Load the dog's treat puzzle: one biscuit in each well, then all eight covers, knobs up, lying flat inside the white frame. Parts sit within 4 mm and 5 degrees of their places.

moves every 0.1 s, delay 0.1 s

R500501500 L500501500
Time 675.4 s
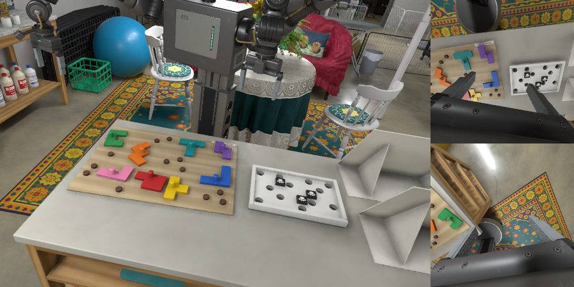C534 R352622527500600500412500547110e358538586 L546605483500600500589500453110e601514507

R500498500 L500498500
R500491500e501489500 L500491500e500489502
R500482500e501480500 L500483500e500481502
R500478500e500475500 L500478501e500475501
R501481501e500477500 L501481501e500477500
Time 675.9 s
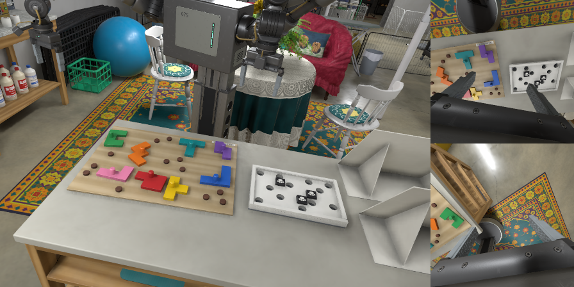C534 R352617526500600500412500547110e359535586 L546600483500600500589500453110e601511507

R501487501e500484500 L500487500e500484500
R500495500
hold
L500501500
hold
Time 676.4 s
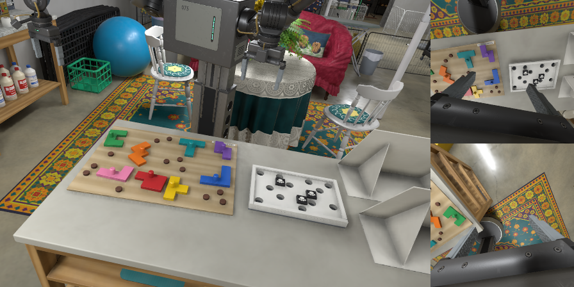C534 R352612526500600500412500547110e358529586 L546596483500600500589500453110e601505507

hold
B500500499
B502500490
B505500472
R499502501 B508500453
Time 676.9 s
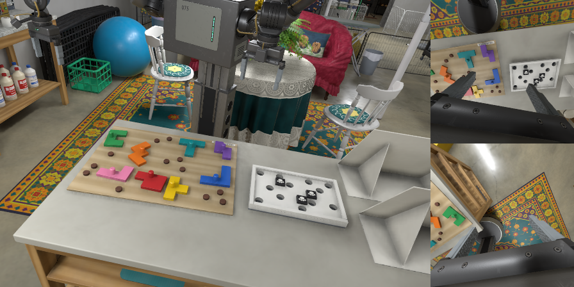C534 R350612530500600500413500549110e358529590 L543596481500600500587500451110e598505503

R497503502 L496501499 B510499440
B512499436
B511499441
L500501501 B509500454
B505500471
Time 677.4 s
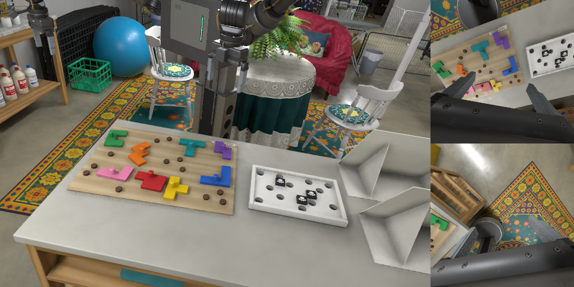C534 R334613558500600500424500565110e354529612 L514596472500600500576500435110e575505485

R503499499 L504501500 B502500486
L504501500 B500500483
B500500467
L499501501 B500500452
B500500451
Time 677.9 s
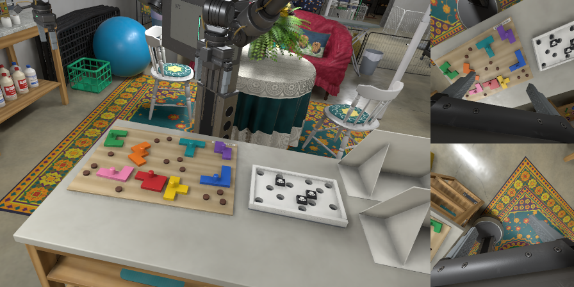C534 R332612572500600500431500572110e355529625 L503596470499600500569501428110e563505477

B500500463
B500500483
R504498497 L504502498
R504498495
hold
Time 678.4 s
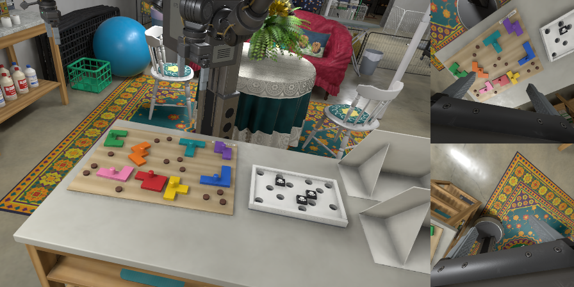C534 R330612587500600500437500578110e359529640 L491596470500600500563500422110e550505471

hold
hold
hold
hold
hold
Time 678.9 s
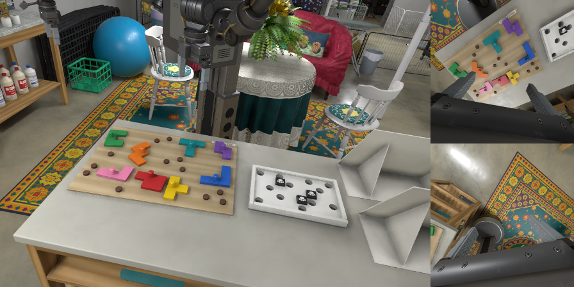C534 R329612587500600500437500578110e359529640 L490595471500600500563500422110e550505471

hold
hold
L506506499500500500460
L516512496500500500460
L530521492500501500460
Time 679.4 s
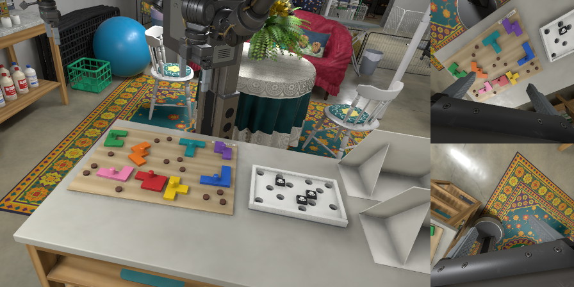C534 R329612587500600500437500578110e359529640 L492597470500600500563500422103e551506471

L540528488500501500460
L549535486500501500460e544539492
L553538484500501500470e548538499
L555540484499502500500e548533508
L555540484e547534512
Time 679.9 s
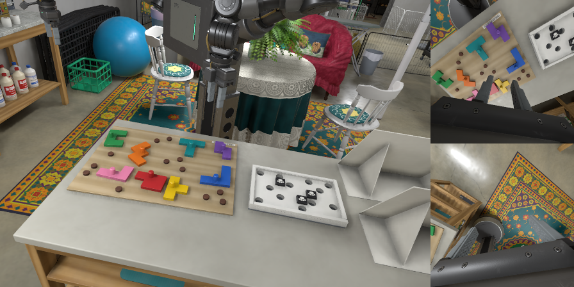C534 R329612587500600500437500578110e359529640 L515613463499600500561501421038e573524468

L554541484499501499500e544533514
L553542483500501499500e537523517
L553544482500502499500
L551545481
L542549480499501500500
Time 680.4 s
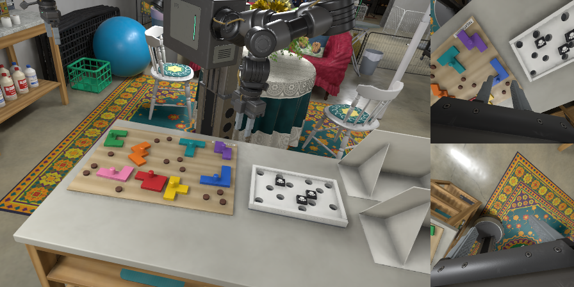C534 R329612587500600500437500578110e359529640 L540633456500600501559501419038e590535476

L529552478499501500500
L498548479
L466539482499502499500
L441526487
L436516492
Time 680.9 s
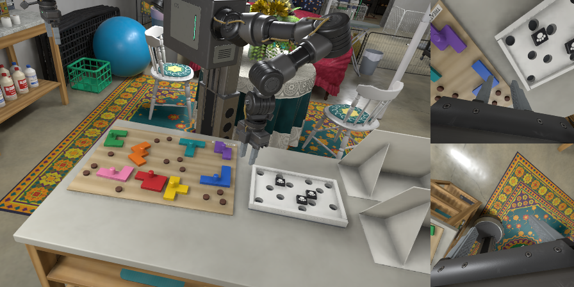C534 R330612587500600500437500578110e359529640 L539652448500600500557500418038e588548469

L451507496
L472503499500501500500
L485502500e489516492
L487503500e490506493
L486502499e489501493
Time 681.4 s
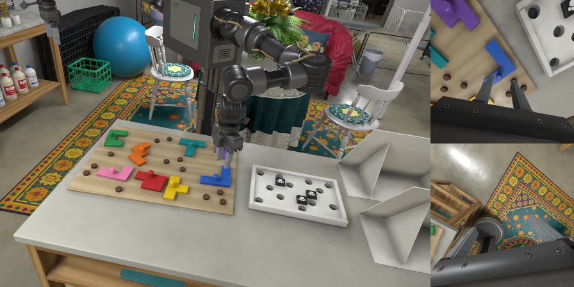C534 R329612587500600500437500578110e359529640 L521655446500600500556500417038e578573459

L486502499e489500493
L487502500e489500493
L487502500e488501493
L487502500e488500493
L486501499e487499493
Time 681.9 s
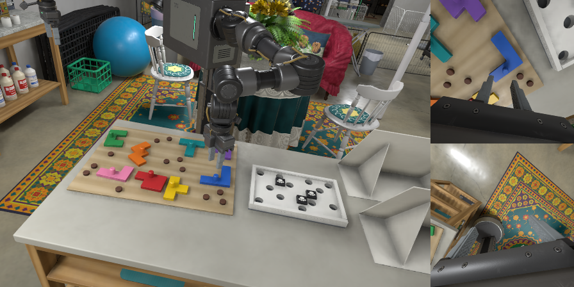C534 R329612587500600500437500578110e359529640 L515655446500600500556500417038e572574456

L471503499500501500500e475501488
L451503499e454503481
L435504499500502500500e439500478
L429503498e432492480
L429502499500502500500e428483484
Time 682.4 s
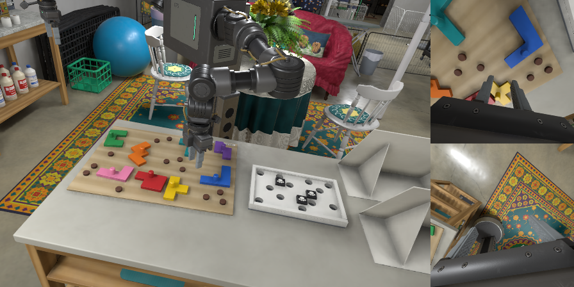C534 R329612587500600500437500578110e359529640 L495656445500600500554500416038e556575449

L431501499e427475489
L432501499e428475495
L432501498499501500500e428476501
L431501498500502500500e430485506
L430501498e430492512
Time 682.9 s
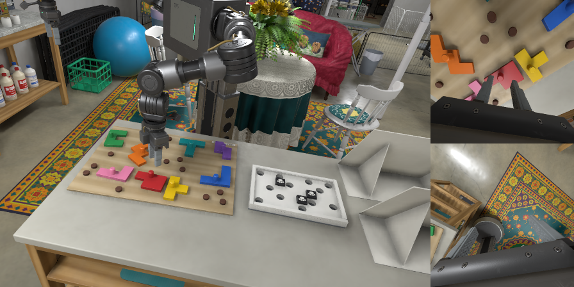C534 R329612587500600500437500578110e359529640 L462657444501600500553500415038e521566444

L431502499500502501500
L431502500
L432501500499502501500
L432502499
L437506499500501500500
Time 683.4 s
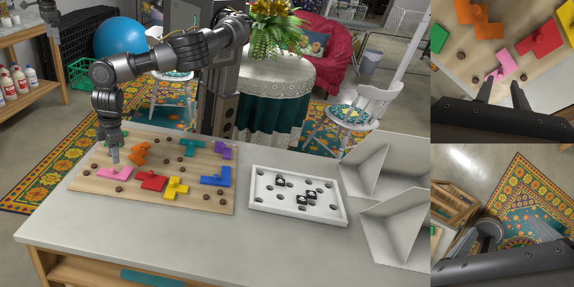C534 R329612587500600500437500578110e359529640 L428657443500600500550500414038e487566453

L445514499
L460522499
L475528499499501500500e461526540
L489527498e478523527
L497522499e490518515
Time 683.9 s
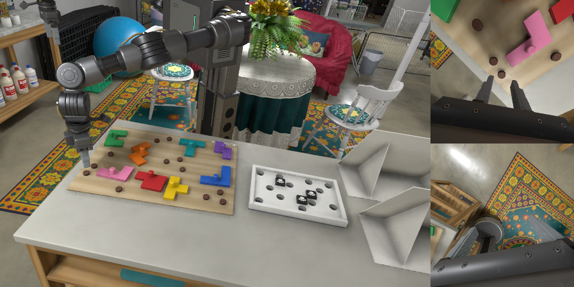C534 R329612587500600500437500578110e359529640 L407665443501600500549500413038e458576474

L500514498
L500508499
hold
hold
hold
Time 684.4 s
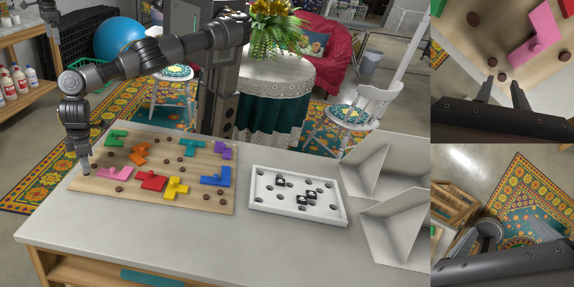C534 R329612587500600500437500578110e359529640 L407669442500600500549500413038e455582479

hold
hold
hold
L500502499
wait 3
L500508501500500500497
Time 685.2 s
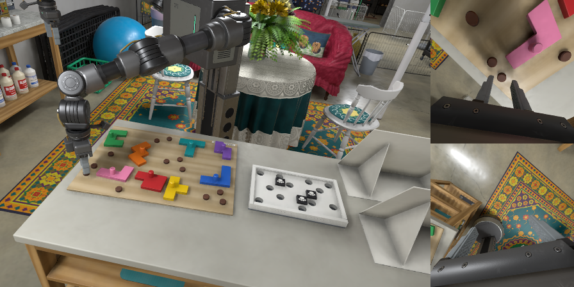C534 R329612587500600500437500578110e359529640 L407670442500600500549500413038e455582479

L500514502
L500516502
L500512500500500501497
L499507500
L500503499500500500497
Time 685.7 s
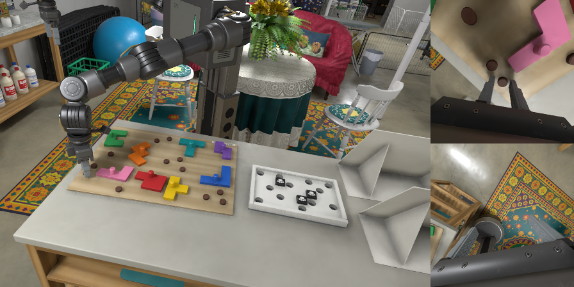C534 R329612587500600500437500578110e359529640 L407675443500600500549500413032e454586481

L500501500500500500500
L500501500500500500497
hold
L499501500500500500497
hold
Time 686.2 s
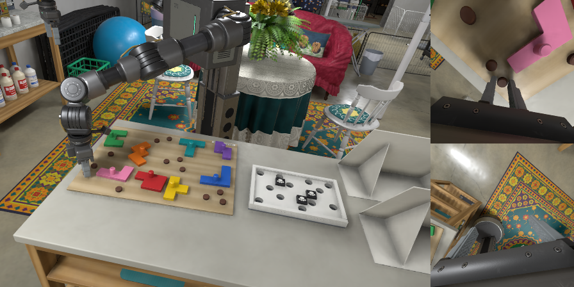C534 R329612587500600500437500578110e359529640 L407675443500600500549500413022e454586480

L500501500500500500497
hold
L500500500
L500492500
L503482499
L515472498500501500500
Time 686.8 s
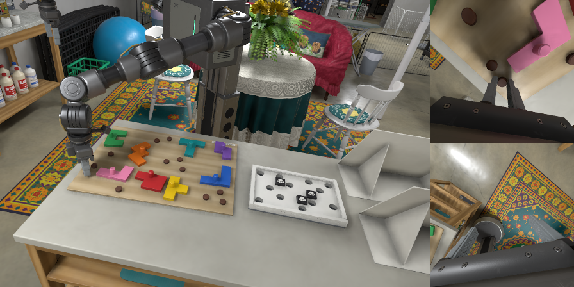C534 R329612587500600500437500578110e359529640 L407673443500600500549500413021e454585480

L530469497500503500500e548460446
L548473494500505500500e566462441
L562484494500506500500
L570495494501506500500
L571499494501506500500
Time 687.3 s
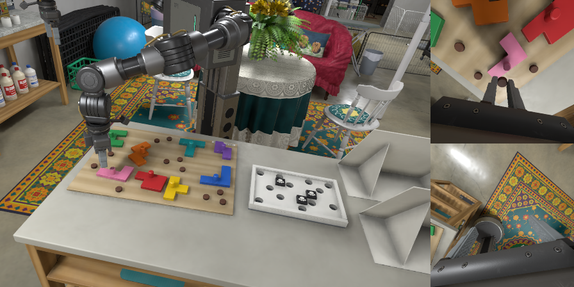C534 R329612587500600500437500578110e359529640 L426661441500600499543499410021e477571458

L571501494501506500500
L572502494501507499500
L571502494501507499500e567493484
L572502494500507499500e567491489
L571501494500506500500
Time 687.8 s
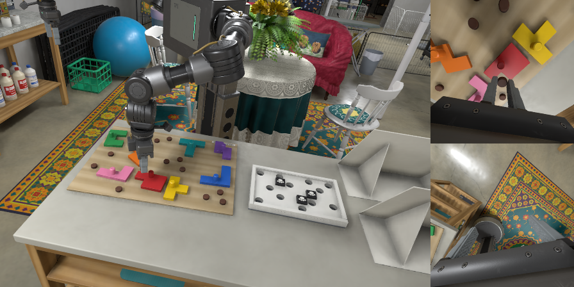C534 R329612587500600500437500578110e359529640 L460661438500600500533500406021e512568445

L570501494500506500500
L571502493501506500500
L570502493500507500500
L569501494500507499500
L570501494500507499500
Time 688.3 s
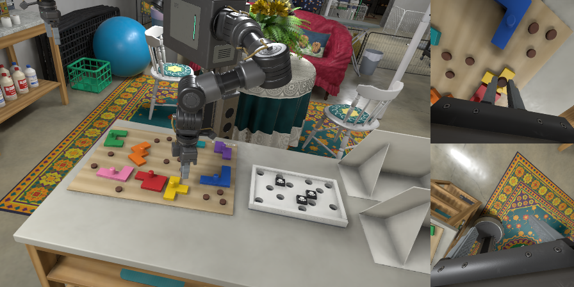C534 R329612587500600500437500578110e359529640 L494662435499600500523500403021e545567446

L570501493500506499500
L571501493500506500500
L570501494500507500500
L570501494500507500500
L569502493500507500500
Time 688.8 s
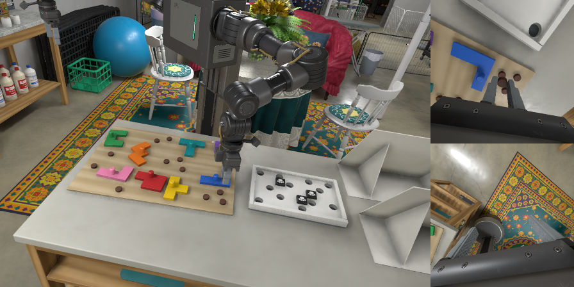C534 R329612587500600500437500578110e359529640 L531661432499600500511500401021e579570460

L569501493500506500500e543508533
L569502493500506499500e537506531
L570502494500507499500e533500531
L571501493499507499500e528493527
Re501499501 L571501493499507500500e522488524
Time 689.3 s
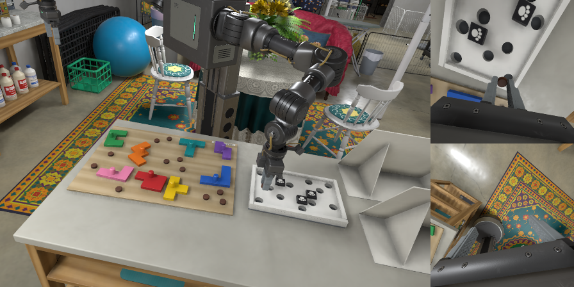C534 R329612587500600500437500578110e359529640 L561662429499600500501500400021e594572472

L570500493500507500500e517489519
L569501493500507499500
L570501493499506499500
L570502493499506499500
L565502494499506500500
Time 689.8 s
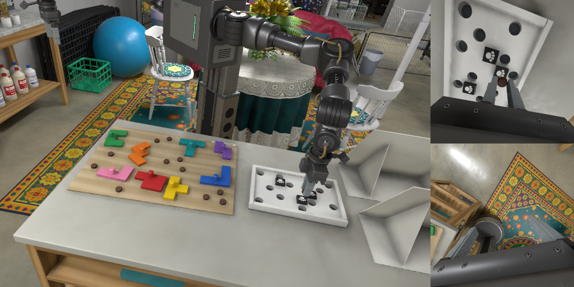C534 R329612587500600500437500578110e359529640 L594662426499600500490500400021e602567481

L556503494500506500500
L545509495500505499500
L533514496
L518517498500502499500
L508515499
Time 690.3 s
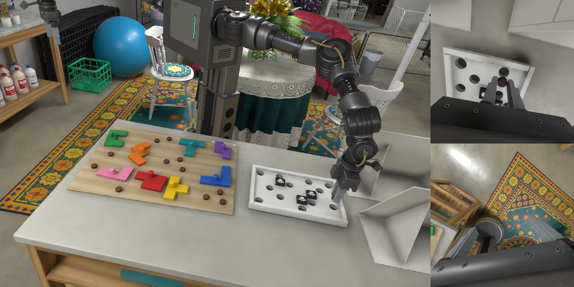C534 R329612587500600500437500578110e359529640 L617665424500600500483500402021e599567478

L502510500
hold
hold
hold
hold
hold
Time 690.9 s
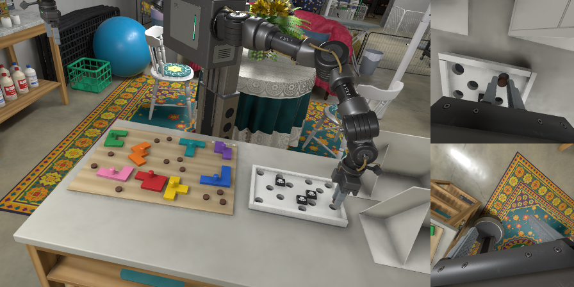C534 R329612587500600500437500578110e359529640 L618668424500600500482500402021e598569476

L500502500
hold
L499502501
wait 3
L500503497
L500505496499500500500
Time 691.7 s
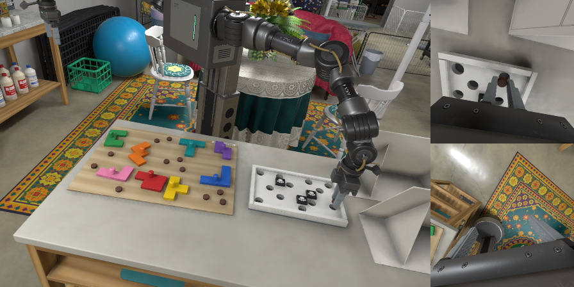C534 R329612587500600500437500578110e359529640 L618668424500600500482500402021e598569476

L499507496
L500508498
L500509499
L500509500
L500508500
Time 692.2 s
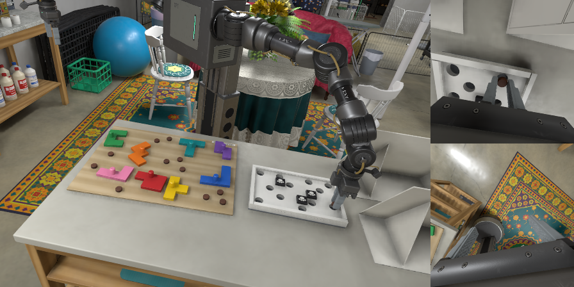C534 R329612587500600500437500578110e359529640 L618671423500600499482499402021e597570475

L500507500500500500505
hold
hold
hold
L501500500
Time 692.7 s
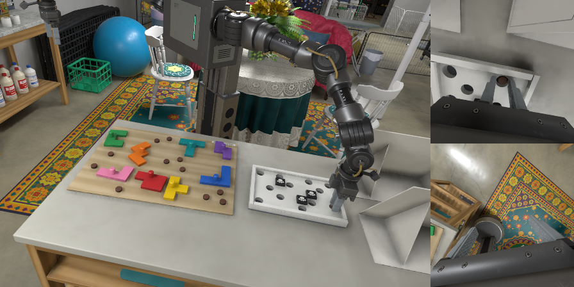C534 R329612587500600500437500578110e359529640 L618673423500600500482500402026e596571474

L501492500
L498483500
L484475503500502500500
L468473506500504500511e517488519
L450479508500507500500
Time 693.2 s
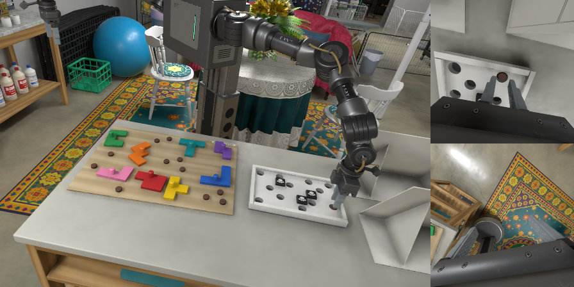C534 R329612587500600500437500578110e359529640 L616667423500600500482500402026e598568476

L439489509500508500500
L431497510500509500500
L431500510501509501500
L430501510501510501500
L430502510501510501500
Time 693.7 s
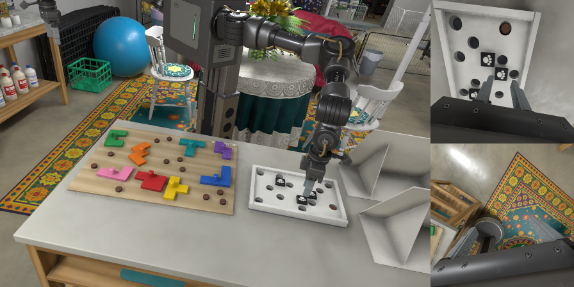C534 R329612587500600500437500578110e359529640 L588661427501600499469499405037e602566481

L430502511500509500500e484506482
L430501511500509501500e482507479
L431501510500509501500
L431501510501510501500
L431502511501509500500
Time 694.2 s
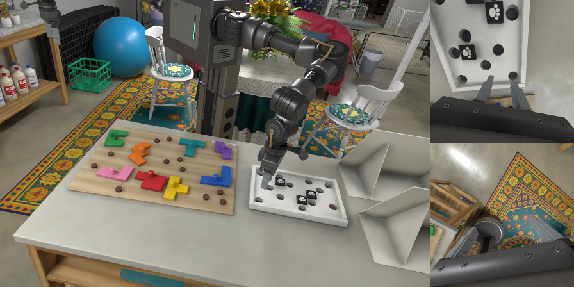C534 R329612587500600500437500578110e359529640 L555661432500600499454499411037e594568472

L432501511500509500500
L431501511500509500500
L431501511500510500500
L431501510500510500500
L431501510500509500500e444504474
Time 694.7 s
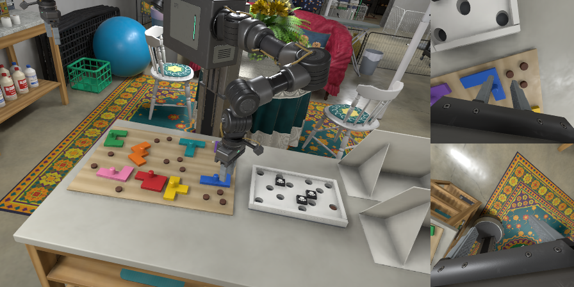C534 R329612587500600500437500578110e359529640 L522661437500600499441500419037e574571457

L432501510500509500500e440502477
L430500511501509500500e436499480
L431501511501509501500e434496484
L430501511500509501500e431493488
L431500510500509500500e430490493
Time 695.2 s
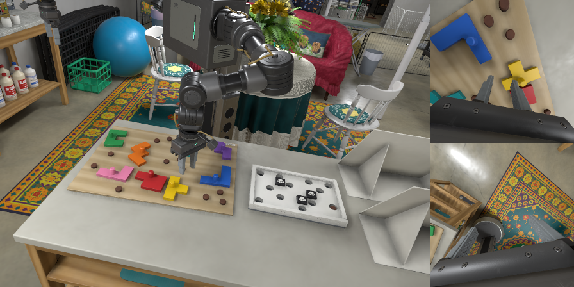C534 R329612587500600500437500578110e359529640 L489661441500600500429500429037e545572446

L431500511500510500500e429490498
L432500510500509500500
L431500510499509501500
L431502510500509501500
L431501510500510500500
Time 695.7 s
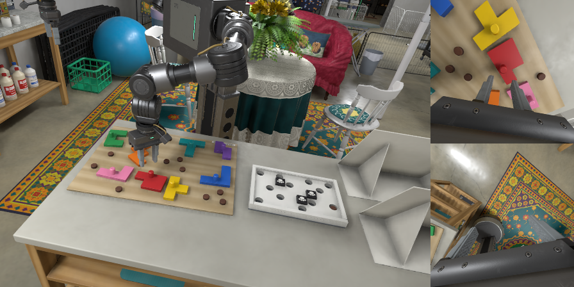C534 R329612587500600500437500578110e359529640 L456661446500600500419500441037e512569445

L432501511500510500500
L433501511499509500500
L438503510499508501500
L444506508499508501500
L457512506500506501500
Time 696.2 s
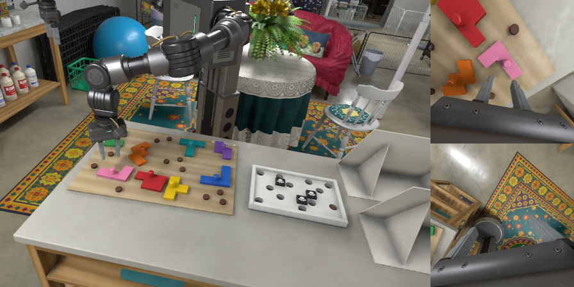C534 R329612587500600500437500578110e359529640 L423661451500600500411500454037e480571457

L471518504500504500500
L486520501
L495516499
L500510498
L501505500
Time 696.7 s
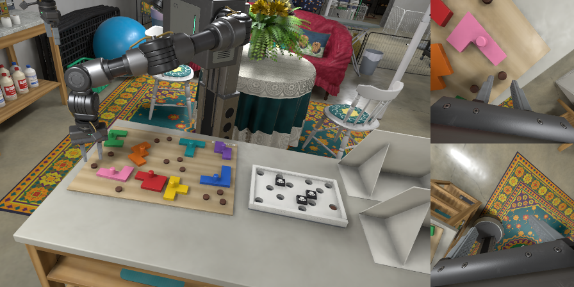C534 R329612587500600500437500578110e359529640 L410668452500600500409500459037e465577468

hold
hold
hold
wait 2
L500500499
hold
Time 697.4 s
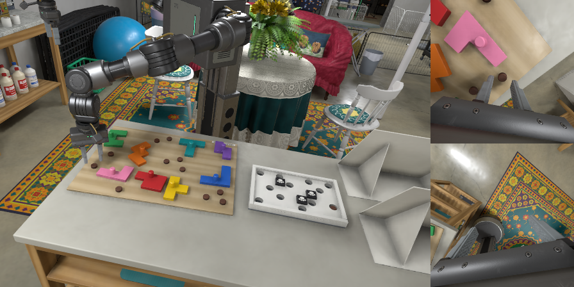C534 R329612587500600500437500578110e359529640 L410669452500600500409500459037e465577468

hold
hold
L500509500500500500497
L500516501500500500496
L501518501
L500513500500500501497
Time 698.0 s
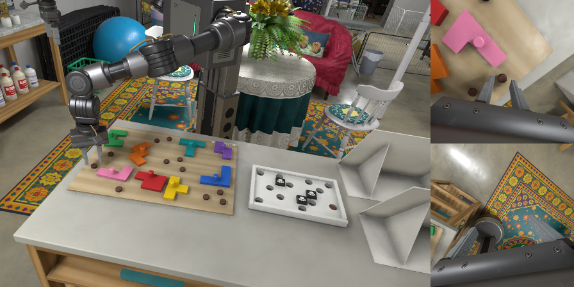C534 R329612587500600500437500578110e359529640 L410671452500600500409500459033e464579468

L500507499
L500504500500500500497
hold
L500501500500500500497
hold
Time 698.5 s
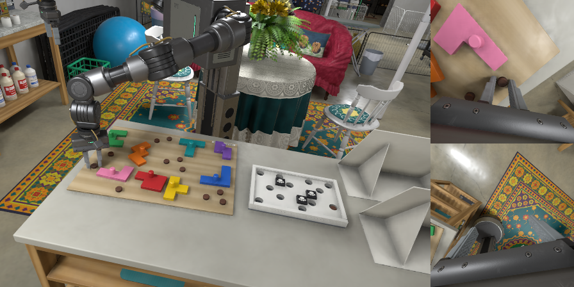C534 R329612587500600500437500578110e359529640 L410675452500600500409500460027e464581469

L500501500500500500497
hold
L500501500500500500497
hold
L500499500
L500492500
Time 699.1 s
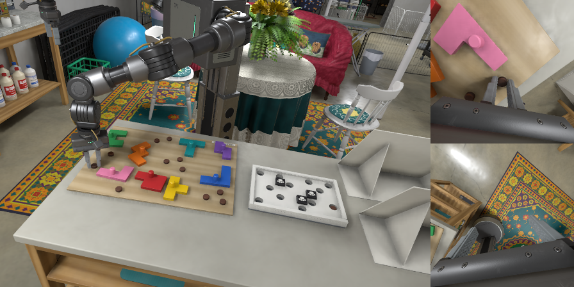C534 R329612587500600500437500578110e359529640 L410675452500600500409500460021e464581469

L503482499
L514472497500501500500e518474480
L528469495500503500500e534469471
L547475491500505500500
L561485488500506500500
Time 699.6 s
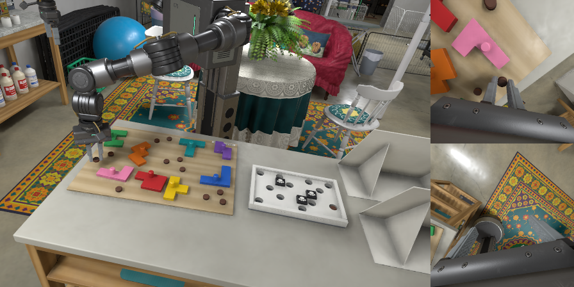C534 R329612587500600500437500578110e359529640 L417664451500600499408499462021e476571459

L568494486500507500500
L569499486501507500500
L569501487501507500500
L568501487500506499500
L568501487500507499500e564493487
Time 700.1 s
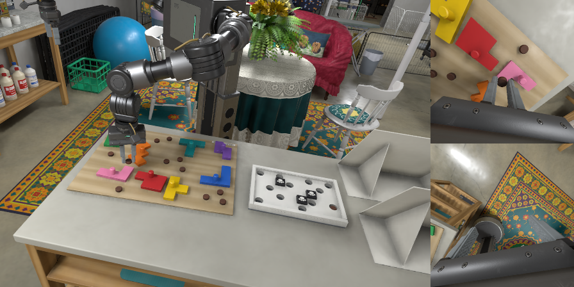C534 R329612587500600500437500578110e359529640 L446661446499600500404499471021e502569447

L568502487500507499500e564494491
L568502487501507500500e566494496
L568501486500506500500
L569501486500507500500
L569501487500507500500
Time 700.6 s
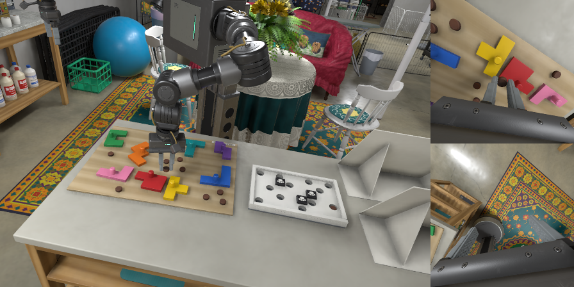C534 R329612587500600500437500578110e359529640 L478661439499600500402499482021e533567444

L568501487500507500500
L568502486500506499500
L568502486500507499500
L568502487500507499500
L568501487500507500500
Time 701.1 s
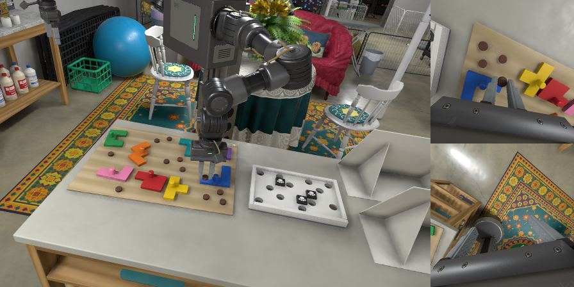C534 R329612587500600500437500578110e359529640 L511661433500600500400500493021e563568451

L568501487500506500500
L569501486500507500500
L568501486499507500500
L568501486499507499500e533507527
L568502487500507499500
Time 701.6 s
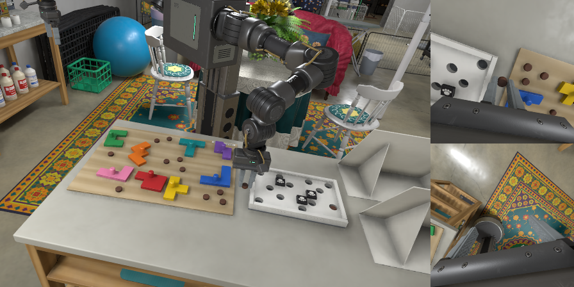C534 R329612587500600500437500578110e359529640 L547661426499600500400499506021e589571467

L568502487500507499500e522500519
L567501486500507500500e517494517
L562502487499506500500e512492511
L556503488499506500500e507494508
L543509491499505499500e502498502
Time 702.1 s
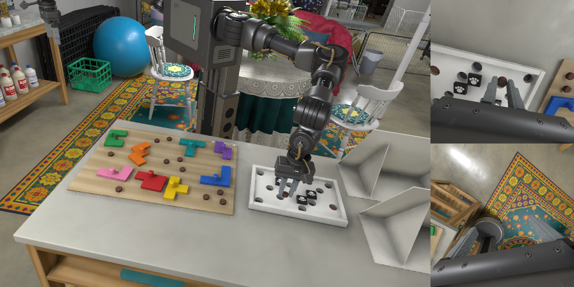C534 R329612587500600500437500578110e359529640 L576662421499600500401499516021e596570474

L532515493
L517517496500502499500
L508515498
L502509500
L500504500
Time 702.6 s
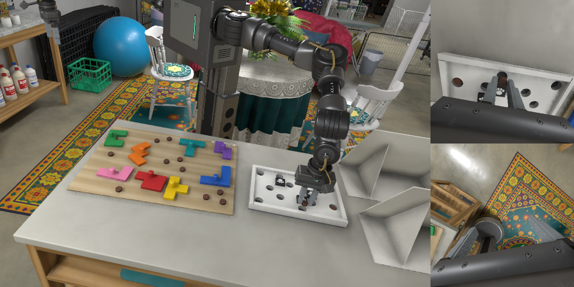C534 R329612587500600500437500578110e359529640 L590667418500600500402500521021e595570473

hold
hold
hold
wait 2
L499502500
hold
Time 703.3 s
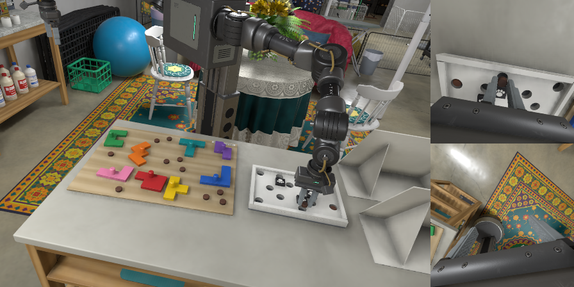C534 R329612587500600500437500578110e359529640 L590668418500600500402500521021e595570473

hold
hold
L500503501
L501505502
L501506502
L501507501
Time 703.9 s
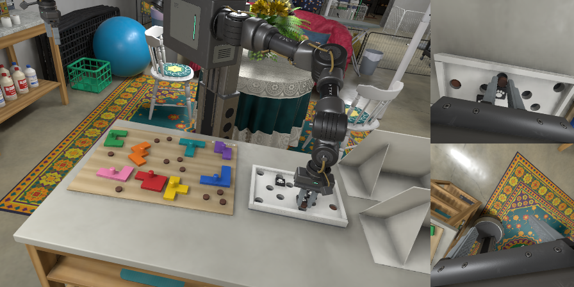C534 R329612587500600500437500578110e359529640 L590669419500600500402500521021e595570472

L500508500
L500510499
L500509500
L500507500500500500505
hold
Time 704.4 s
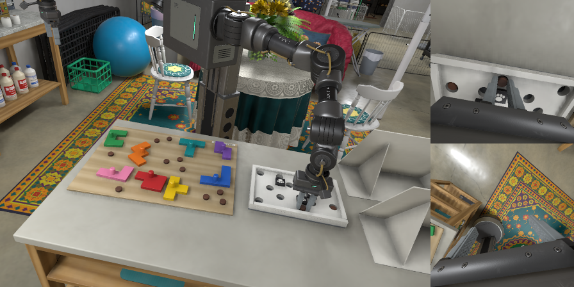C534 R329612587500600500437500578110e359529640 L590673419500600500402500521021e593571471

hold
hold
L500500500
L500492500
L498482500
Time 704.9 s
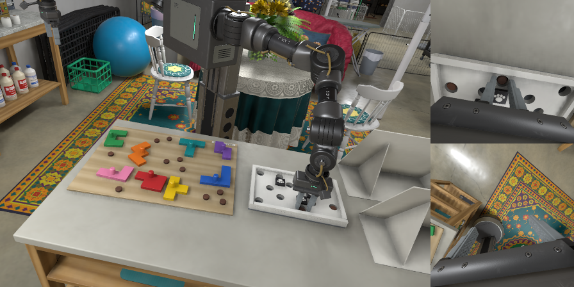C534 R329612587500600500437500578110e359529640 L590673419500600500402500521026e593571471

L488471501
L474466502500500500511
L455471503
L441481503
L432491503
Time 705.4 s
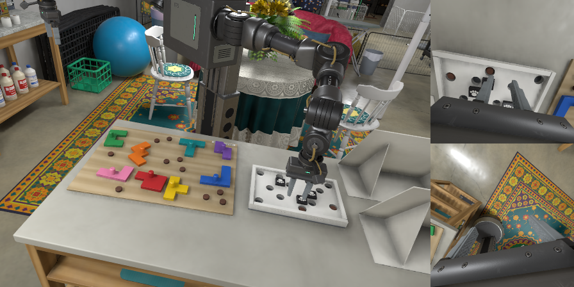C534 R329612587500600500437500578110e359529640 L575659420500600499402500521037e595569473

L430497503
L431500504
L430501505500501501500
L431501505
L431501505
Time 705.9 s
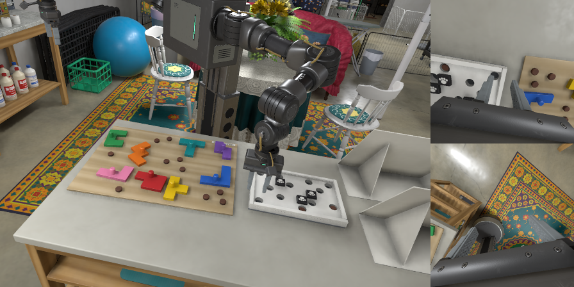C534 R329612587500600500437500578110e359529640 L545657421500600499402500522037e585569464

L431501504
L430501504
L430500504e449500475
L431500504e446498477
L430500504500501500500
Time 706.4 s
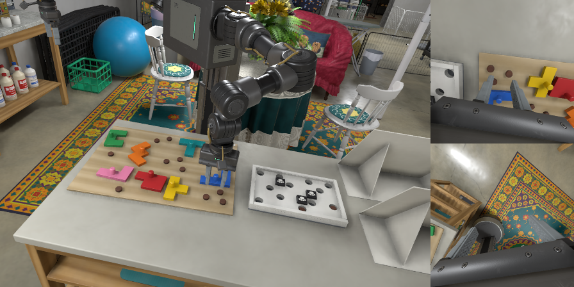C534 R329612587500600500437500578110e359529640 L508657423500600499402500522037e559570450

L431501504e440495484
Re500499500 L431501504e436488488
L432500504e435485492
L432500504e434488496
L431501504e433497501
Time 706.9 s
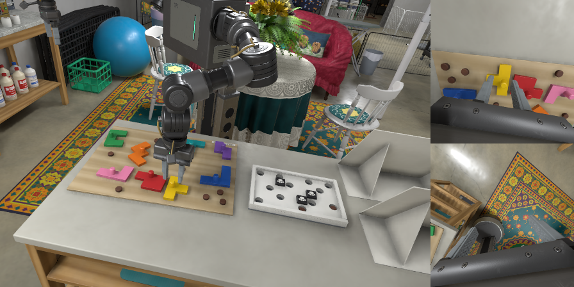C534 R329612587500600500437500578110e358529640 L479657424500600500403500522037e535567444

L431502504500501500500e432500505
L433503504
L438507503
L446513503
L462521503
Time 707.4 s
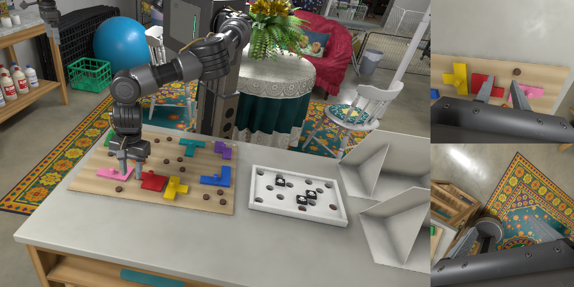C534 R329612587500600500437500578110e358529640 L447659425500600500403500523037e502567447

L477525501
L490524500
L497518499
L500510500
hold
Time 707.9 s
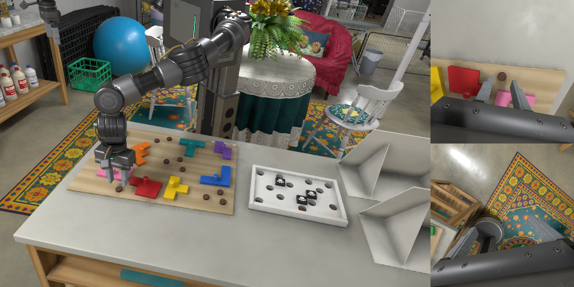C534 R329612587500600500437500578110e358529640 L438668426500600500403500523037e488575453

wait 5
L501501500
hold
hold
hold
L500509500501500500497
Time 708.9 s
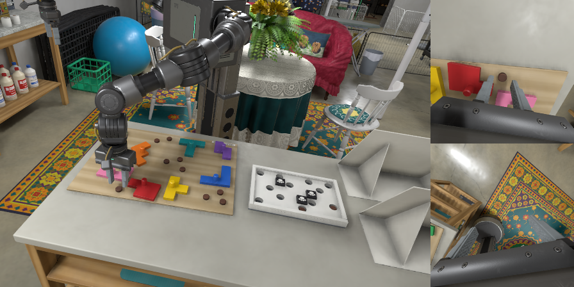C534 R329612587500600500437500578110e358529640 L439669426500600499403500523037e488575452

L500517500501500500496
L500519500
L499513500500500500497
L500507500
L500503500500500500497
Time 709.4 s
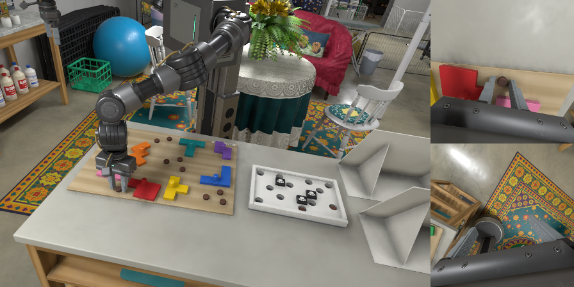C534 R329612587500600500437500578110e358529640 L439675426500600501403500523030e486580454

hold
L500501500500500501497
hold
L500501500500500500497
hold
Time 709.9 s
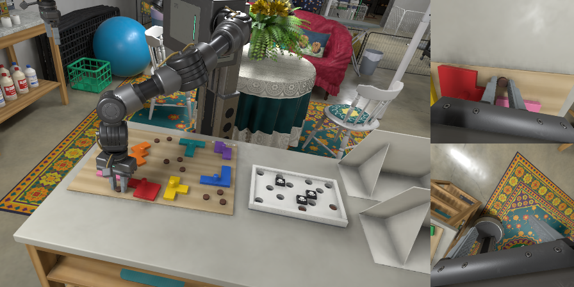C534 R329612587500600500437500578110e358529640 L439675426499600501403499523022e487580453

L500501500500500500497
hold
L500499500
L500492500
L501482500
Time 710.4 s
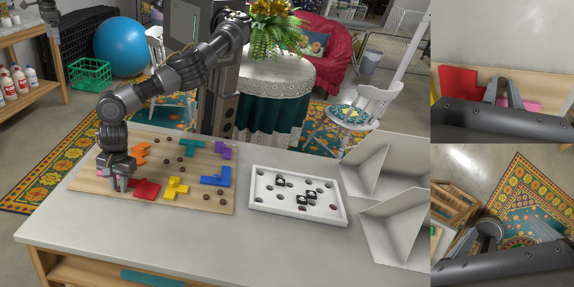C534 R329612587500600500437500578110e358529640 L439674426499600501403499523021e487580454

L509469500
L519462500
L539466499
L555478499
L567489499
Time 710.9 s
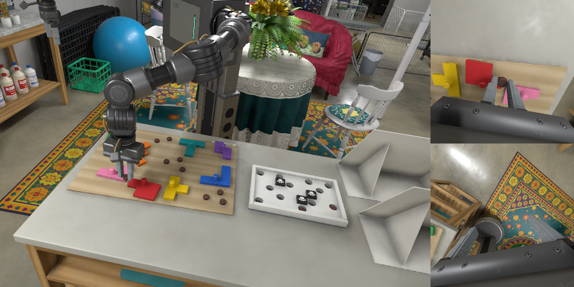C534 R329612587500600500437500578110e358529640 L448660426499600500403499523021e498570449

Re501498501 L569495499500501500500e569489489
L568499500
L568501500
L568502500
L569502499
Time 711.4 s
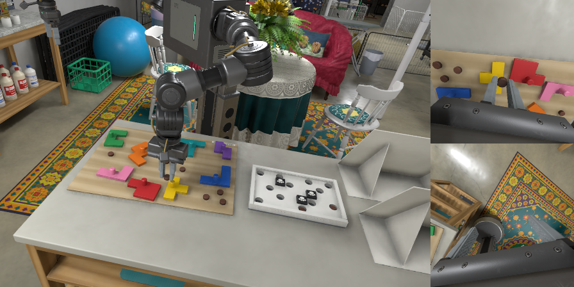C534 R329612587500600500437500578110e358529640 L481658426499600500403499524021e531566444

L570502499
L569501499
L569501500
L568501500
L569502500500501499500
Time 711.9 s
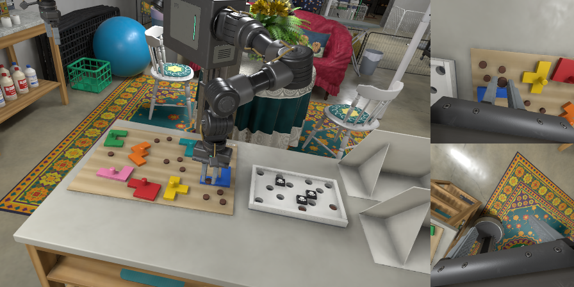C534 R329612587500600500437500578110e358529640 L514658426499600500403499524021e562568450

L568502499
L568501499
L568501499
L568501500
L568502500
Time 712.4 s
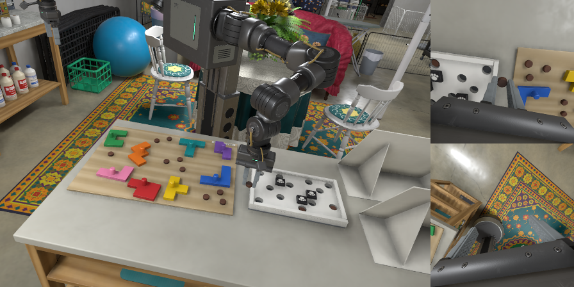C534 R329612587500600500437500578110e358529640 L546658426500600500403500525021e585570464

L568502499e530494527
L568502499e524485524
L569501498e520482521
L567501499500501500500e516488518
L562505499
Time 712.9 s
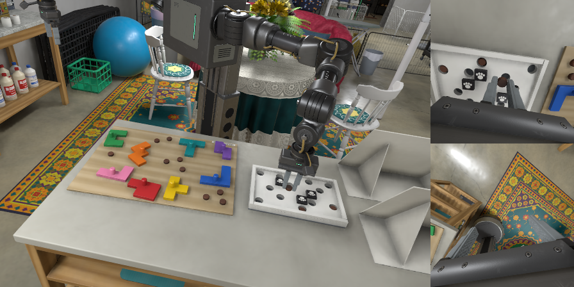C534 R329612587500600500437500578110e358529640 L579658426499600501403499525021e599566477

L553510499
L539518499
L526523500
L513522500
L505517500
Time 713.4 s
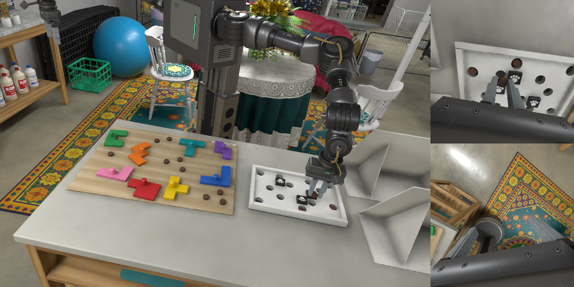C534 R329612587500600500437500578110e358529640 L600666426499600501403499526021e600566479

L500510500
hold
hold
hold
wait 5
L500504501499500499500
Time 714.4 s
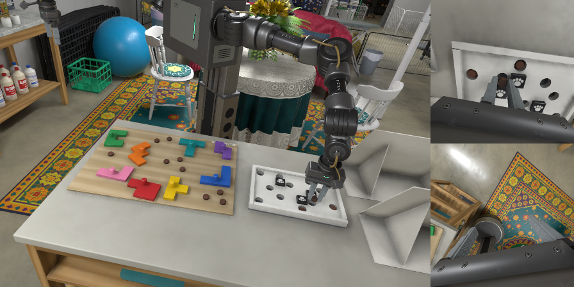C534 R329612587500600500437500578110e358529640 L600668426499600501403499526021e600567478

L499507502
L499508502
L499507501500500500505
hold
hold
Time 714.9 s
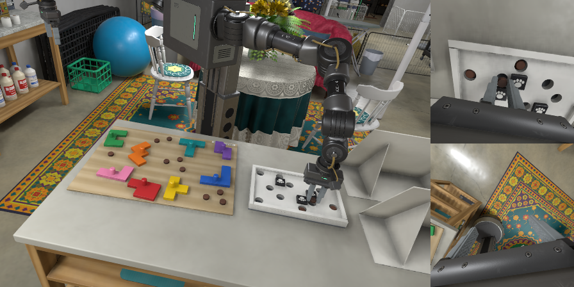C534 R329612587500600500437500578110e358529640 L600671426500600500403500526026e600567478

hold
L500500500
L499492501
L495483501e507496508
L479477505500502500500e510494511
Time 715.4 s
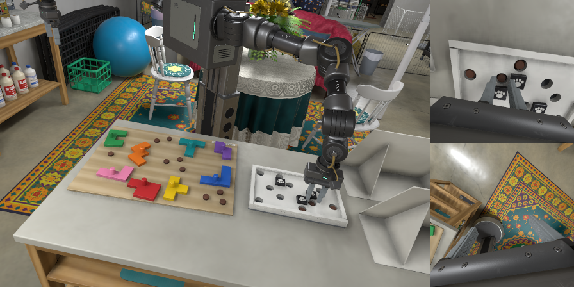C534 R329612587500600500437500578110e358529640 L600669426500600500403500526026e600567478

L460479509500504500511e508496509
L444487513500505500500e502498503
L435495515500505500500e497501496
L431500517500505500500e492504490
L431502519501506500500
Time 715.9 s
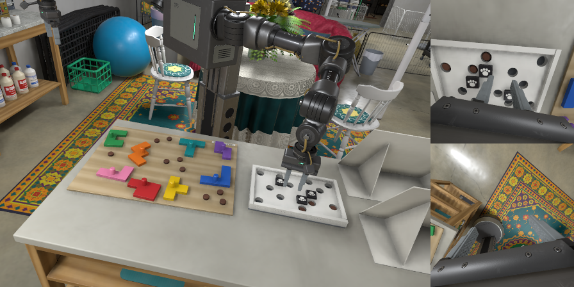C534 R329612587500600500437500578110e358529640 L574661432501600499406501533037e601566480

L431501521501506501500
L431501523501506501500
L432501524500506500500
L432502525500506500500
L433502526501505500500
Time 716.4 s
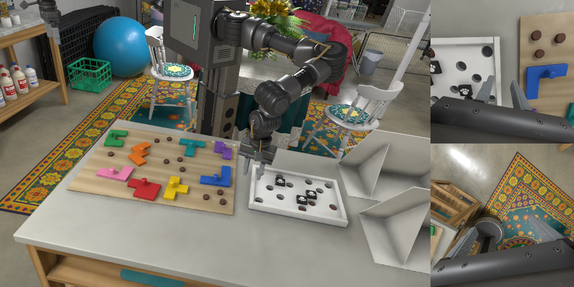C534 R329612587500600500437500578110e358529640 L544661441501600499409501541037e593568471

L434502528501505501500
L434501529501506501500
L436501532500506500500e446507468
L436501534500506500500e438505469
L438501536500506500500
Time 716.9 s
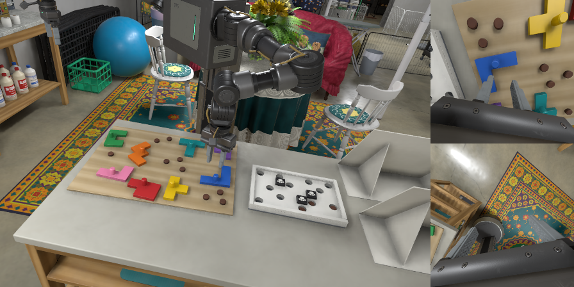C534 R329612587500600500437500578110e358529640 L513662455500600499413501549037e572572455

L439502539501506500500e426498476
L441502541501506500500e417488481
L443501543500505500500e412484487
L445500545500505500500e413490495
L446501548500506500500e413496503
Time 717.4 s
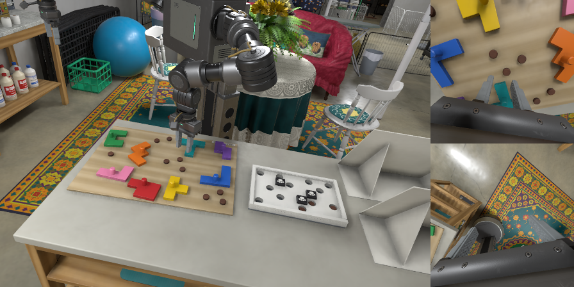C534 R329612587500600500437500578110e358529640 L484662473501600499418501557037e535570444

L449502549501506500500e413492511
L454503547501505500500e420492516
L460505543501504501500e432495520
L470512535500504501500e449507519
L480518525
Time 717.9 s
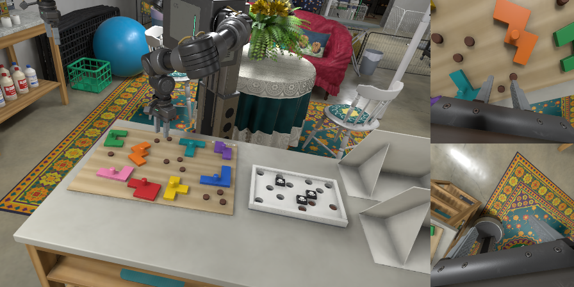C534 R329612587500600500437500578110e358529640 L462663495500600500423500564037e495568449

L490520513500502500500
L496517504
L500511499
L501505500
hold
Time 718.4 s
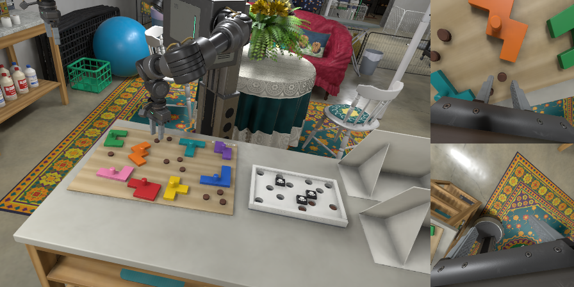C534 R329612587500600500437500578110e359529640 L458670500500600499425501566037e485575454

hold
L500501500
L500502499500500500497
L500507498
L499513498501500500496
L499514499
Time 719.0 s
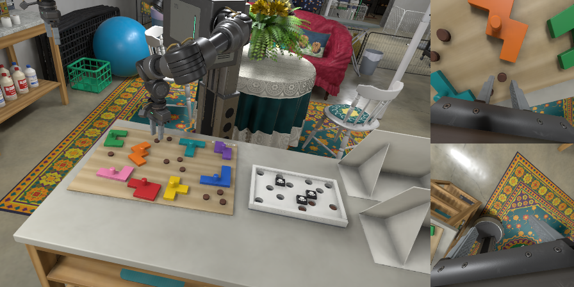C534 R329612587500600500437500578110e359529640 L458670500500600499425501566034e486575454

L500512499501499500497
L500507499
L500503500500500501497
L500501501
L501501501500500500497
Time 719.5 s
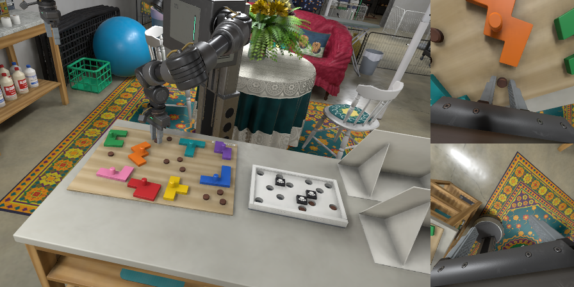C534 R329612587500600500437500578110e359529640 L457675499500600501424500565027e487579453

hold
L500501500500500500497
hold
L500501500500500500497
hold
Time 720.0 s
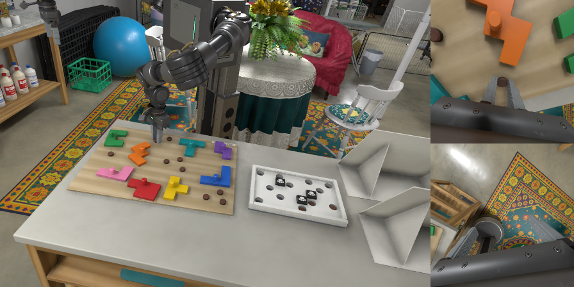C534 R329612587500600500437500578110e359529640 L457675499500600500425500566021e487579453

L500500500
L500491500
L502481498
L511471488
L522469475500501500500
L535476461e557471479
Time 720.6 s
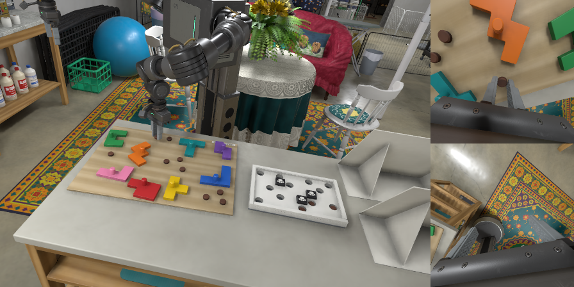C534 R329612587500600500437500578110e359529640 L459668498500600500425500566021e489574452

L545487453500502500500
L550496449
L552500450500502500500
L553501451
L555501452499502500500
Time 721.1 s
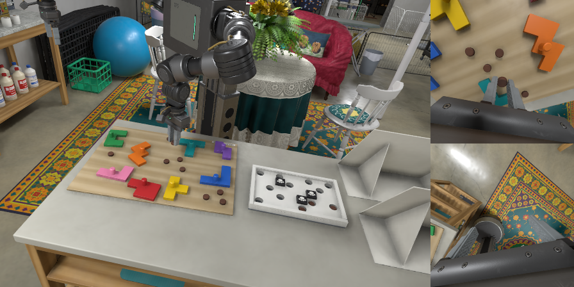C534 R329612587500600500437500578110e358529640 L479661477500600501426499567021e523567444

L557501453
L557501455499502500500
L558501456
L558502457500502500500
L559502458
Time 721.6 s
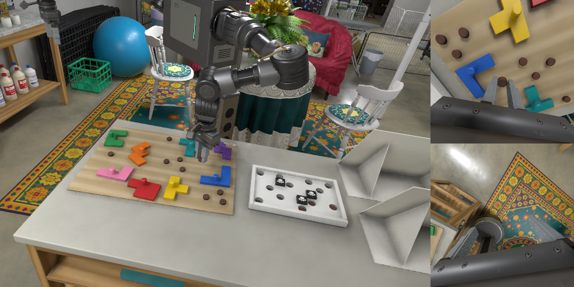C534 R329612587500600500437500578110e358529640 L506661455499600500428499569021e562568450

L560502459500502499500
L560501461499502499500
L560501461
L558502464499502500500e528506521
L552503468e519506516
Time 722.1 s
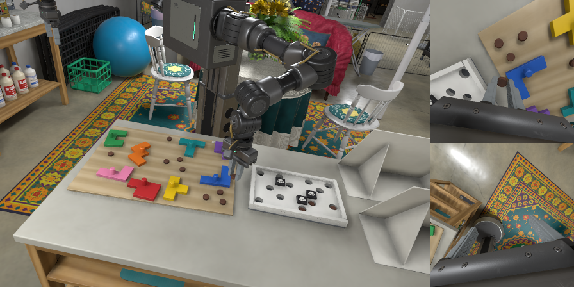C534 R329612587500600500437500578110e358529640 L535661436500600501430499571021e584570463

L542509475e512506510
L530513481
L518517489
L507515495
L501511499
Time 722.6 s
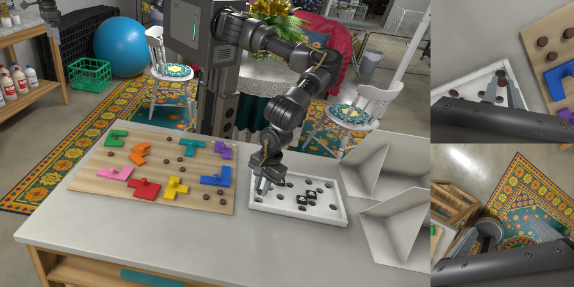C534 R329612587500600500437500578110e359529640 L554665425499600501430499572021e589572467

hold
hold
L500501500500501500500
hold
L500501500
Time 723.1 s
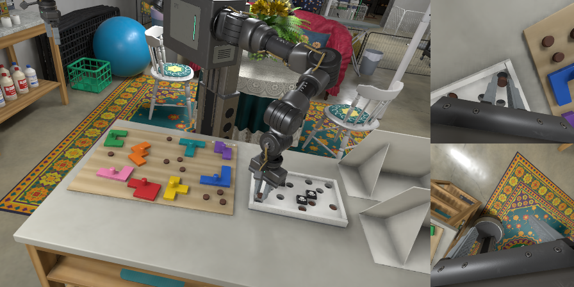C534 R329612587500600500437500578110e359529640 L554668425500600500431500572021e589572467

hold
L500502500
L499505500
L499507500
L499507500
L499505500499500499505
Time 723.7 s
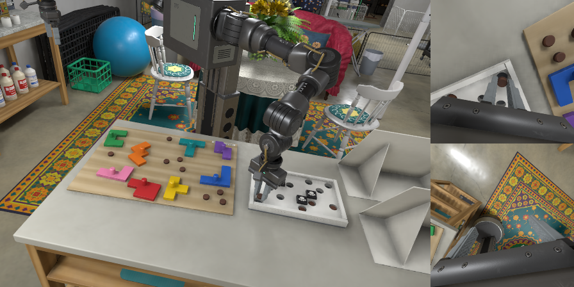C534 R329612587500600500437500578110e359529640 L554669425500600500431500573021e588572466

L499503500
L499502500500500500500
L500501500
L500496500
L499487500
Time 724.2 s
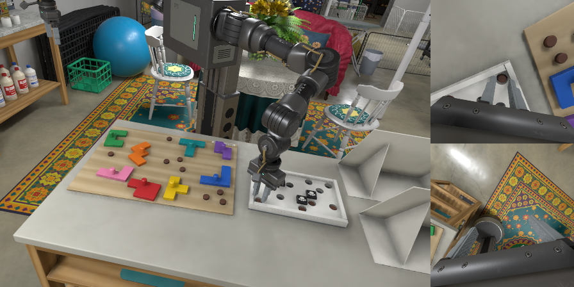C534 R329612587500600500437500578110e359529640 L554670425500600500431500573026e587572466

L489480504
L473478510
L456483516500501500511
L443491520
L437498522500502500500
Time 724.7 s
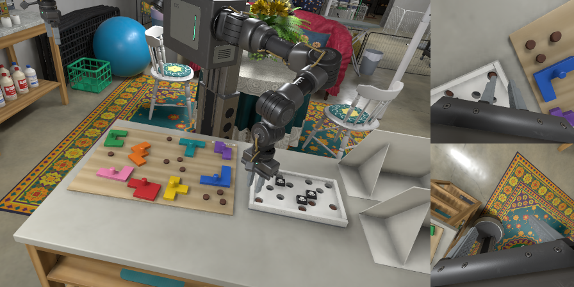C534 R330612587500600500437500578110e359529640 L545662428500600500431500573026e587571465

L435501523
Re501497500 L435501523501502500500e454490473
L435501523
L435500523500502500500
L435501524
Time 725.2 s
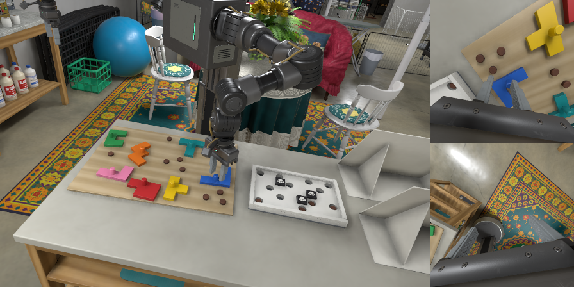C534 R329612587500600500437500578110e359529640 L514661438500600500433500575037e567568453

L434501524500502500500
L435501523e434494486
L435501523501502501500e434495491
L435501523e434494495
L435501523500502501500e433497500
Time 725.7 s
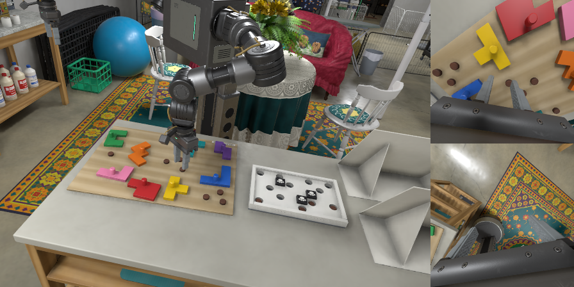C534 R329612587500600500437500578110e359529640 L483661449501600500435501576037e537566444

L435500523
L436501523500502500500
L435501524
L435501523500502500500
L436501523
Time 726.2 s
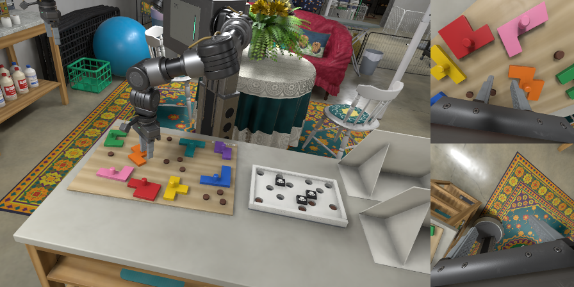C534 R329612587500600500437500578110e359529640 L452661459500600500437500578037e505566447

L438502522
L443504520500501501500
L455509516
L467516511
L481520507500501500500
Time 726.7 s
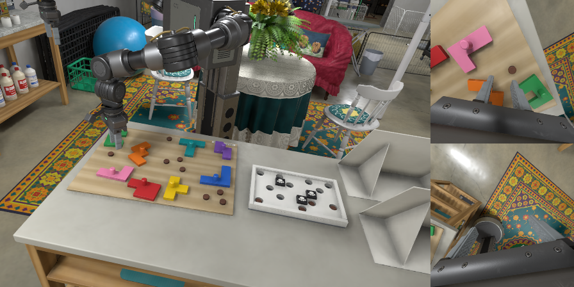C534 R329612587500600500437500578110e359529640 L424663469500600500439500579037e478569458

L492519503
L498513501
L500507499
hold
hold
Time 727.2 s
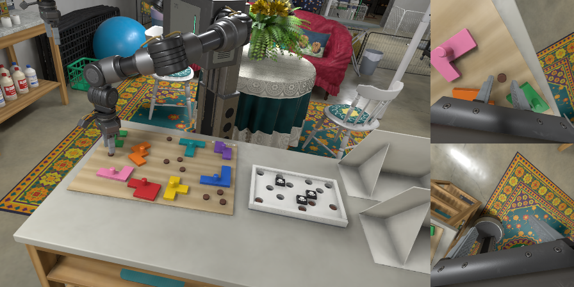C534 R329612587500600500437500578110e359529640 L419669471501600500439500580037e472574462

hold
L501507501499500501497
L501513501499500501496
L502516501
L500512500500500500497
hold
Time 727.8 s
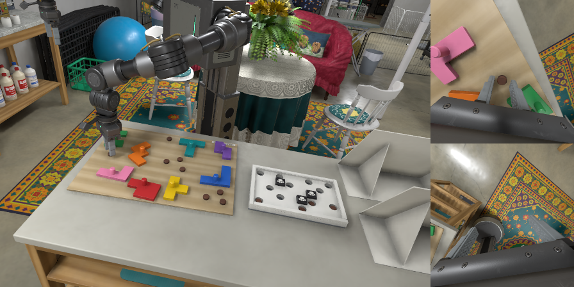C534 R329612587500600500437500578110e359529640 L419673471500600499440500580033e472576462

L500503500500500500497
Le499495500
L500501500500500500497
hold
L500501501500500500497
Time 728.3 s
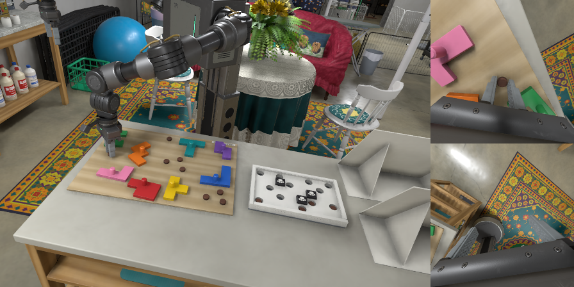C534 R329612587500600500437500578110e359529640 L419674471500600499440500580024e472576462

hold
L500501500500500500497
hold
L500500500
L501492500
L503481499
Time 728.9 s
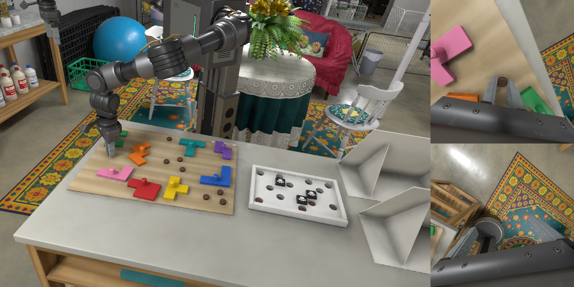C534 R329612587500600500437500578110e359529640 L419674471500600499440500580021e472576462

L514471496
L529468492
L548476487500501500500
L561486483
L568495481501502500500
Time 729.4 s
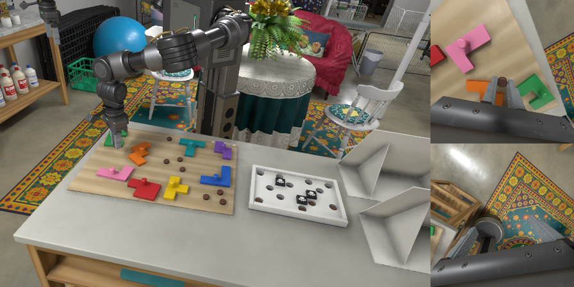C534 R329612587500600500437500578110e359529640 L432662468500600499440501580021e488567452

L569499481e566493477
L568501482e566493482
L568502482500501500500
L568502482
L569501481500502499500
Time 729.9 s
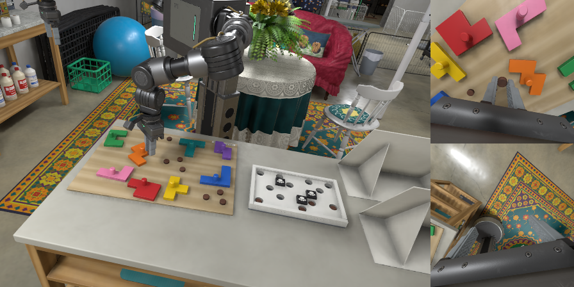C534 R329612587500600500437500578110e359529640 L461661460499600500442500581021e514565445

L569501481
L569502481500502499500
L569502481
L568501482500501500500e572502519
L568501481500501500500e571502523
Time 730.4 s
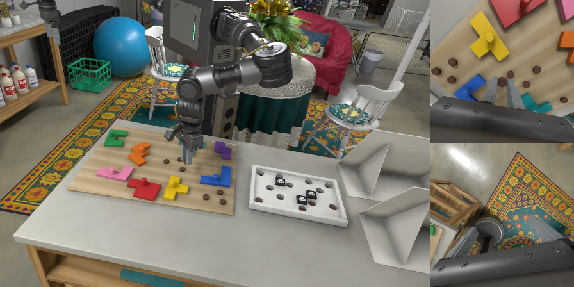C534 R329612587500600500437500578110e359529640 L494661451500600500444500583021e549567446

L568501481500502500500
L569502481
L568502481
L567501481499501500500
L568501481499502500500
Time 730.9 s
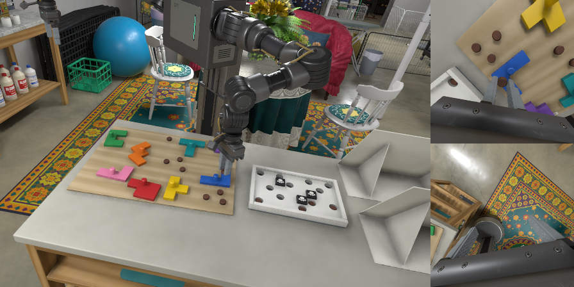C534 R329612587500600500437500578110e359529640 L527661443499600500445499584021e580570460

L569501482e539502533
L567502482500501499500e529496527
L563502483500501499500e522491521
L556503483
L545508487499501499500
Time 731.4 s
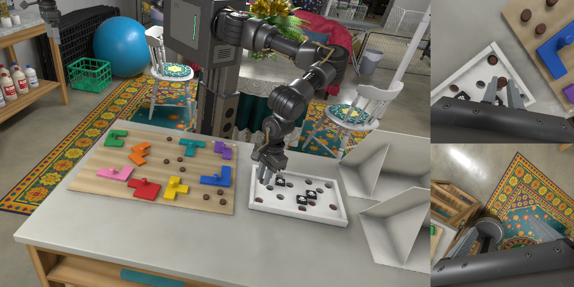C534 R329612587500600500437500578110e359529640 L559661434499600500447499585021e597570475

L532514490
L519517495
L508516498500501500500
L501510500
hold
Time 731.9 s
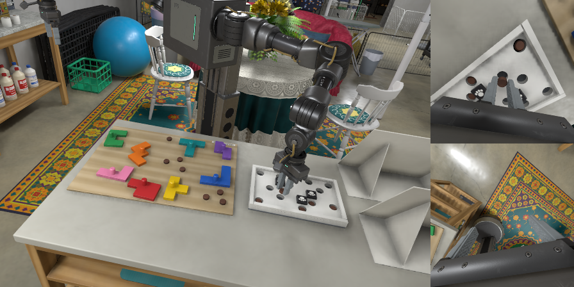C534 R329612587500600500437500578110e359529640 L573667430500600500448500586021e599569478

hold
hold
L500503501
L499506501
L499508500
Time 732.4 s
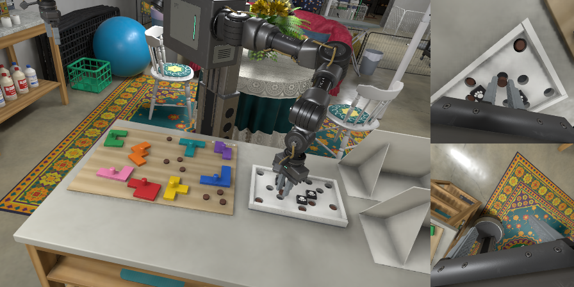C534 R329612587500600500437500578110e359529640 L573668430500600500449500586021e599569477

L499508500
L500509500
L501510501
L500508500
L500506500500500500505
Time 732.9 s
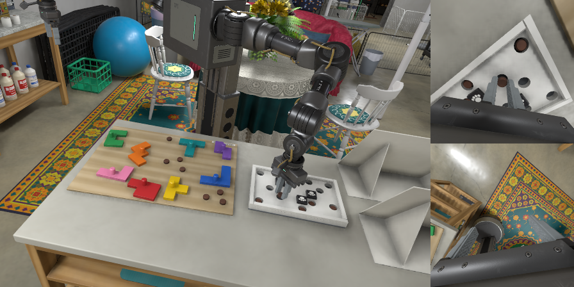C534 R329612587500600500437500578110e359529640 L573672431500600500449500586021e598570476

hold
L500502500
hold
L500500500
L500492500
L497482501
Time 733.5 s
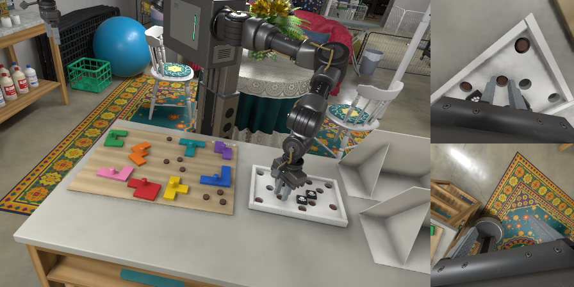C534 R329612587500600500437500578110e359529640 L573673431500600500449500586026e598570476

L485474506e507500507
L470473512500500499511
L453480518
L442490524
L436498527
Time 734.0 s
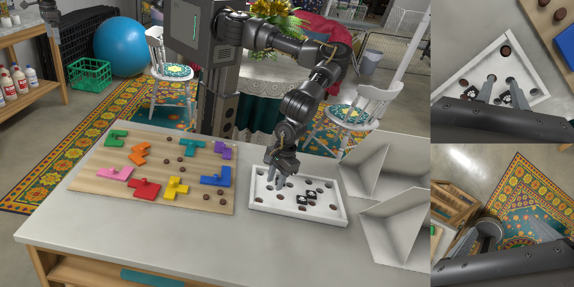C534 R329612587500600500437500578110e359529640 L561662435500600499449501586037e597569475

L435500529
L436501531
L437501534
L439502535
L440501536
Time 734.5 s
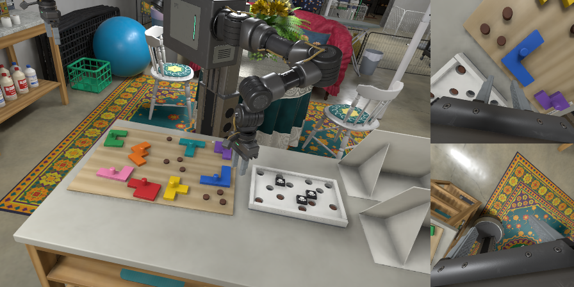C534 R329612587500600500437500578110e359529640 L533661448501600499449501586037e586570464

Re501498501 L441502538e445501469
L442501539
L444501541
L445501544e422499476
L447501547501499501500e417495482
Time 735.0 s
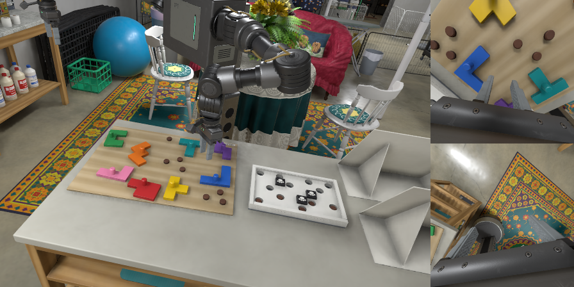C534 R329612587500600500437500578110e359529640 L505661466501600499449501586037e558571449

L449501549e408487489
L453501550e405489499
L455501552
L460503551
L466506547e419496521
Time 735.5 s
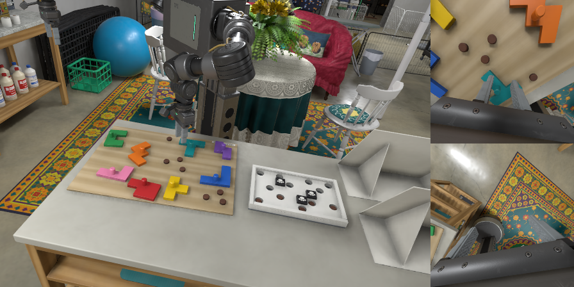C534 R329612587500600500437500578110e359529640 L479662491500600499448501586037e505570446

L476513536e438498520
L484518525
L493520513
L497516505
L500511500
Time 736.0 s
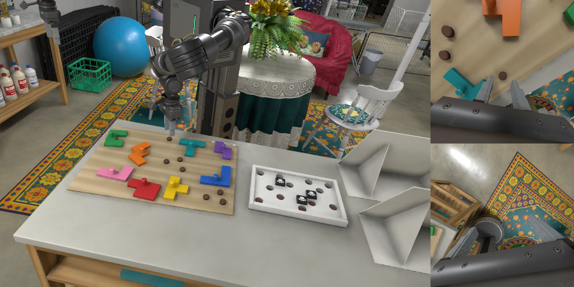C534 R329612587500600500437500578110e359529640 L469667505500600499448501586037e487572453

hold
hold
hold
hold
L501507499500500499497
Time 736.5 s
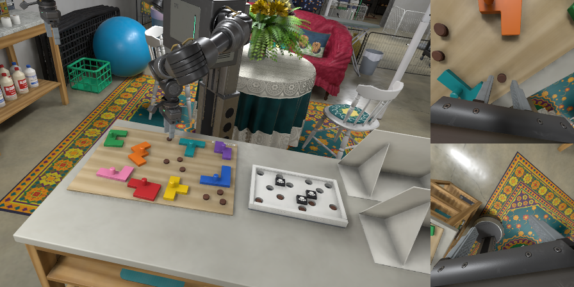C534 R329612587500600500437500578110e359529640 L469670505500600500448500586037e487575453

L501513499500500499496
L501515500
L501512500500500500497
L501507500
L500504500500500500497
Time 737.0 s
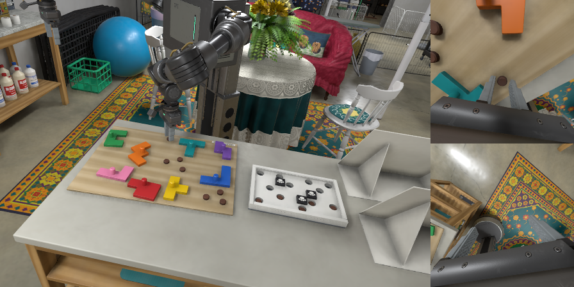C534 R329612587500600500437500578110e359529640 L470674505501600500448501586030e487578453

hold
L500501500500500500497
hold
L500501500500500500497
hold
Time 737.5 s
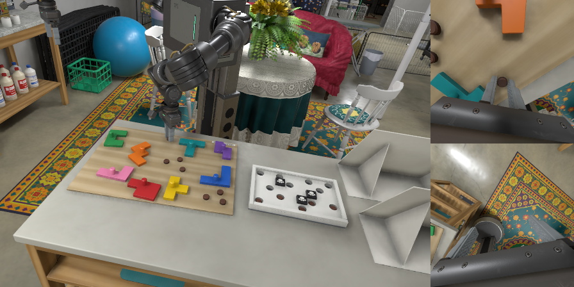C534 R329612587500600500437500578110e359529640 L470675505501600500448501585024e487579453

L500501500500500500497
hold
L500499500
L500492500
L502482498
L508472488
L516468476500501500500
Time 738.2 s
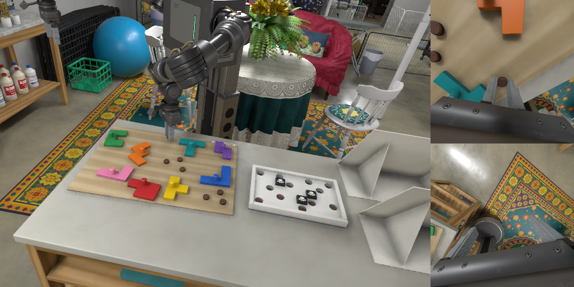C534 R329612587500600500437500578110e359529640 L470671504501600500448501585021e487576453

L528475462
L538486453e582481478
L547495449500501500500e595489483
L550499450e599494492
L554501454500502500500e599498502
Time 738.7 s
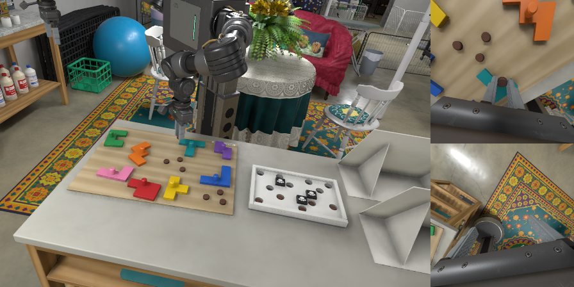C534 R329612587500600500437500578110e359529640 L483661487500600500449500586021e517566444

L554501458e595501511
L558501462e593502521
L560501465500501500500
L562501468
L563502471
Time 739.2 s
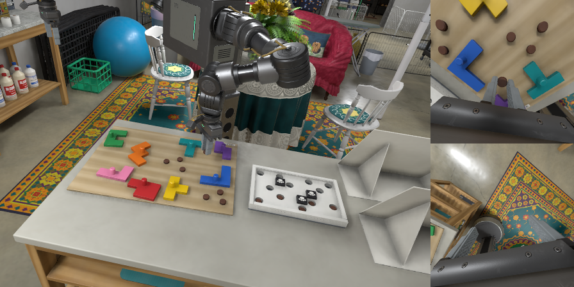C534 R329612587500600500437500578110e359529640 L510661467500600500451500587021e563567451

L565502474499501499500
L566501477499502499500e560505546
L567501480e550493544
Re501498500 L568500481e541480542
L568500484499501500500e535481541
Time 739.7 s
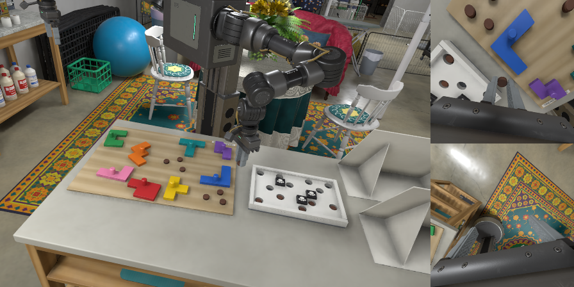C534 R329612587500600500437500578110e358528640 L542661455500600501452499588021e595571473

L569500485499502500500e531485540
L569500488e526491538
L569501490e522491534
L570501493500501499500e518493531
L570501495
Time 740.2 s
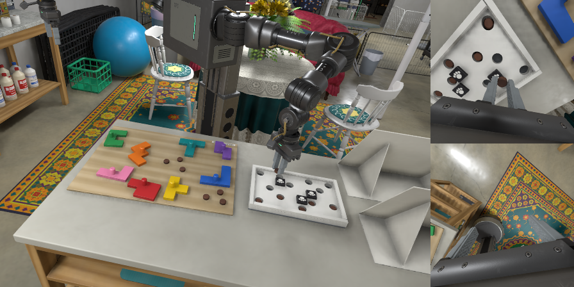C534 R329612587500600500437500578110e359529640 L575660449500600500454500589021e609564491

L570501496499502499500
L569500498
L565502501e505494512
L557503502500501500500e503498507
L545509503e503502505
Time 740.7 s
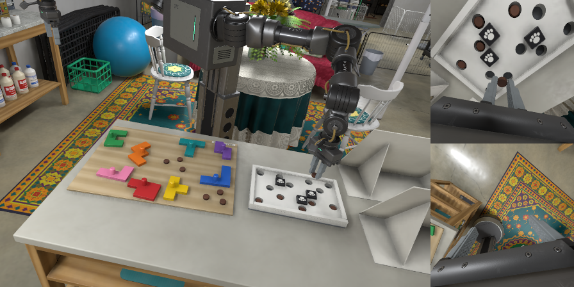C534 R329612587500600500437500578110e359529640 L608660448500600500456500590021e613561501

L533514503
L519517502
L507515501
L501510501
hold
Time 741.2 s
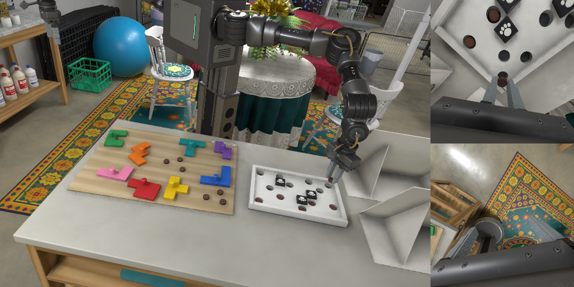C534 R329612587500600500437500578110e359529639 L622666449500600500456500590021e614564501

hold
hold
L500506501
L500511502
L500512502
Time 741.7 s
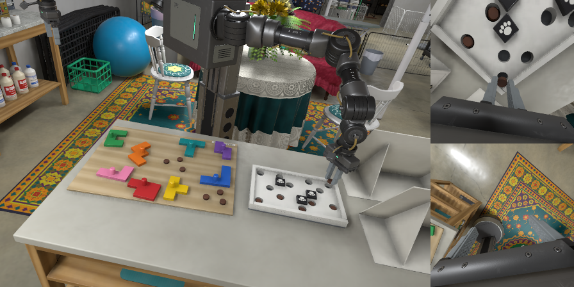C534 R329612587500600500437500578110e359529640 L622668450500600500456500590021e614564501

L500509501500500500505
hold
hold
L500501500
L500500500
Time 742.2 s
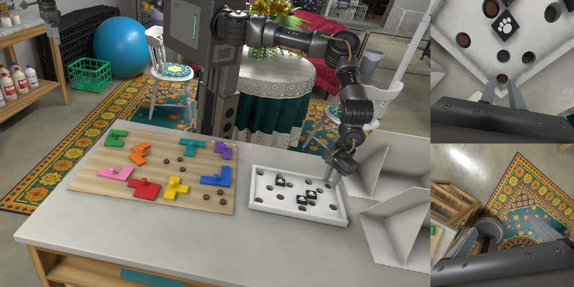C534 R329612587500600500437500578110e359529640 L622670450500600500456500590026e613566500

L499492500
L496483499
L482478495500498500500e502489505
L465479490500495500511
L448486485500493500500
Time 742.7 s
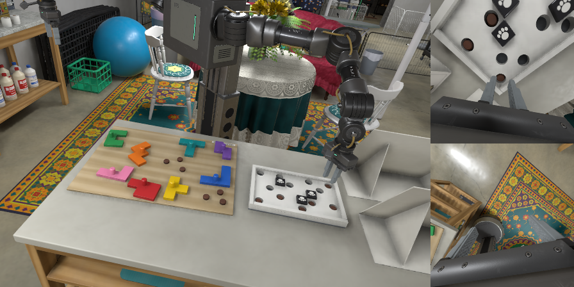C534 R329612587500600500437500578110e359529639 L618664449500600500455500589026e614563501

L439494482500492500500
L435500481500492500500e488509476
L434502481500492500500
L434501481500492501500
L434501482500491501500
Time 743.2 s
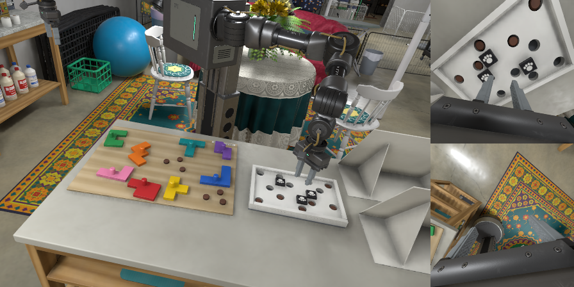C534 R329612587500600500437500578110e359529640 L589661440501600500444501583037e609565492

L434501481500491500500
L433502481501491500500
L433502481500492500500
L434502482500492500500
L435501482500492500500
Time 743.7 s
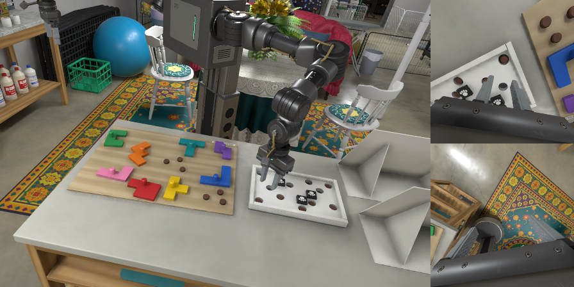C534 R329612587500600500437500578110e359529640 L557661431501600500432501574037e596567473

L436501482500492501500
L440503483500492501500
L446506485500493500500
L461513489500495500500e465503479
L474519492500497500500
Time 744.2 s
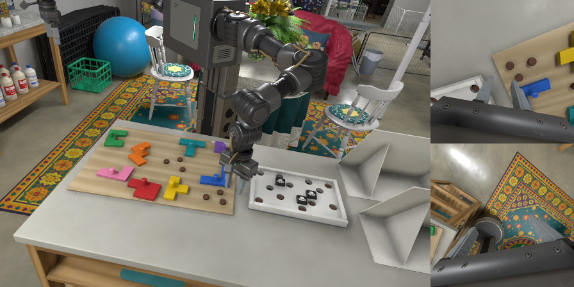C534 R329612587500600500437500578110e359529640 L527663422501600500423500564037e571572455

L487519496
L495516499
L501510500
hold
hold
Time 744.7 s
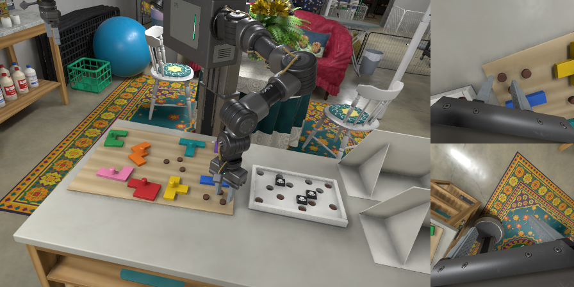C534 R329612587500600500437500578110e359528640 L524670421500600500423500563037e567573453

hold
hold
L499507500500499500497
L499513500499499500496
L499516500
L500512500500501500497
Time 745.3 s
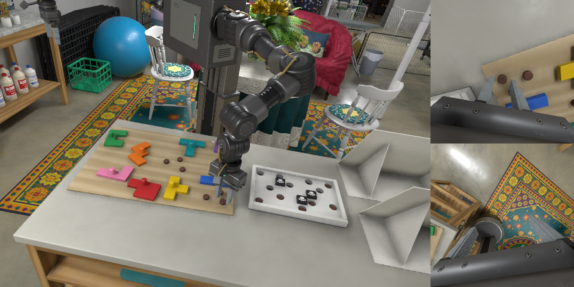C534 R329612587500600500437500578110e359528640 L524673421500600500422501562033e566574453

L500507500
L500503501500500501497
hold
L500501500500500500497
L500501500500500500500
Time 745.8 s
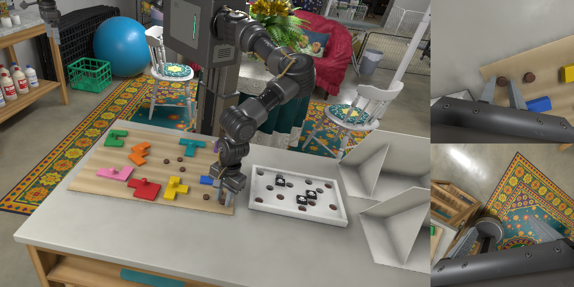C534 R329612587500600500437500578110e359528640 L524675421500600500422500563024e566575453

L499501500500500500497
L500501500
L500501500500500500497
hold
L500499500
L500492500
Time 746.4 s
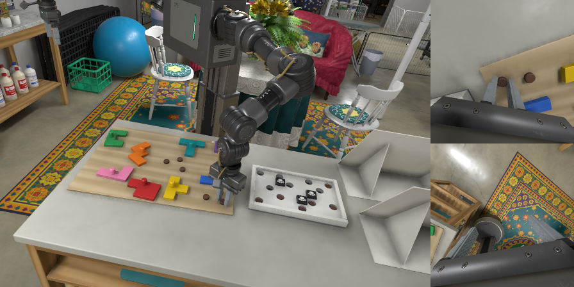C534 R329612587500600500437500578110e359528640 L524675421500600500422500563021e566575453

L502482500
L514472504
L529468508
L548475512500501500500
L560485515
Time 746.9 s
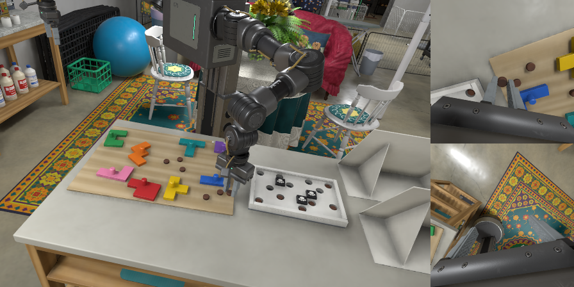C534 R329612587500600500437500578110e359528640 L530664423500600500422500563021e572571456

L568495516e549495536
L568499516e546497537
L568502517500501500500e543498539
L568501517e539496541
L568501517
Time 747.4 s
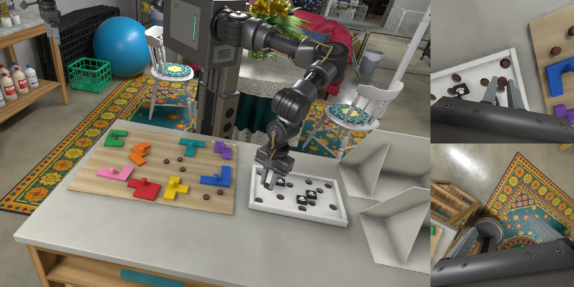C534 R329612587500600500437500578110e359529639 L565661431500600500423500564021e598568476

L569501517500501499500
L569501516
L567502516e521492532
L563502515e519496530
L556503513
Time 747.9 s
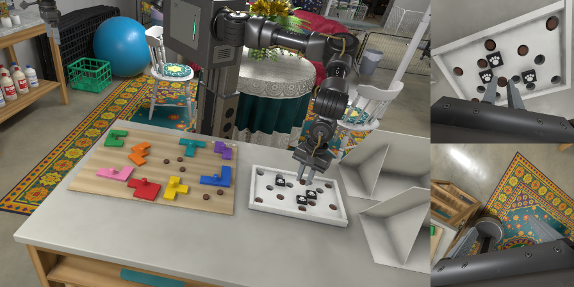C534 R329612587500600500437500578110e359529640 L597661439500600500424500565021e610565492

L545509511500501500500
L533514508
L519517504
L507515501
L501510500
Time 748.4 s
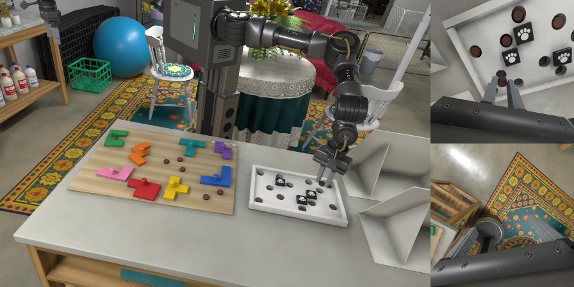C534 R329612587500600500437500578110e359529640 L612666443500600500425500566021e612565496

hold
hold
hold
L500504499
L501507498
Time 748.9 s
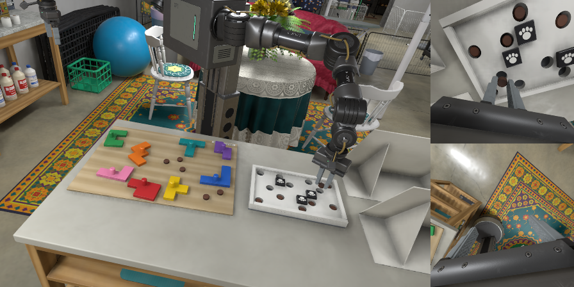C534 R329612587500600500437500578110e359529640 L612667443500600500425500566021e611566495

L500508498
L500508499
L500509500
L500510500
L500509500
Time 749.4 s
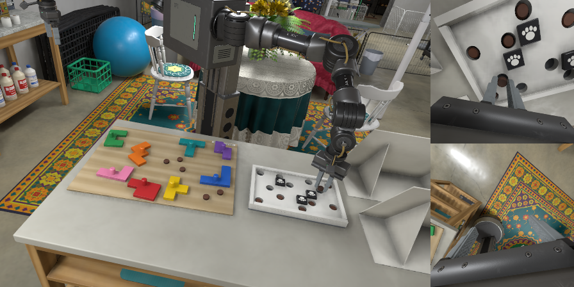C534 R329612587500600500437500578110e359529640 L612671442500600500425500566021e610568494

L500507500500500500505
hold
hold
hold
L500499501
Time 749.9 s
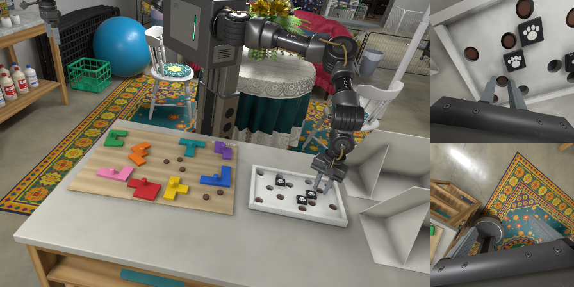C534 R329612587500600500437500578110e359529640 L612673442500600500425500566026e610569493

L500491500e503498506
L497482500
L484475497500502500500
L468473495500504500511
L449480492500505500500
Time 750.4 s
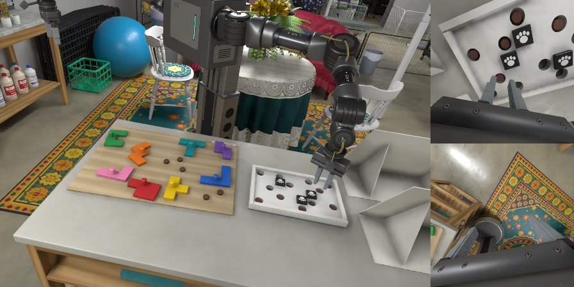C534 R330612587500600500437500578110e359529639 L608666442500600500425500567026e611567495

L438489490501506500500e490498482
L432498489501507500500e486505475
L431500488500508500500e481506471
L430501488500508500500e476507467
L430501489500507501500
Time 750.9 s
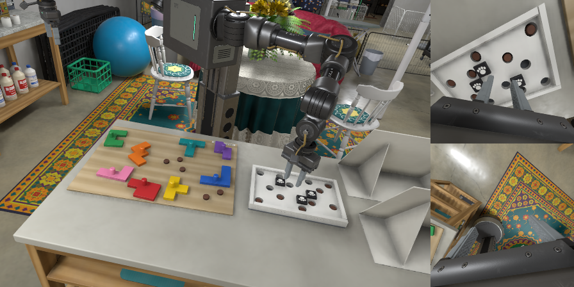C534 R329612587500600500437500578110e359529640 L579661437501600500433501575037e606566486

L430501489500507501500
L431501489500507500500
L431501489500508500500
L432502489501507500500
L431501489500507500500
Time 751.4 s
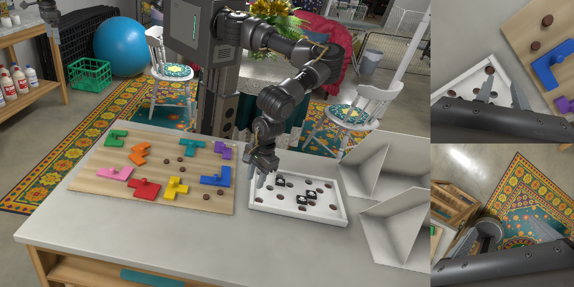C534 R329612587500600500437500578110e359529640 L546661431500600500443501582037e590568468

L432501489500507500500
L437503490500507500500
L444506491500506500500
L457513493500505501500e463502483
L471518495500503501500e471503488
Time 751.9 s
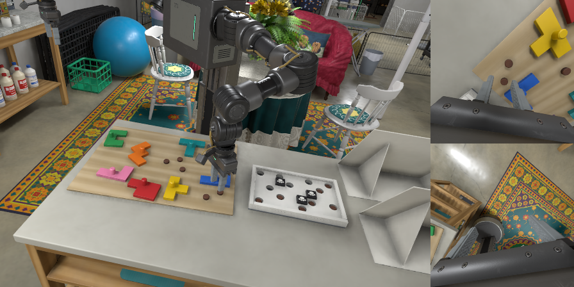C534 R329612587500600500437500578110e359529640 L515662426501600500452500588037e567572453

L485519497
L495517499
L500510500
hold
hold
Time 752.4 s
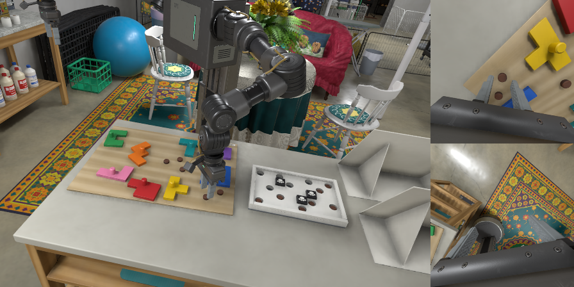C534 R329612587500600500437500578110e359529640 L510669425500600500454500589037e558574450

hold
hold
L500509500500501500497
L500516500500501499496
L501517501500500499500
L500512500500500500497
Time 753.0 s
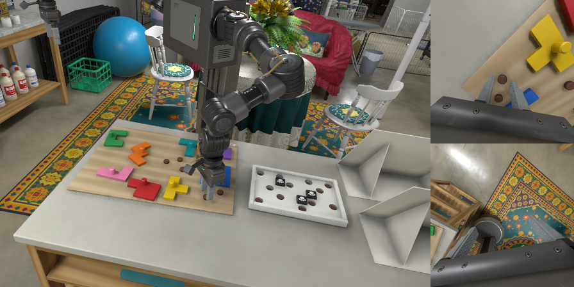C534 R329612587500600500437500578110e359529640 L510673425500600500454500589033e558575449

L500507500
L500504500500500500497
hold
L500501501499500500497
hold
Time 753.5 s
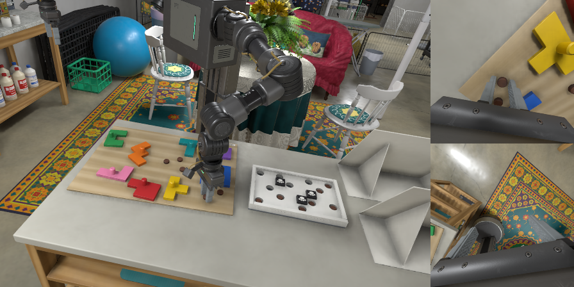C534 R329612587500600500437500578110e359529640 L510675425500600500454500589024e557576449

L500501500500500500497
hold
L500501500500500500497
hold
L500499500
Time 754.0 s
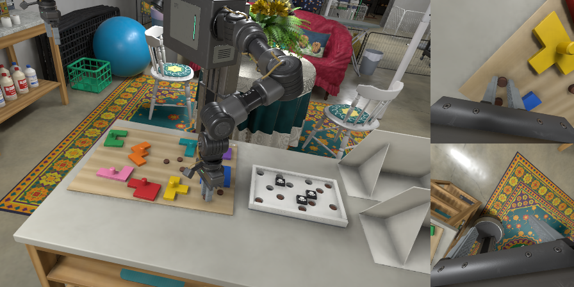C534 R329612587500600500437500578110e359529640 L510675425500600500454501589021e557576449

L500492500
L502483500
L511474503500502500500
L524469507500504500500
L542474512500508500500
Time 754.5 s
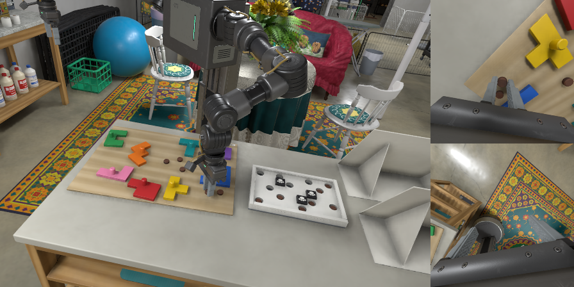C534 R329612587500600500437500578110e359529640 L512667425500600499456501590021e560574450

L555484515500510500500
L564493517501511500500
L565498517501511500500
L565501517501512500500
L562502517500512500500e544495537
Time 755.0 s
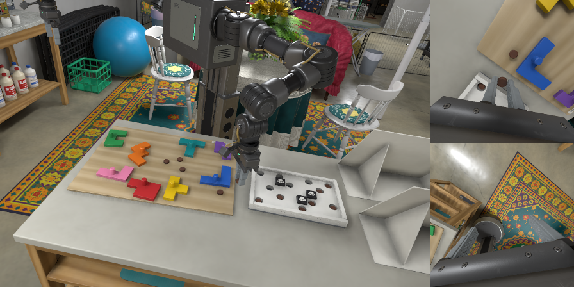C534 R329612587500600500437500578110e359529639 L539661433500600500471500596021e583570462

L558502516500511500500e540496537
L551504515500509500500
L540509511500507500500
L529515507500505499500
L515516503
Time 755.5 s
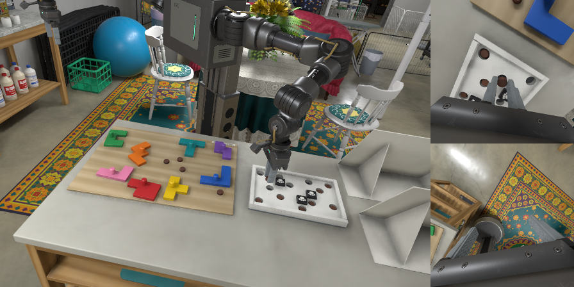C534 R329612587500600500437500578110e359529640 L564663440500600500487500599021e600567479

L506514501
L501509500
hold
hold
hold
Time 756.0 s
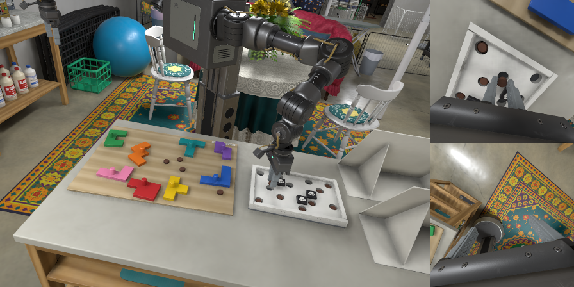C534 R329612587500600500437500578110e359529640 L566667440501600500488500599021e601567479

L499504501500500501500
L498507502
L499508502
L500508501
L500509500
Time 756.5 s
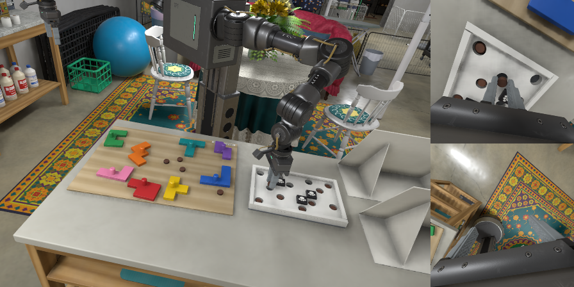C534 R329612587500600500437500578110e359529640 L566670441500600500488500599021e600567479

L500510500
L500509500
L500507500500500500505
hold
hold
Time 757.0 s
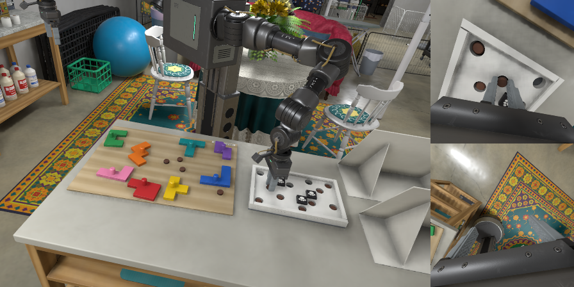C534 R329612587500600500437500578110e359529640 L566673441500600500488500599021e599568477

hold
hold
hold
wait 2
L500500500
L500492500
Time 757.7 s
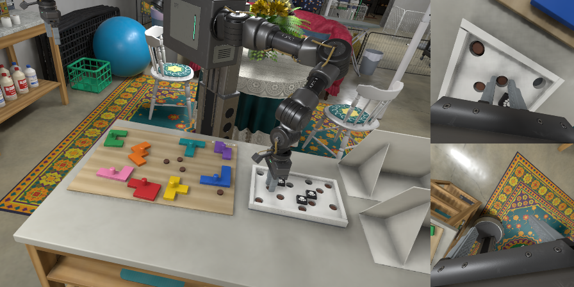C534 R329612587500600500437500578110e359529640 L566673441500600500488500599026e599568477

L498483501e508500508
L487475505500501500500
L472473509500502500511
L454479513500503500500
L442488516500503500500
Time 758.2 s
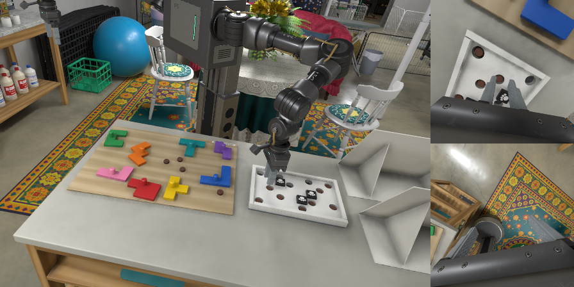C534 R329612587500600500437500578110e359529640 L561664442500600500489500599029e601567479

L436497518500503500500
L435500519500503500500
L435501519501503500500
L435501520501503500500
L435501519500503500500
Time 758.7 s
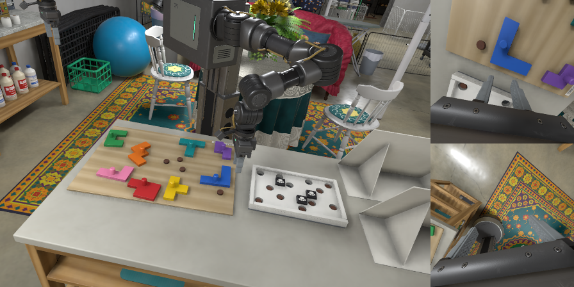C534 R329612587500600500437500578110e359529640 L532661450500600499494501600037e586569465

L435501519500503500500e440505466
L434501519500503501500
L434501519500503501500
L435501520501503500500e427495478
L438501519501503500500e424488484
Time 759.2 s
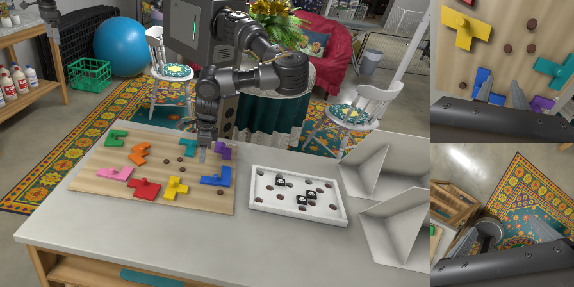C534 R329612587500600500437500578110e359529640 L501661459499600499499501600037e557573449

L443502516500503500500e430487490
L449506515
L462513511500502500500
L474518508
L488520503
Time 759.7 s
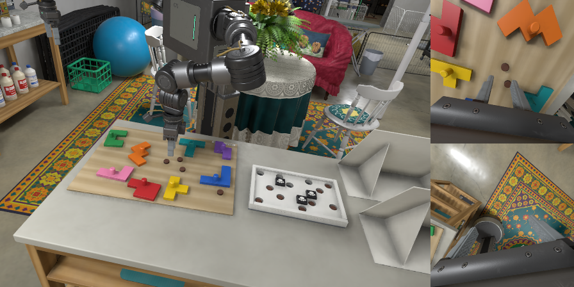C534 R329612587500600500437500578110e359529640 L473664467500600500503500600037e523572444

L496516501
L500510500
hold
hold
hold
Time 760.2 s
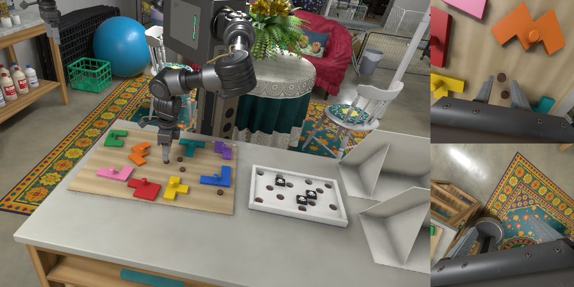C534 R329612587500600500437500578110e359529640 L471669467500600500504500600037e521575444

L501508499500500500497
L501515498500500500496
L501518499
L500513500500500500497
L500507500
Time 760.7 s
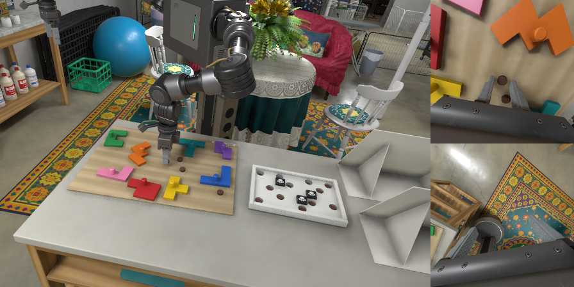C534 R329612587500600500437500578110e359529640 L472674467500600500504500600030e521577445

L500503500500500500497
hold
L501501500500500501497
hold
L500501500500500500497
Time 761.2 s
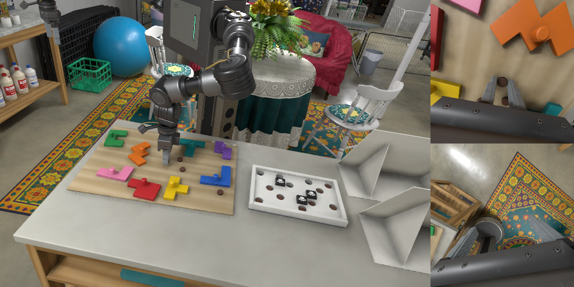C534 R329612587500600500437500578110e359529640 L472675467499600500504500600024e521578445

hold
L500501500500500500497
hold
L500500500
L500492500
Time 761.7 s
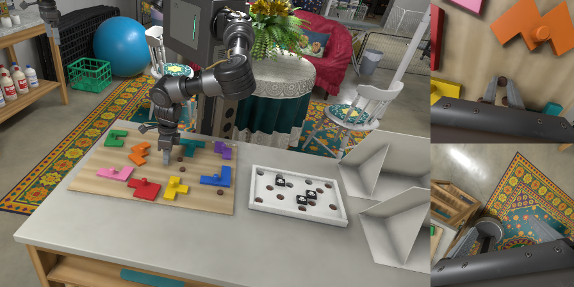C534 R329612587500600500437500578110e359529640 L472675467499600500504500600021e521578445

L502482500
L513472498
L528469495
L547475491
L560486489
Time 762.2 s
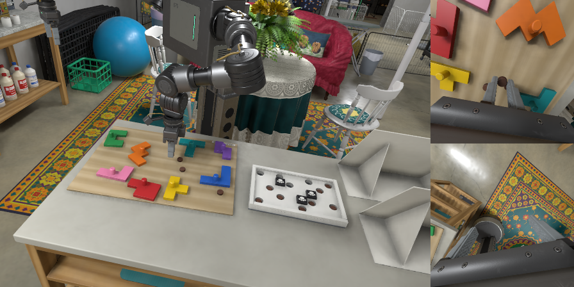C534 R329612587500600500437500578110e359529640 L478664466499600500504500600021e528573444

L567495487
L569499487
L568501487
L568502488500501499500
L567502488
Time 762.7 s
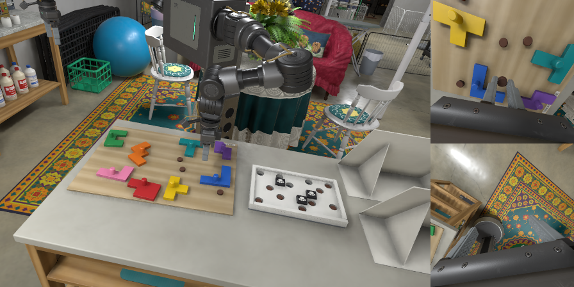C534 R329612587500600500437500578110e359529639 L510661460499600500504500600021e562571451

L569502487
L569501486e564500548
L568501487e557500548
L567502488e548495546
L568502487e539487543
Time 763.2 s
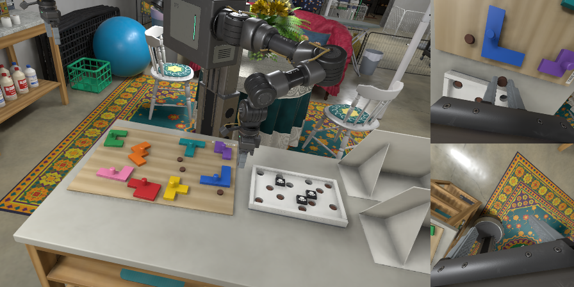C534 R329612587500600500437500578110e359529640 L542661454499600500504500600021e593571471

L568501486e533486540
L566501486
L562502487499501500500
L556503489
L544509492
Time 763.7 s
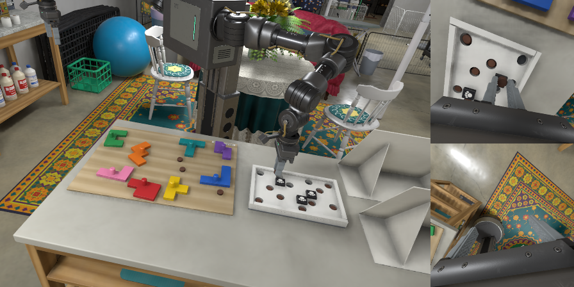C534 R329612587500600500437500578110e359529640 L574661448499600500505500600021e608566489

L532514494
L518517496e502504502
L507515498e501506500
L501510499
hold
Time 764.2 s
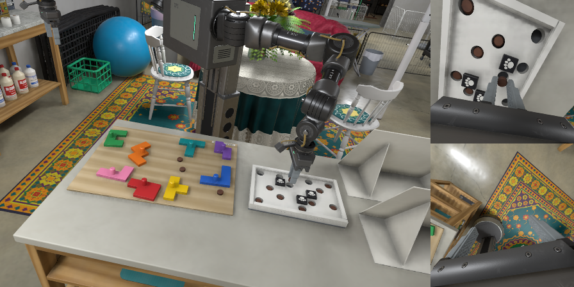C534 R329612587500600500437500578110e359529640 L585668446499600500505500600021e610566492

hold
hold
L500503502
L500506502
L500508502
L500508501500500499500
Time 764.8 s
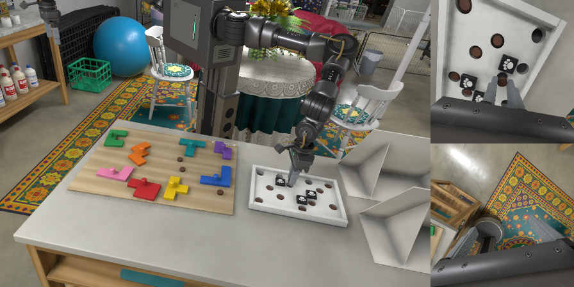C534 R329612587500600500437500578110e359529640 L585668447500600500505500600021e610567492

L500509501
L500510500
L500509499
L500506500500500500505
L500504500
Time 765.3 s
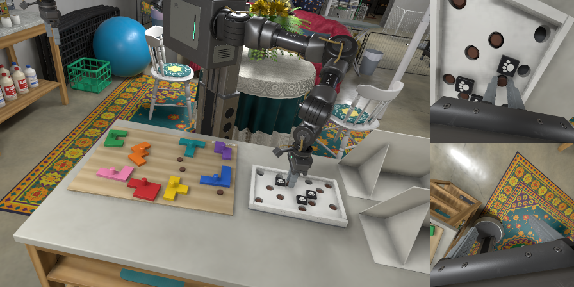C534 R329612587500600500437500578110e359529640 L585672447501600500505500600021e609568491

hold
hold
L500499500
L500491500
L497482501
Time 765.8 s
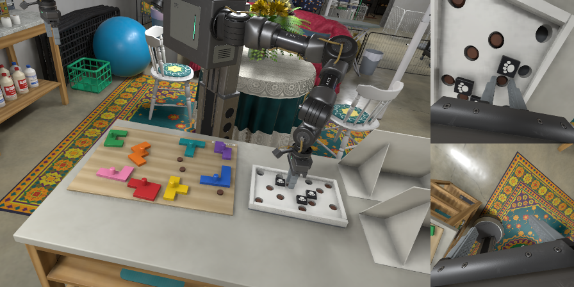C534 R329612587500600500437500578110e359529640 L585673447500600500505500600026e608568490

L484474503500498500500e503494506
L467473506500496500511e499497500
L449480508500495500500e492501488
L437490511500494500500e484502476
L430497511500494500500e477505466
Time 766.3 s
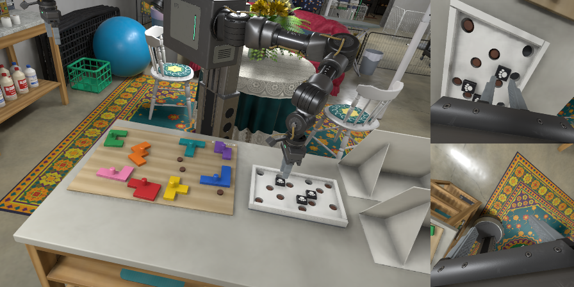C534 R329612587500600500437500578110e359529640 L575662449500600500501500600034e609566491

L430501513501493501500e472507461
L430502514501493501500
L431501515501493500500
L431501516500493500500
L430501517500493500500
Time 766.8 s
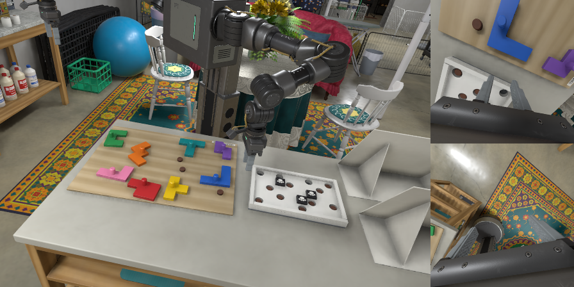C534 R329612587500600500437500578110e359529640 L542661455500600500490500600037e594569472

L432502518500493500500
L433501520501493500500
L433501521500493501500e429504466
L434501522500493501500e424501472
L439503521500493500500e423496478
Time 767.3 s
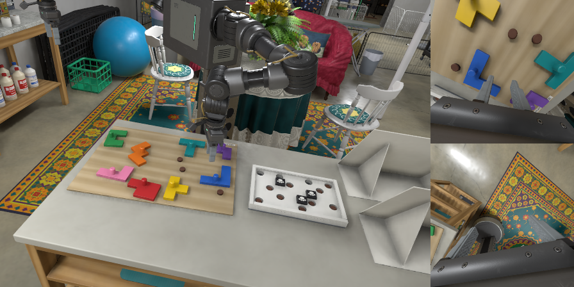C534 R329612587500600500437500578110e359529640 L508661463500600500479500598037e563572451

L446506520501494500500e430493485
L458513515500495500500e443496491
L471517510e461502496
L486520506
L496517502
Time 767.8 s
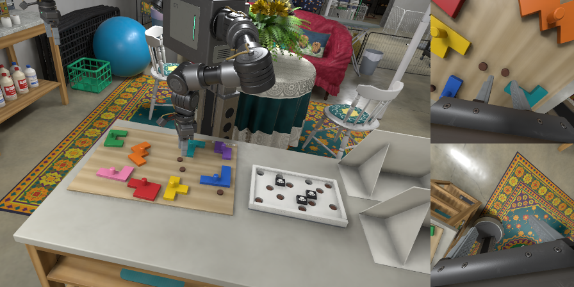C534 R329612587500600500437500578110e359529640 L484666471501600499471501596037e530573444

L500511500
hold
hold
hold
hold
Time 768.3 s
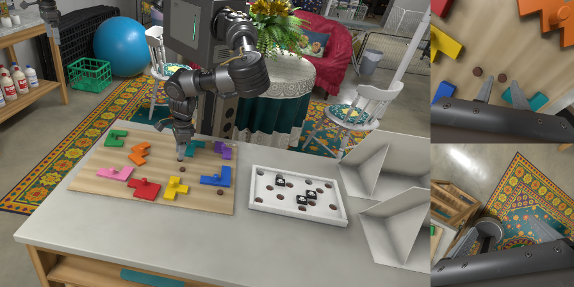C534 R329612587500600500437500578110e359529640 L483669472500600500470501596037e530575444

L501508500501499500497
L502514501501499501496
L502516501
L501512500500500500497
L500507500
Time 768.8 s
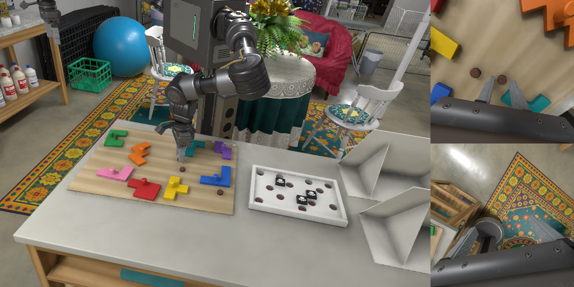C534 R329612587500600500437500578110e359529640 L484673472500600500470500595033e531577444

L499504501500500500497
hold
L500501500500500500497
hold
L500501499500500500497
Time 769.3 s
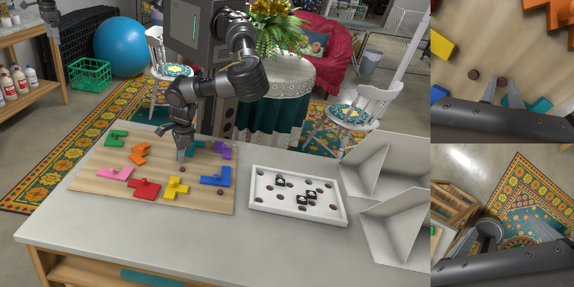C534 R329612587500600500437500578110e359529640 L484675472500600500470500595024e530578445

L500501500
L500501500500500500497
hold
L500499500
L500491500
L503481499
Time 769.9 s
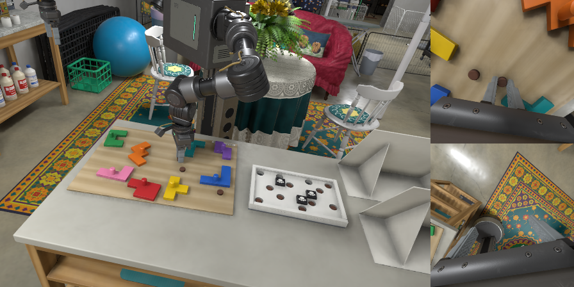C534 R329612587500600500437500578110e359529640 L484675472500600500470500595021e530578445

L515472495500496500500
L530469489500492500500
L549476483500487500500
L562486479500484500500
L570496478500482500500
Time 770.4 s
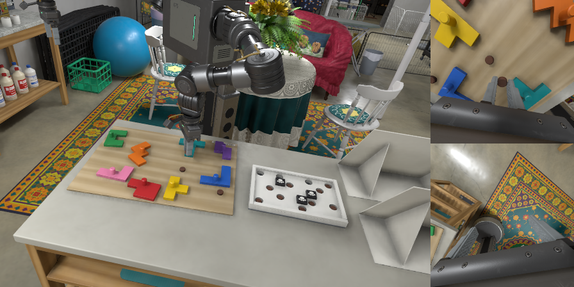C534 R329612587500600500437500578110e359529640 L493662468500600500461500592021e545571446

L570500480500482500500
L571501482500482500500
L570501484500482500500
L570501486500482499500e564503550
L571502489500481499500e557499550
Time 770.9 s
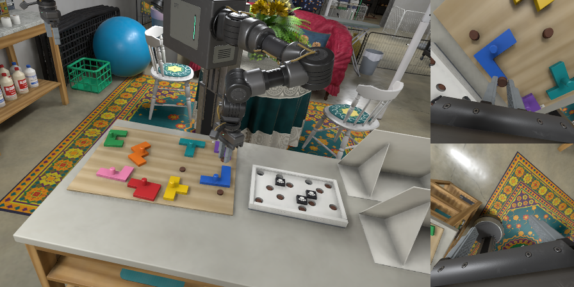C534 R329612587500600500437500578110e359529640 L527661459499600501436499577021e584570463

L571503490500482500500e549491549
L572502491499482499500
L572500492499482499500
L572500494499482499500
L572501495500482500500
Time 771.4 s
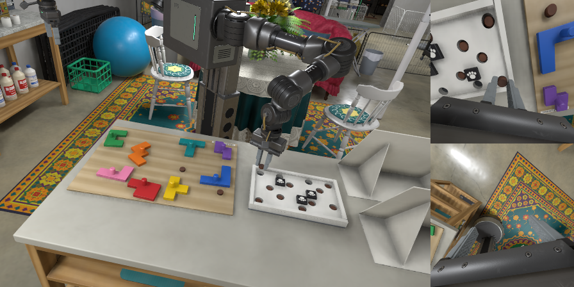C534 R329612587500600500437500578110e359529640 L562661455500600500416499554021e606567487

L572502496500482500500e520496538
L568502498500483500500e515497532
L562504499500484499500e512498525
L549508499500488499500e506500514
L536514499499491499500
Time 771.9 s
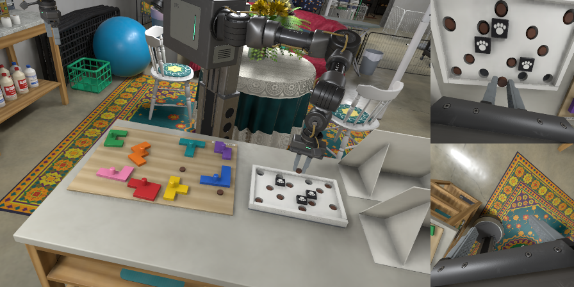C534 R329612587500600500437500578110e359528640 L597662454499600501403499525021e615565504

L520517499499495500500
L509515500
L502510500
L499505500
hold
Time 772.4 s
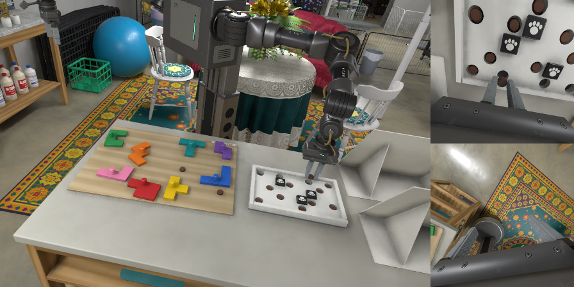C534 R329612587500600500437500578110e359529640 L605668453499600500402499519021e616567505

hold
hold
L499503498
L499506497501500499500
L499507497
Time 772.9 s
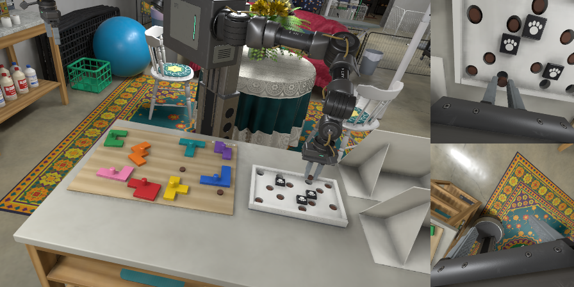C534 R329612587500600500437500578110e359529640 L604668453500600500402500519021e615568505

L500508499
L500509500
L500510501
L500508500
L500506500500500500505
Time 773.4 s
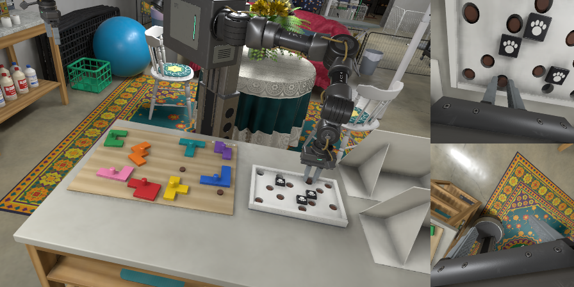C534 R329612587500600500437500578110e359529640 L604672453500600501402500519021e614569502

hold
hold
hold
L500500501
L500492501
L498482500e502491507
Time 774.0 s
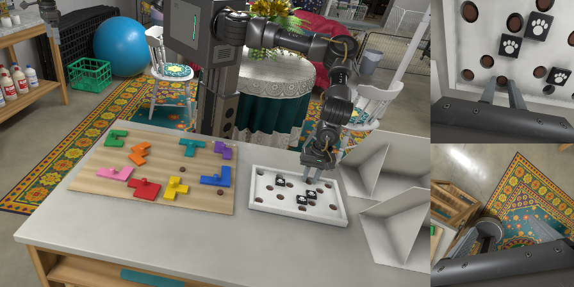C534 R329612587500600500437500578110e359529640 L604672453500600501402500519026e614569502

L488471497e503488505
L475466493500500500511
L457471489500499500500
L443481486e486489472
L434492484e480493462
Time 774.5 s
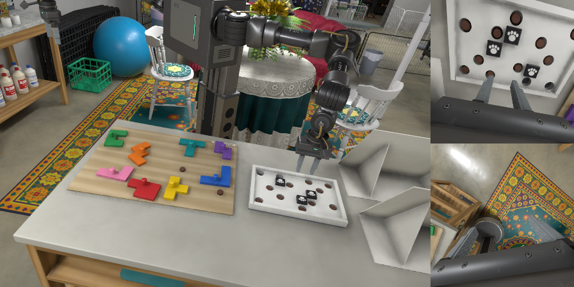C534 R329612587500600500437500578110e359529640 L593659450500600500402500518037e614565501

L432499484e475499457
L432501483e474505457
L433501484500499501500e467503456
L433501484
L432502485500499500500
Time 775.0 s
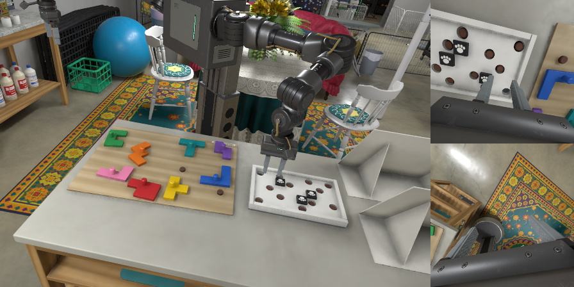C534 R329612587500600500437500578110e359529639 L561658442500600500402500517037e603564482

L431502483
L434504483500499500500
L439508485
L448514488
L463521492
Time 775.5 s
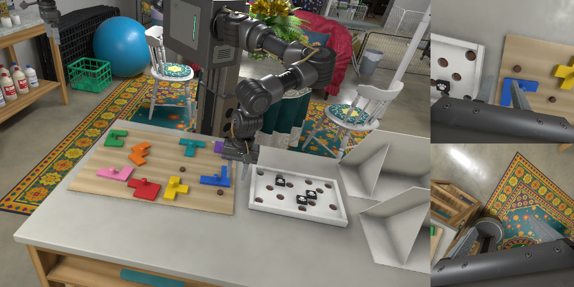C534 R329612587500600500437500578110e359529640 L530660434500600500401500516037e582570462

L477526494
L490524497
L497518499
L501510501
hold
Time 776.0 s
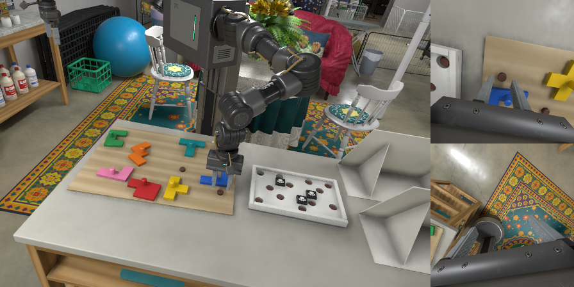C534 R329612587500600500437500578110e359529640 L522669432500600501401500516037e571574455

hold
hold
hold
L500507499500500500497
L500513499
L500515499
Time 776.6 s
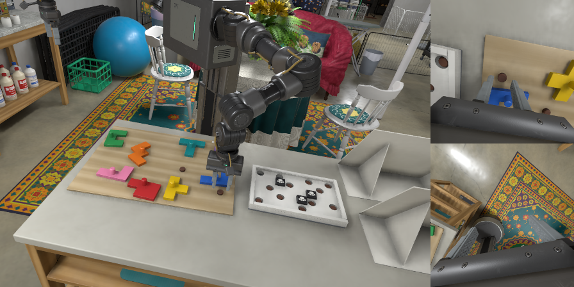C534 R329612587500600500437500578110e359529640 L522670432500600500401500516037e571575455

L500512500500500500497
L500507500
L500504500500500500497
hold
L500501500500500500497
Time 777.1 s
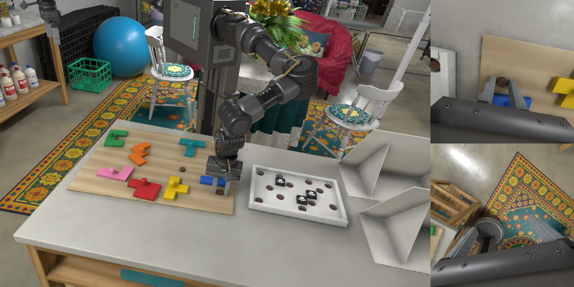C534 R329612587500600500437500578110e359529640 L522675432500600500401500516028e569576454

hold
L500501500500500500497
hold
L500501500500500500497
hold
L500499501
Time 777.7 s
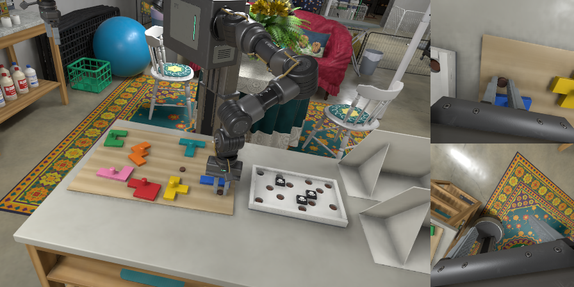C534 R329612587500600500437500578110e359529640 L522675431500600501401500516021e569576454

L500491500
L502480501
L510468504
L521462510
L539467518
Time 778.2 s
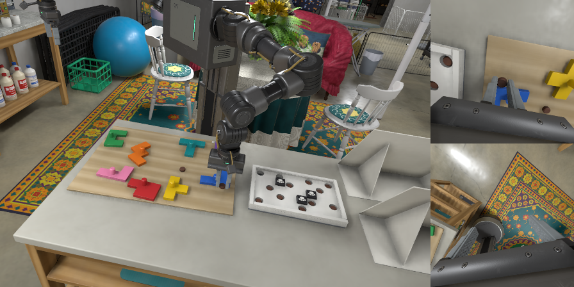C534 R329612587500600500437500578110e359529640 L524666432500600500401500516021e572574456

L554478524
Re501497500 L565490529500501500500e555483543
L566497529e552485547
L565500530e549487551
L564501529
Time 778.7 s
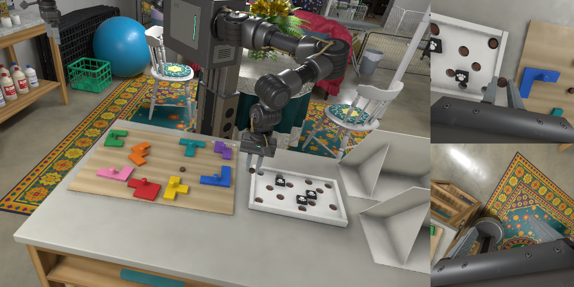C534 R329612587500600500437500578110e359528639 L550658444500600500401500517021e594566472

L560505528500501500500
L553510524
L541517518e518495530
L528522512e510501517
L514523506e503505505
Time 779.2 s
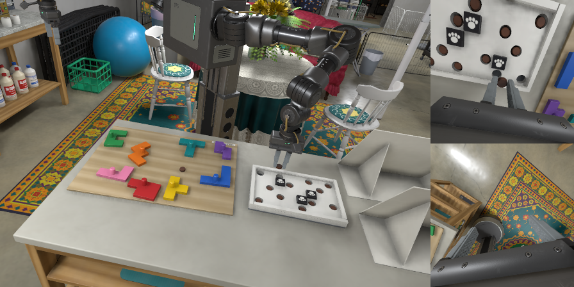C534 R329612587500600500437500578110e359528639 L575662456500600500402500518021e610560493

L506518502e500504500
L500511500
hold
hold
hold
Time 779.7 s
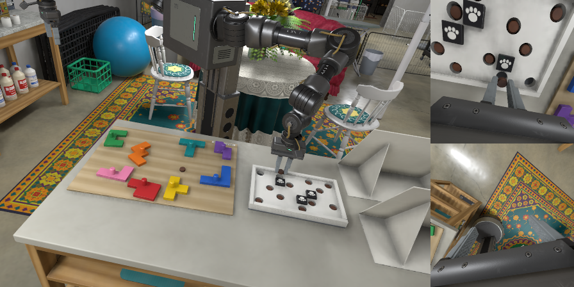C534 R329612587500600500437500578110e359529639 L578667457500600500402500518021e610562494

hold
L500504499
L501507498
L501508498
L501509500
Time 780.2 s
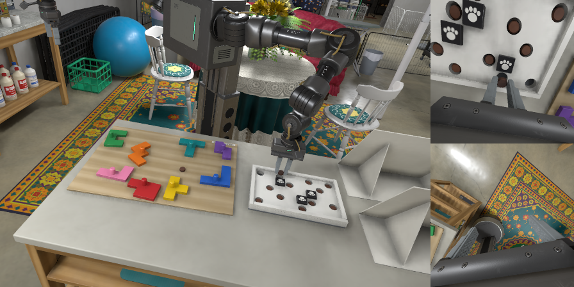C534 R329612587500600500437500578110e359529639 L578669457500600500402500518021e610562493

L500510500
L500510500
L500508500
L499506500500500500505
hold
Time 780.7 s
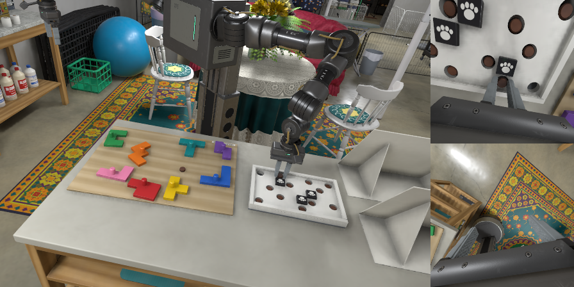C534 R329612587500600500437500578110e359529639 L578672457500600500402500518021e609564492

hold
hold
L500500500
L501492500
L498482501500501500500
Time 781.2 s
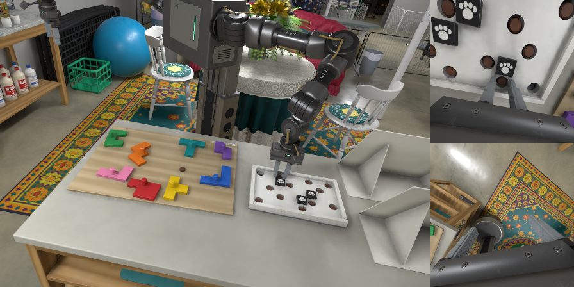C534 R329612587500600500437500578110e359529639 L578673457500600500402500518026e609564491

L484474501500503500500
L467473501500506500511e497495494
L449480501500509500500e486504478
L437490500501511500500e477507464
L431499501501512500500e468513455
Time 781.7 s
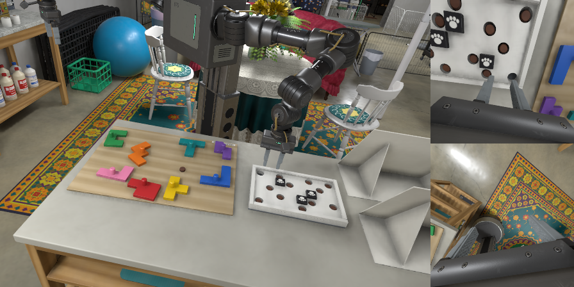C534 R329612587500600500437500578110e359528639 L564662457500600500404500527037e608562489

L429500501501512500500
L430501502500513500500
L430500502500513501500
L429501502500513501500
L430501501500512500500
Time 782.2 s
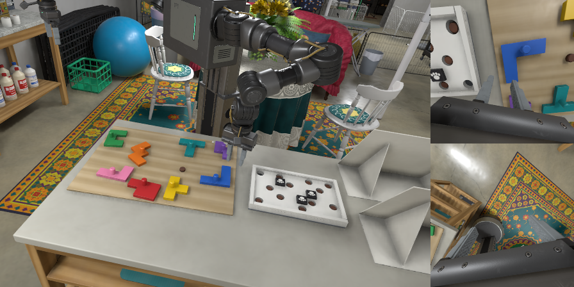C534 R329612587500600500437500578110e359528639 L527661457500600500412500548037e583570462

L430501501500512500500
L431501501500512500500
L436503502500512500500e434503474
L442506502500510500500e437497480
L457512501500508500500e452494487
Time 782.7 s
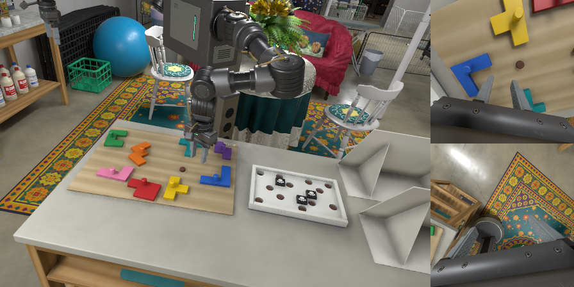C534 R329612587500600500437500578110e359529639 L495662457500600500423500564037e551574447

L470518501500505500500e465502493
L486520500500503501500e482506498
L495517500e493506500
L500511500
hold
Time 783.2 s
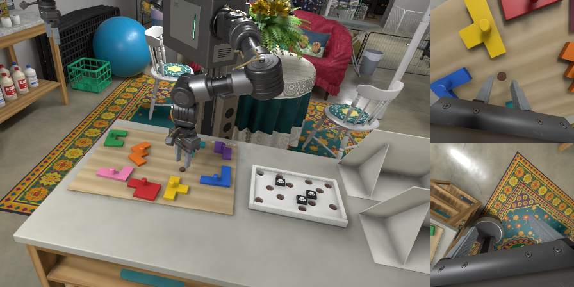C534 R329612587500600500437500578110e359528639 L487669458500600501427500568037e541575445

hold
hold
hold
L501508499500500500497
L501515499499500499500
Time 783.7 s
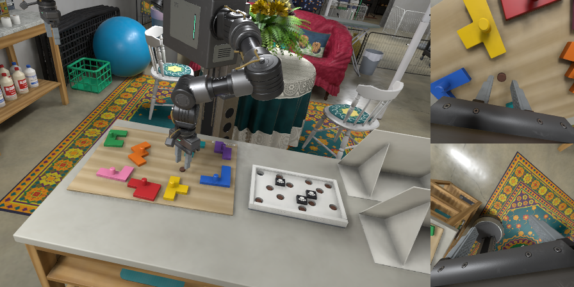C534 R329612587500600500437500578110e359528639 L487669458500600500426499568037e542576446

L501517499
L500513499499500500497
L500507500
L500503501500500500497
hold
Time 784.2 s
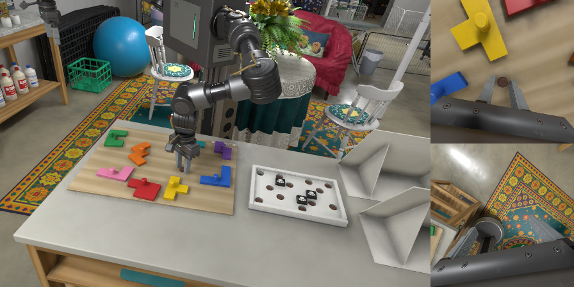C534 R329612587500600500437500578110e359528639 L488675457500600500426500568028e540579446

L500501500500500500497
hold
L500501500500500500497
hold
L500501500500500500497
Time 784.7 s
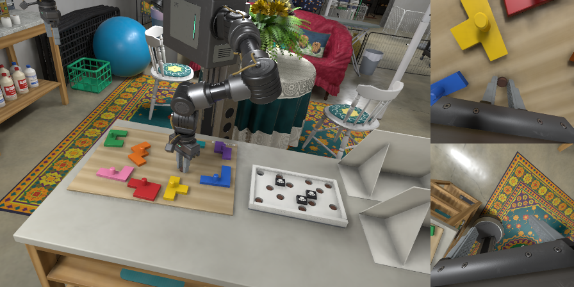C534 R329612587500600500437500578110e359528639 L488675457500600500426501568022e540579446

hold
L500500500
L500492500
L502482500
L512473501500502500500
L526469501500504500500
L545475501500507500500
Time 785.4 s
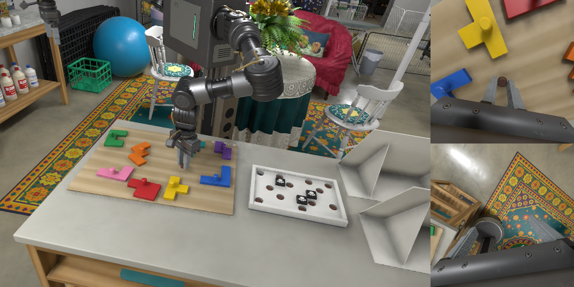C534 R329612587500600500437500578110e359528639 L489669457500600500427500568021e543576446

L559484501500508500500
L567494502501510500500
L568499502501510500500
L568501502500510500500
L567501502500510500500e565495543
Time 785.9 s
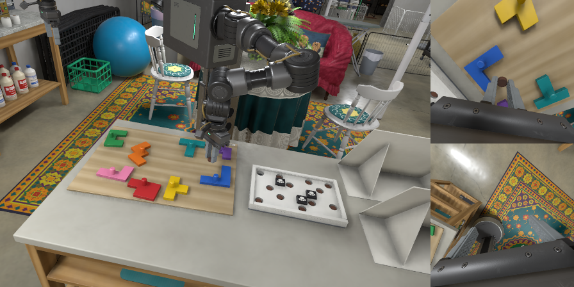C534 R329612587500600500437500578110e359528639 L515661458500600500437500578021e571571455

L567501502500510499500e561496548
Re501500500 L566501502500510499500e555498550
L560502502500509500500e546495548
L553504501500508500500e535488542
L542510501500506500500e524488530
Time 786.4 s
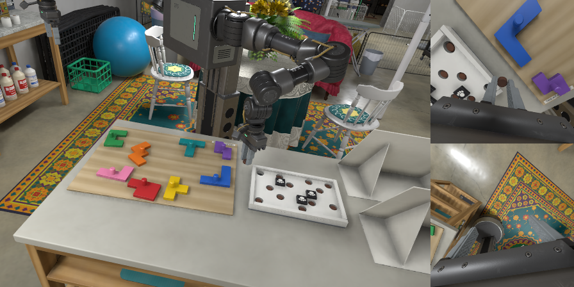C534 R329612587500600500437500578110e359529639 L549661460500600500451500587021e602568481

L531514500499505499500
L517517500
L507515499
L502510500
hold
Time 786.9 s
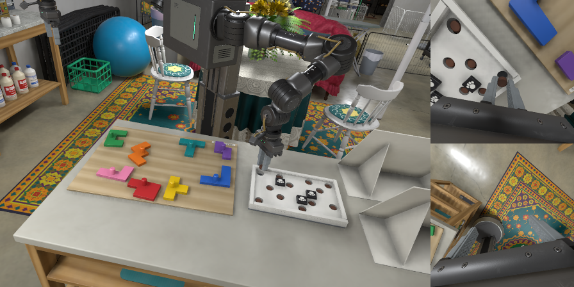C534 R329612587500600500437500578110e359529640 L560667460500600500457501590021e605566485

hold
hold
hold
L499505500501500501500
L498509500
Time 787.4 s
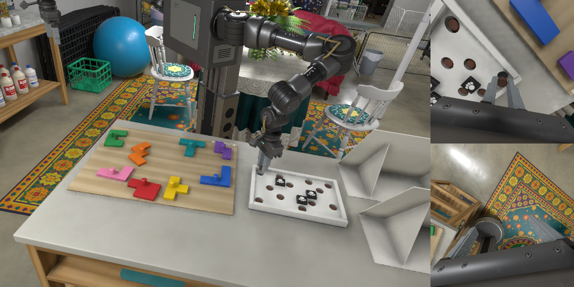C534 R329612587500600500437500578110e359529640 L560667460500600499456501590021e605566485

L498510500
L499508500500500500505
hold
hold
hold
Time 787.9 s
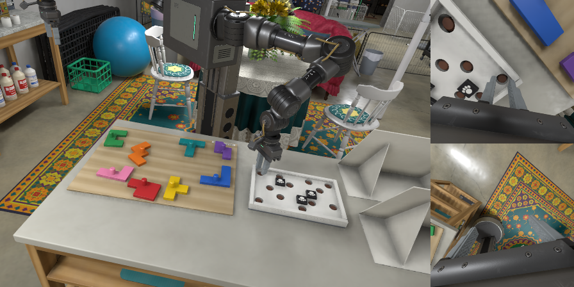C534 R329612587500600500437500578110e359529640 L560670460500600500456500590026e604567484

L500500500
L499492500
L497482500
L486471500
L472466501500500500510
Re501498499 L454471501500501500500e478496472
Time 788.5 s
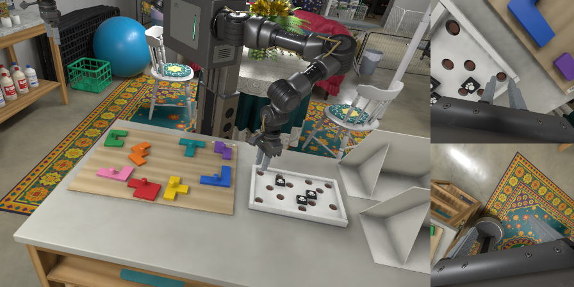C534 R329612587500600500437500578110e359529639 L557662460499600500456500590026e604565484

L440481501e463501458
L432492502
L429498504501501500500
L430501507
L431501509500501500500
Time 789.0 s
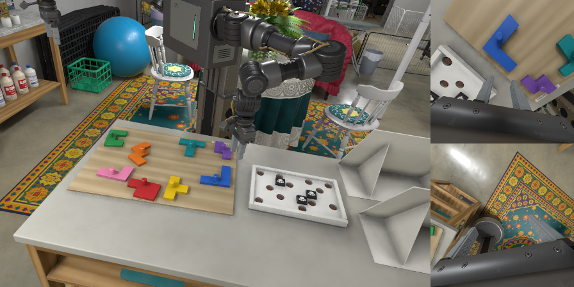C534 R329612587500600500437500578110e359528639 L531655460500600500457500590036e588567466

L432501510500501500500e430513462
L432501512e426503467
Re501497500 L432501514500501500500e420490472
Re502498500 L432500516e416479478
Re502499501 L433500517500501500500e415472486
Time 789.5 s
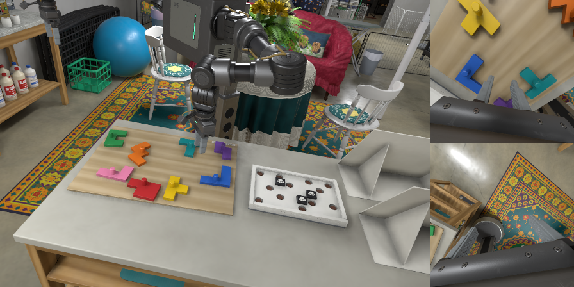C534 R329612587500600500437500578110e359528639 L498655465500600501459499591036e553571448

L434499519500501500500e418476494
L435500521500502500500e420484502
L434501523e426493506
L435501523e428496513
L435501525500501501500e432497517
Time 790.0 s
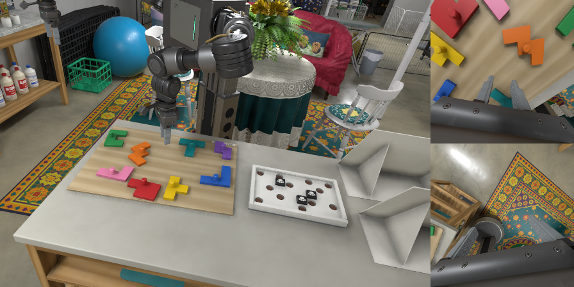C534 R329612587500600500437500578110e359528639 L463655475500600500461500592036e507563446

L436501527
L435500528500501501500
L436500528e438490531
L438501527500501500500e442488534
L444503525e448493536
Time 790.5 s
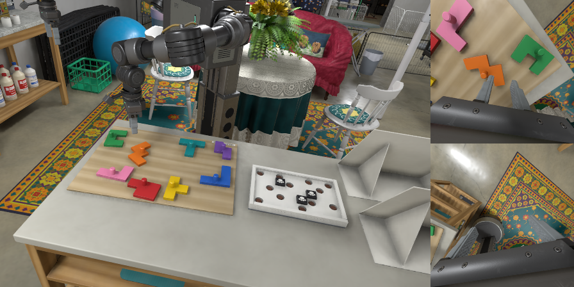C534 R329612587500600500437500578110e359528639 L435655486500600501462500592036e482562456

L451508524500501500500
L463514518500501501500
L475520512
L488521505
L496517501
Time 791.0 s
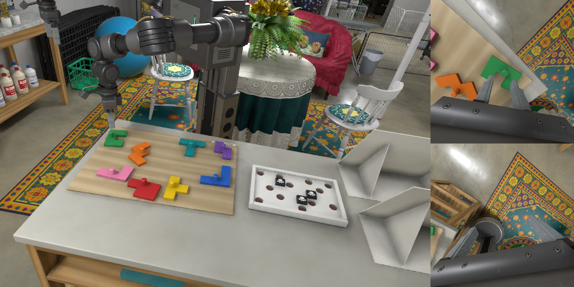C534 R329612587500600500437500578110e359528639 L413659496500600500463500593036e462564470

L500510499
hold
hold
hold
L501504501500500500496
L501508502
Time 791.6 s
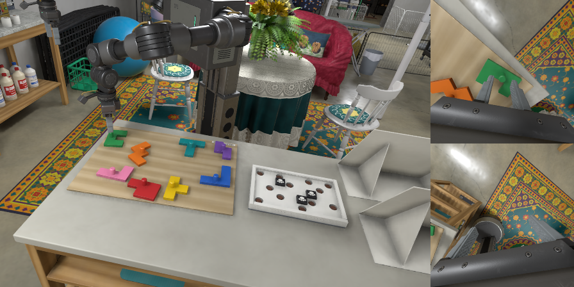C534 R329612587500600500437500578110e359529639 L412663497500600500463500593036e461568471

L501513502
L500515501
L500516500
L500516500
L501514500
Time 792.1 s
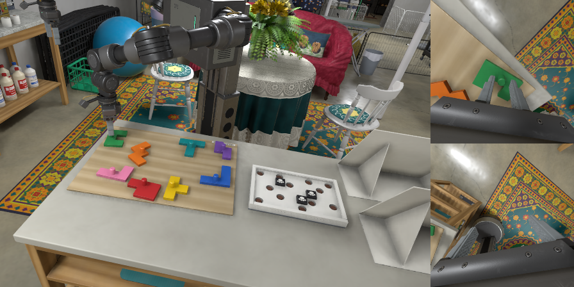C534 R329612587500600500437500578110e359529639 L412668497500600500463500593032e460571472

L500510499500500500468
L500506499
L500503500
hold
L501501500
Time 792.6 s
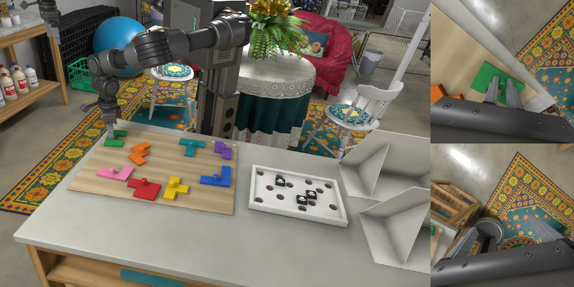C534 R329612587500600500437500578110e359528639 L412672497500600500463500593017e460574472

L501493500
L503482499500499500500
L512468496500495500500
L525461491500490500500
L543466484500482500500e538473468
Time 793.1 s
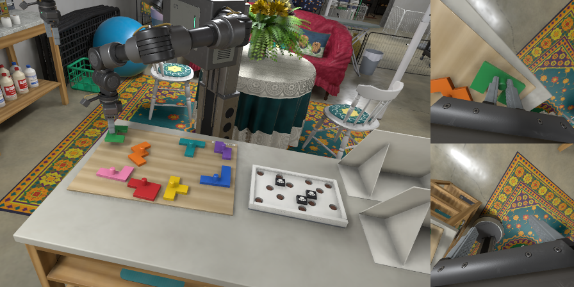C534 R329612587500600500437500578110e359529639 L415664496500600500460500591017e462570470

L557477478500477500500e549481463
Re499500501 L566489475500473499500e556490463
L569497475500472499500e560496465
L569501476501472499500
L569500475500472499500
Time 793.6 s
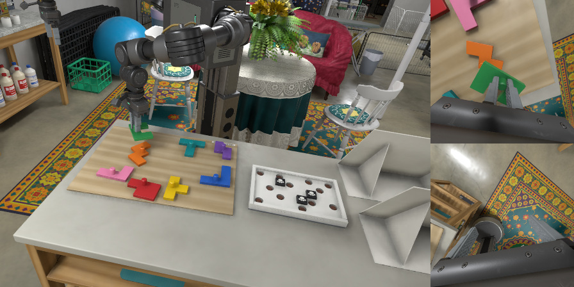C534 R329612587500600500437500578110e359529640 L443655486499600500427500569017e484563454

L568501475500472499500
L568501475500472500500
L568501475501472500500
L568502475500472500500e580498495
L567501476500473499500
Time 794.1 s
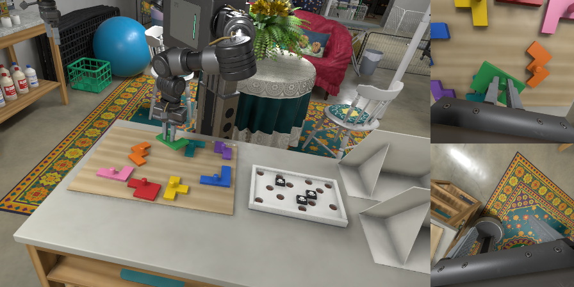C534 R329612587500600500437500578110e358528640 L476655474499600500404499528017e520564444

L567501476500473499500
L567500475500472499500
L568501475500472500500
L567501475500472500500
L568502475500472500500
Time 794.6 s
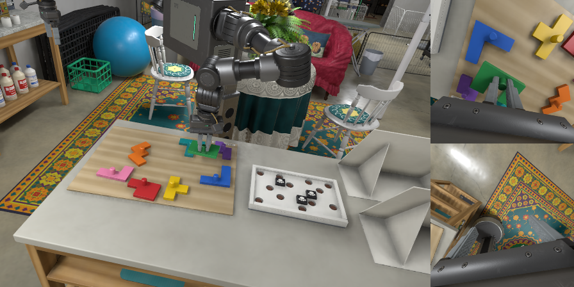C534 R329612587500600500437500578110e359529640 L508655463499600500402499483017e560566450

L568502475500472499500
L567502476500473499500
L567501475500473499500e552503543
Re501497500 L567501475500472500500e543491540
Re501498500 L568501475499472499500e533479535
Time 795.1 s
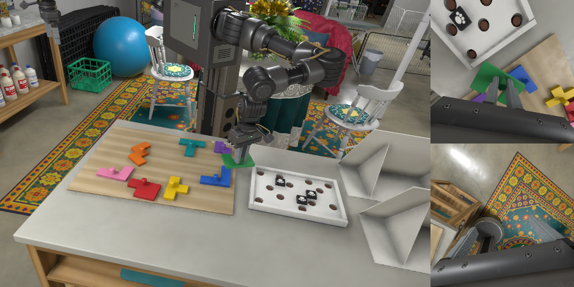C534 R329612587500600500437500578110e359529640 L541656451499600501420500440017e592571470

L568501475499472499500e524473529
L567500474499473499500
L567500474499473500500
L567501474500472500500
L568501475500472500500
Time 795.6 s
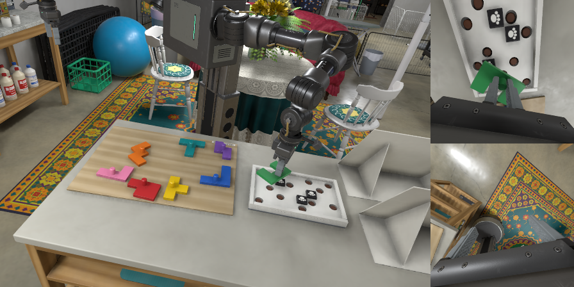C534 R329612587500600500437500578110e359528640 L573655439499600500455500411017e604562484

L568501475500472499500
L567501475500473499500e499503498
L563501476500474499500
L556502479500477499500
L547503482499480499500
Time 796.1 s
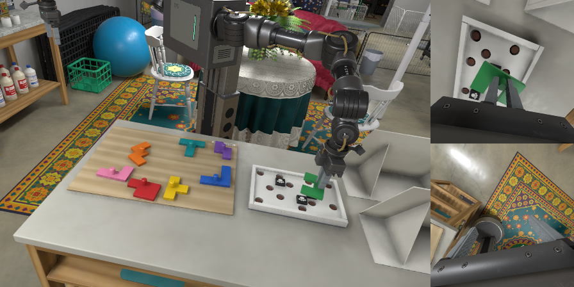C534 R329612587500600500437500578110e359529640 L605655428499600501498501400017e605562485

L536506486499485499500
L522509491500490500500
L510512495
hold
L500505500
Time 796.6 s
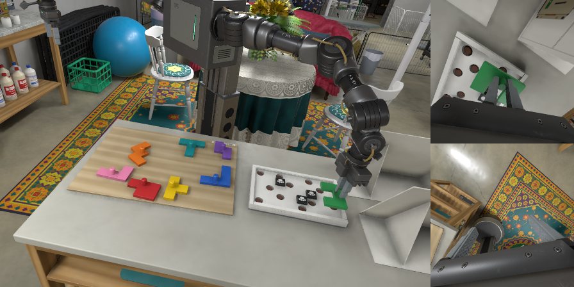C534 R329612587500600500437500578110e359529640 L618659423499600500517500401017e599566477

hold
hold
hold
L499505501
L499510501
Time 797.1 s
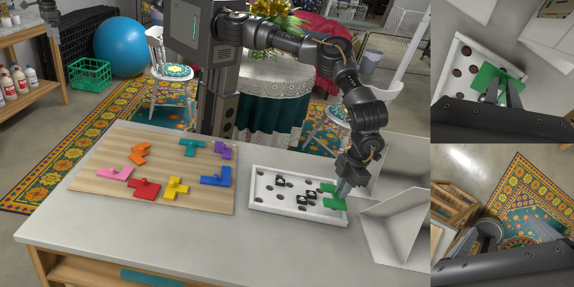C534 R329612587500600500437500578110e359529640 L618659423500600500517500401017e599566477

L499518501
L499524500
L499523500
L500518500
L500511500
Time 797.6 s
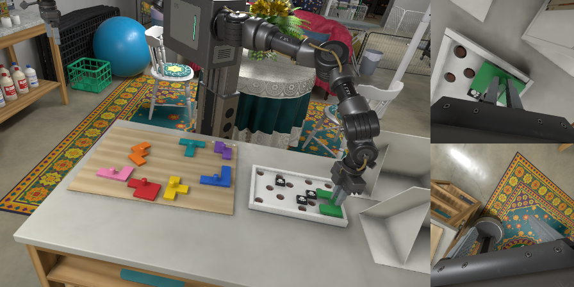C534 R329612587500600500437500578110e359529640 L618668423500600500517500401017e598569476

L500507500
L500504500
hold
L500504500500500500500
hold
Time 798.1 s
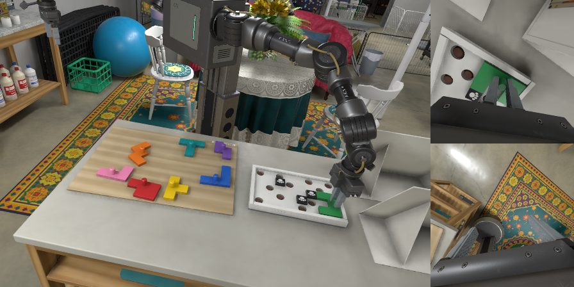C534 R329612587500600500437500578110e359529639 L618669423500600500517500401017e597570475

hold
hold
L500504500500500500510
hold
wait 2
L500496500
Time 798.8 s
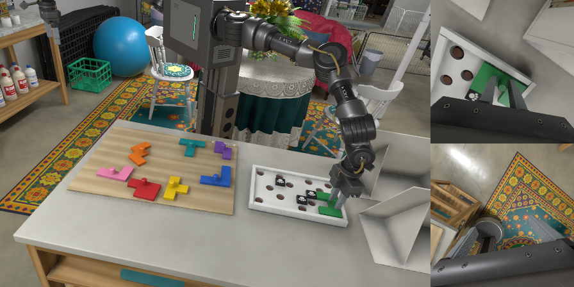C534 R329612587500600500437500578110e359529640 L618670423500600500517500401027e597570475

L500486501
L495476502500501500500
L486468505500505500500
L470468510500511500509e517483522
L453476515500518500500e519487524
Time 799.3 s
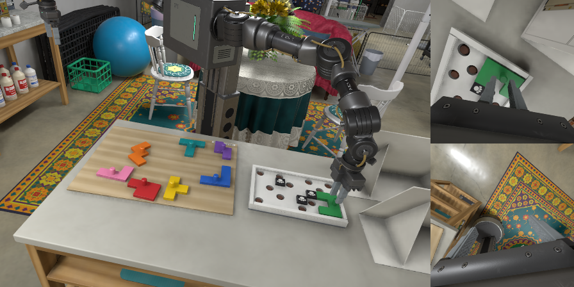C534 R329612587500600500437500578110e359529639 L615662424500600500515500401027e600566478

L440487519500522500500
L434496521500524500500
L433501521501524500500
L432502521501525501500
L432502522501525501500e491495489
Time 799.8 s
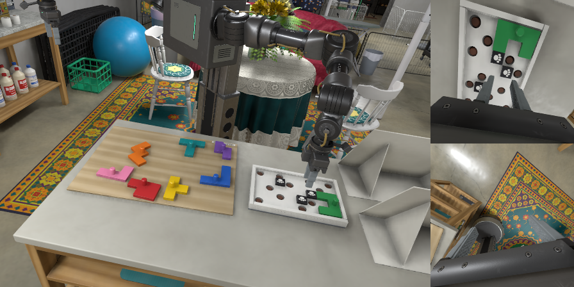C534 R329612587500600500437500578110e359528639 L589655432501600499481500402036e605562486

L433502522500524501500e488498485
L434502523501524501500e485504481
L433501522501524501500
L433502521501524500500
L433502521500524500500
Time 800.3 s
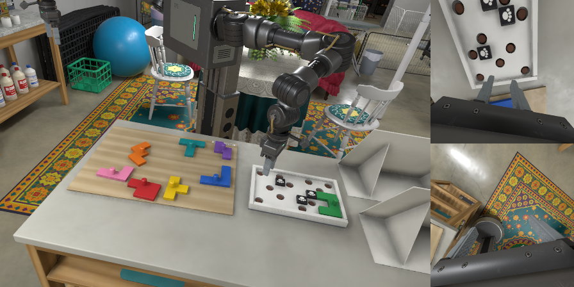C534 R329612587500600500437500578110e359529639 L557655442500600500444500417036e599563478

L434502521500524500500
L434502522500525501500
L434501522501525500500
L434501522501524500500e446516464
L433501521500524500500e438512465
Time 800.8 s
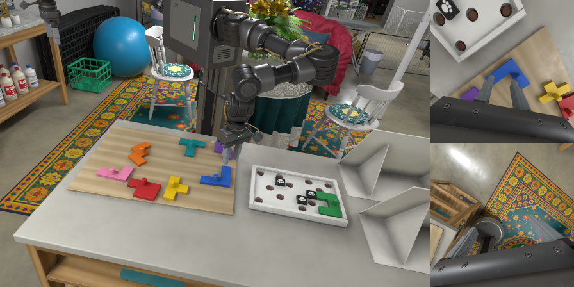C534 R329612587500600500437500578110e359529639 L526655452500600500416500447036e582569461

L434502521500524500500e434505469
L434502521500524500500e427494472
L434501522501524500500e423484477
L434500521500524500500e420475483
L434500521500524500500e417472491
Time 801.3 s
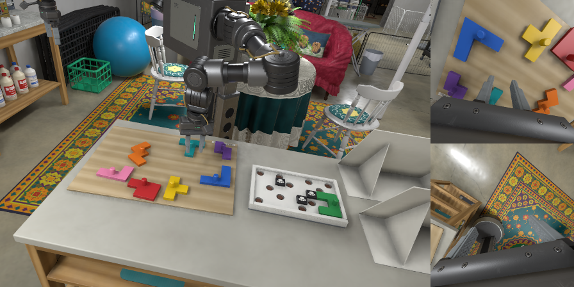C534 R329612587500600500437500578110e359529639 L493656462500600500401500484036e548570446

L434501521500525500500e419476498
L435501521500524500500e425484504
L438503520501523501500e432494510
L443505519501521501500
L454511515500517501500
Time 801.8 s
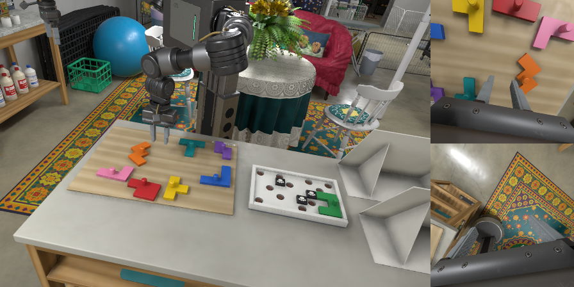C534 R329612587500600500437500578110e359528639 L462656471501600500403501524036e510562446

L467518511500512501500
L481522506500507500500
L492520502
L498513500
L501507500
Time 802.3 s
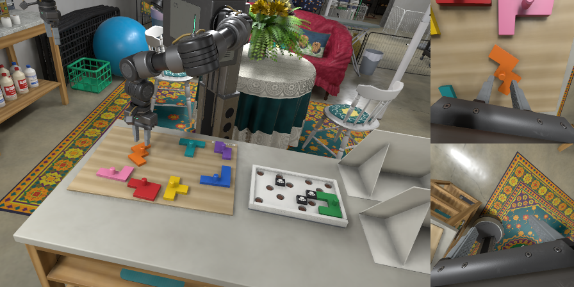C534 R329612587500600500437500578110e359529640 L447663476501600500409501542036e494567450

hold
hold
hold
L500502499500500501496
L500505498
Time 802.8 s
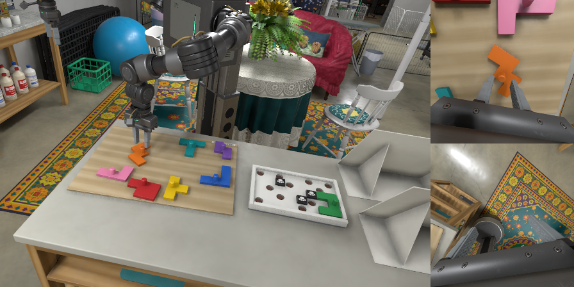C534 R329612587500600500437500578110e359529640 L447664476500600500409500541036e494568450

L501509498
L501512499
L500514500
L500516501
L500514500
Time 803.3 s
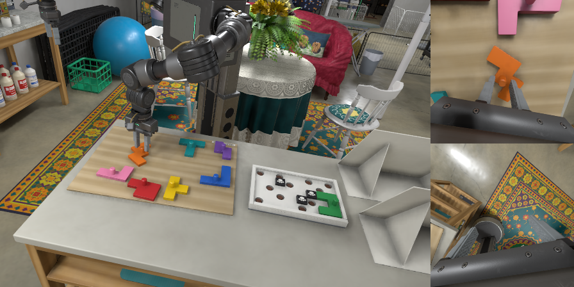C534 R329612587500600500437500578110e359529640 L448669476500600500409500541032e495571450

L500510500500500500468
hold
L500503500
hold
L500500500
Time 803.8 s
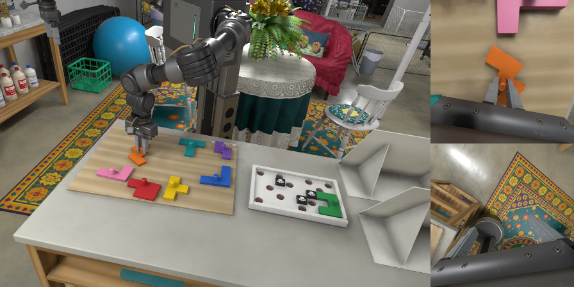C534 R329612587500600500437500578110e359529640 L448672476500600500409500541017e494573450

L500491500
L502480499
L513468497500498500500e516472493
L528462495500496500500
L546467491500493500500
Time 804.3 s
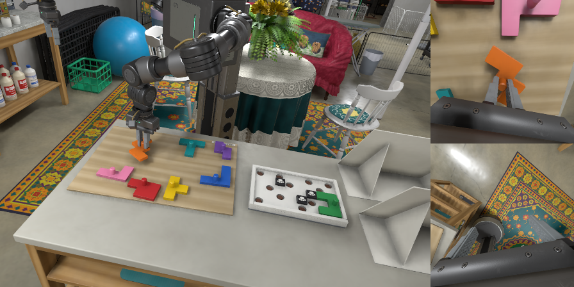C534 R329612587500600500437500578110e359529640 L450664475499600500408500540017e496569449

L560478486500491500500
L568490484500490499500
L571497484500490499500
L571500484500490499500
L571501484500490500500
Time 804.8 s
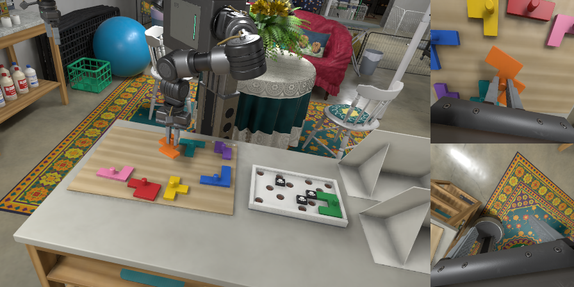C534 R329612587500600500437500578110e359528639 L480655468500600500403500526017e526563444

L570501485500490500500
L571501485500489500500
L571502484500489500500
L571502484500489500500
L570502484500490499500
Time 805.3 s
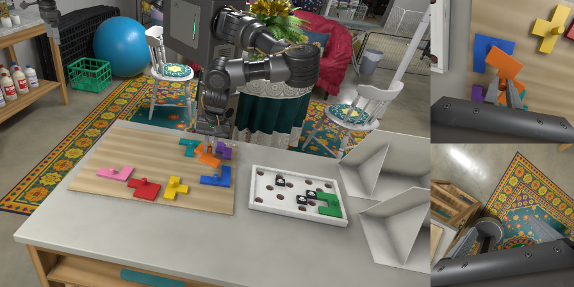C534 R329612587500600500437500578110e359529640 L514655461499600500400499509017e567567453

L571501484500490499500
L570501484500490500500e559506550
L569501485500489500500e550493548
L567501485500490499500e538480542
L560501485499491499500e527474534
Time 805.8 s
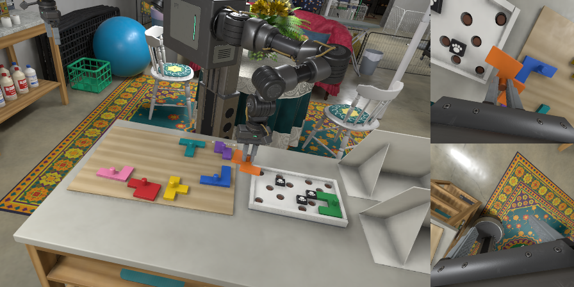C534 R329612587500600500437500578110e359529640 L548656454499600501400499491017e598570476

L550502487499493499500e516472523
L539505490499494499500e510479516
L524508494
L512512498
L504509500
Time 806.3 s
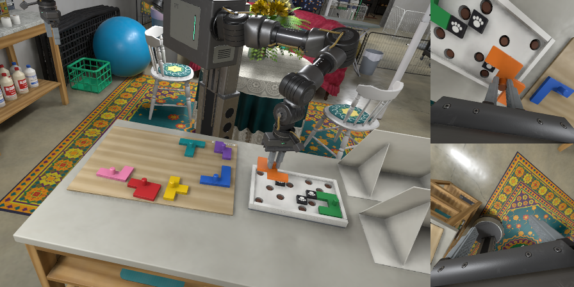C534 R329612587500600500437500578110e359529640 L567658450500600500402500482017e606560487

hold
hold
hold
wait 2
L499505499
L499509499
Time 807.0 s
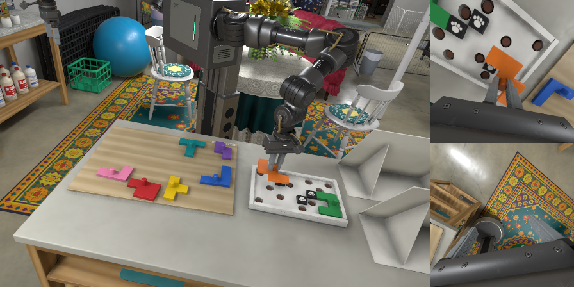C534 R329612587500600500437500578110e359529639 L568659450500600500402500482017e606561487

L499518499
L500524500
L500524500500500501500
L500518500
L500511500
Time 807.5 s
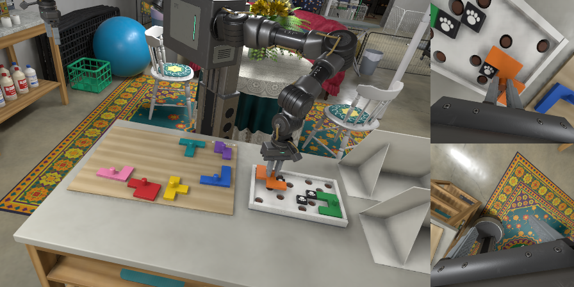C534 R329612587500600500437500578110e359529640 L567667449500600500402500482017e604562483

L500507501
hold
hold
hold
L500503500500500500510
hold
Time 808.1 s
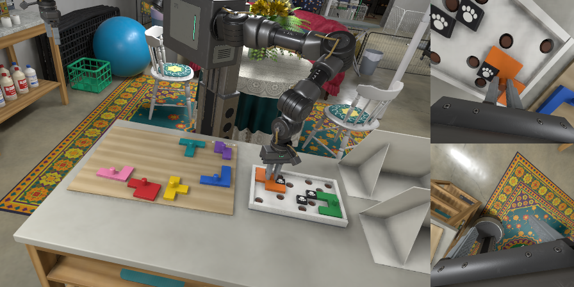C534 R329612587500600500437500578110e359529640 L567669449500600500402500482017e603563482

hold
hold
L500499500
L500491501
L498482501e508497510
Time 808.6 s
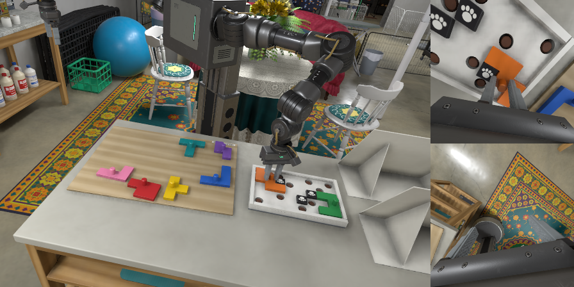C534 R329612587500600500437500578110e359529640 L567670449500600500402500482027e603563482

L490471500
L478466498500501500509
L459473498500502500500
L442483497500503500500
L432494497501503500500
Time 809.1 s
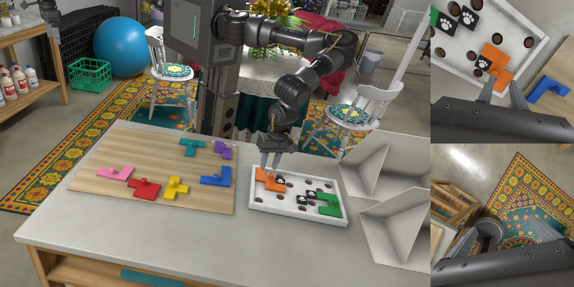C534 R330612587500600500437500578110e358528639 L560657449499600500401499483036e603562483

L429498496501503500500
L430501497501503500500
L430501497500503500500
L431501497500503500500
L431500497500503500500
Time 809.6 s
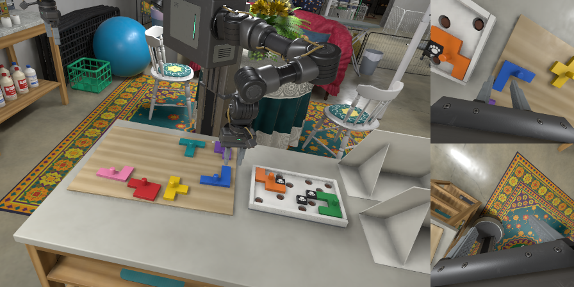C534 R329612587500600500437500578110e358528639 L527655447499600501401499488036e582568462

L430501498500503500500e437509469
L430501498500503500500e434498473
L431501497500503500500e431487477
L431500497500503500500e429479482
L431500497500503500500e426475489
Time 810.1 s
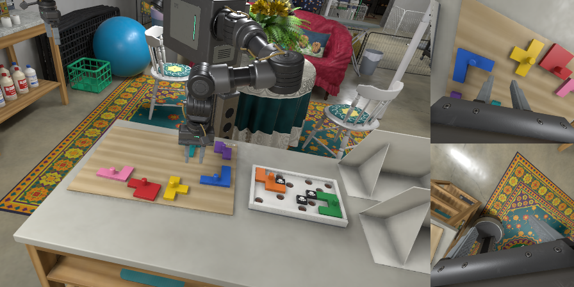C534 R329612587500600500437500578110e359529640 L491655445500600501400500493036e544568446

L431500497499503500500e428477494
L432500496499503500500
L432500497500503501500
L432501497500503501500
L432501497500504501500
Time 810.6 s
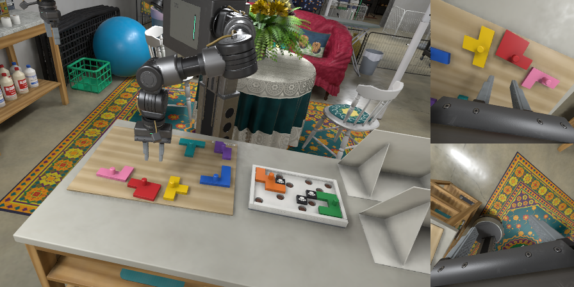C534 R329612587500600500437500578110e359529640 L461655443500600500400500498036e517563445

L437504498
L444507498499503500500
L459514498
L473520498
L488522499
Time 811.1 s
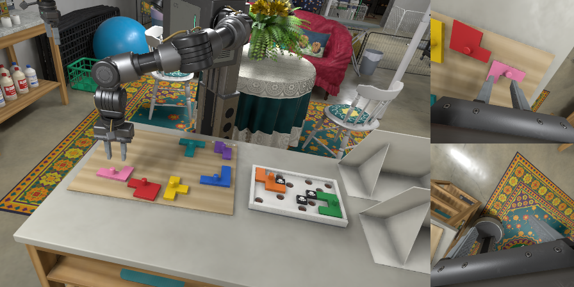C534 R329612587500600500437500578110e359529640 L431658442500600500400500503036e486567453

L496518499
L500510499
hold
L500501501
hold
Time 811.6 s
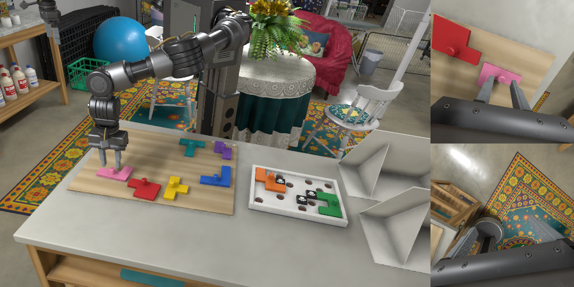C534 R329612587500600500437500578110e359529640 L429663442500600500400500503036e484571454

hold
L501504501501500500496
L501507502
L501511502
L500514501
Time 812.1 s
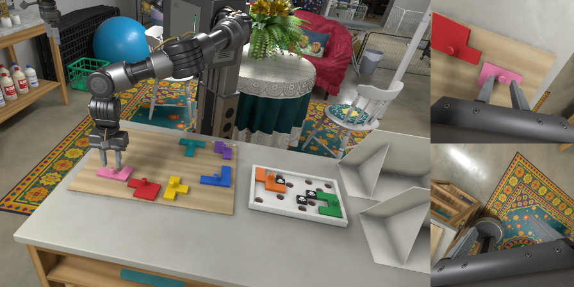C534 R329612587500600500437500578110e359529640 L429665442500600501400500503032e484571454

L500517501
L500517500
L500514500
L500510500499500500468
hold
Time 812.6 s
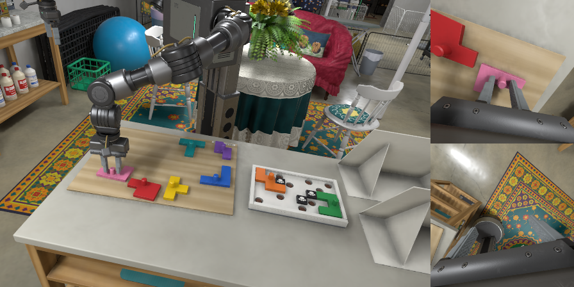C534 R329612587500600500437500578110e359529640 L429671443500600501400500503032e483576455

hold
hold
L500499500
L501491499
L502481499e505482496
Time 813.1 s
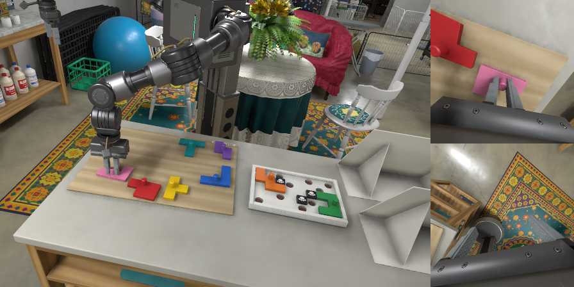C534 R329612587500600500437500578110e359529640 L429672443500600500400500503017e483576455

L512469498e516472490
L524463497
L543466493501500500500
L558476491
L568489489
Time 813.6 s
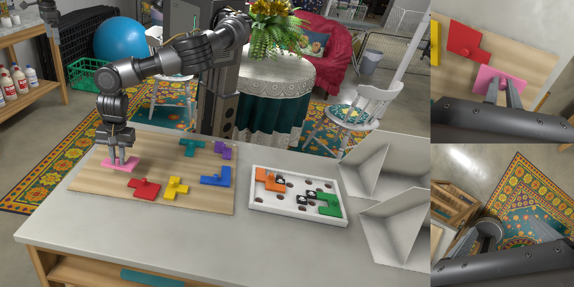C534 R329612587500600500437500578110e359529640 L437658441500600500400500503017e493566450

L570496489
L569500489
L569501489500499499500
L570501490
L570501489
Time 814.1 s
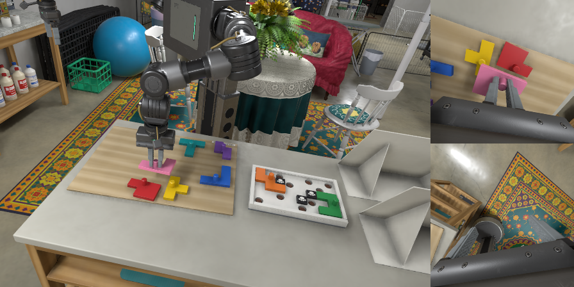C534 R329612587500600500437500578110e359529639 L470655436500600500400500502017e526564444

L570501489
L570501489
L569501489500499500500
L569501489
L568501489
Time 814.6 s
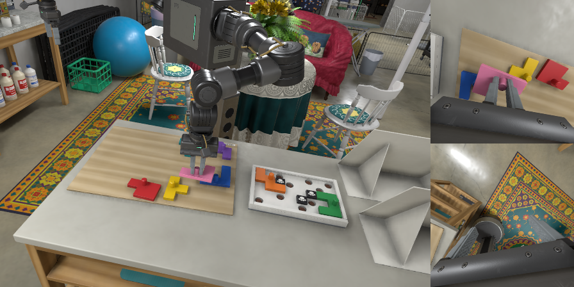C534 R329612587500600500437500578110e359529640 L504655431500600500400500501017e557566449

L569501489
L569501489
L569501489
L569502489500499500500
L568502489
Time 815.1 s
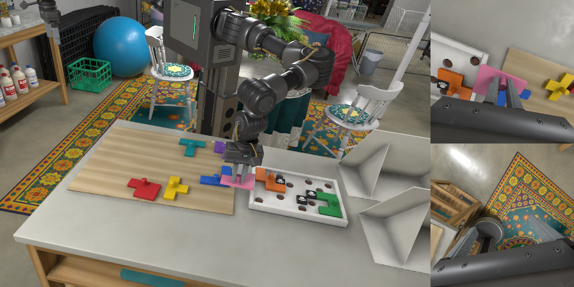C534 R329612587500600500437500578110e359529640 L537655426500600501400499501017e582570462

L564502490
L558501491e521495518
Re501497500 L548502492499499499500e514489512
Re501498500 L537504494e508487507
L522508496e504493503
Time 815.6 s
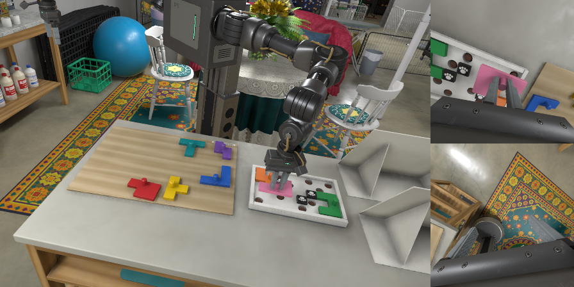C534 R329612587500600500437500578110e359528639 L566656422499600501400499500017e594569472

L510511498
L502509499
hold
hold
hold
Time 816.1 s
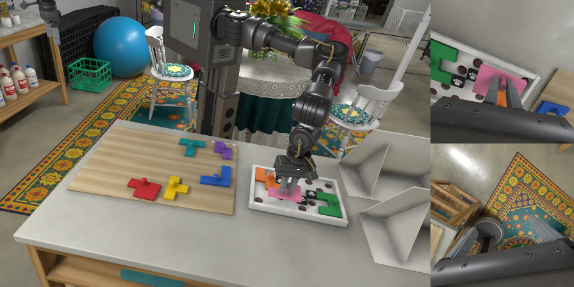C534 R329612587500600500437500578110e359528639 L572659421500600500400500499017e595568472

hold
L499505502
L499510503
L499519503
L500525501
L500524501
L500517500
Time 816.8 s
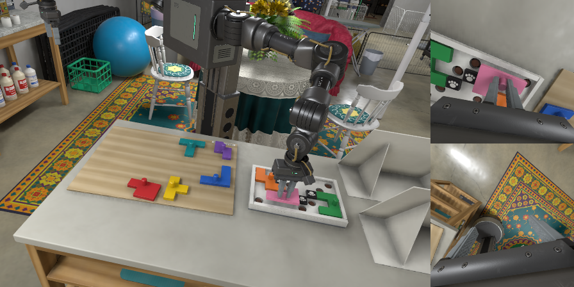C534 R329612587500600500437500578110e359528639 L572665422500600500400500499017e593568471

L500511500
L500507500
hold
hold
hold
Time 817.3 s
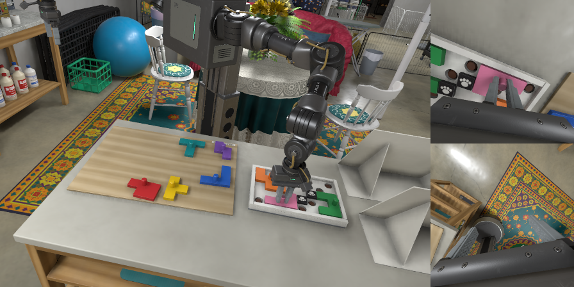C534 R329612587500600500437500578110e359528639 L572670422500600500400500499017e592569470

L501503500500500500510
hold
hold
hold
L500499500
L500490500
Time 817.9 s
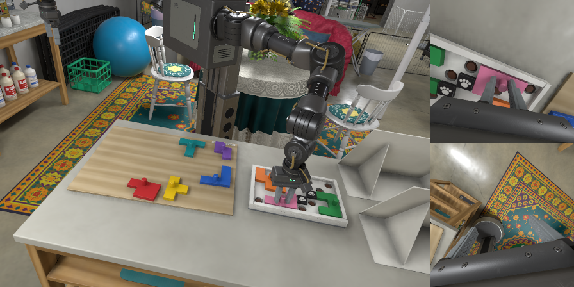C534 R329612587500600500437500578110e359528639 L572670422500600500400500499027e592569470

L498480500
L489470501
L476466503500501500509
L457472504
L441484506
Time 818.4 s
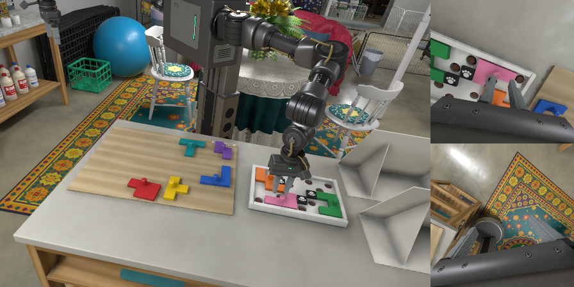C534 R329612587500600500437500578110e359528639 L566658422500600500400500500035e594567472

L431494507501502500500
L429499507
L430501507500502500500
L430501508
L429501508500502500500
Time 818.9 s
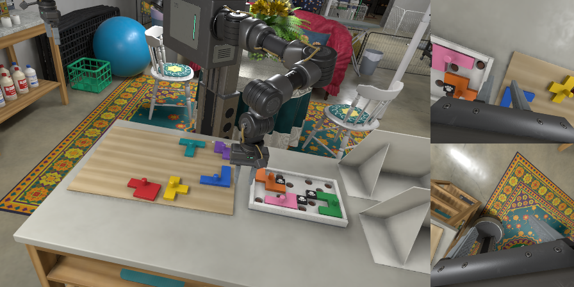C534 R329612587500600500437500578110e359528639 L534655425500600500400500502036e582569461

L429501508
L429502508501502500500e446500475
L429502508500502500500e442492478
L430500507500502500500e438484481
L430500508500502500500e434479485
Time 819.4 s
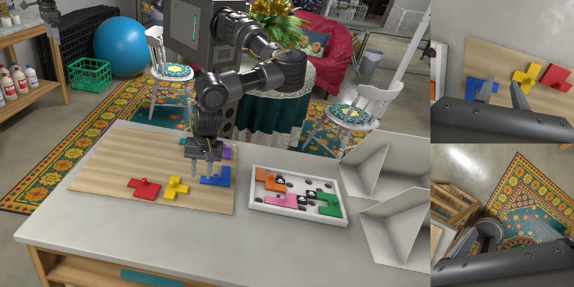C534 R329612587500600500437500578110e359529639 L500655428500600500400500505036e557570449

L431500507e435483489
L432501507500502501500e435490495
L436504507
L443508506
L457515505500501500500
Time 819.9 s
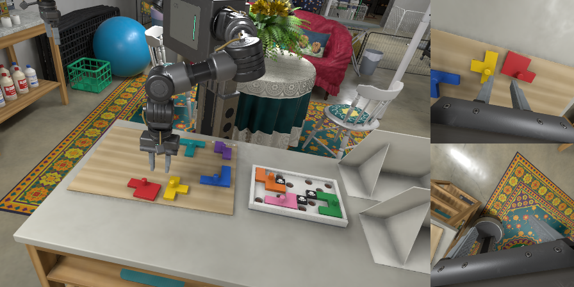C534 R329612587500600500437500578110e359529639 L468656432500600500400500508036e526564444

L472520503
L487521501
L495517500
L500510500
hold
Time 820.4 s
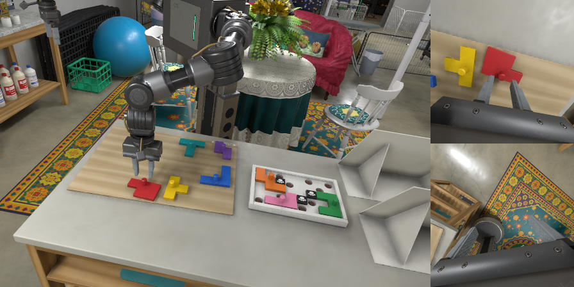C534 R329612587500600500437500578110e359529639 L458664433500600501400500509036e511569445

hold
hold
L500504499500500500497
L500506498
L501510498499500500500
L500513499
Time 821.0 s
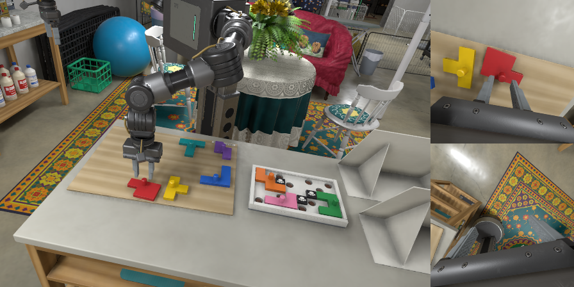C534 R329612587500600500437500578110e359529639 L458665432500600500400500509033e511571445

L500516500
L500516500
L500514500
L500510500500500501468
L500505500
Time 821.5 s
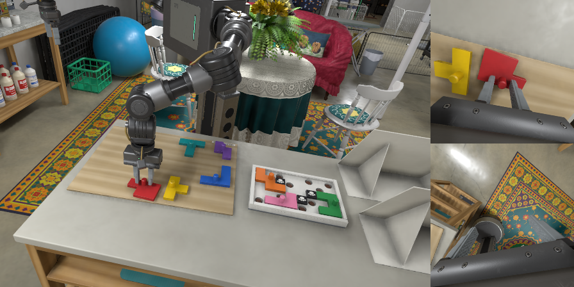C534 R329612587500600500437500578110e359529639 L458671432500600500400500509033e510574446

L501502500500500500500
L500501501
hold
hold
L500500500
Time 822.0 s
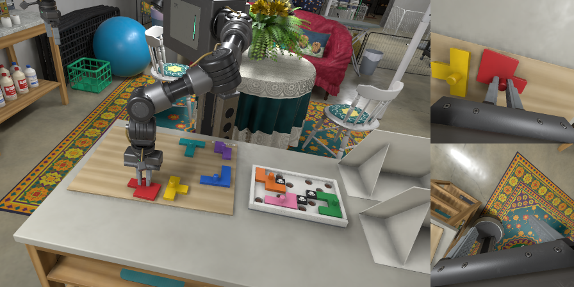C534 R329612587500600500437500578110e359529639 L458672432500600500400500509017e510575446

L500492500
L502481500
L511468501
L524462503
L543467505
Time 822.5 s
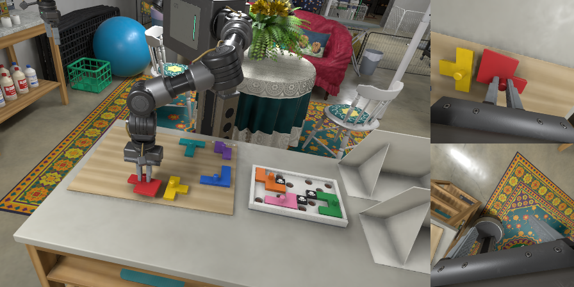C534 R329612587500600500437500578110e359529639 L460664432500600499400500509017e516569445

L559477507e561483498
L568489508501499500500e568491502
L570496508e569496507
L569500508
L569500508
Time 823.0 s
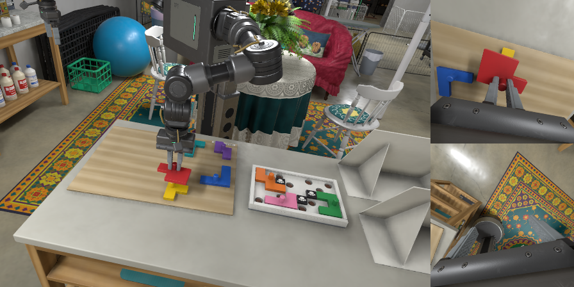C534 R329612587500600500437500578110e359529639 L485655435499600500400499508017e541565445

L570501508
L569501508
L569502508500499500500
L569501508
L570502508
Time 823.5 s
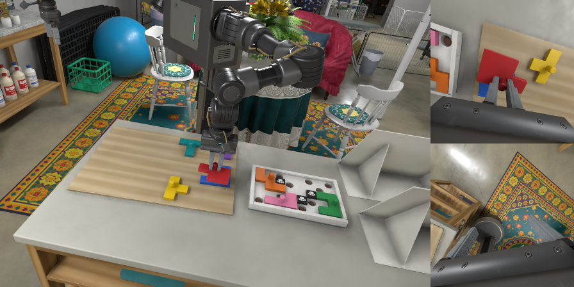C534 R329612587500600500437500578110e359529640 L518655439499600500400499508017e573568456

L569501509e554505542
L570502509500499499500e549495543
Re501497500 L569501508e541482542
L570501507e536472542
L570500507e531468541
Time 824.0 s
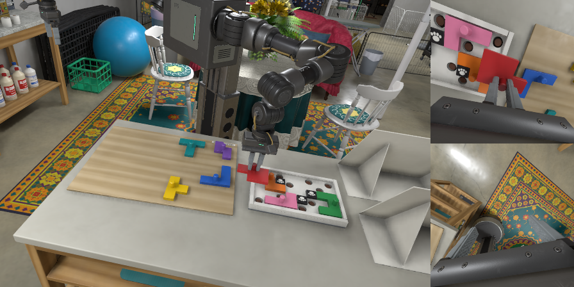C534 R329612587500600500437500578110e359528639 L555656444499600500400499506017e602566481

L570500507e525472539
L569500508499499500500e521482537
L569501508e519487536
L567501508e516492532
L564502507
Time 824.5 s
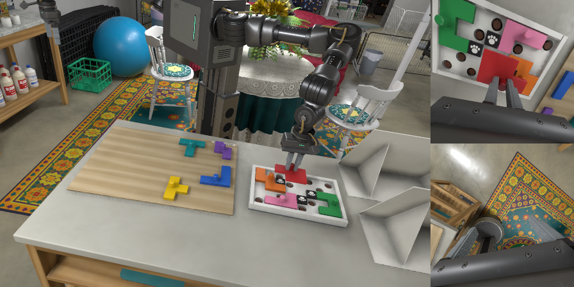C534 R329612587500600500437500578110e359528639 L585655448499600500400499506017e610557495

L557501507500499499500
L548503505
L537505504
L523509503
L510511501
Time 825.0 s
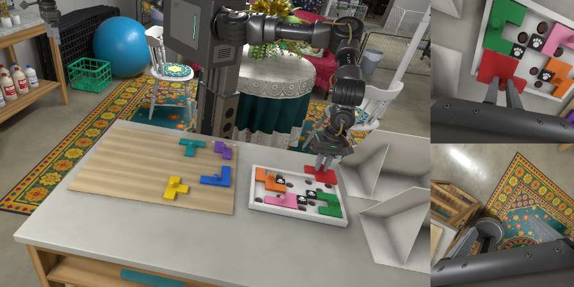C534 R329612587500600500437500578110e359528639 L611656451500600500400500505017e614555503

L503509501
hold
hold
hold
L499504500
L499509499
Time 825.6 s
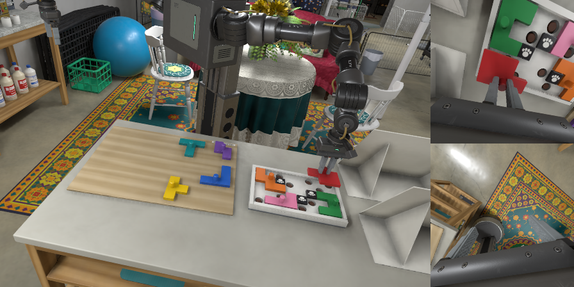C534 R329612587500600500437500578110e359528639 L613659451500600500400500505017e614556503

L499518499e500511497
L500525500500501500500
L500524500
L500518500
L500510500
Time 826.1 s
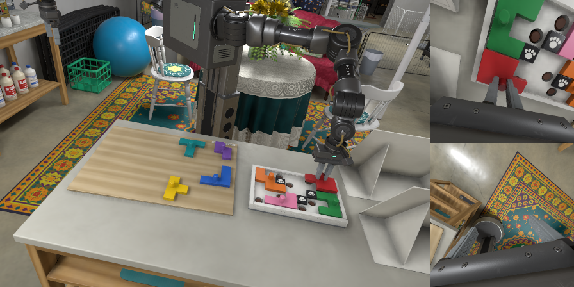C534 R329612587500600500437500578110e359528639 L613667451500600500400500506017e614561501

L500506501
hold
hold
L500502500
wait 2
L500503499500500500510
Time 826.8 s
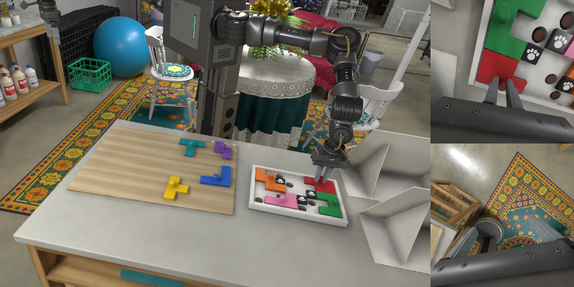C534 R329612587500600500437500578110e359528639 L613670451500600500400500506017e613563500

hold
hold
hold
L500495500
L500485501
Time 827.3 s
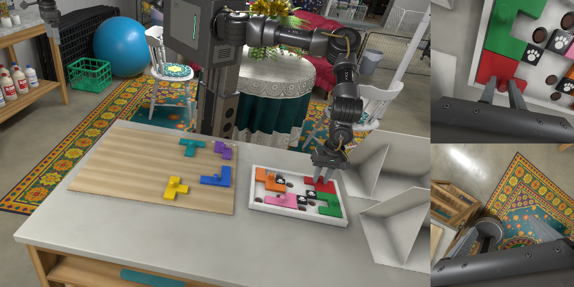C534 R329612587500600500437500578110e359528639 L613670451500600500400500506027e613563500

L494474501
L483466502500499500500e503482511
L464468502500498500509e502484509
L446477503500497500500e500492502
L433489503e495499489
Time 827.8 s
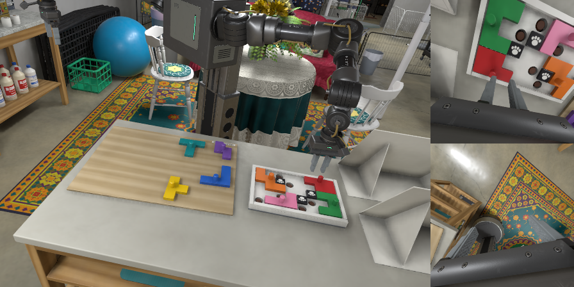C534 R329612587500600500437500578110e359528639 L604657452500600499400500504027e614557503

L428497502500497501500e492505481
L427500503501497501500e487507472
L429501503501497501500e482509466
L427501504501497500500e478510460
L428501504500497500500e474513458
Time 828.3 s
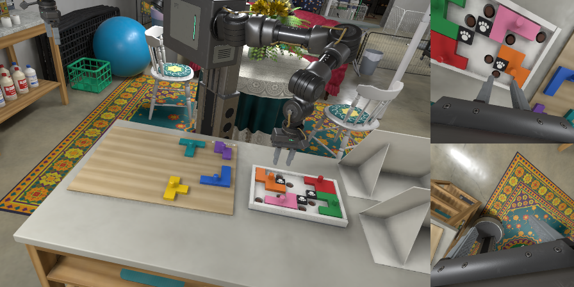C534 R329612587500600500437500578110e359528639 L570655453500600500400500499036e610559493

L428501504500497500500
L428501504500497501500
L428501503500497501500
L428501503501497500500
L428501504501497500500
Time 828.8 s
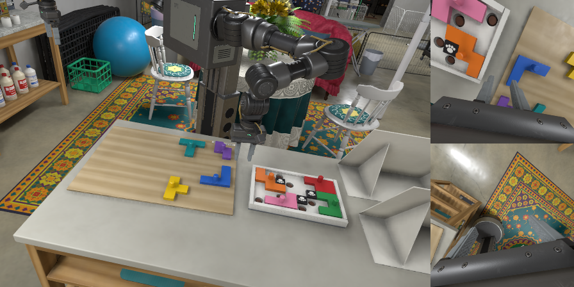C534 R329612587500600500437500578110e359528639 L536655454500600499400500494036e593565471

L428501504500497500500
L427501504500497500500e433513462
L428501504500497500500e429506467
L428501504500497500500e426494472
L428501504500497500500e424483478
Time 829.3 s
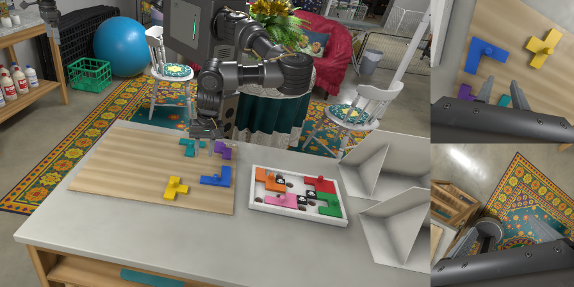C534 R329612587500600500437500578110e359528639 L498655456500600500401500489036e555572448

L428500503500497500500e422474484
L429500503e422474492
L430500503500497500500e426480498
L428500503500497501500
L428501503500497501500
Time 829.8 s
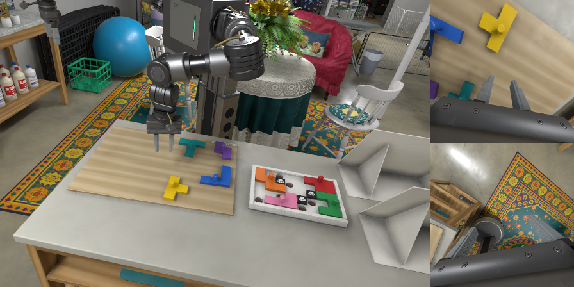C534 R329612587500600500437500578110e359528639 L467654457500600500401500485036e525564444

L428502504500497501500e430492515
L429501504e431489520
L428500503499497500500
L431499504
L436501504500497500500
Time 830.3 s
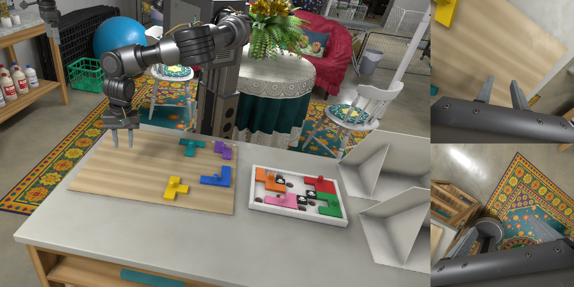C534 R329612587500600500437500578110e359528639 L432654458500600500402500480036e491561451

L444501503500498501500
L455501502500498501500
L466501501
L477501500
L487501500
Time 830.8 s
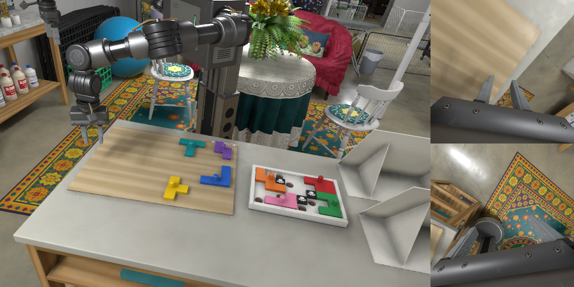C534 R329612587500600500437500578110e359528639 L409654459500600500403500477036e468564465

L494501500
hold
L501501500500499500500
L501501500
hold
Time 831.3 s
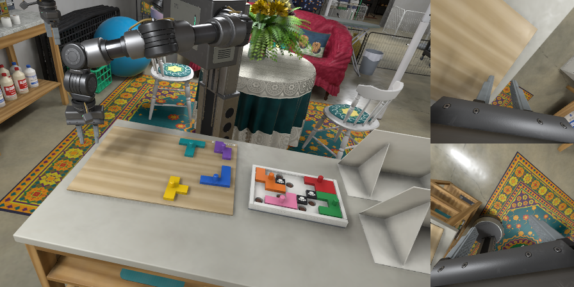C534 R329612587500600500437500578110e359528639 L407654459500600500403500476036e464564468

B500500501
B500500508
B500500522
R501501498 L501501499 B500500538
L503502497 B500500552
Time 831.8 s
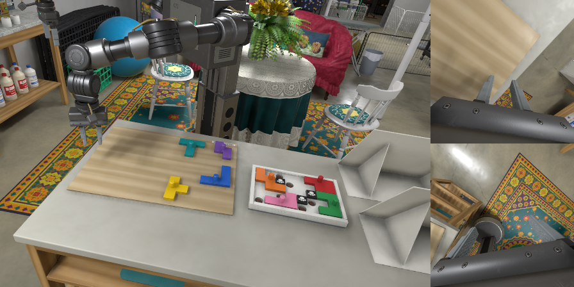C534 R330612578500600500433500574110e357529632 L414654455500600500404500471036e471564466

R502500496 B500500563
B500500571
R501500499 L501501500 B500500575
B500500574
B500500571
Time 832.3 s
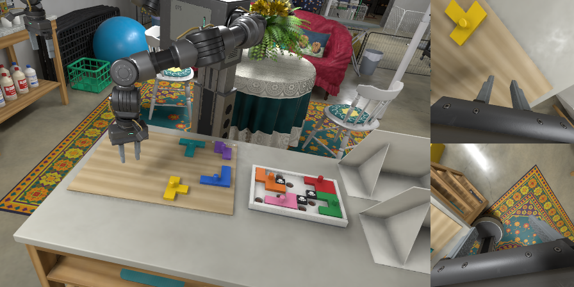C534 R340612540500600500418500558110e354528603 L450654439500600500413500451036e499564463

B500500562
B500500552
B500500539
R499501502 L498500501 B500500524
R498501503
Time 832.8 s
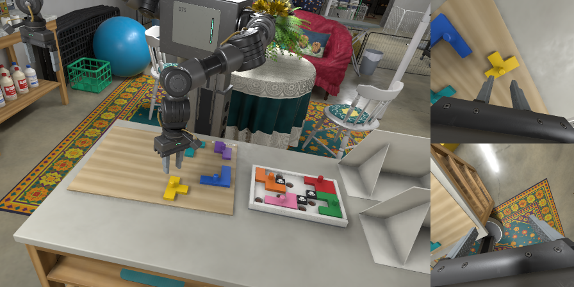C534 R355612510500600500409500541110e357528572 L482654432499600500424500435036e528565466

L497500501
hold
hold
R501501500
hold
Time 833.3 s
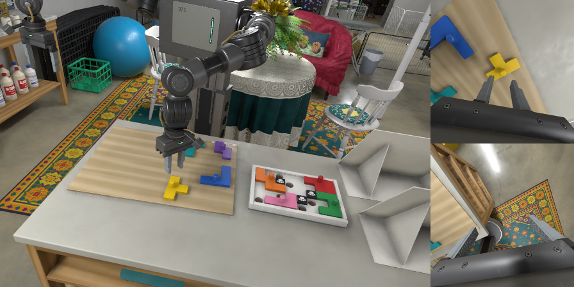C534 R354612510500600500408500540110e357528570 L482654432500600500425500434036e529565466

L500501500
hold
hold
hold
hold
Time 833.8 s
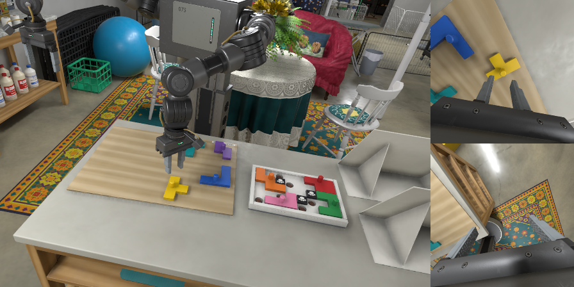C534 R354612510500600500408500540110e357529570 L482654432500600500425500434036e529565466

L499516500500500500496
L497530500
L497538501
L498533499
L500527499
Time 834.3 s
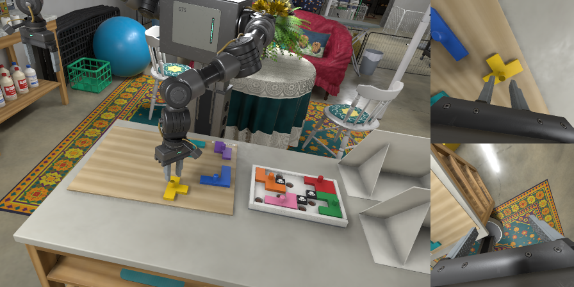C534 R354612510500600500408500540110e357529570 L481664432500600500424500434032e526571467

L500521499
L500515501
L500510501500500500468
hold
hold
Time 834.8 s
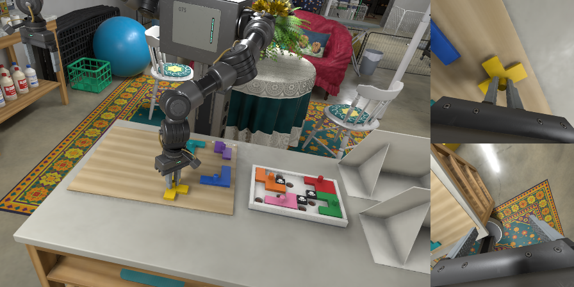C534 R354612510500600500408500540110e357529570 L481672432500600500425500434017e524577468

hold
L500501500
L500493500
L501483500
L510469501
L523463503
L542466504
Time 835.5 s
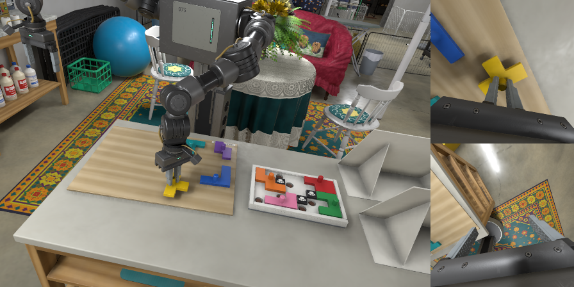C534 R354612510500600500408500540110e357529570 L482666432500600500424500434017e527573467

L557476506500501500500e564473491
L566488507
L568495507501501500500
L568499507501501500500
L568500507
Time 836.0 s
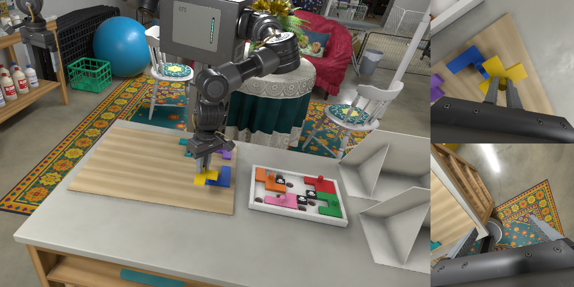C534 R355612510500600500408500540110e357528570 L508656435500600500424500435017e557563464

L569501508
L569501508500501500500
L568501508e558494520
L568501507500501499500
L568501507500501499500
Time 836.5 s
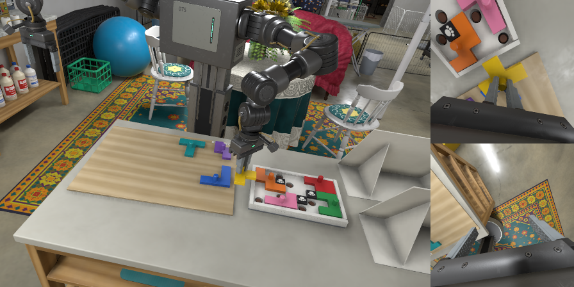C534 R355612510500600500408500540110e357529570 L544655439499600500423499436017e592561472

L568501507
L569501508500501500500
L567501508
L562501507500501500500
L556501506
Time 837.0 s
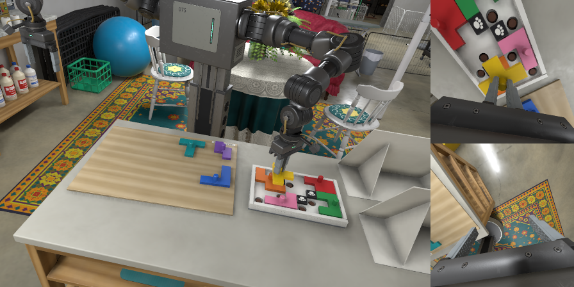C534 R355612510500600500408500540110e357529570 L573655443500600500422500438017e611563484

L545503505e522500521
L535506504
L521509502
L510511501
L503508500
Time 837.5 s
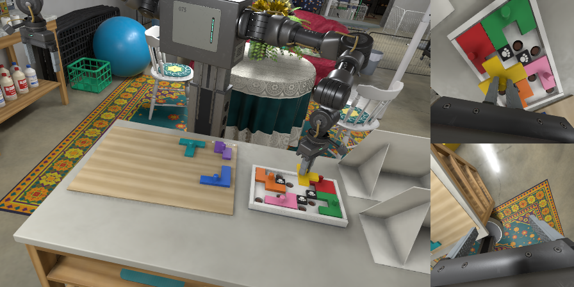C534 R355612510500600500408500540110e357528570 L594657445499600500421500438017e622564494

hold
L499501500500501500500
hold
hold
L500501500
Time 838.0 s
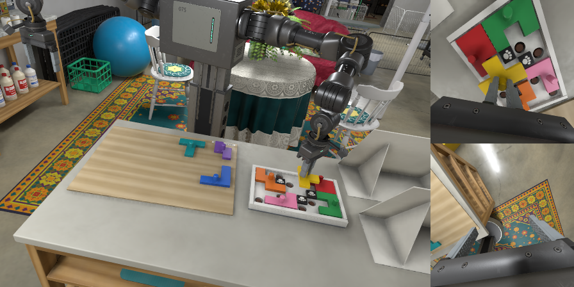C534 R354612510500600500408500540110e357528570 L594659445500600500421500439017e621565493

L500503500
L499507500500499500500
L499514500
L500523500
L500525500
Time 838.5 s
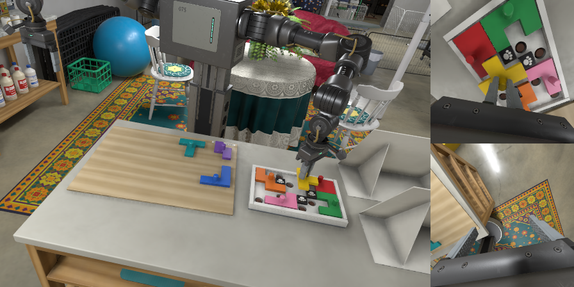C534 R354612510500600500408500540110e357528570 L594662445500600500422500438017e621565493

L500521500
L500513500e499507499
L500508500e501507500
L501505500e501503500
hold
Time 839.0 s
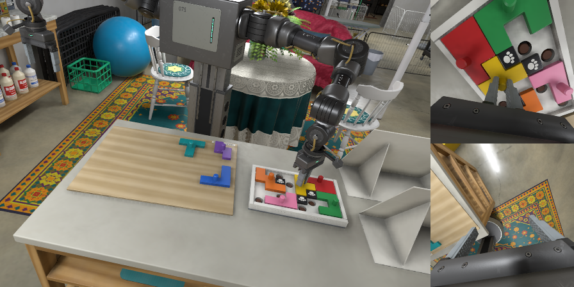C534 R354612510500600500408500540110e357528570 L594669445500600500421500438017e619569491

hold
hold
L501504500500500500510
hold
hold
L500501500
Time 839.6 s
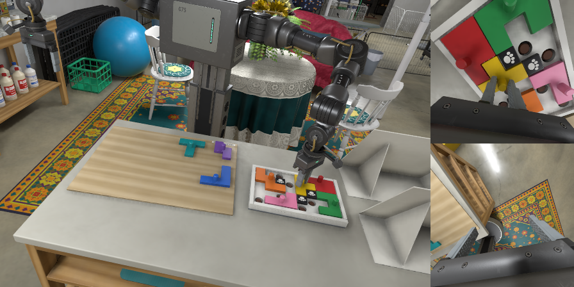C534 R354612510500600500408500540110e357529570 L594670445500600500421500438027e619570491

L500498501
L500491501
L498482501
L490471503
L479466509500500500509
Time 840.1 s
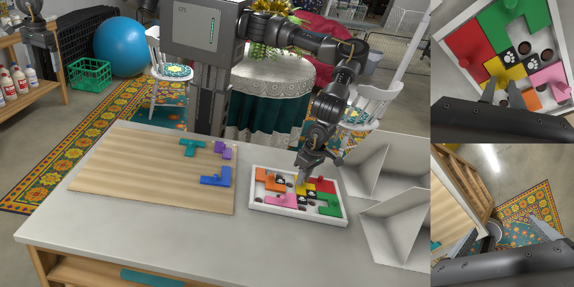C534 R354612510500600500408500540110e357529570 L594667445500600500421500438027e620568492

L462471517
L448482525
L440493528
L437499529e476492478
L437501529
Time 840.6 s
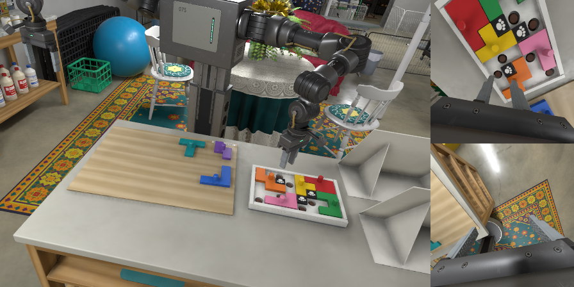C534 R354612510500600500408500540110e357529570 L576655454500600500421500438036e618565490

L437501530
L437501530
L437501530
L437501529e444495470
L437502529501499500500
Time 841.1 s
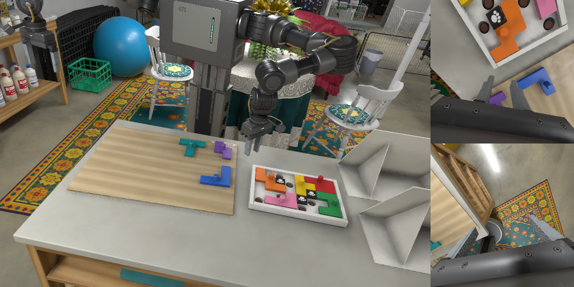C534 R355612510500600500408500540110e357528570 L546655467500600500421500438036e600564477

L437501529
L437501530
L438501530e426490485
L439501529e423487491
L443504527e428490496
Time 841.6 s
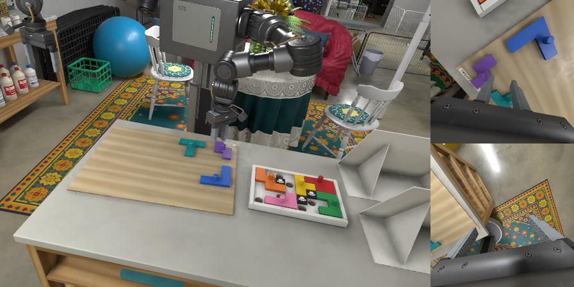C534 R354612510500600500408500540110e356528570 L516655481500600500422500437036e568563465

L450507523
L463515517
L476520511
L488521506
L496517502
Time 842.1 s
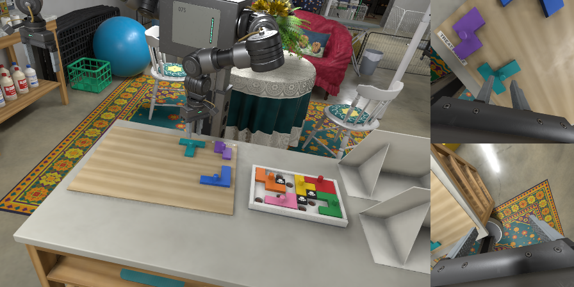C534 R354612510500600500408500540110e357529570 L494660491501600500422501437036e541564464

L500510500
hold
hold
hold
L501504501500500500497
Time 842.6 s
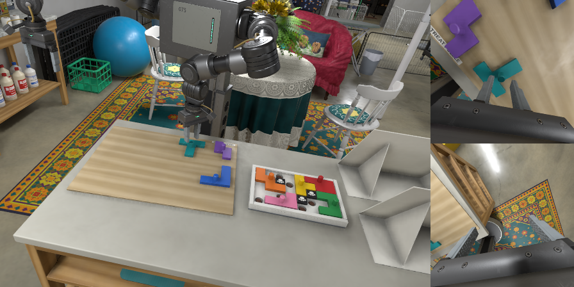C534 R354612510500600500408500540110e357529570 L493664491500600500422500437036e540568464

L501506501
L501510501
L500512500
L500516500
L500517500
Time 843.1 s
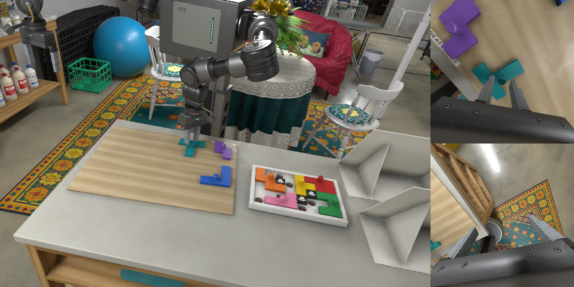C534 R354612510500600500408500540110e357529570 L493667491500600500422500437033e539571464

L501515500
L500510500499500501468
L500505500
hold
hold
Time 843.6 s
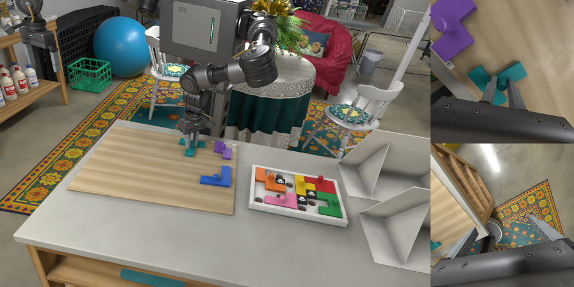C534 R354612510500600500408500540110e357529570 L493672491500600500422499437018e539575464

hold
L500501500
L500499500
L500491500
L502481499500499500500
L509469492501495500500
L520462484501488500500e531464497
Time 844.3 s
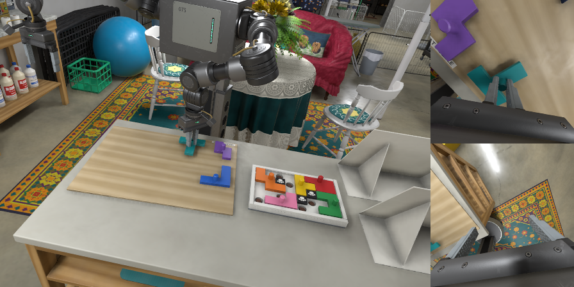C534 R354612510500600500408500540110e357529570 L493669491499600499422499437017e540572464

L535466471500479500500e549466498
L546478462500472500500e562476501
L554490455500468500500e570489505
L555496453501467500500e568493509
L555500453500467499500
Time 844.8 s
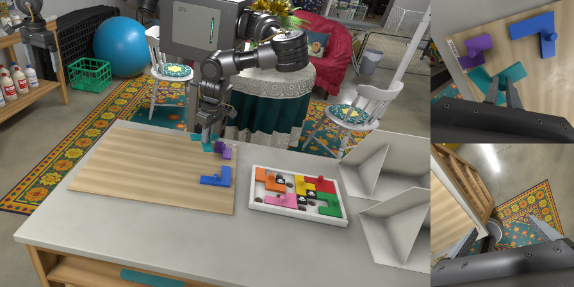C534 R354612510500600500408500540110e357529570 L510656477499600500449499414017e563561464

L554501454500467499500
L555501454500466499500
L554501454500467500500
L555501453500467500500e538499516
L554501454499468500500e530499514
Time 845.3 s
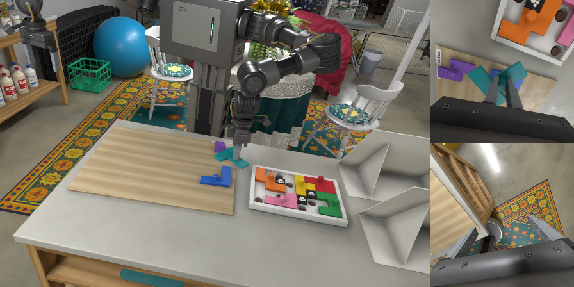C534 R354612510500600500408500540110e357528570 L536655455500600501502501400017e589562471

L551500456499469499500e520499510
L545501461500472499500
L538503468500477499500
L530505475499482500500
L518508484499489500500
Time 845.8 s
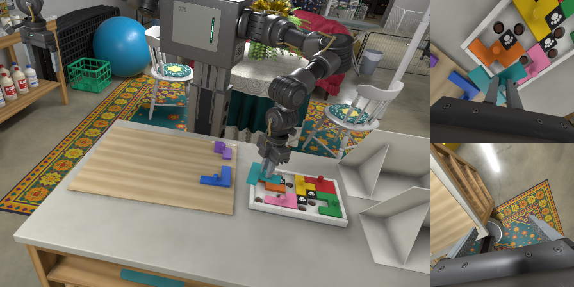C534 R354612510500600500408500540110e357528570 L561656435500600501551501414017e599563476

L509511492500494500500
L502509498
hold
hold
hold
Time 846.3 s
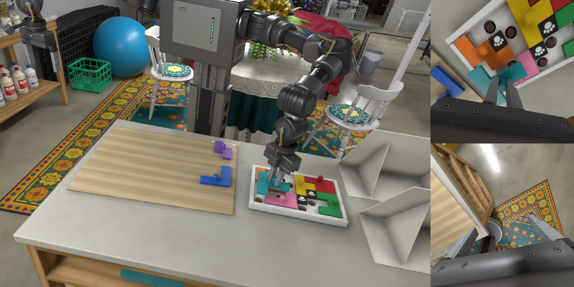C534 R354612510500600500408500540110e357528570 L565659432500600500558501418017e599565476

L500501501
L500503501
L501507501499500500500
L501514501
L500523501
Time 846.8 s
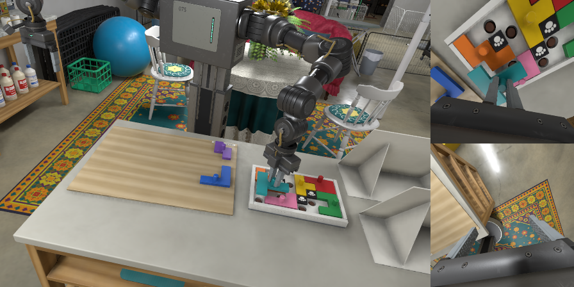C534 R354612510500600500408500540110e357528570 L565660432500600500557500418017e599565476

L500525501
L500521500
L500514500
L500508500
L500505501
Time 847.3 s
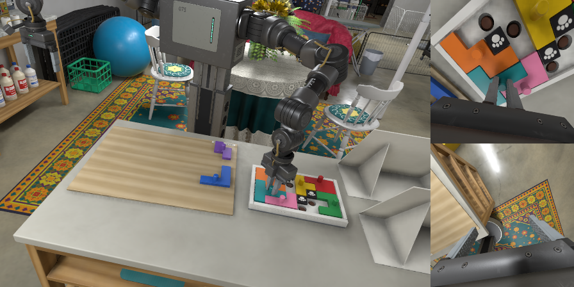C534 R354612510500600500408500540110e357528570 L565669432500600500557500418017e597571475

hold
hold
hold
L500503500500500500510
hold
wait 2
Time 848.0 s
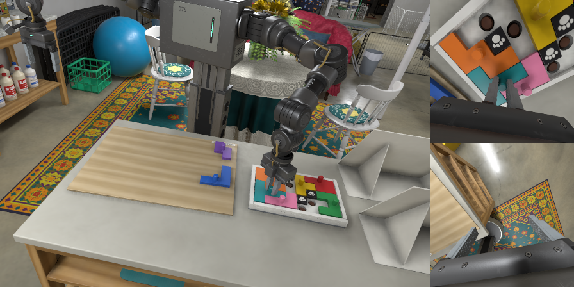C534 R354612510500600500408500540110e357528570 L565670432500600500557500418024e597571475

L500499499
L500490500
L499481502e505485502
L495471509500502500500e510479504
L488466519500505500509
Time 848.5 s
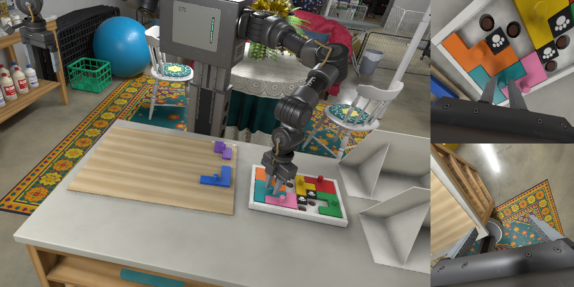C534 R354612510500600500408500540110e357528570 L565667432500600499557500418027e598569475

L478471535500510500500
L469483549500514500500
L464493558501516500500
L462498559501517500500e492494496
L463501559501517500500
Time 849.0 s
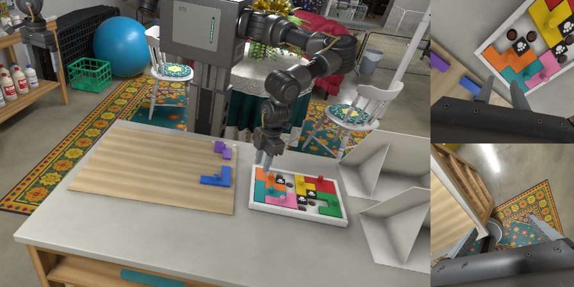C534 R355612510500600500408500540110e357528570 L554655449500600499543499410036e602563478

L463502559501517500500
L463502560501516500500
L463502559501516500500
L465505555501515500500
L470509548501514500500e451504483
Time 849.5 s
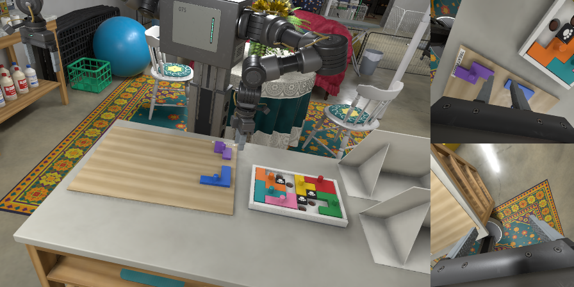C534 R355612510500600500408500540110e357528570 L536655477500600499517499401036e591563472

L477515536501510500500
L485521525500507500500
L493522513
L498518505
L500510500
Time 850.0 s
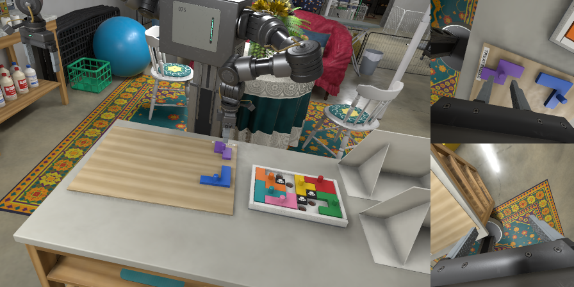C534 R354612510500600500408500540110e357528570 L526662493501600499501499400036e573569466

hold
hold
L500501500
hold
L501503500501500500496
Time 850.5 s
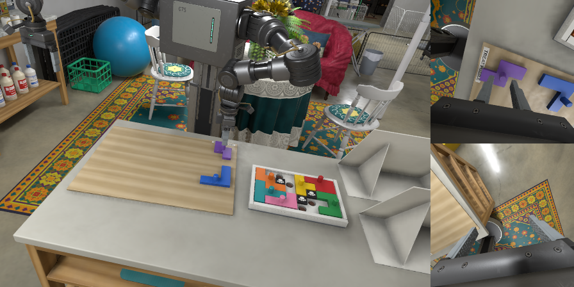C534 R354612510500600500408500540110e357528570 L526664493500600499501499400036e573571466

L501505499501500501500
L501507499
L500510499
L500514499
L500517500
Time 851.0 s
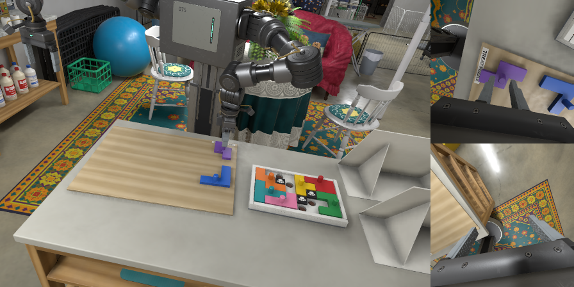C534 R355612510500600500408500540110e357528570 L526666493499600500501500400032e575573466

L500516500
L500512500
L500507500500500500468
hold
L500502500
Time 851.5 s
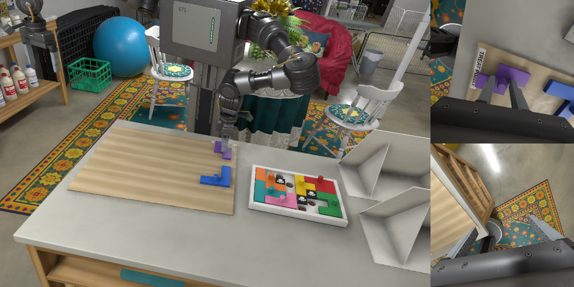C534 R354612510500600500408500540110e357528570 L526672493499600500501500400032e574578466

hold
hold
hold
L500496500
L500487500
L504475496500503500500
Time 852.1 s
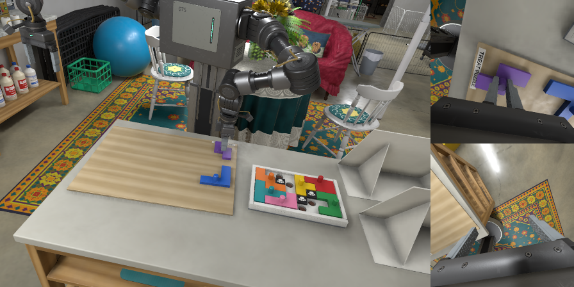C534 R354612510500600500408500540110e357528570 L526672493500600500501500400017e574577466

L512465489500508500500e520465503
L524465477500515500500
L536472465500523500500
L545483456500528500500
L549492452500531500500
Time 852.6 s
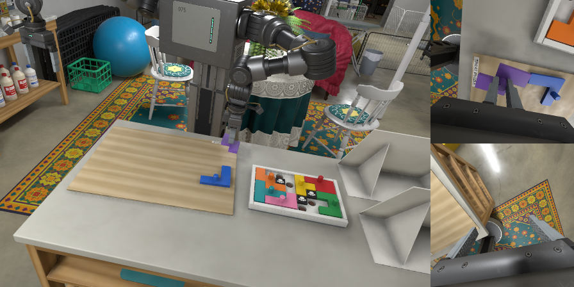C534 R354612510500600500408500540110e357529570 L534658485500600500483500401017e588565470

L550498451500532500500e547496527
L549501451499532500500e537497524
L549502450499533500500e529496520
L549501451499533500500
L549501451499533500500
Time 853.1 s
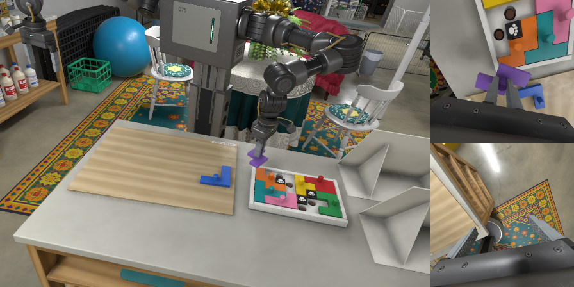C534 R354612510500600500408500540110e357529570 L557655462499600501437500423017e609563483

L550502451498532500500
L550502451498533500500
L550502451499533499500e493496495
L546502453499531499500e487494490
L542501456499528499500
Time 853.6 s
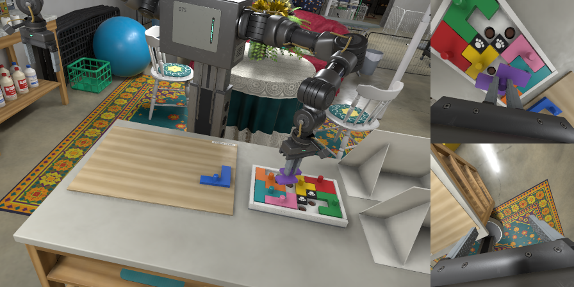C534 R355612510500600500408500540110e357529570 L582656439499600501406499466017e613563485

L536502462499525499500
L530504469499521499500e481506486
L521507478499515499500e484510489
L511511489e491508493
L503511496500503500500
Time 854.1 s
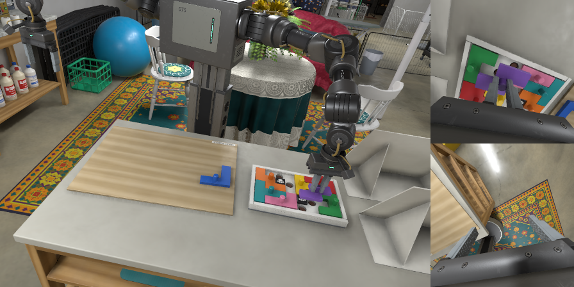C534 R354612510500600500408500540110e357528570 L598657423499600501400499503017e604565479

hold
hold
L500501500
hold
L500501500
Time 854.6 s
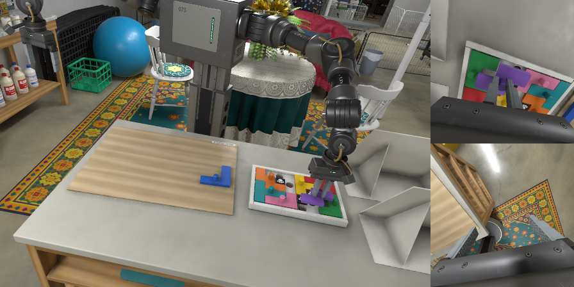C534 R354612510500600500408500540110e357528570 L599659421499600501400499505017e603566478

hold
L499503500499500499500
L500508501
L500517501
L500524500e497516498
L500524500e497517498
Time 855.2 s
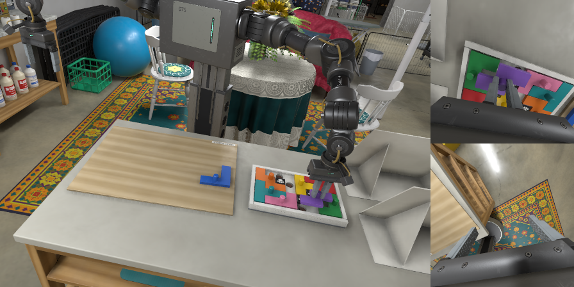C534 R354612510500600500408500540110e357528570 L599662422500600500400500505017e603568478

L500518500
L500511500
L500506500
hold
hold
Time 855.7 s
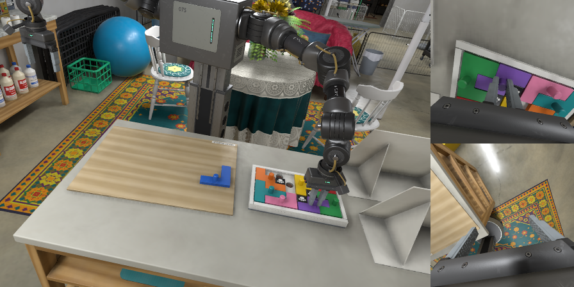C534 R354612510500600500408500540110e357528570 L599669421500600500400500505017e601573477

hold
L501503500500500500510
hold
hold
hold
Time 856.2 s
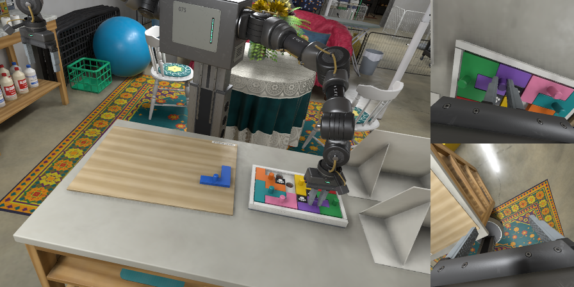C534 R354612510500600500408500540110e357529570 L599670422500600500400500505026e601574477

L500499500
L500491500
L498481500
L490471503500499500500
L478466506500497500509
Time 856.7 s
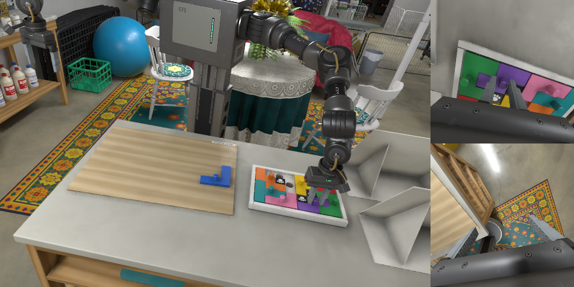C534 R354612510500600500408500540110e357529570 L599665421500600500400500505027e603570478

L460472512500494500500
L445482516500492500500
L436493519500491500500
L434498519500490500500e486497492
L433501519501490500500e479497487
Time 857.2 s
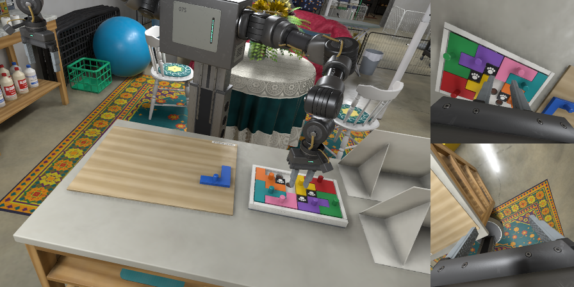C534 R355612510500600500408500540110e357529570 L580655427501600499400500495036e604566479

L433502520501490501500e475496486
L434501520501490501500e468491484
L435501520500490500500
L434500519500490500500
L435503520500490500500
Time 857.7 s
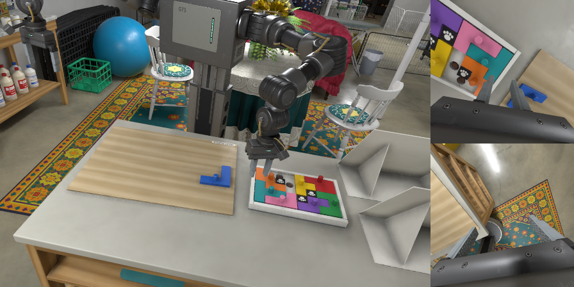C534 R354612510500600500408500540110e357528570 L548655436501600499402500479036e591563472

L440505517500491501500e460500487
L447508515500492501500e459496489
L461515512501494501500e466498492
L474520508501496500500e475506494
L488522504
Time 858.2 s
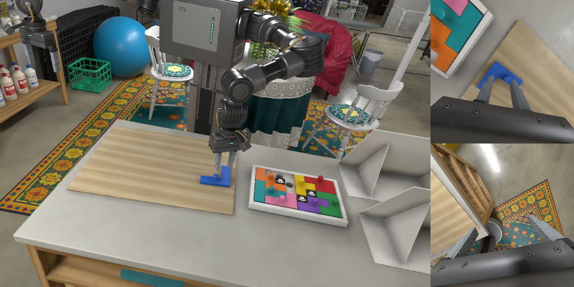C534 R354612510500600500408500540110e357528570 L521658444500600499406500466036e572564465

L496517501
L500509500
L501504500
hold
hold
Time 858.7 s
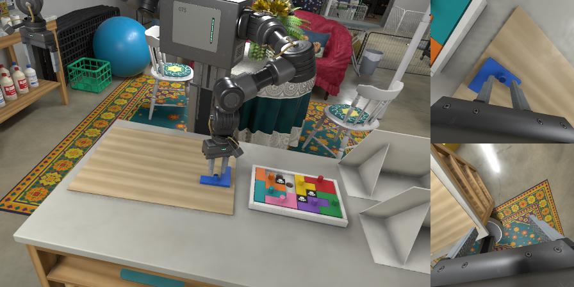C534 R355612510500600500408500540110e357528570 L518664445501600500407501464036e568568465

hold
L500503500500500501497
L500506500
L500510500
L499512500
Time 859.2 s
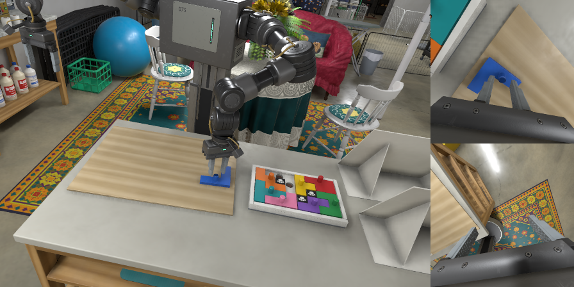C534 R354612510500600500408500540110e357529570 L518665445500600500407500464033e568569465

L499515500
L500516500
L500514500
L500510500499500500467
hold
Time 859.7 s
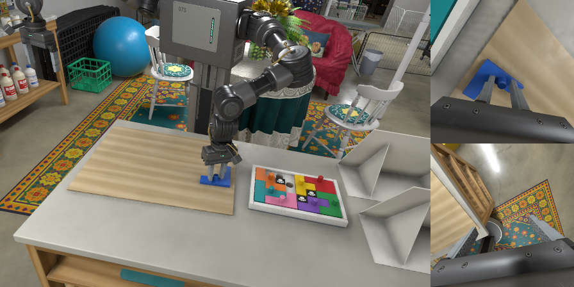C534 R354612510500600500408500540110e357529570 L517671444500600500407500464033e567573465

hold
hold
hold
hold
L501500500
L500493500
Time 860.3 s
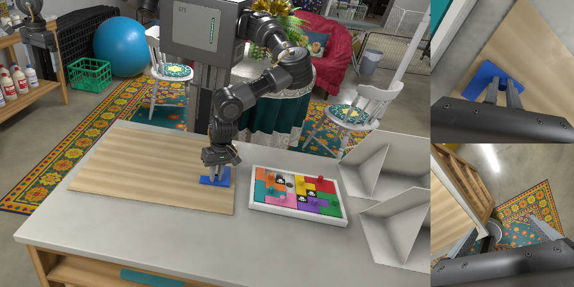C534 R354612510500600500408500540110e357529570 L517672445500600499407500464017e567573465

L501483500500499500500
L508471500500495500500
L518465500500488500500
L536467501501478500500e537479509
L551475502501469500500e550483514
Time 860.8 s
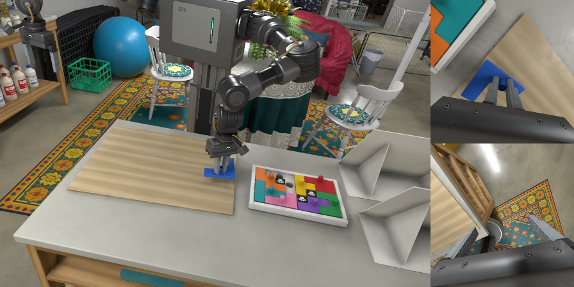C534 R354612510500600500408500540110e357529570 L522661444500600499411499455017e572568465

L562485502501462500500e557491518
L564493502501460500500e557497522
L565498501501459500500e552500524
L565503502500459500500e550502527
L563500501500460500500e548502529
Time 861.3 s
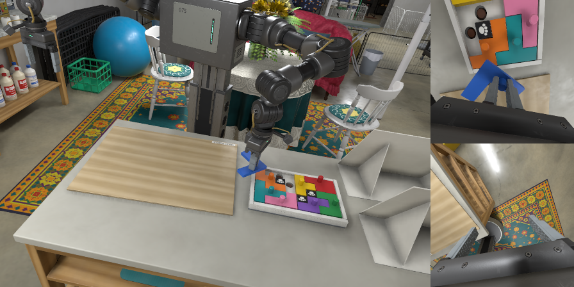C534 R355612510500600500408500540110e357528570 L554655445499600500461499408017e601565477

L564502503500460500500e544503531
L558501502500464500500
L551500501500468500500
L541503501501474499500
L531506501501480499500
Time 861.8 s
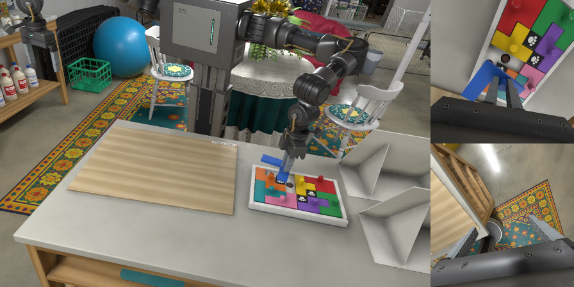C534 R355612510500600500408500540110e357529571 L579655447499600499513500401017e616566488

L518509500500488499500
L508511500
L502509500500499500500
hold
hold
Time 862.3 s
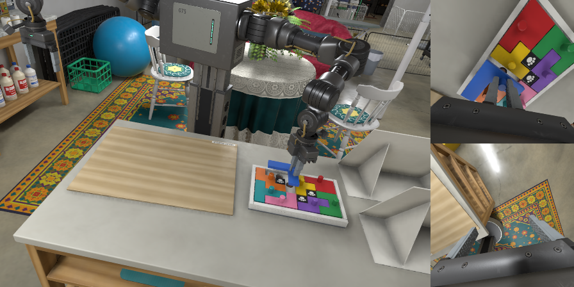C534 R355612510500600500408500540110e357529571 L585659447500600500528500404017e620568491

hold
L500504501
L501509501
L501518501
L500524500
L500523500
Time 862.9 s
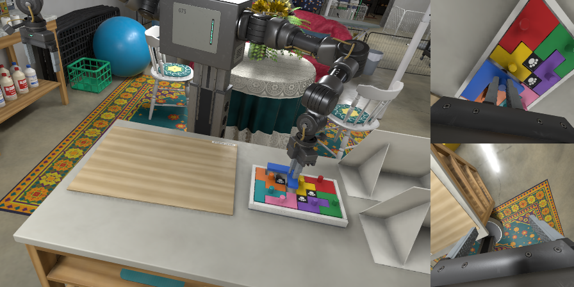C534 R354612510500600500408500540110e357529570 L585663447500600500528500404017e619569491

L500518500
L500511500
L500506500
L500503500
hold
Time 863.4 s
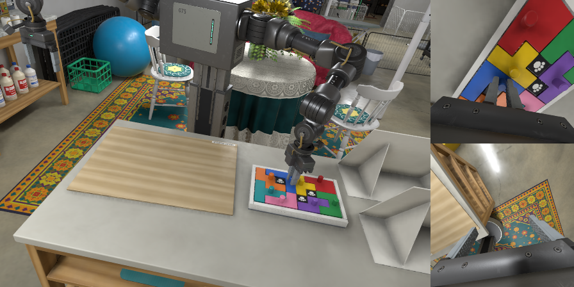C534 R354612510500600500408500540110e357529570 L585670447500600500528500404017e618572490

hold
L500502500500500500510
hold
hold
hold
L500496500
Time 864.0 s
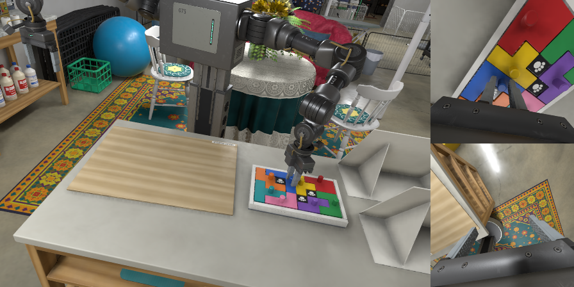C534 R354612510500600500408500540110e357529570 L585670447500600500528500404027e618572490

L500489500
L499478500
L499467501
L498456504500500500540
L496450508500500500540e509479510
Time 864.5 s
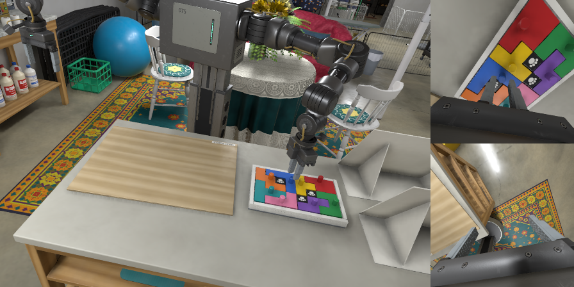C534 R354612510500600500408500540110e357529570 L585660447500600500528500404027e619570491

L492454515500500500540e507478509
L487467524500500500540e508481510
L484483529501500500535e507489508
L485494529
L488499523
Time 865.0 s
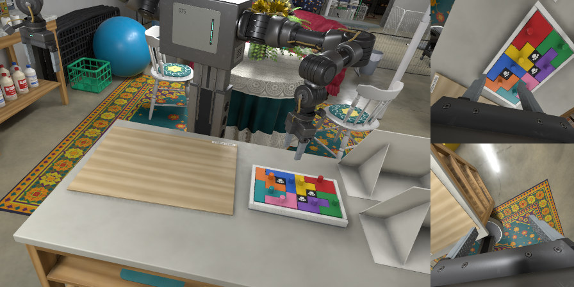C534 R354612510500600500408500540110e357529570 L580643456500600499528499404074e623562496

L491502517
L494502510
hold
hold
hold
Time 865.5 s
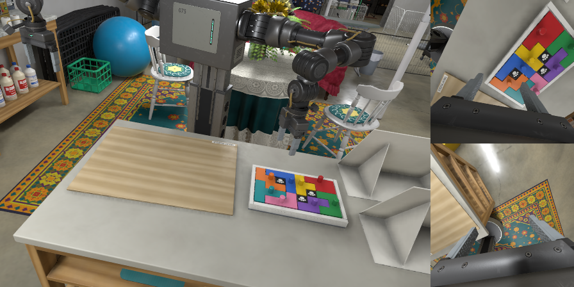C534 R354612510500600500408500540110e357529570 L577643462500600500528500404080e624562497

hold
hold
hold
hold
hold
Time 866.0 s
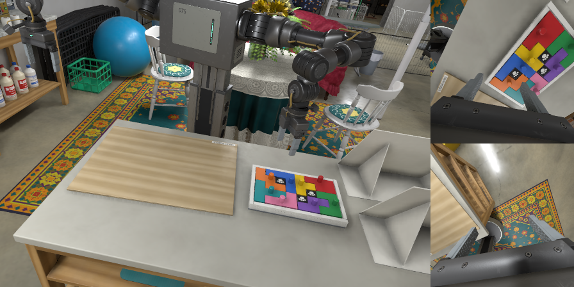C534 R354612510500600500408500540110e357529570 L577643462500600500528500404080e624562497

hold
hold
hold
hold
hold
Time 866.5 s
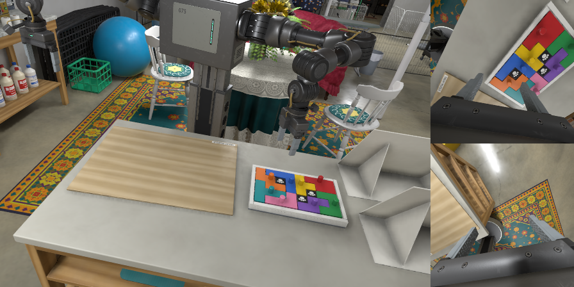C534 R354612510500600500408500540110e357529570 L577643462500600500528500404080e624562497

done
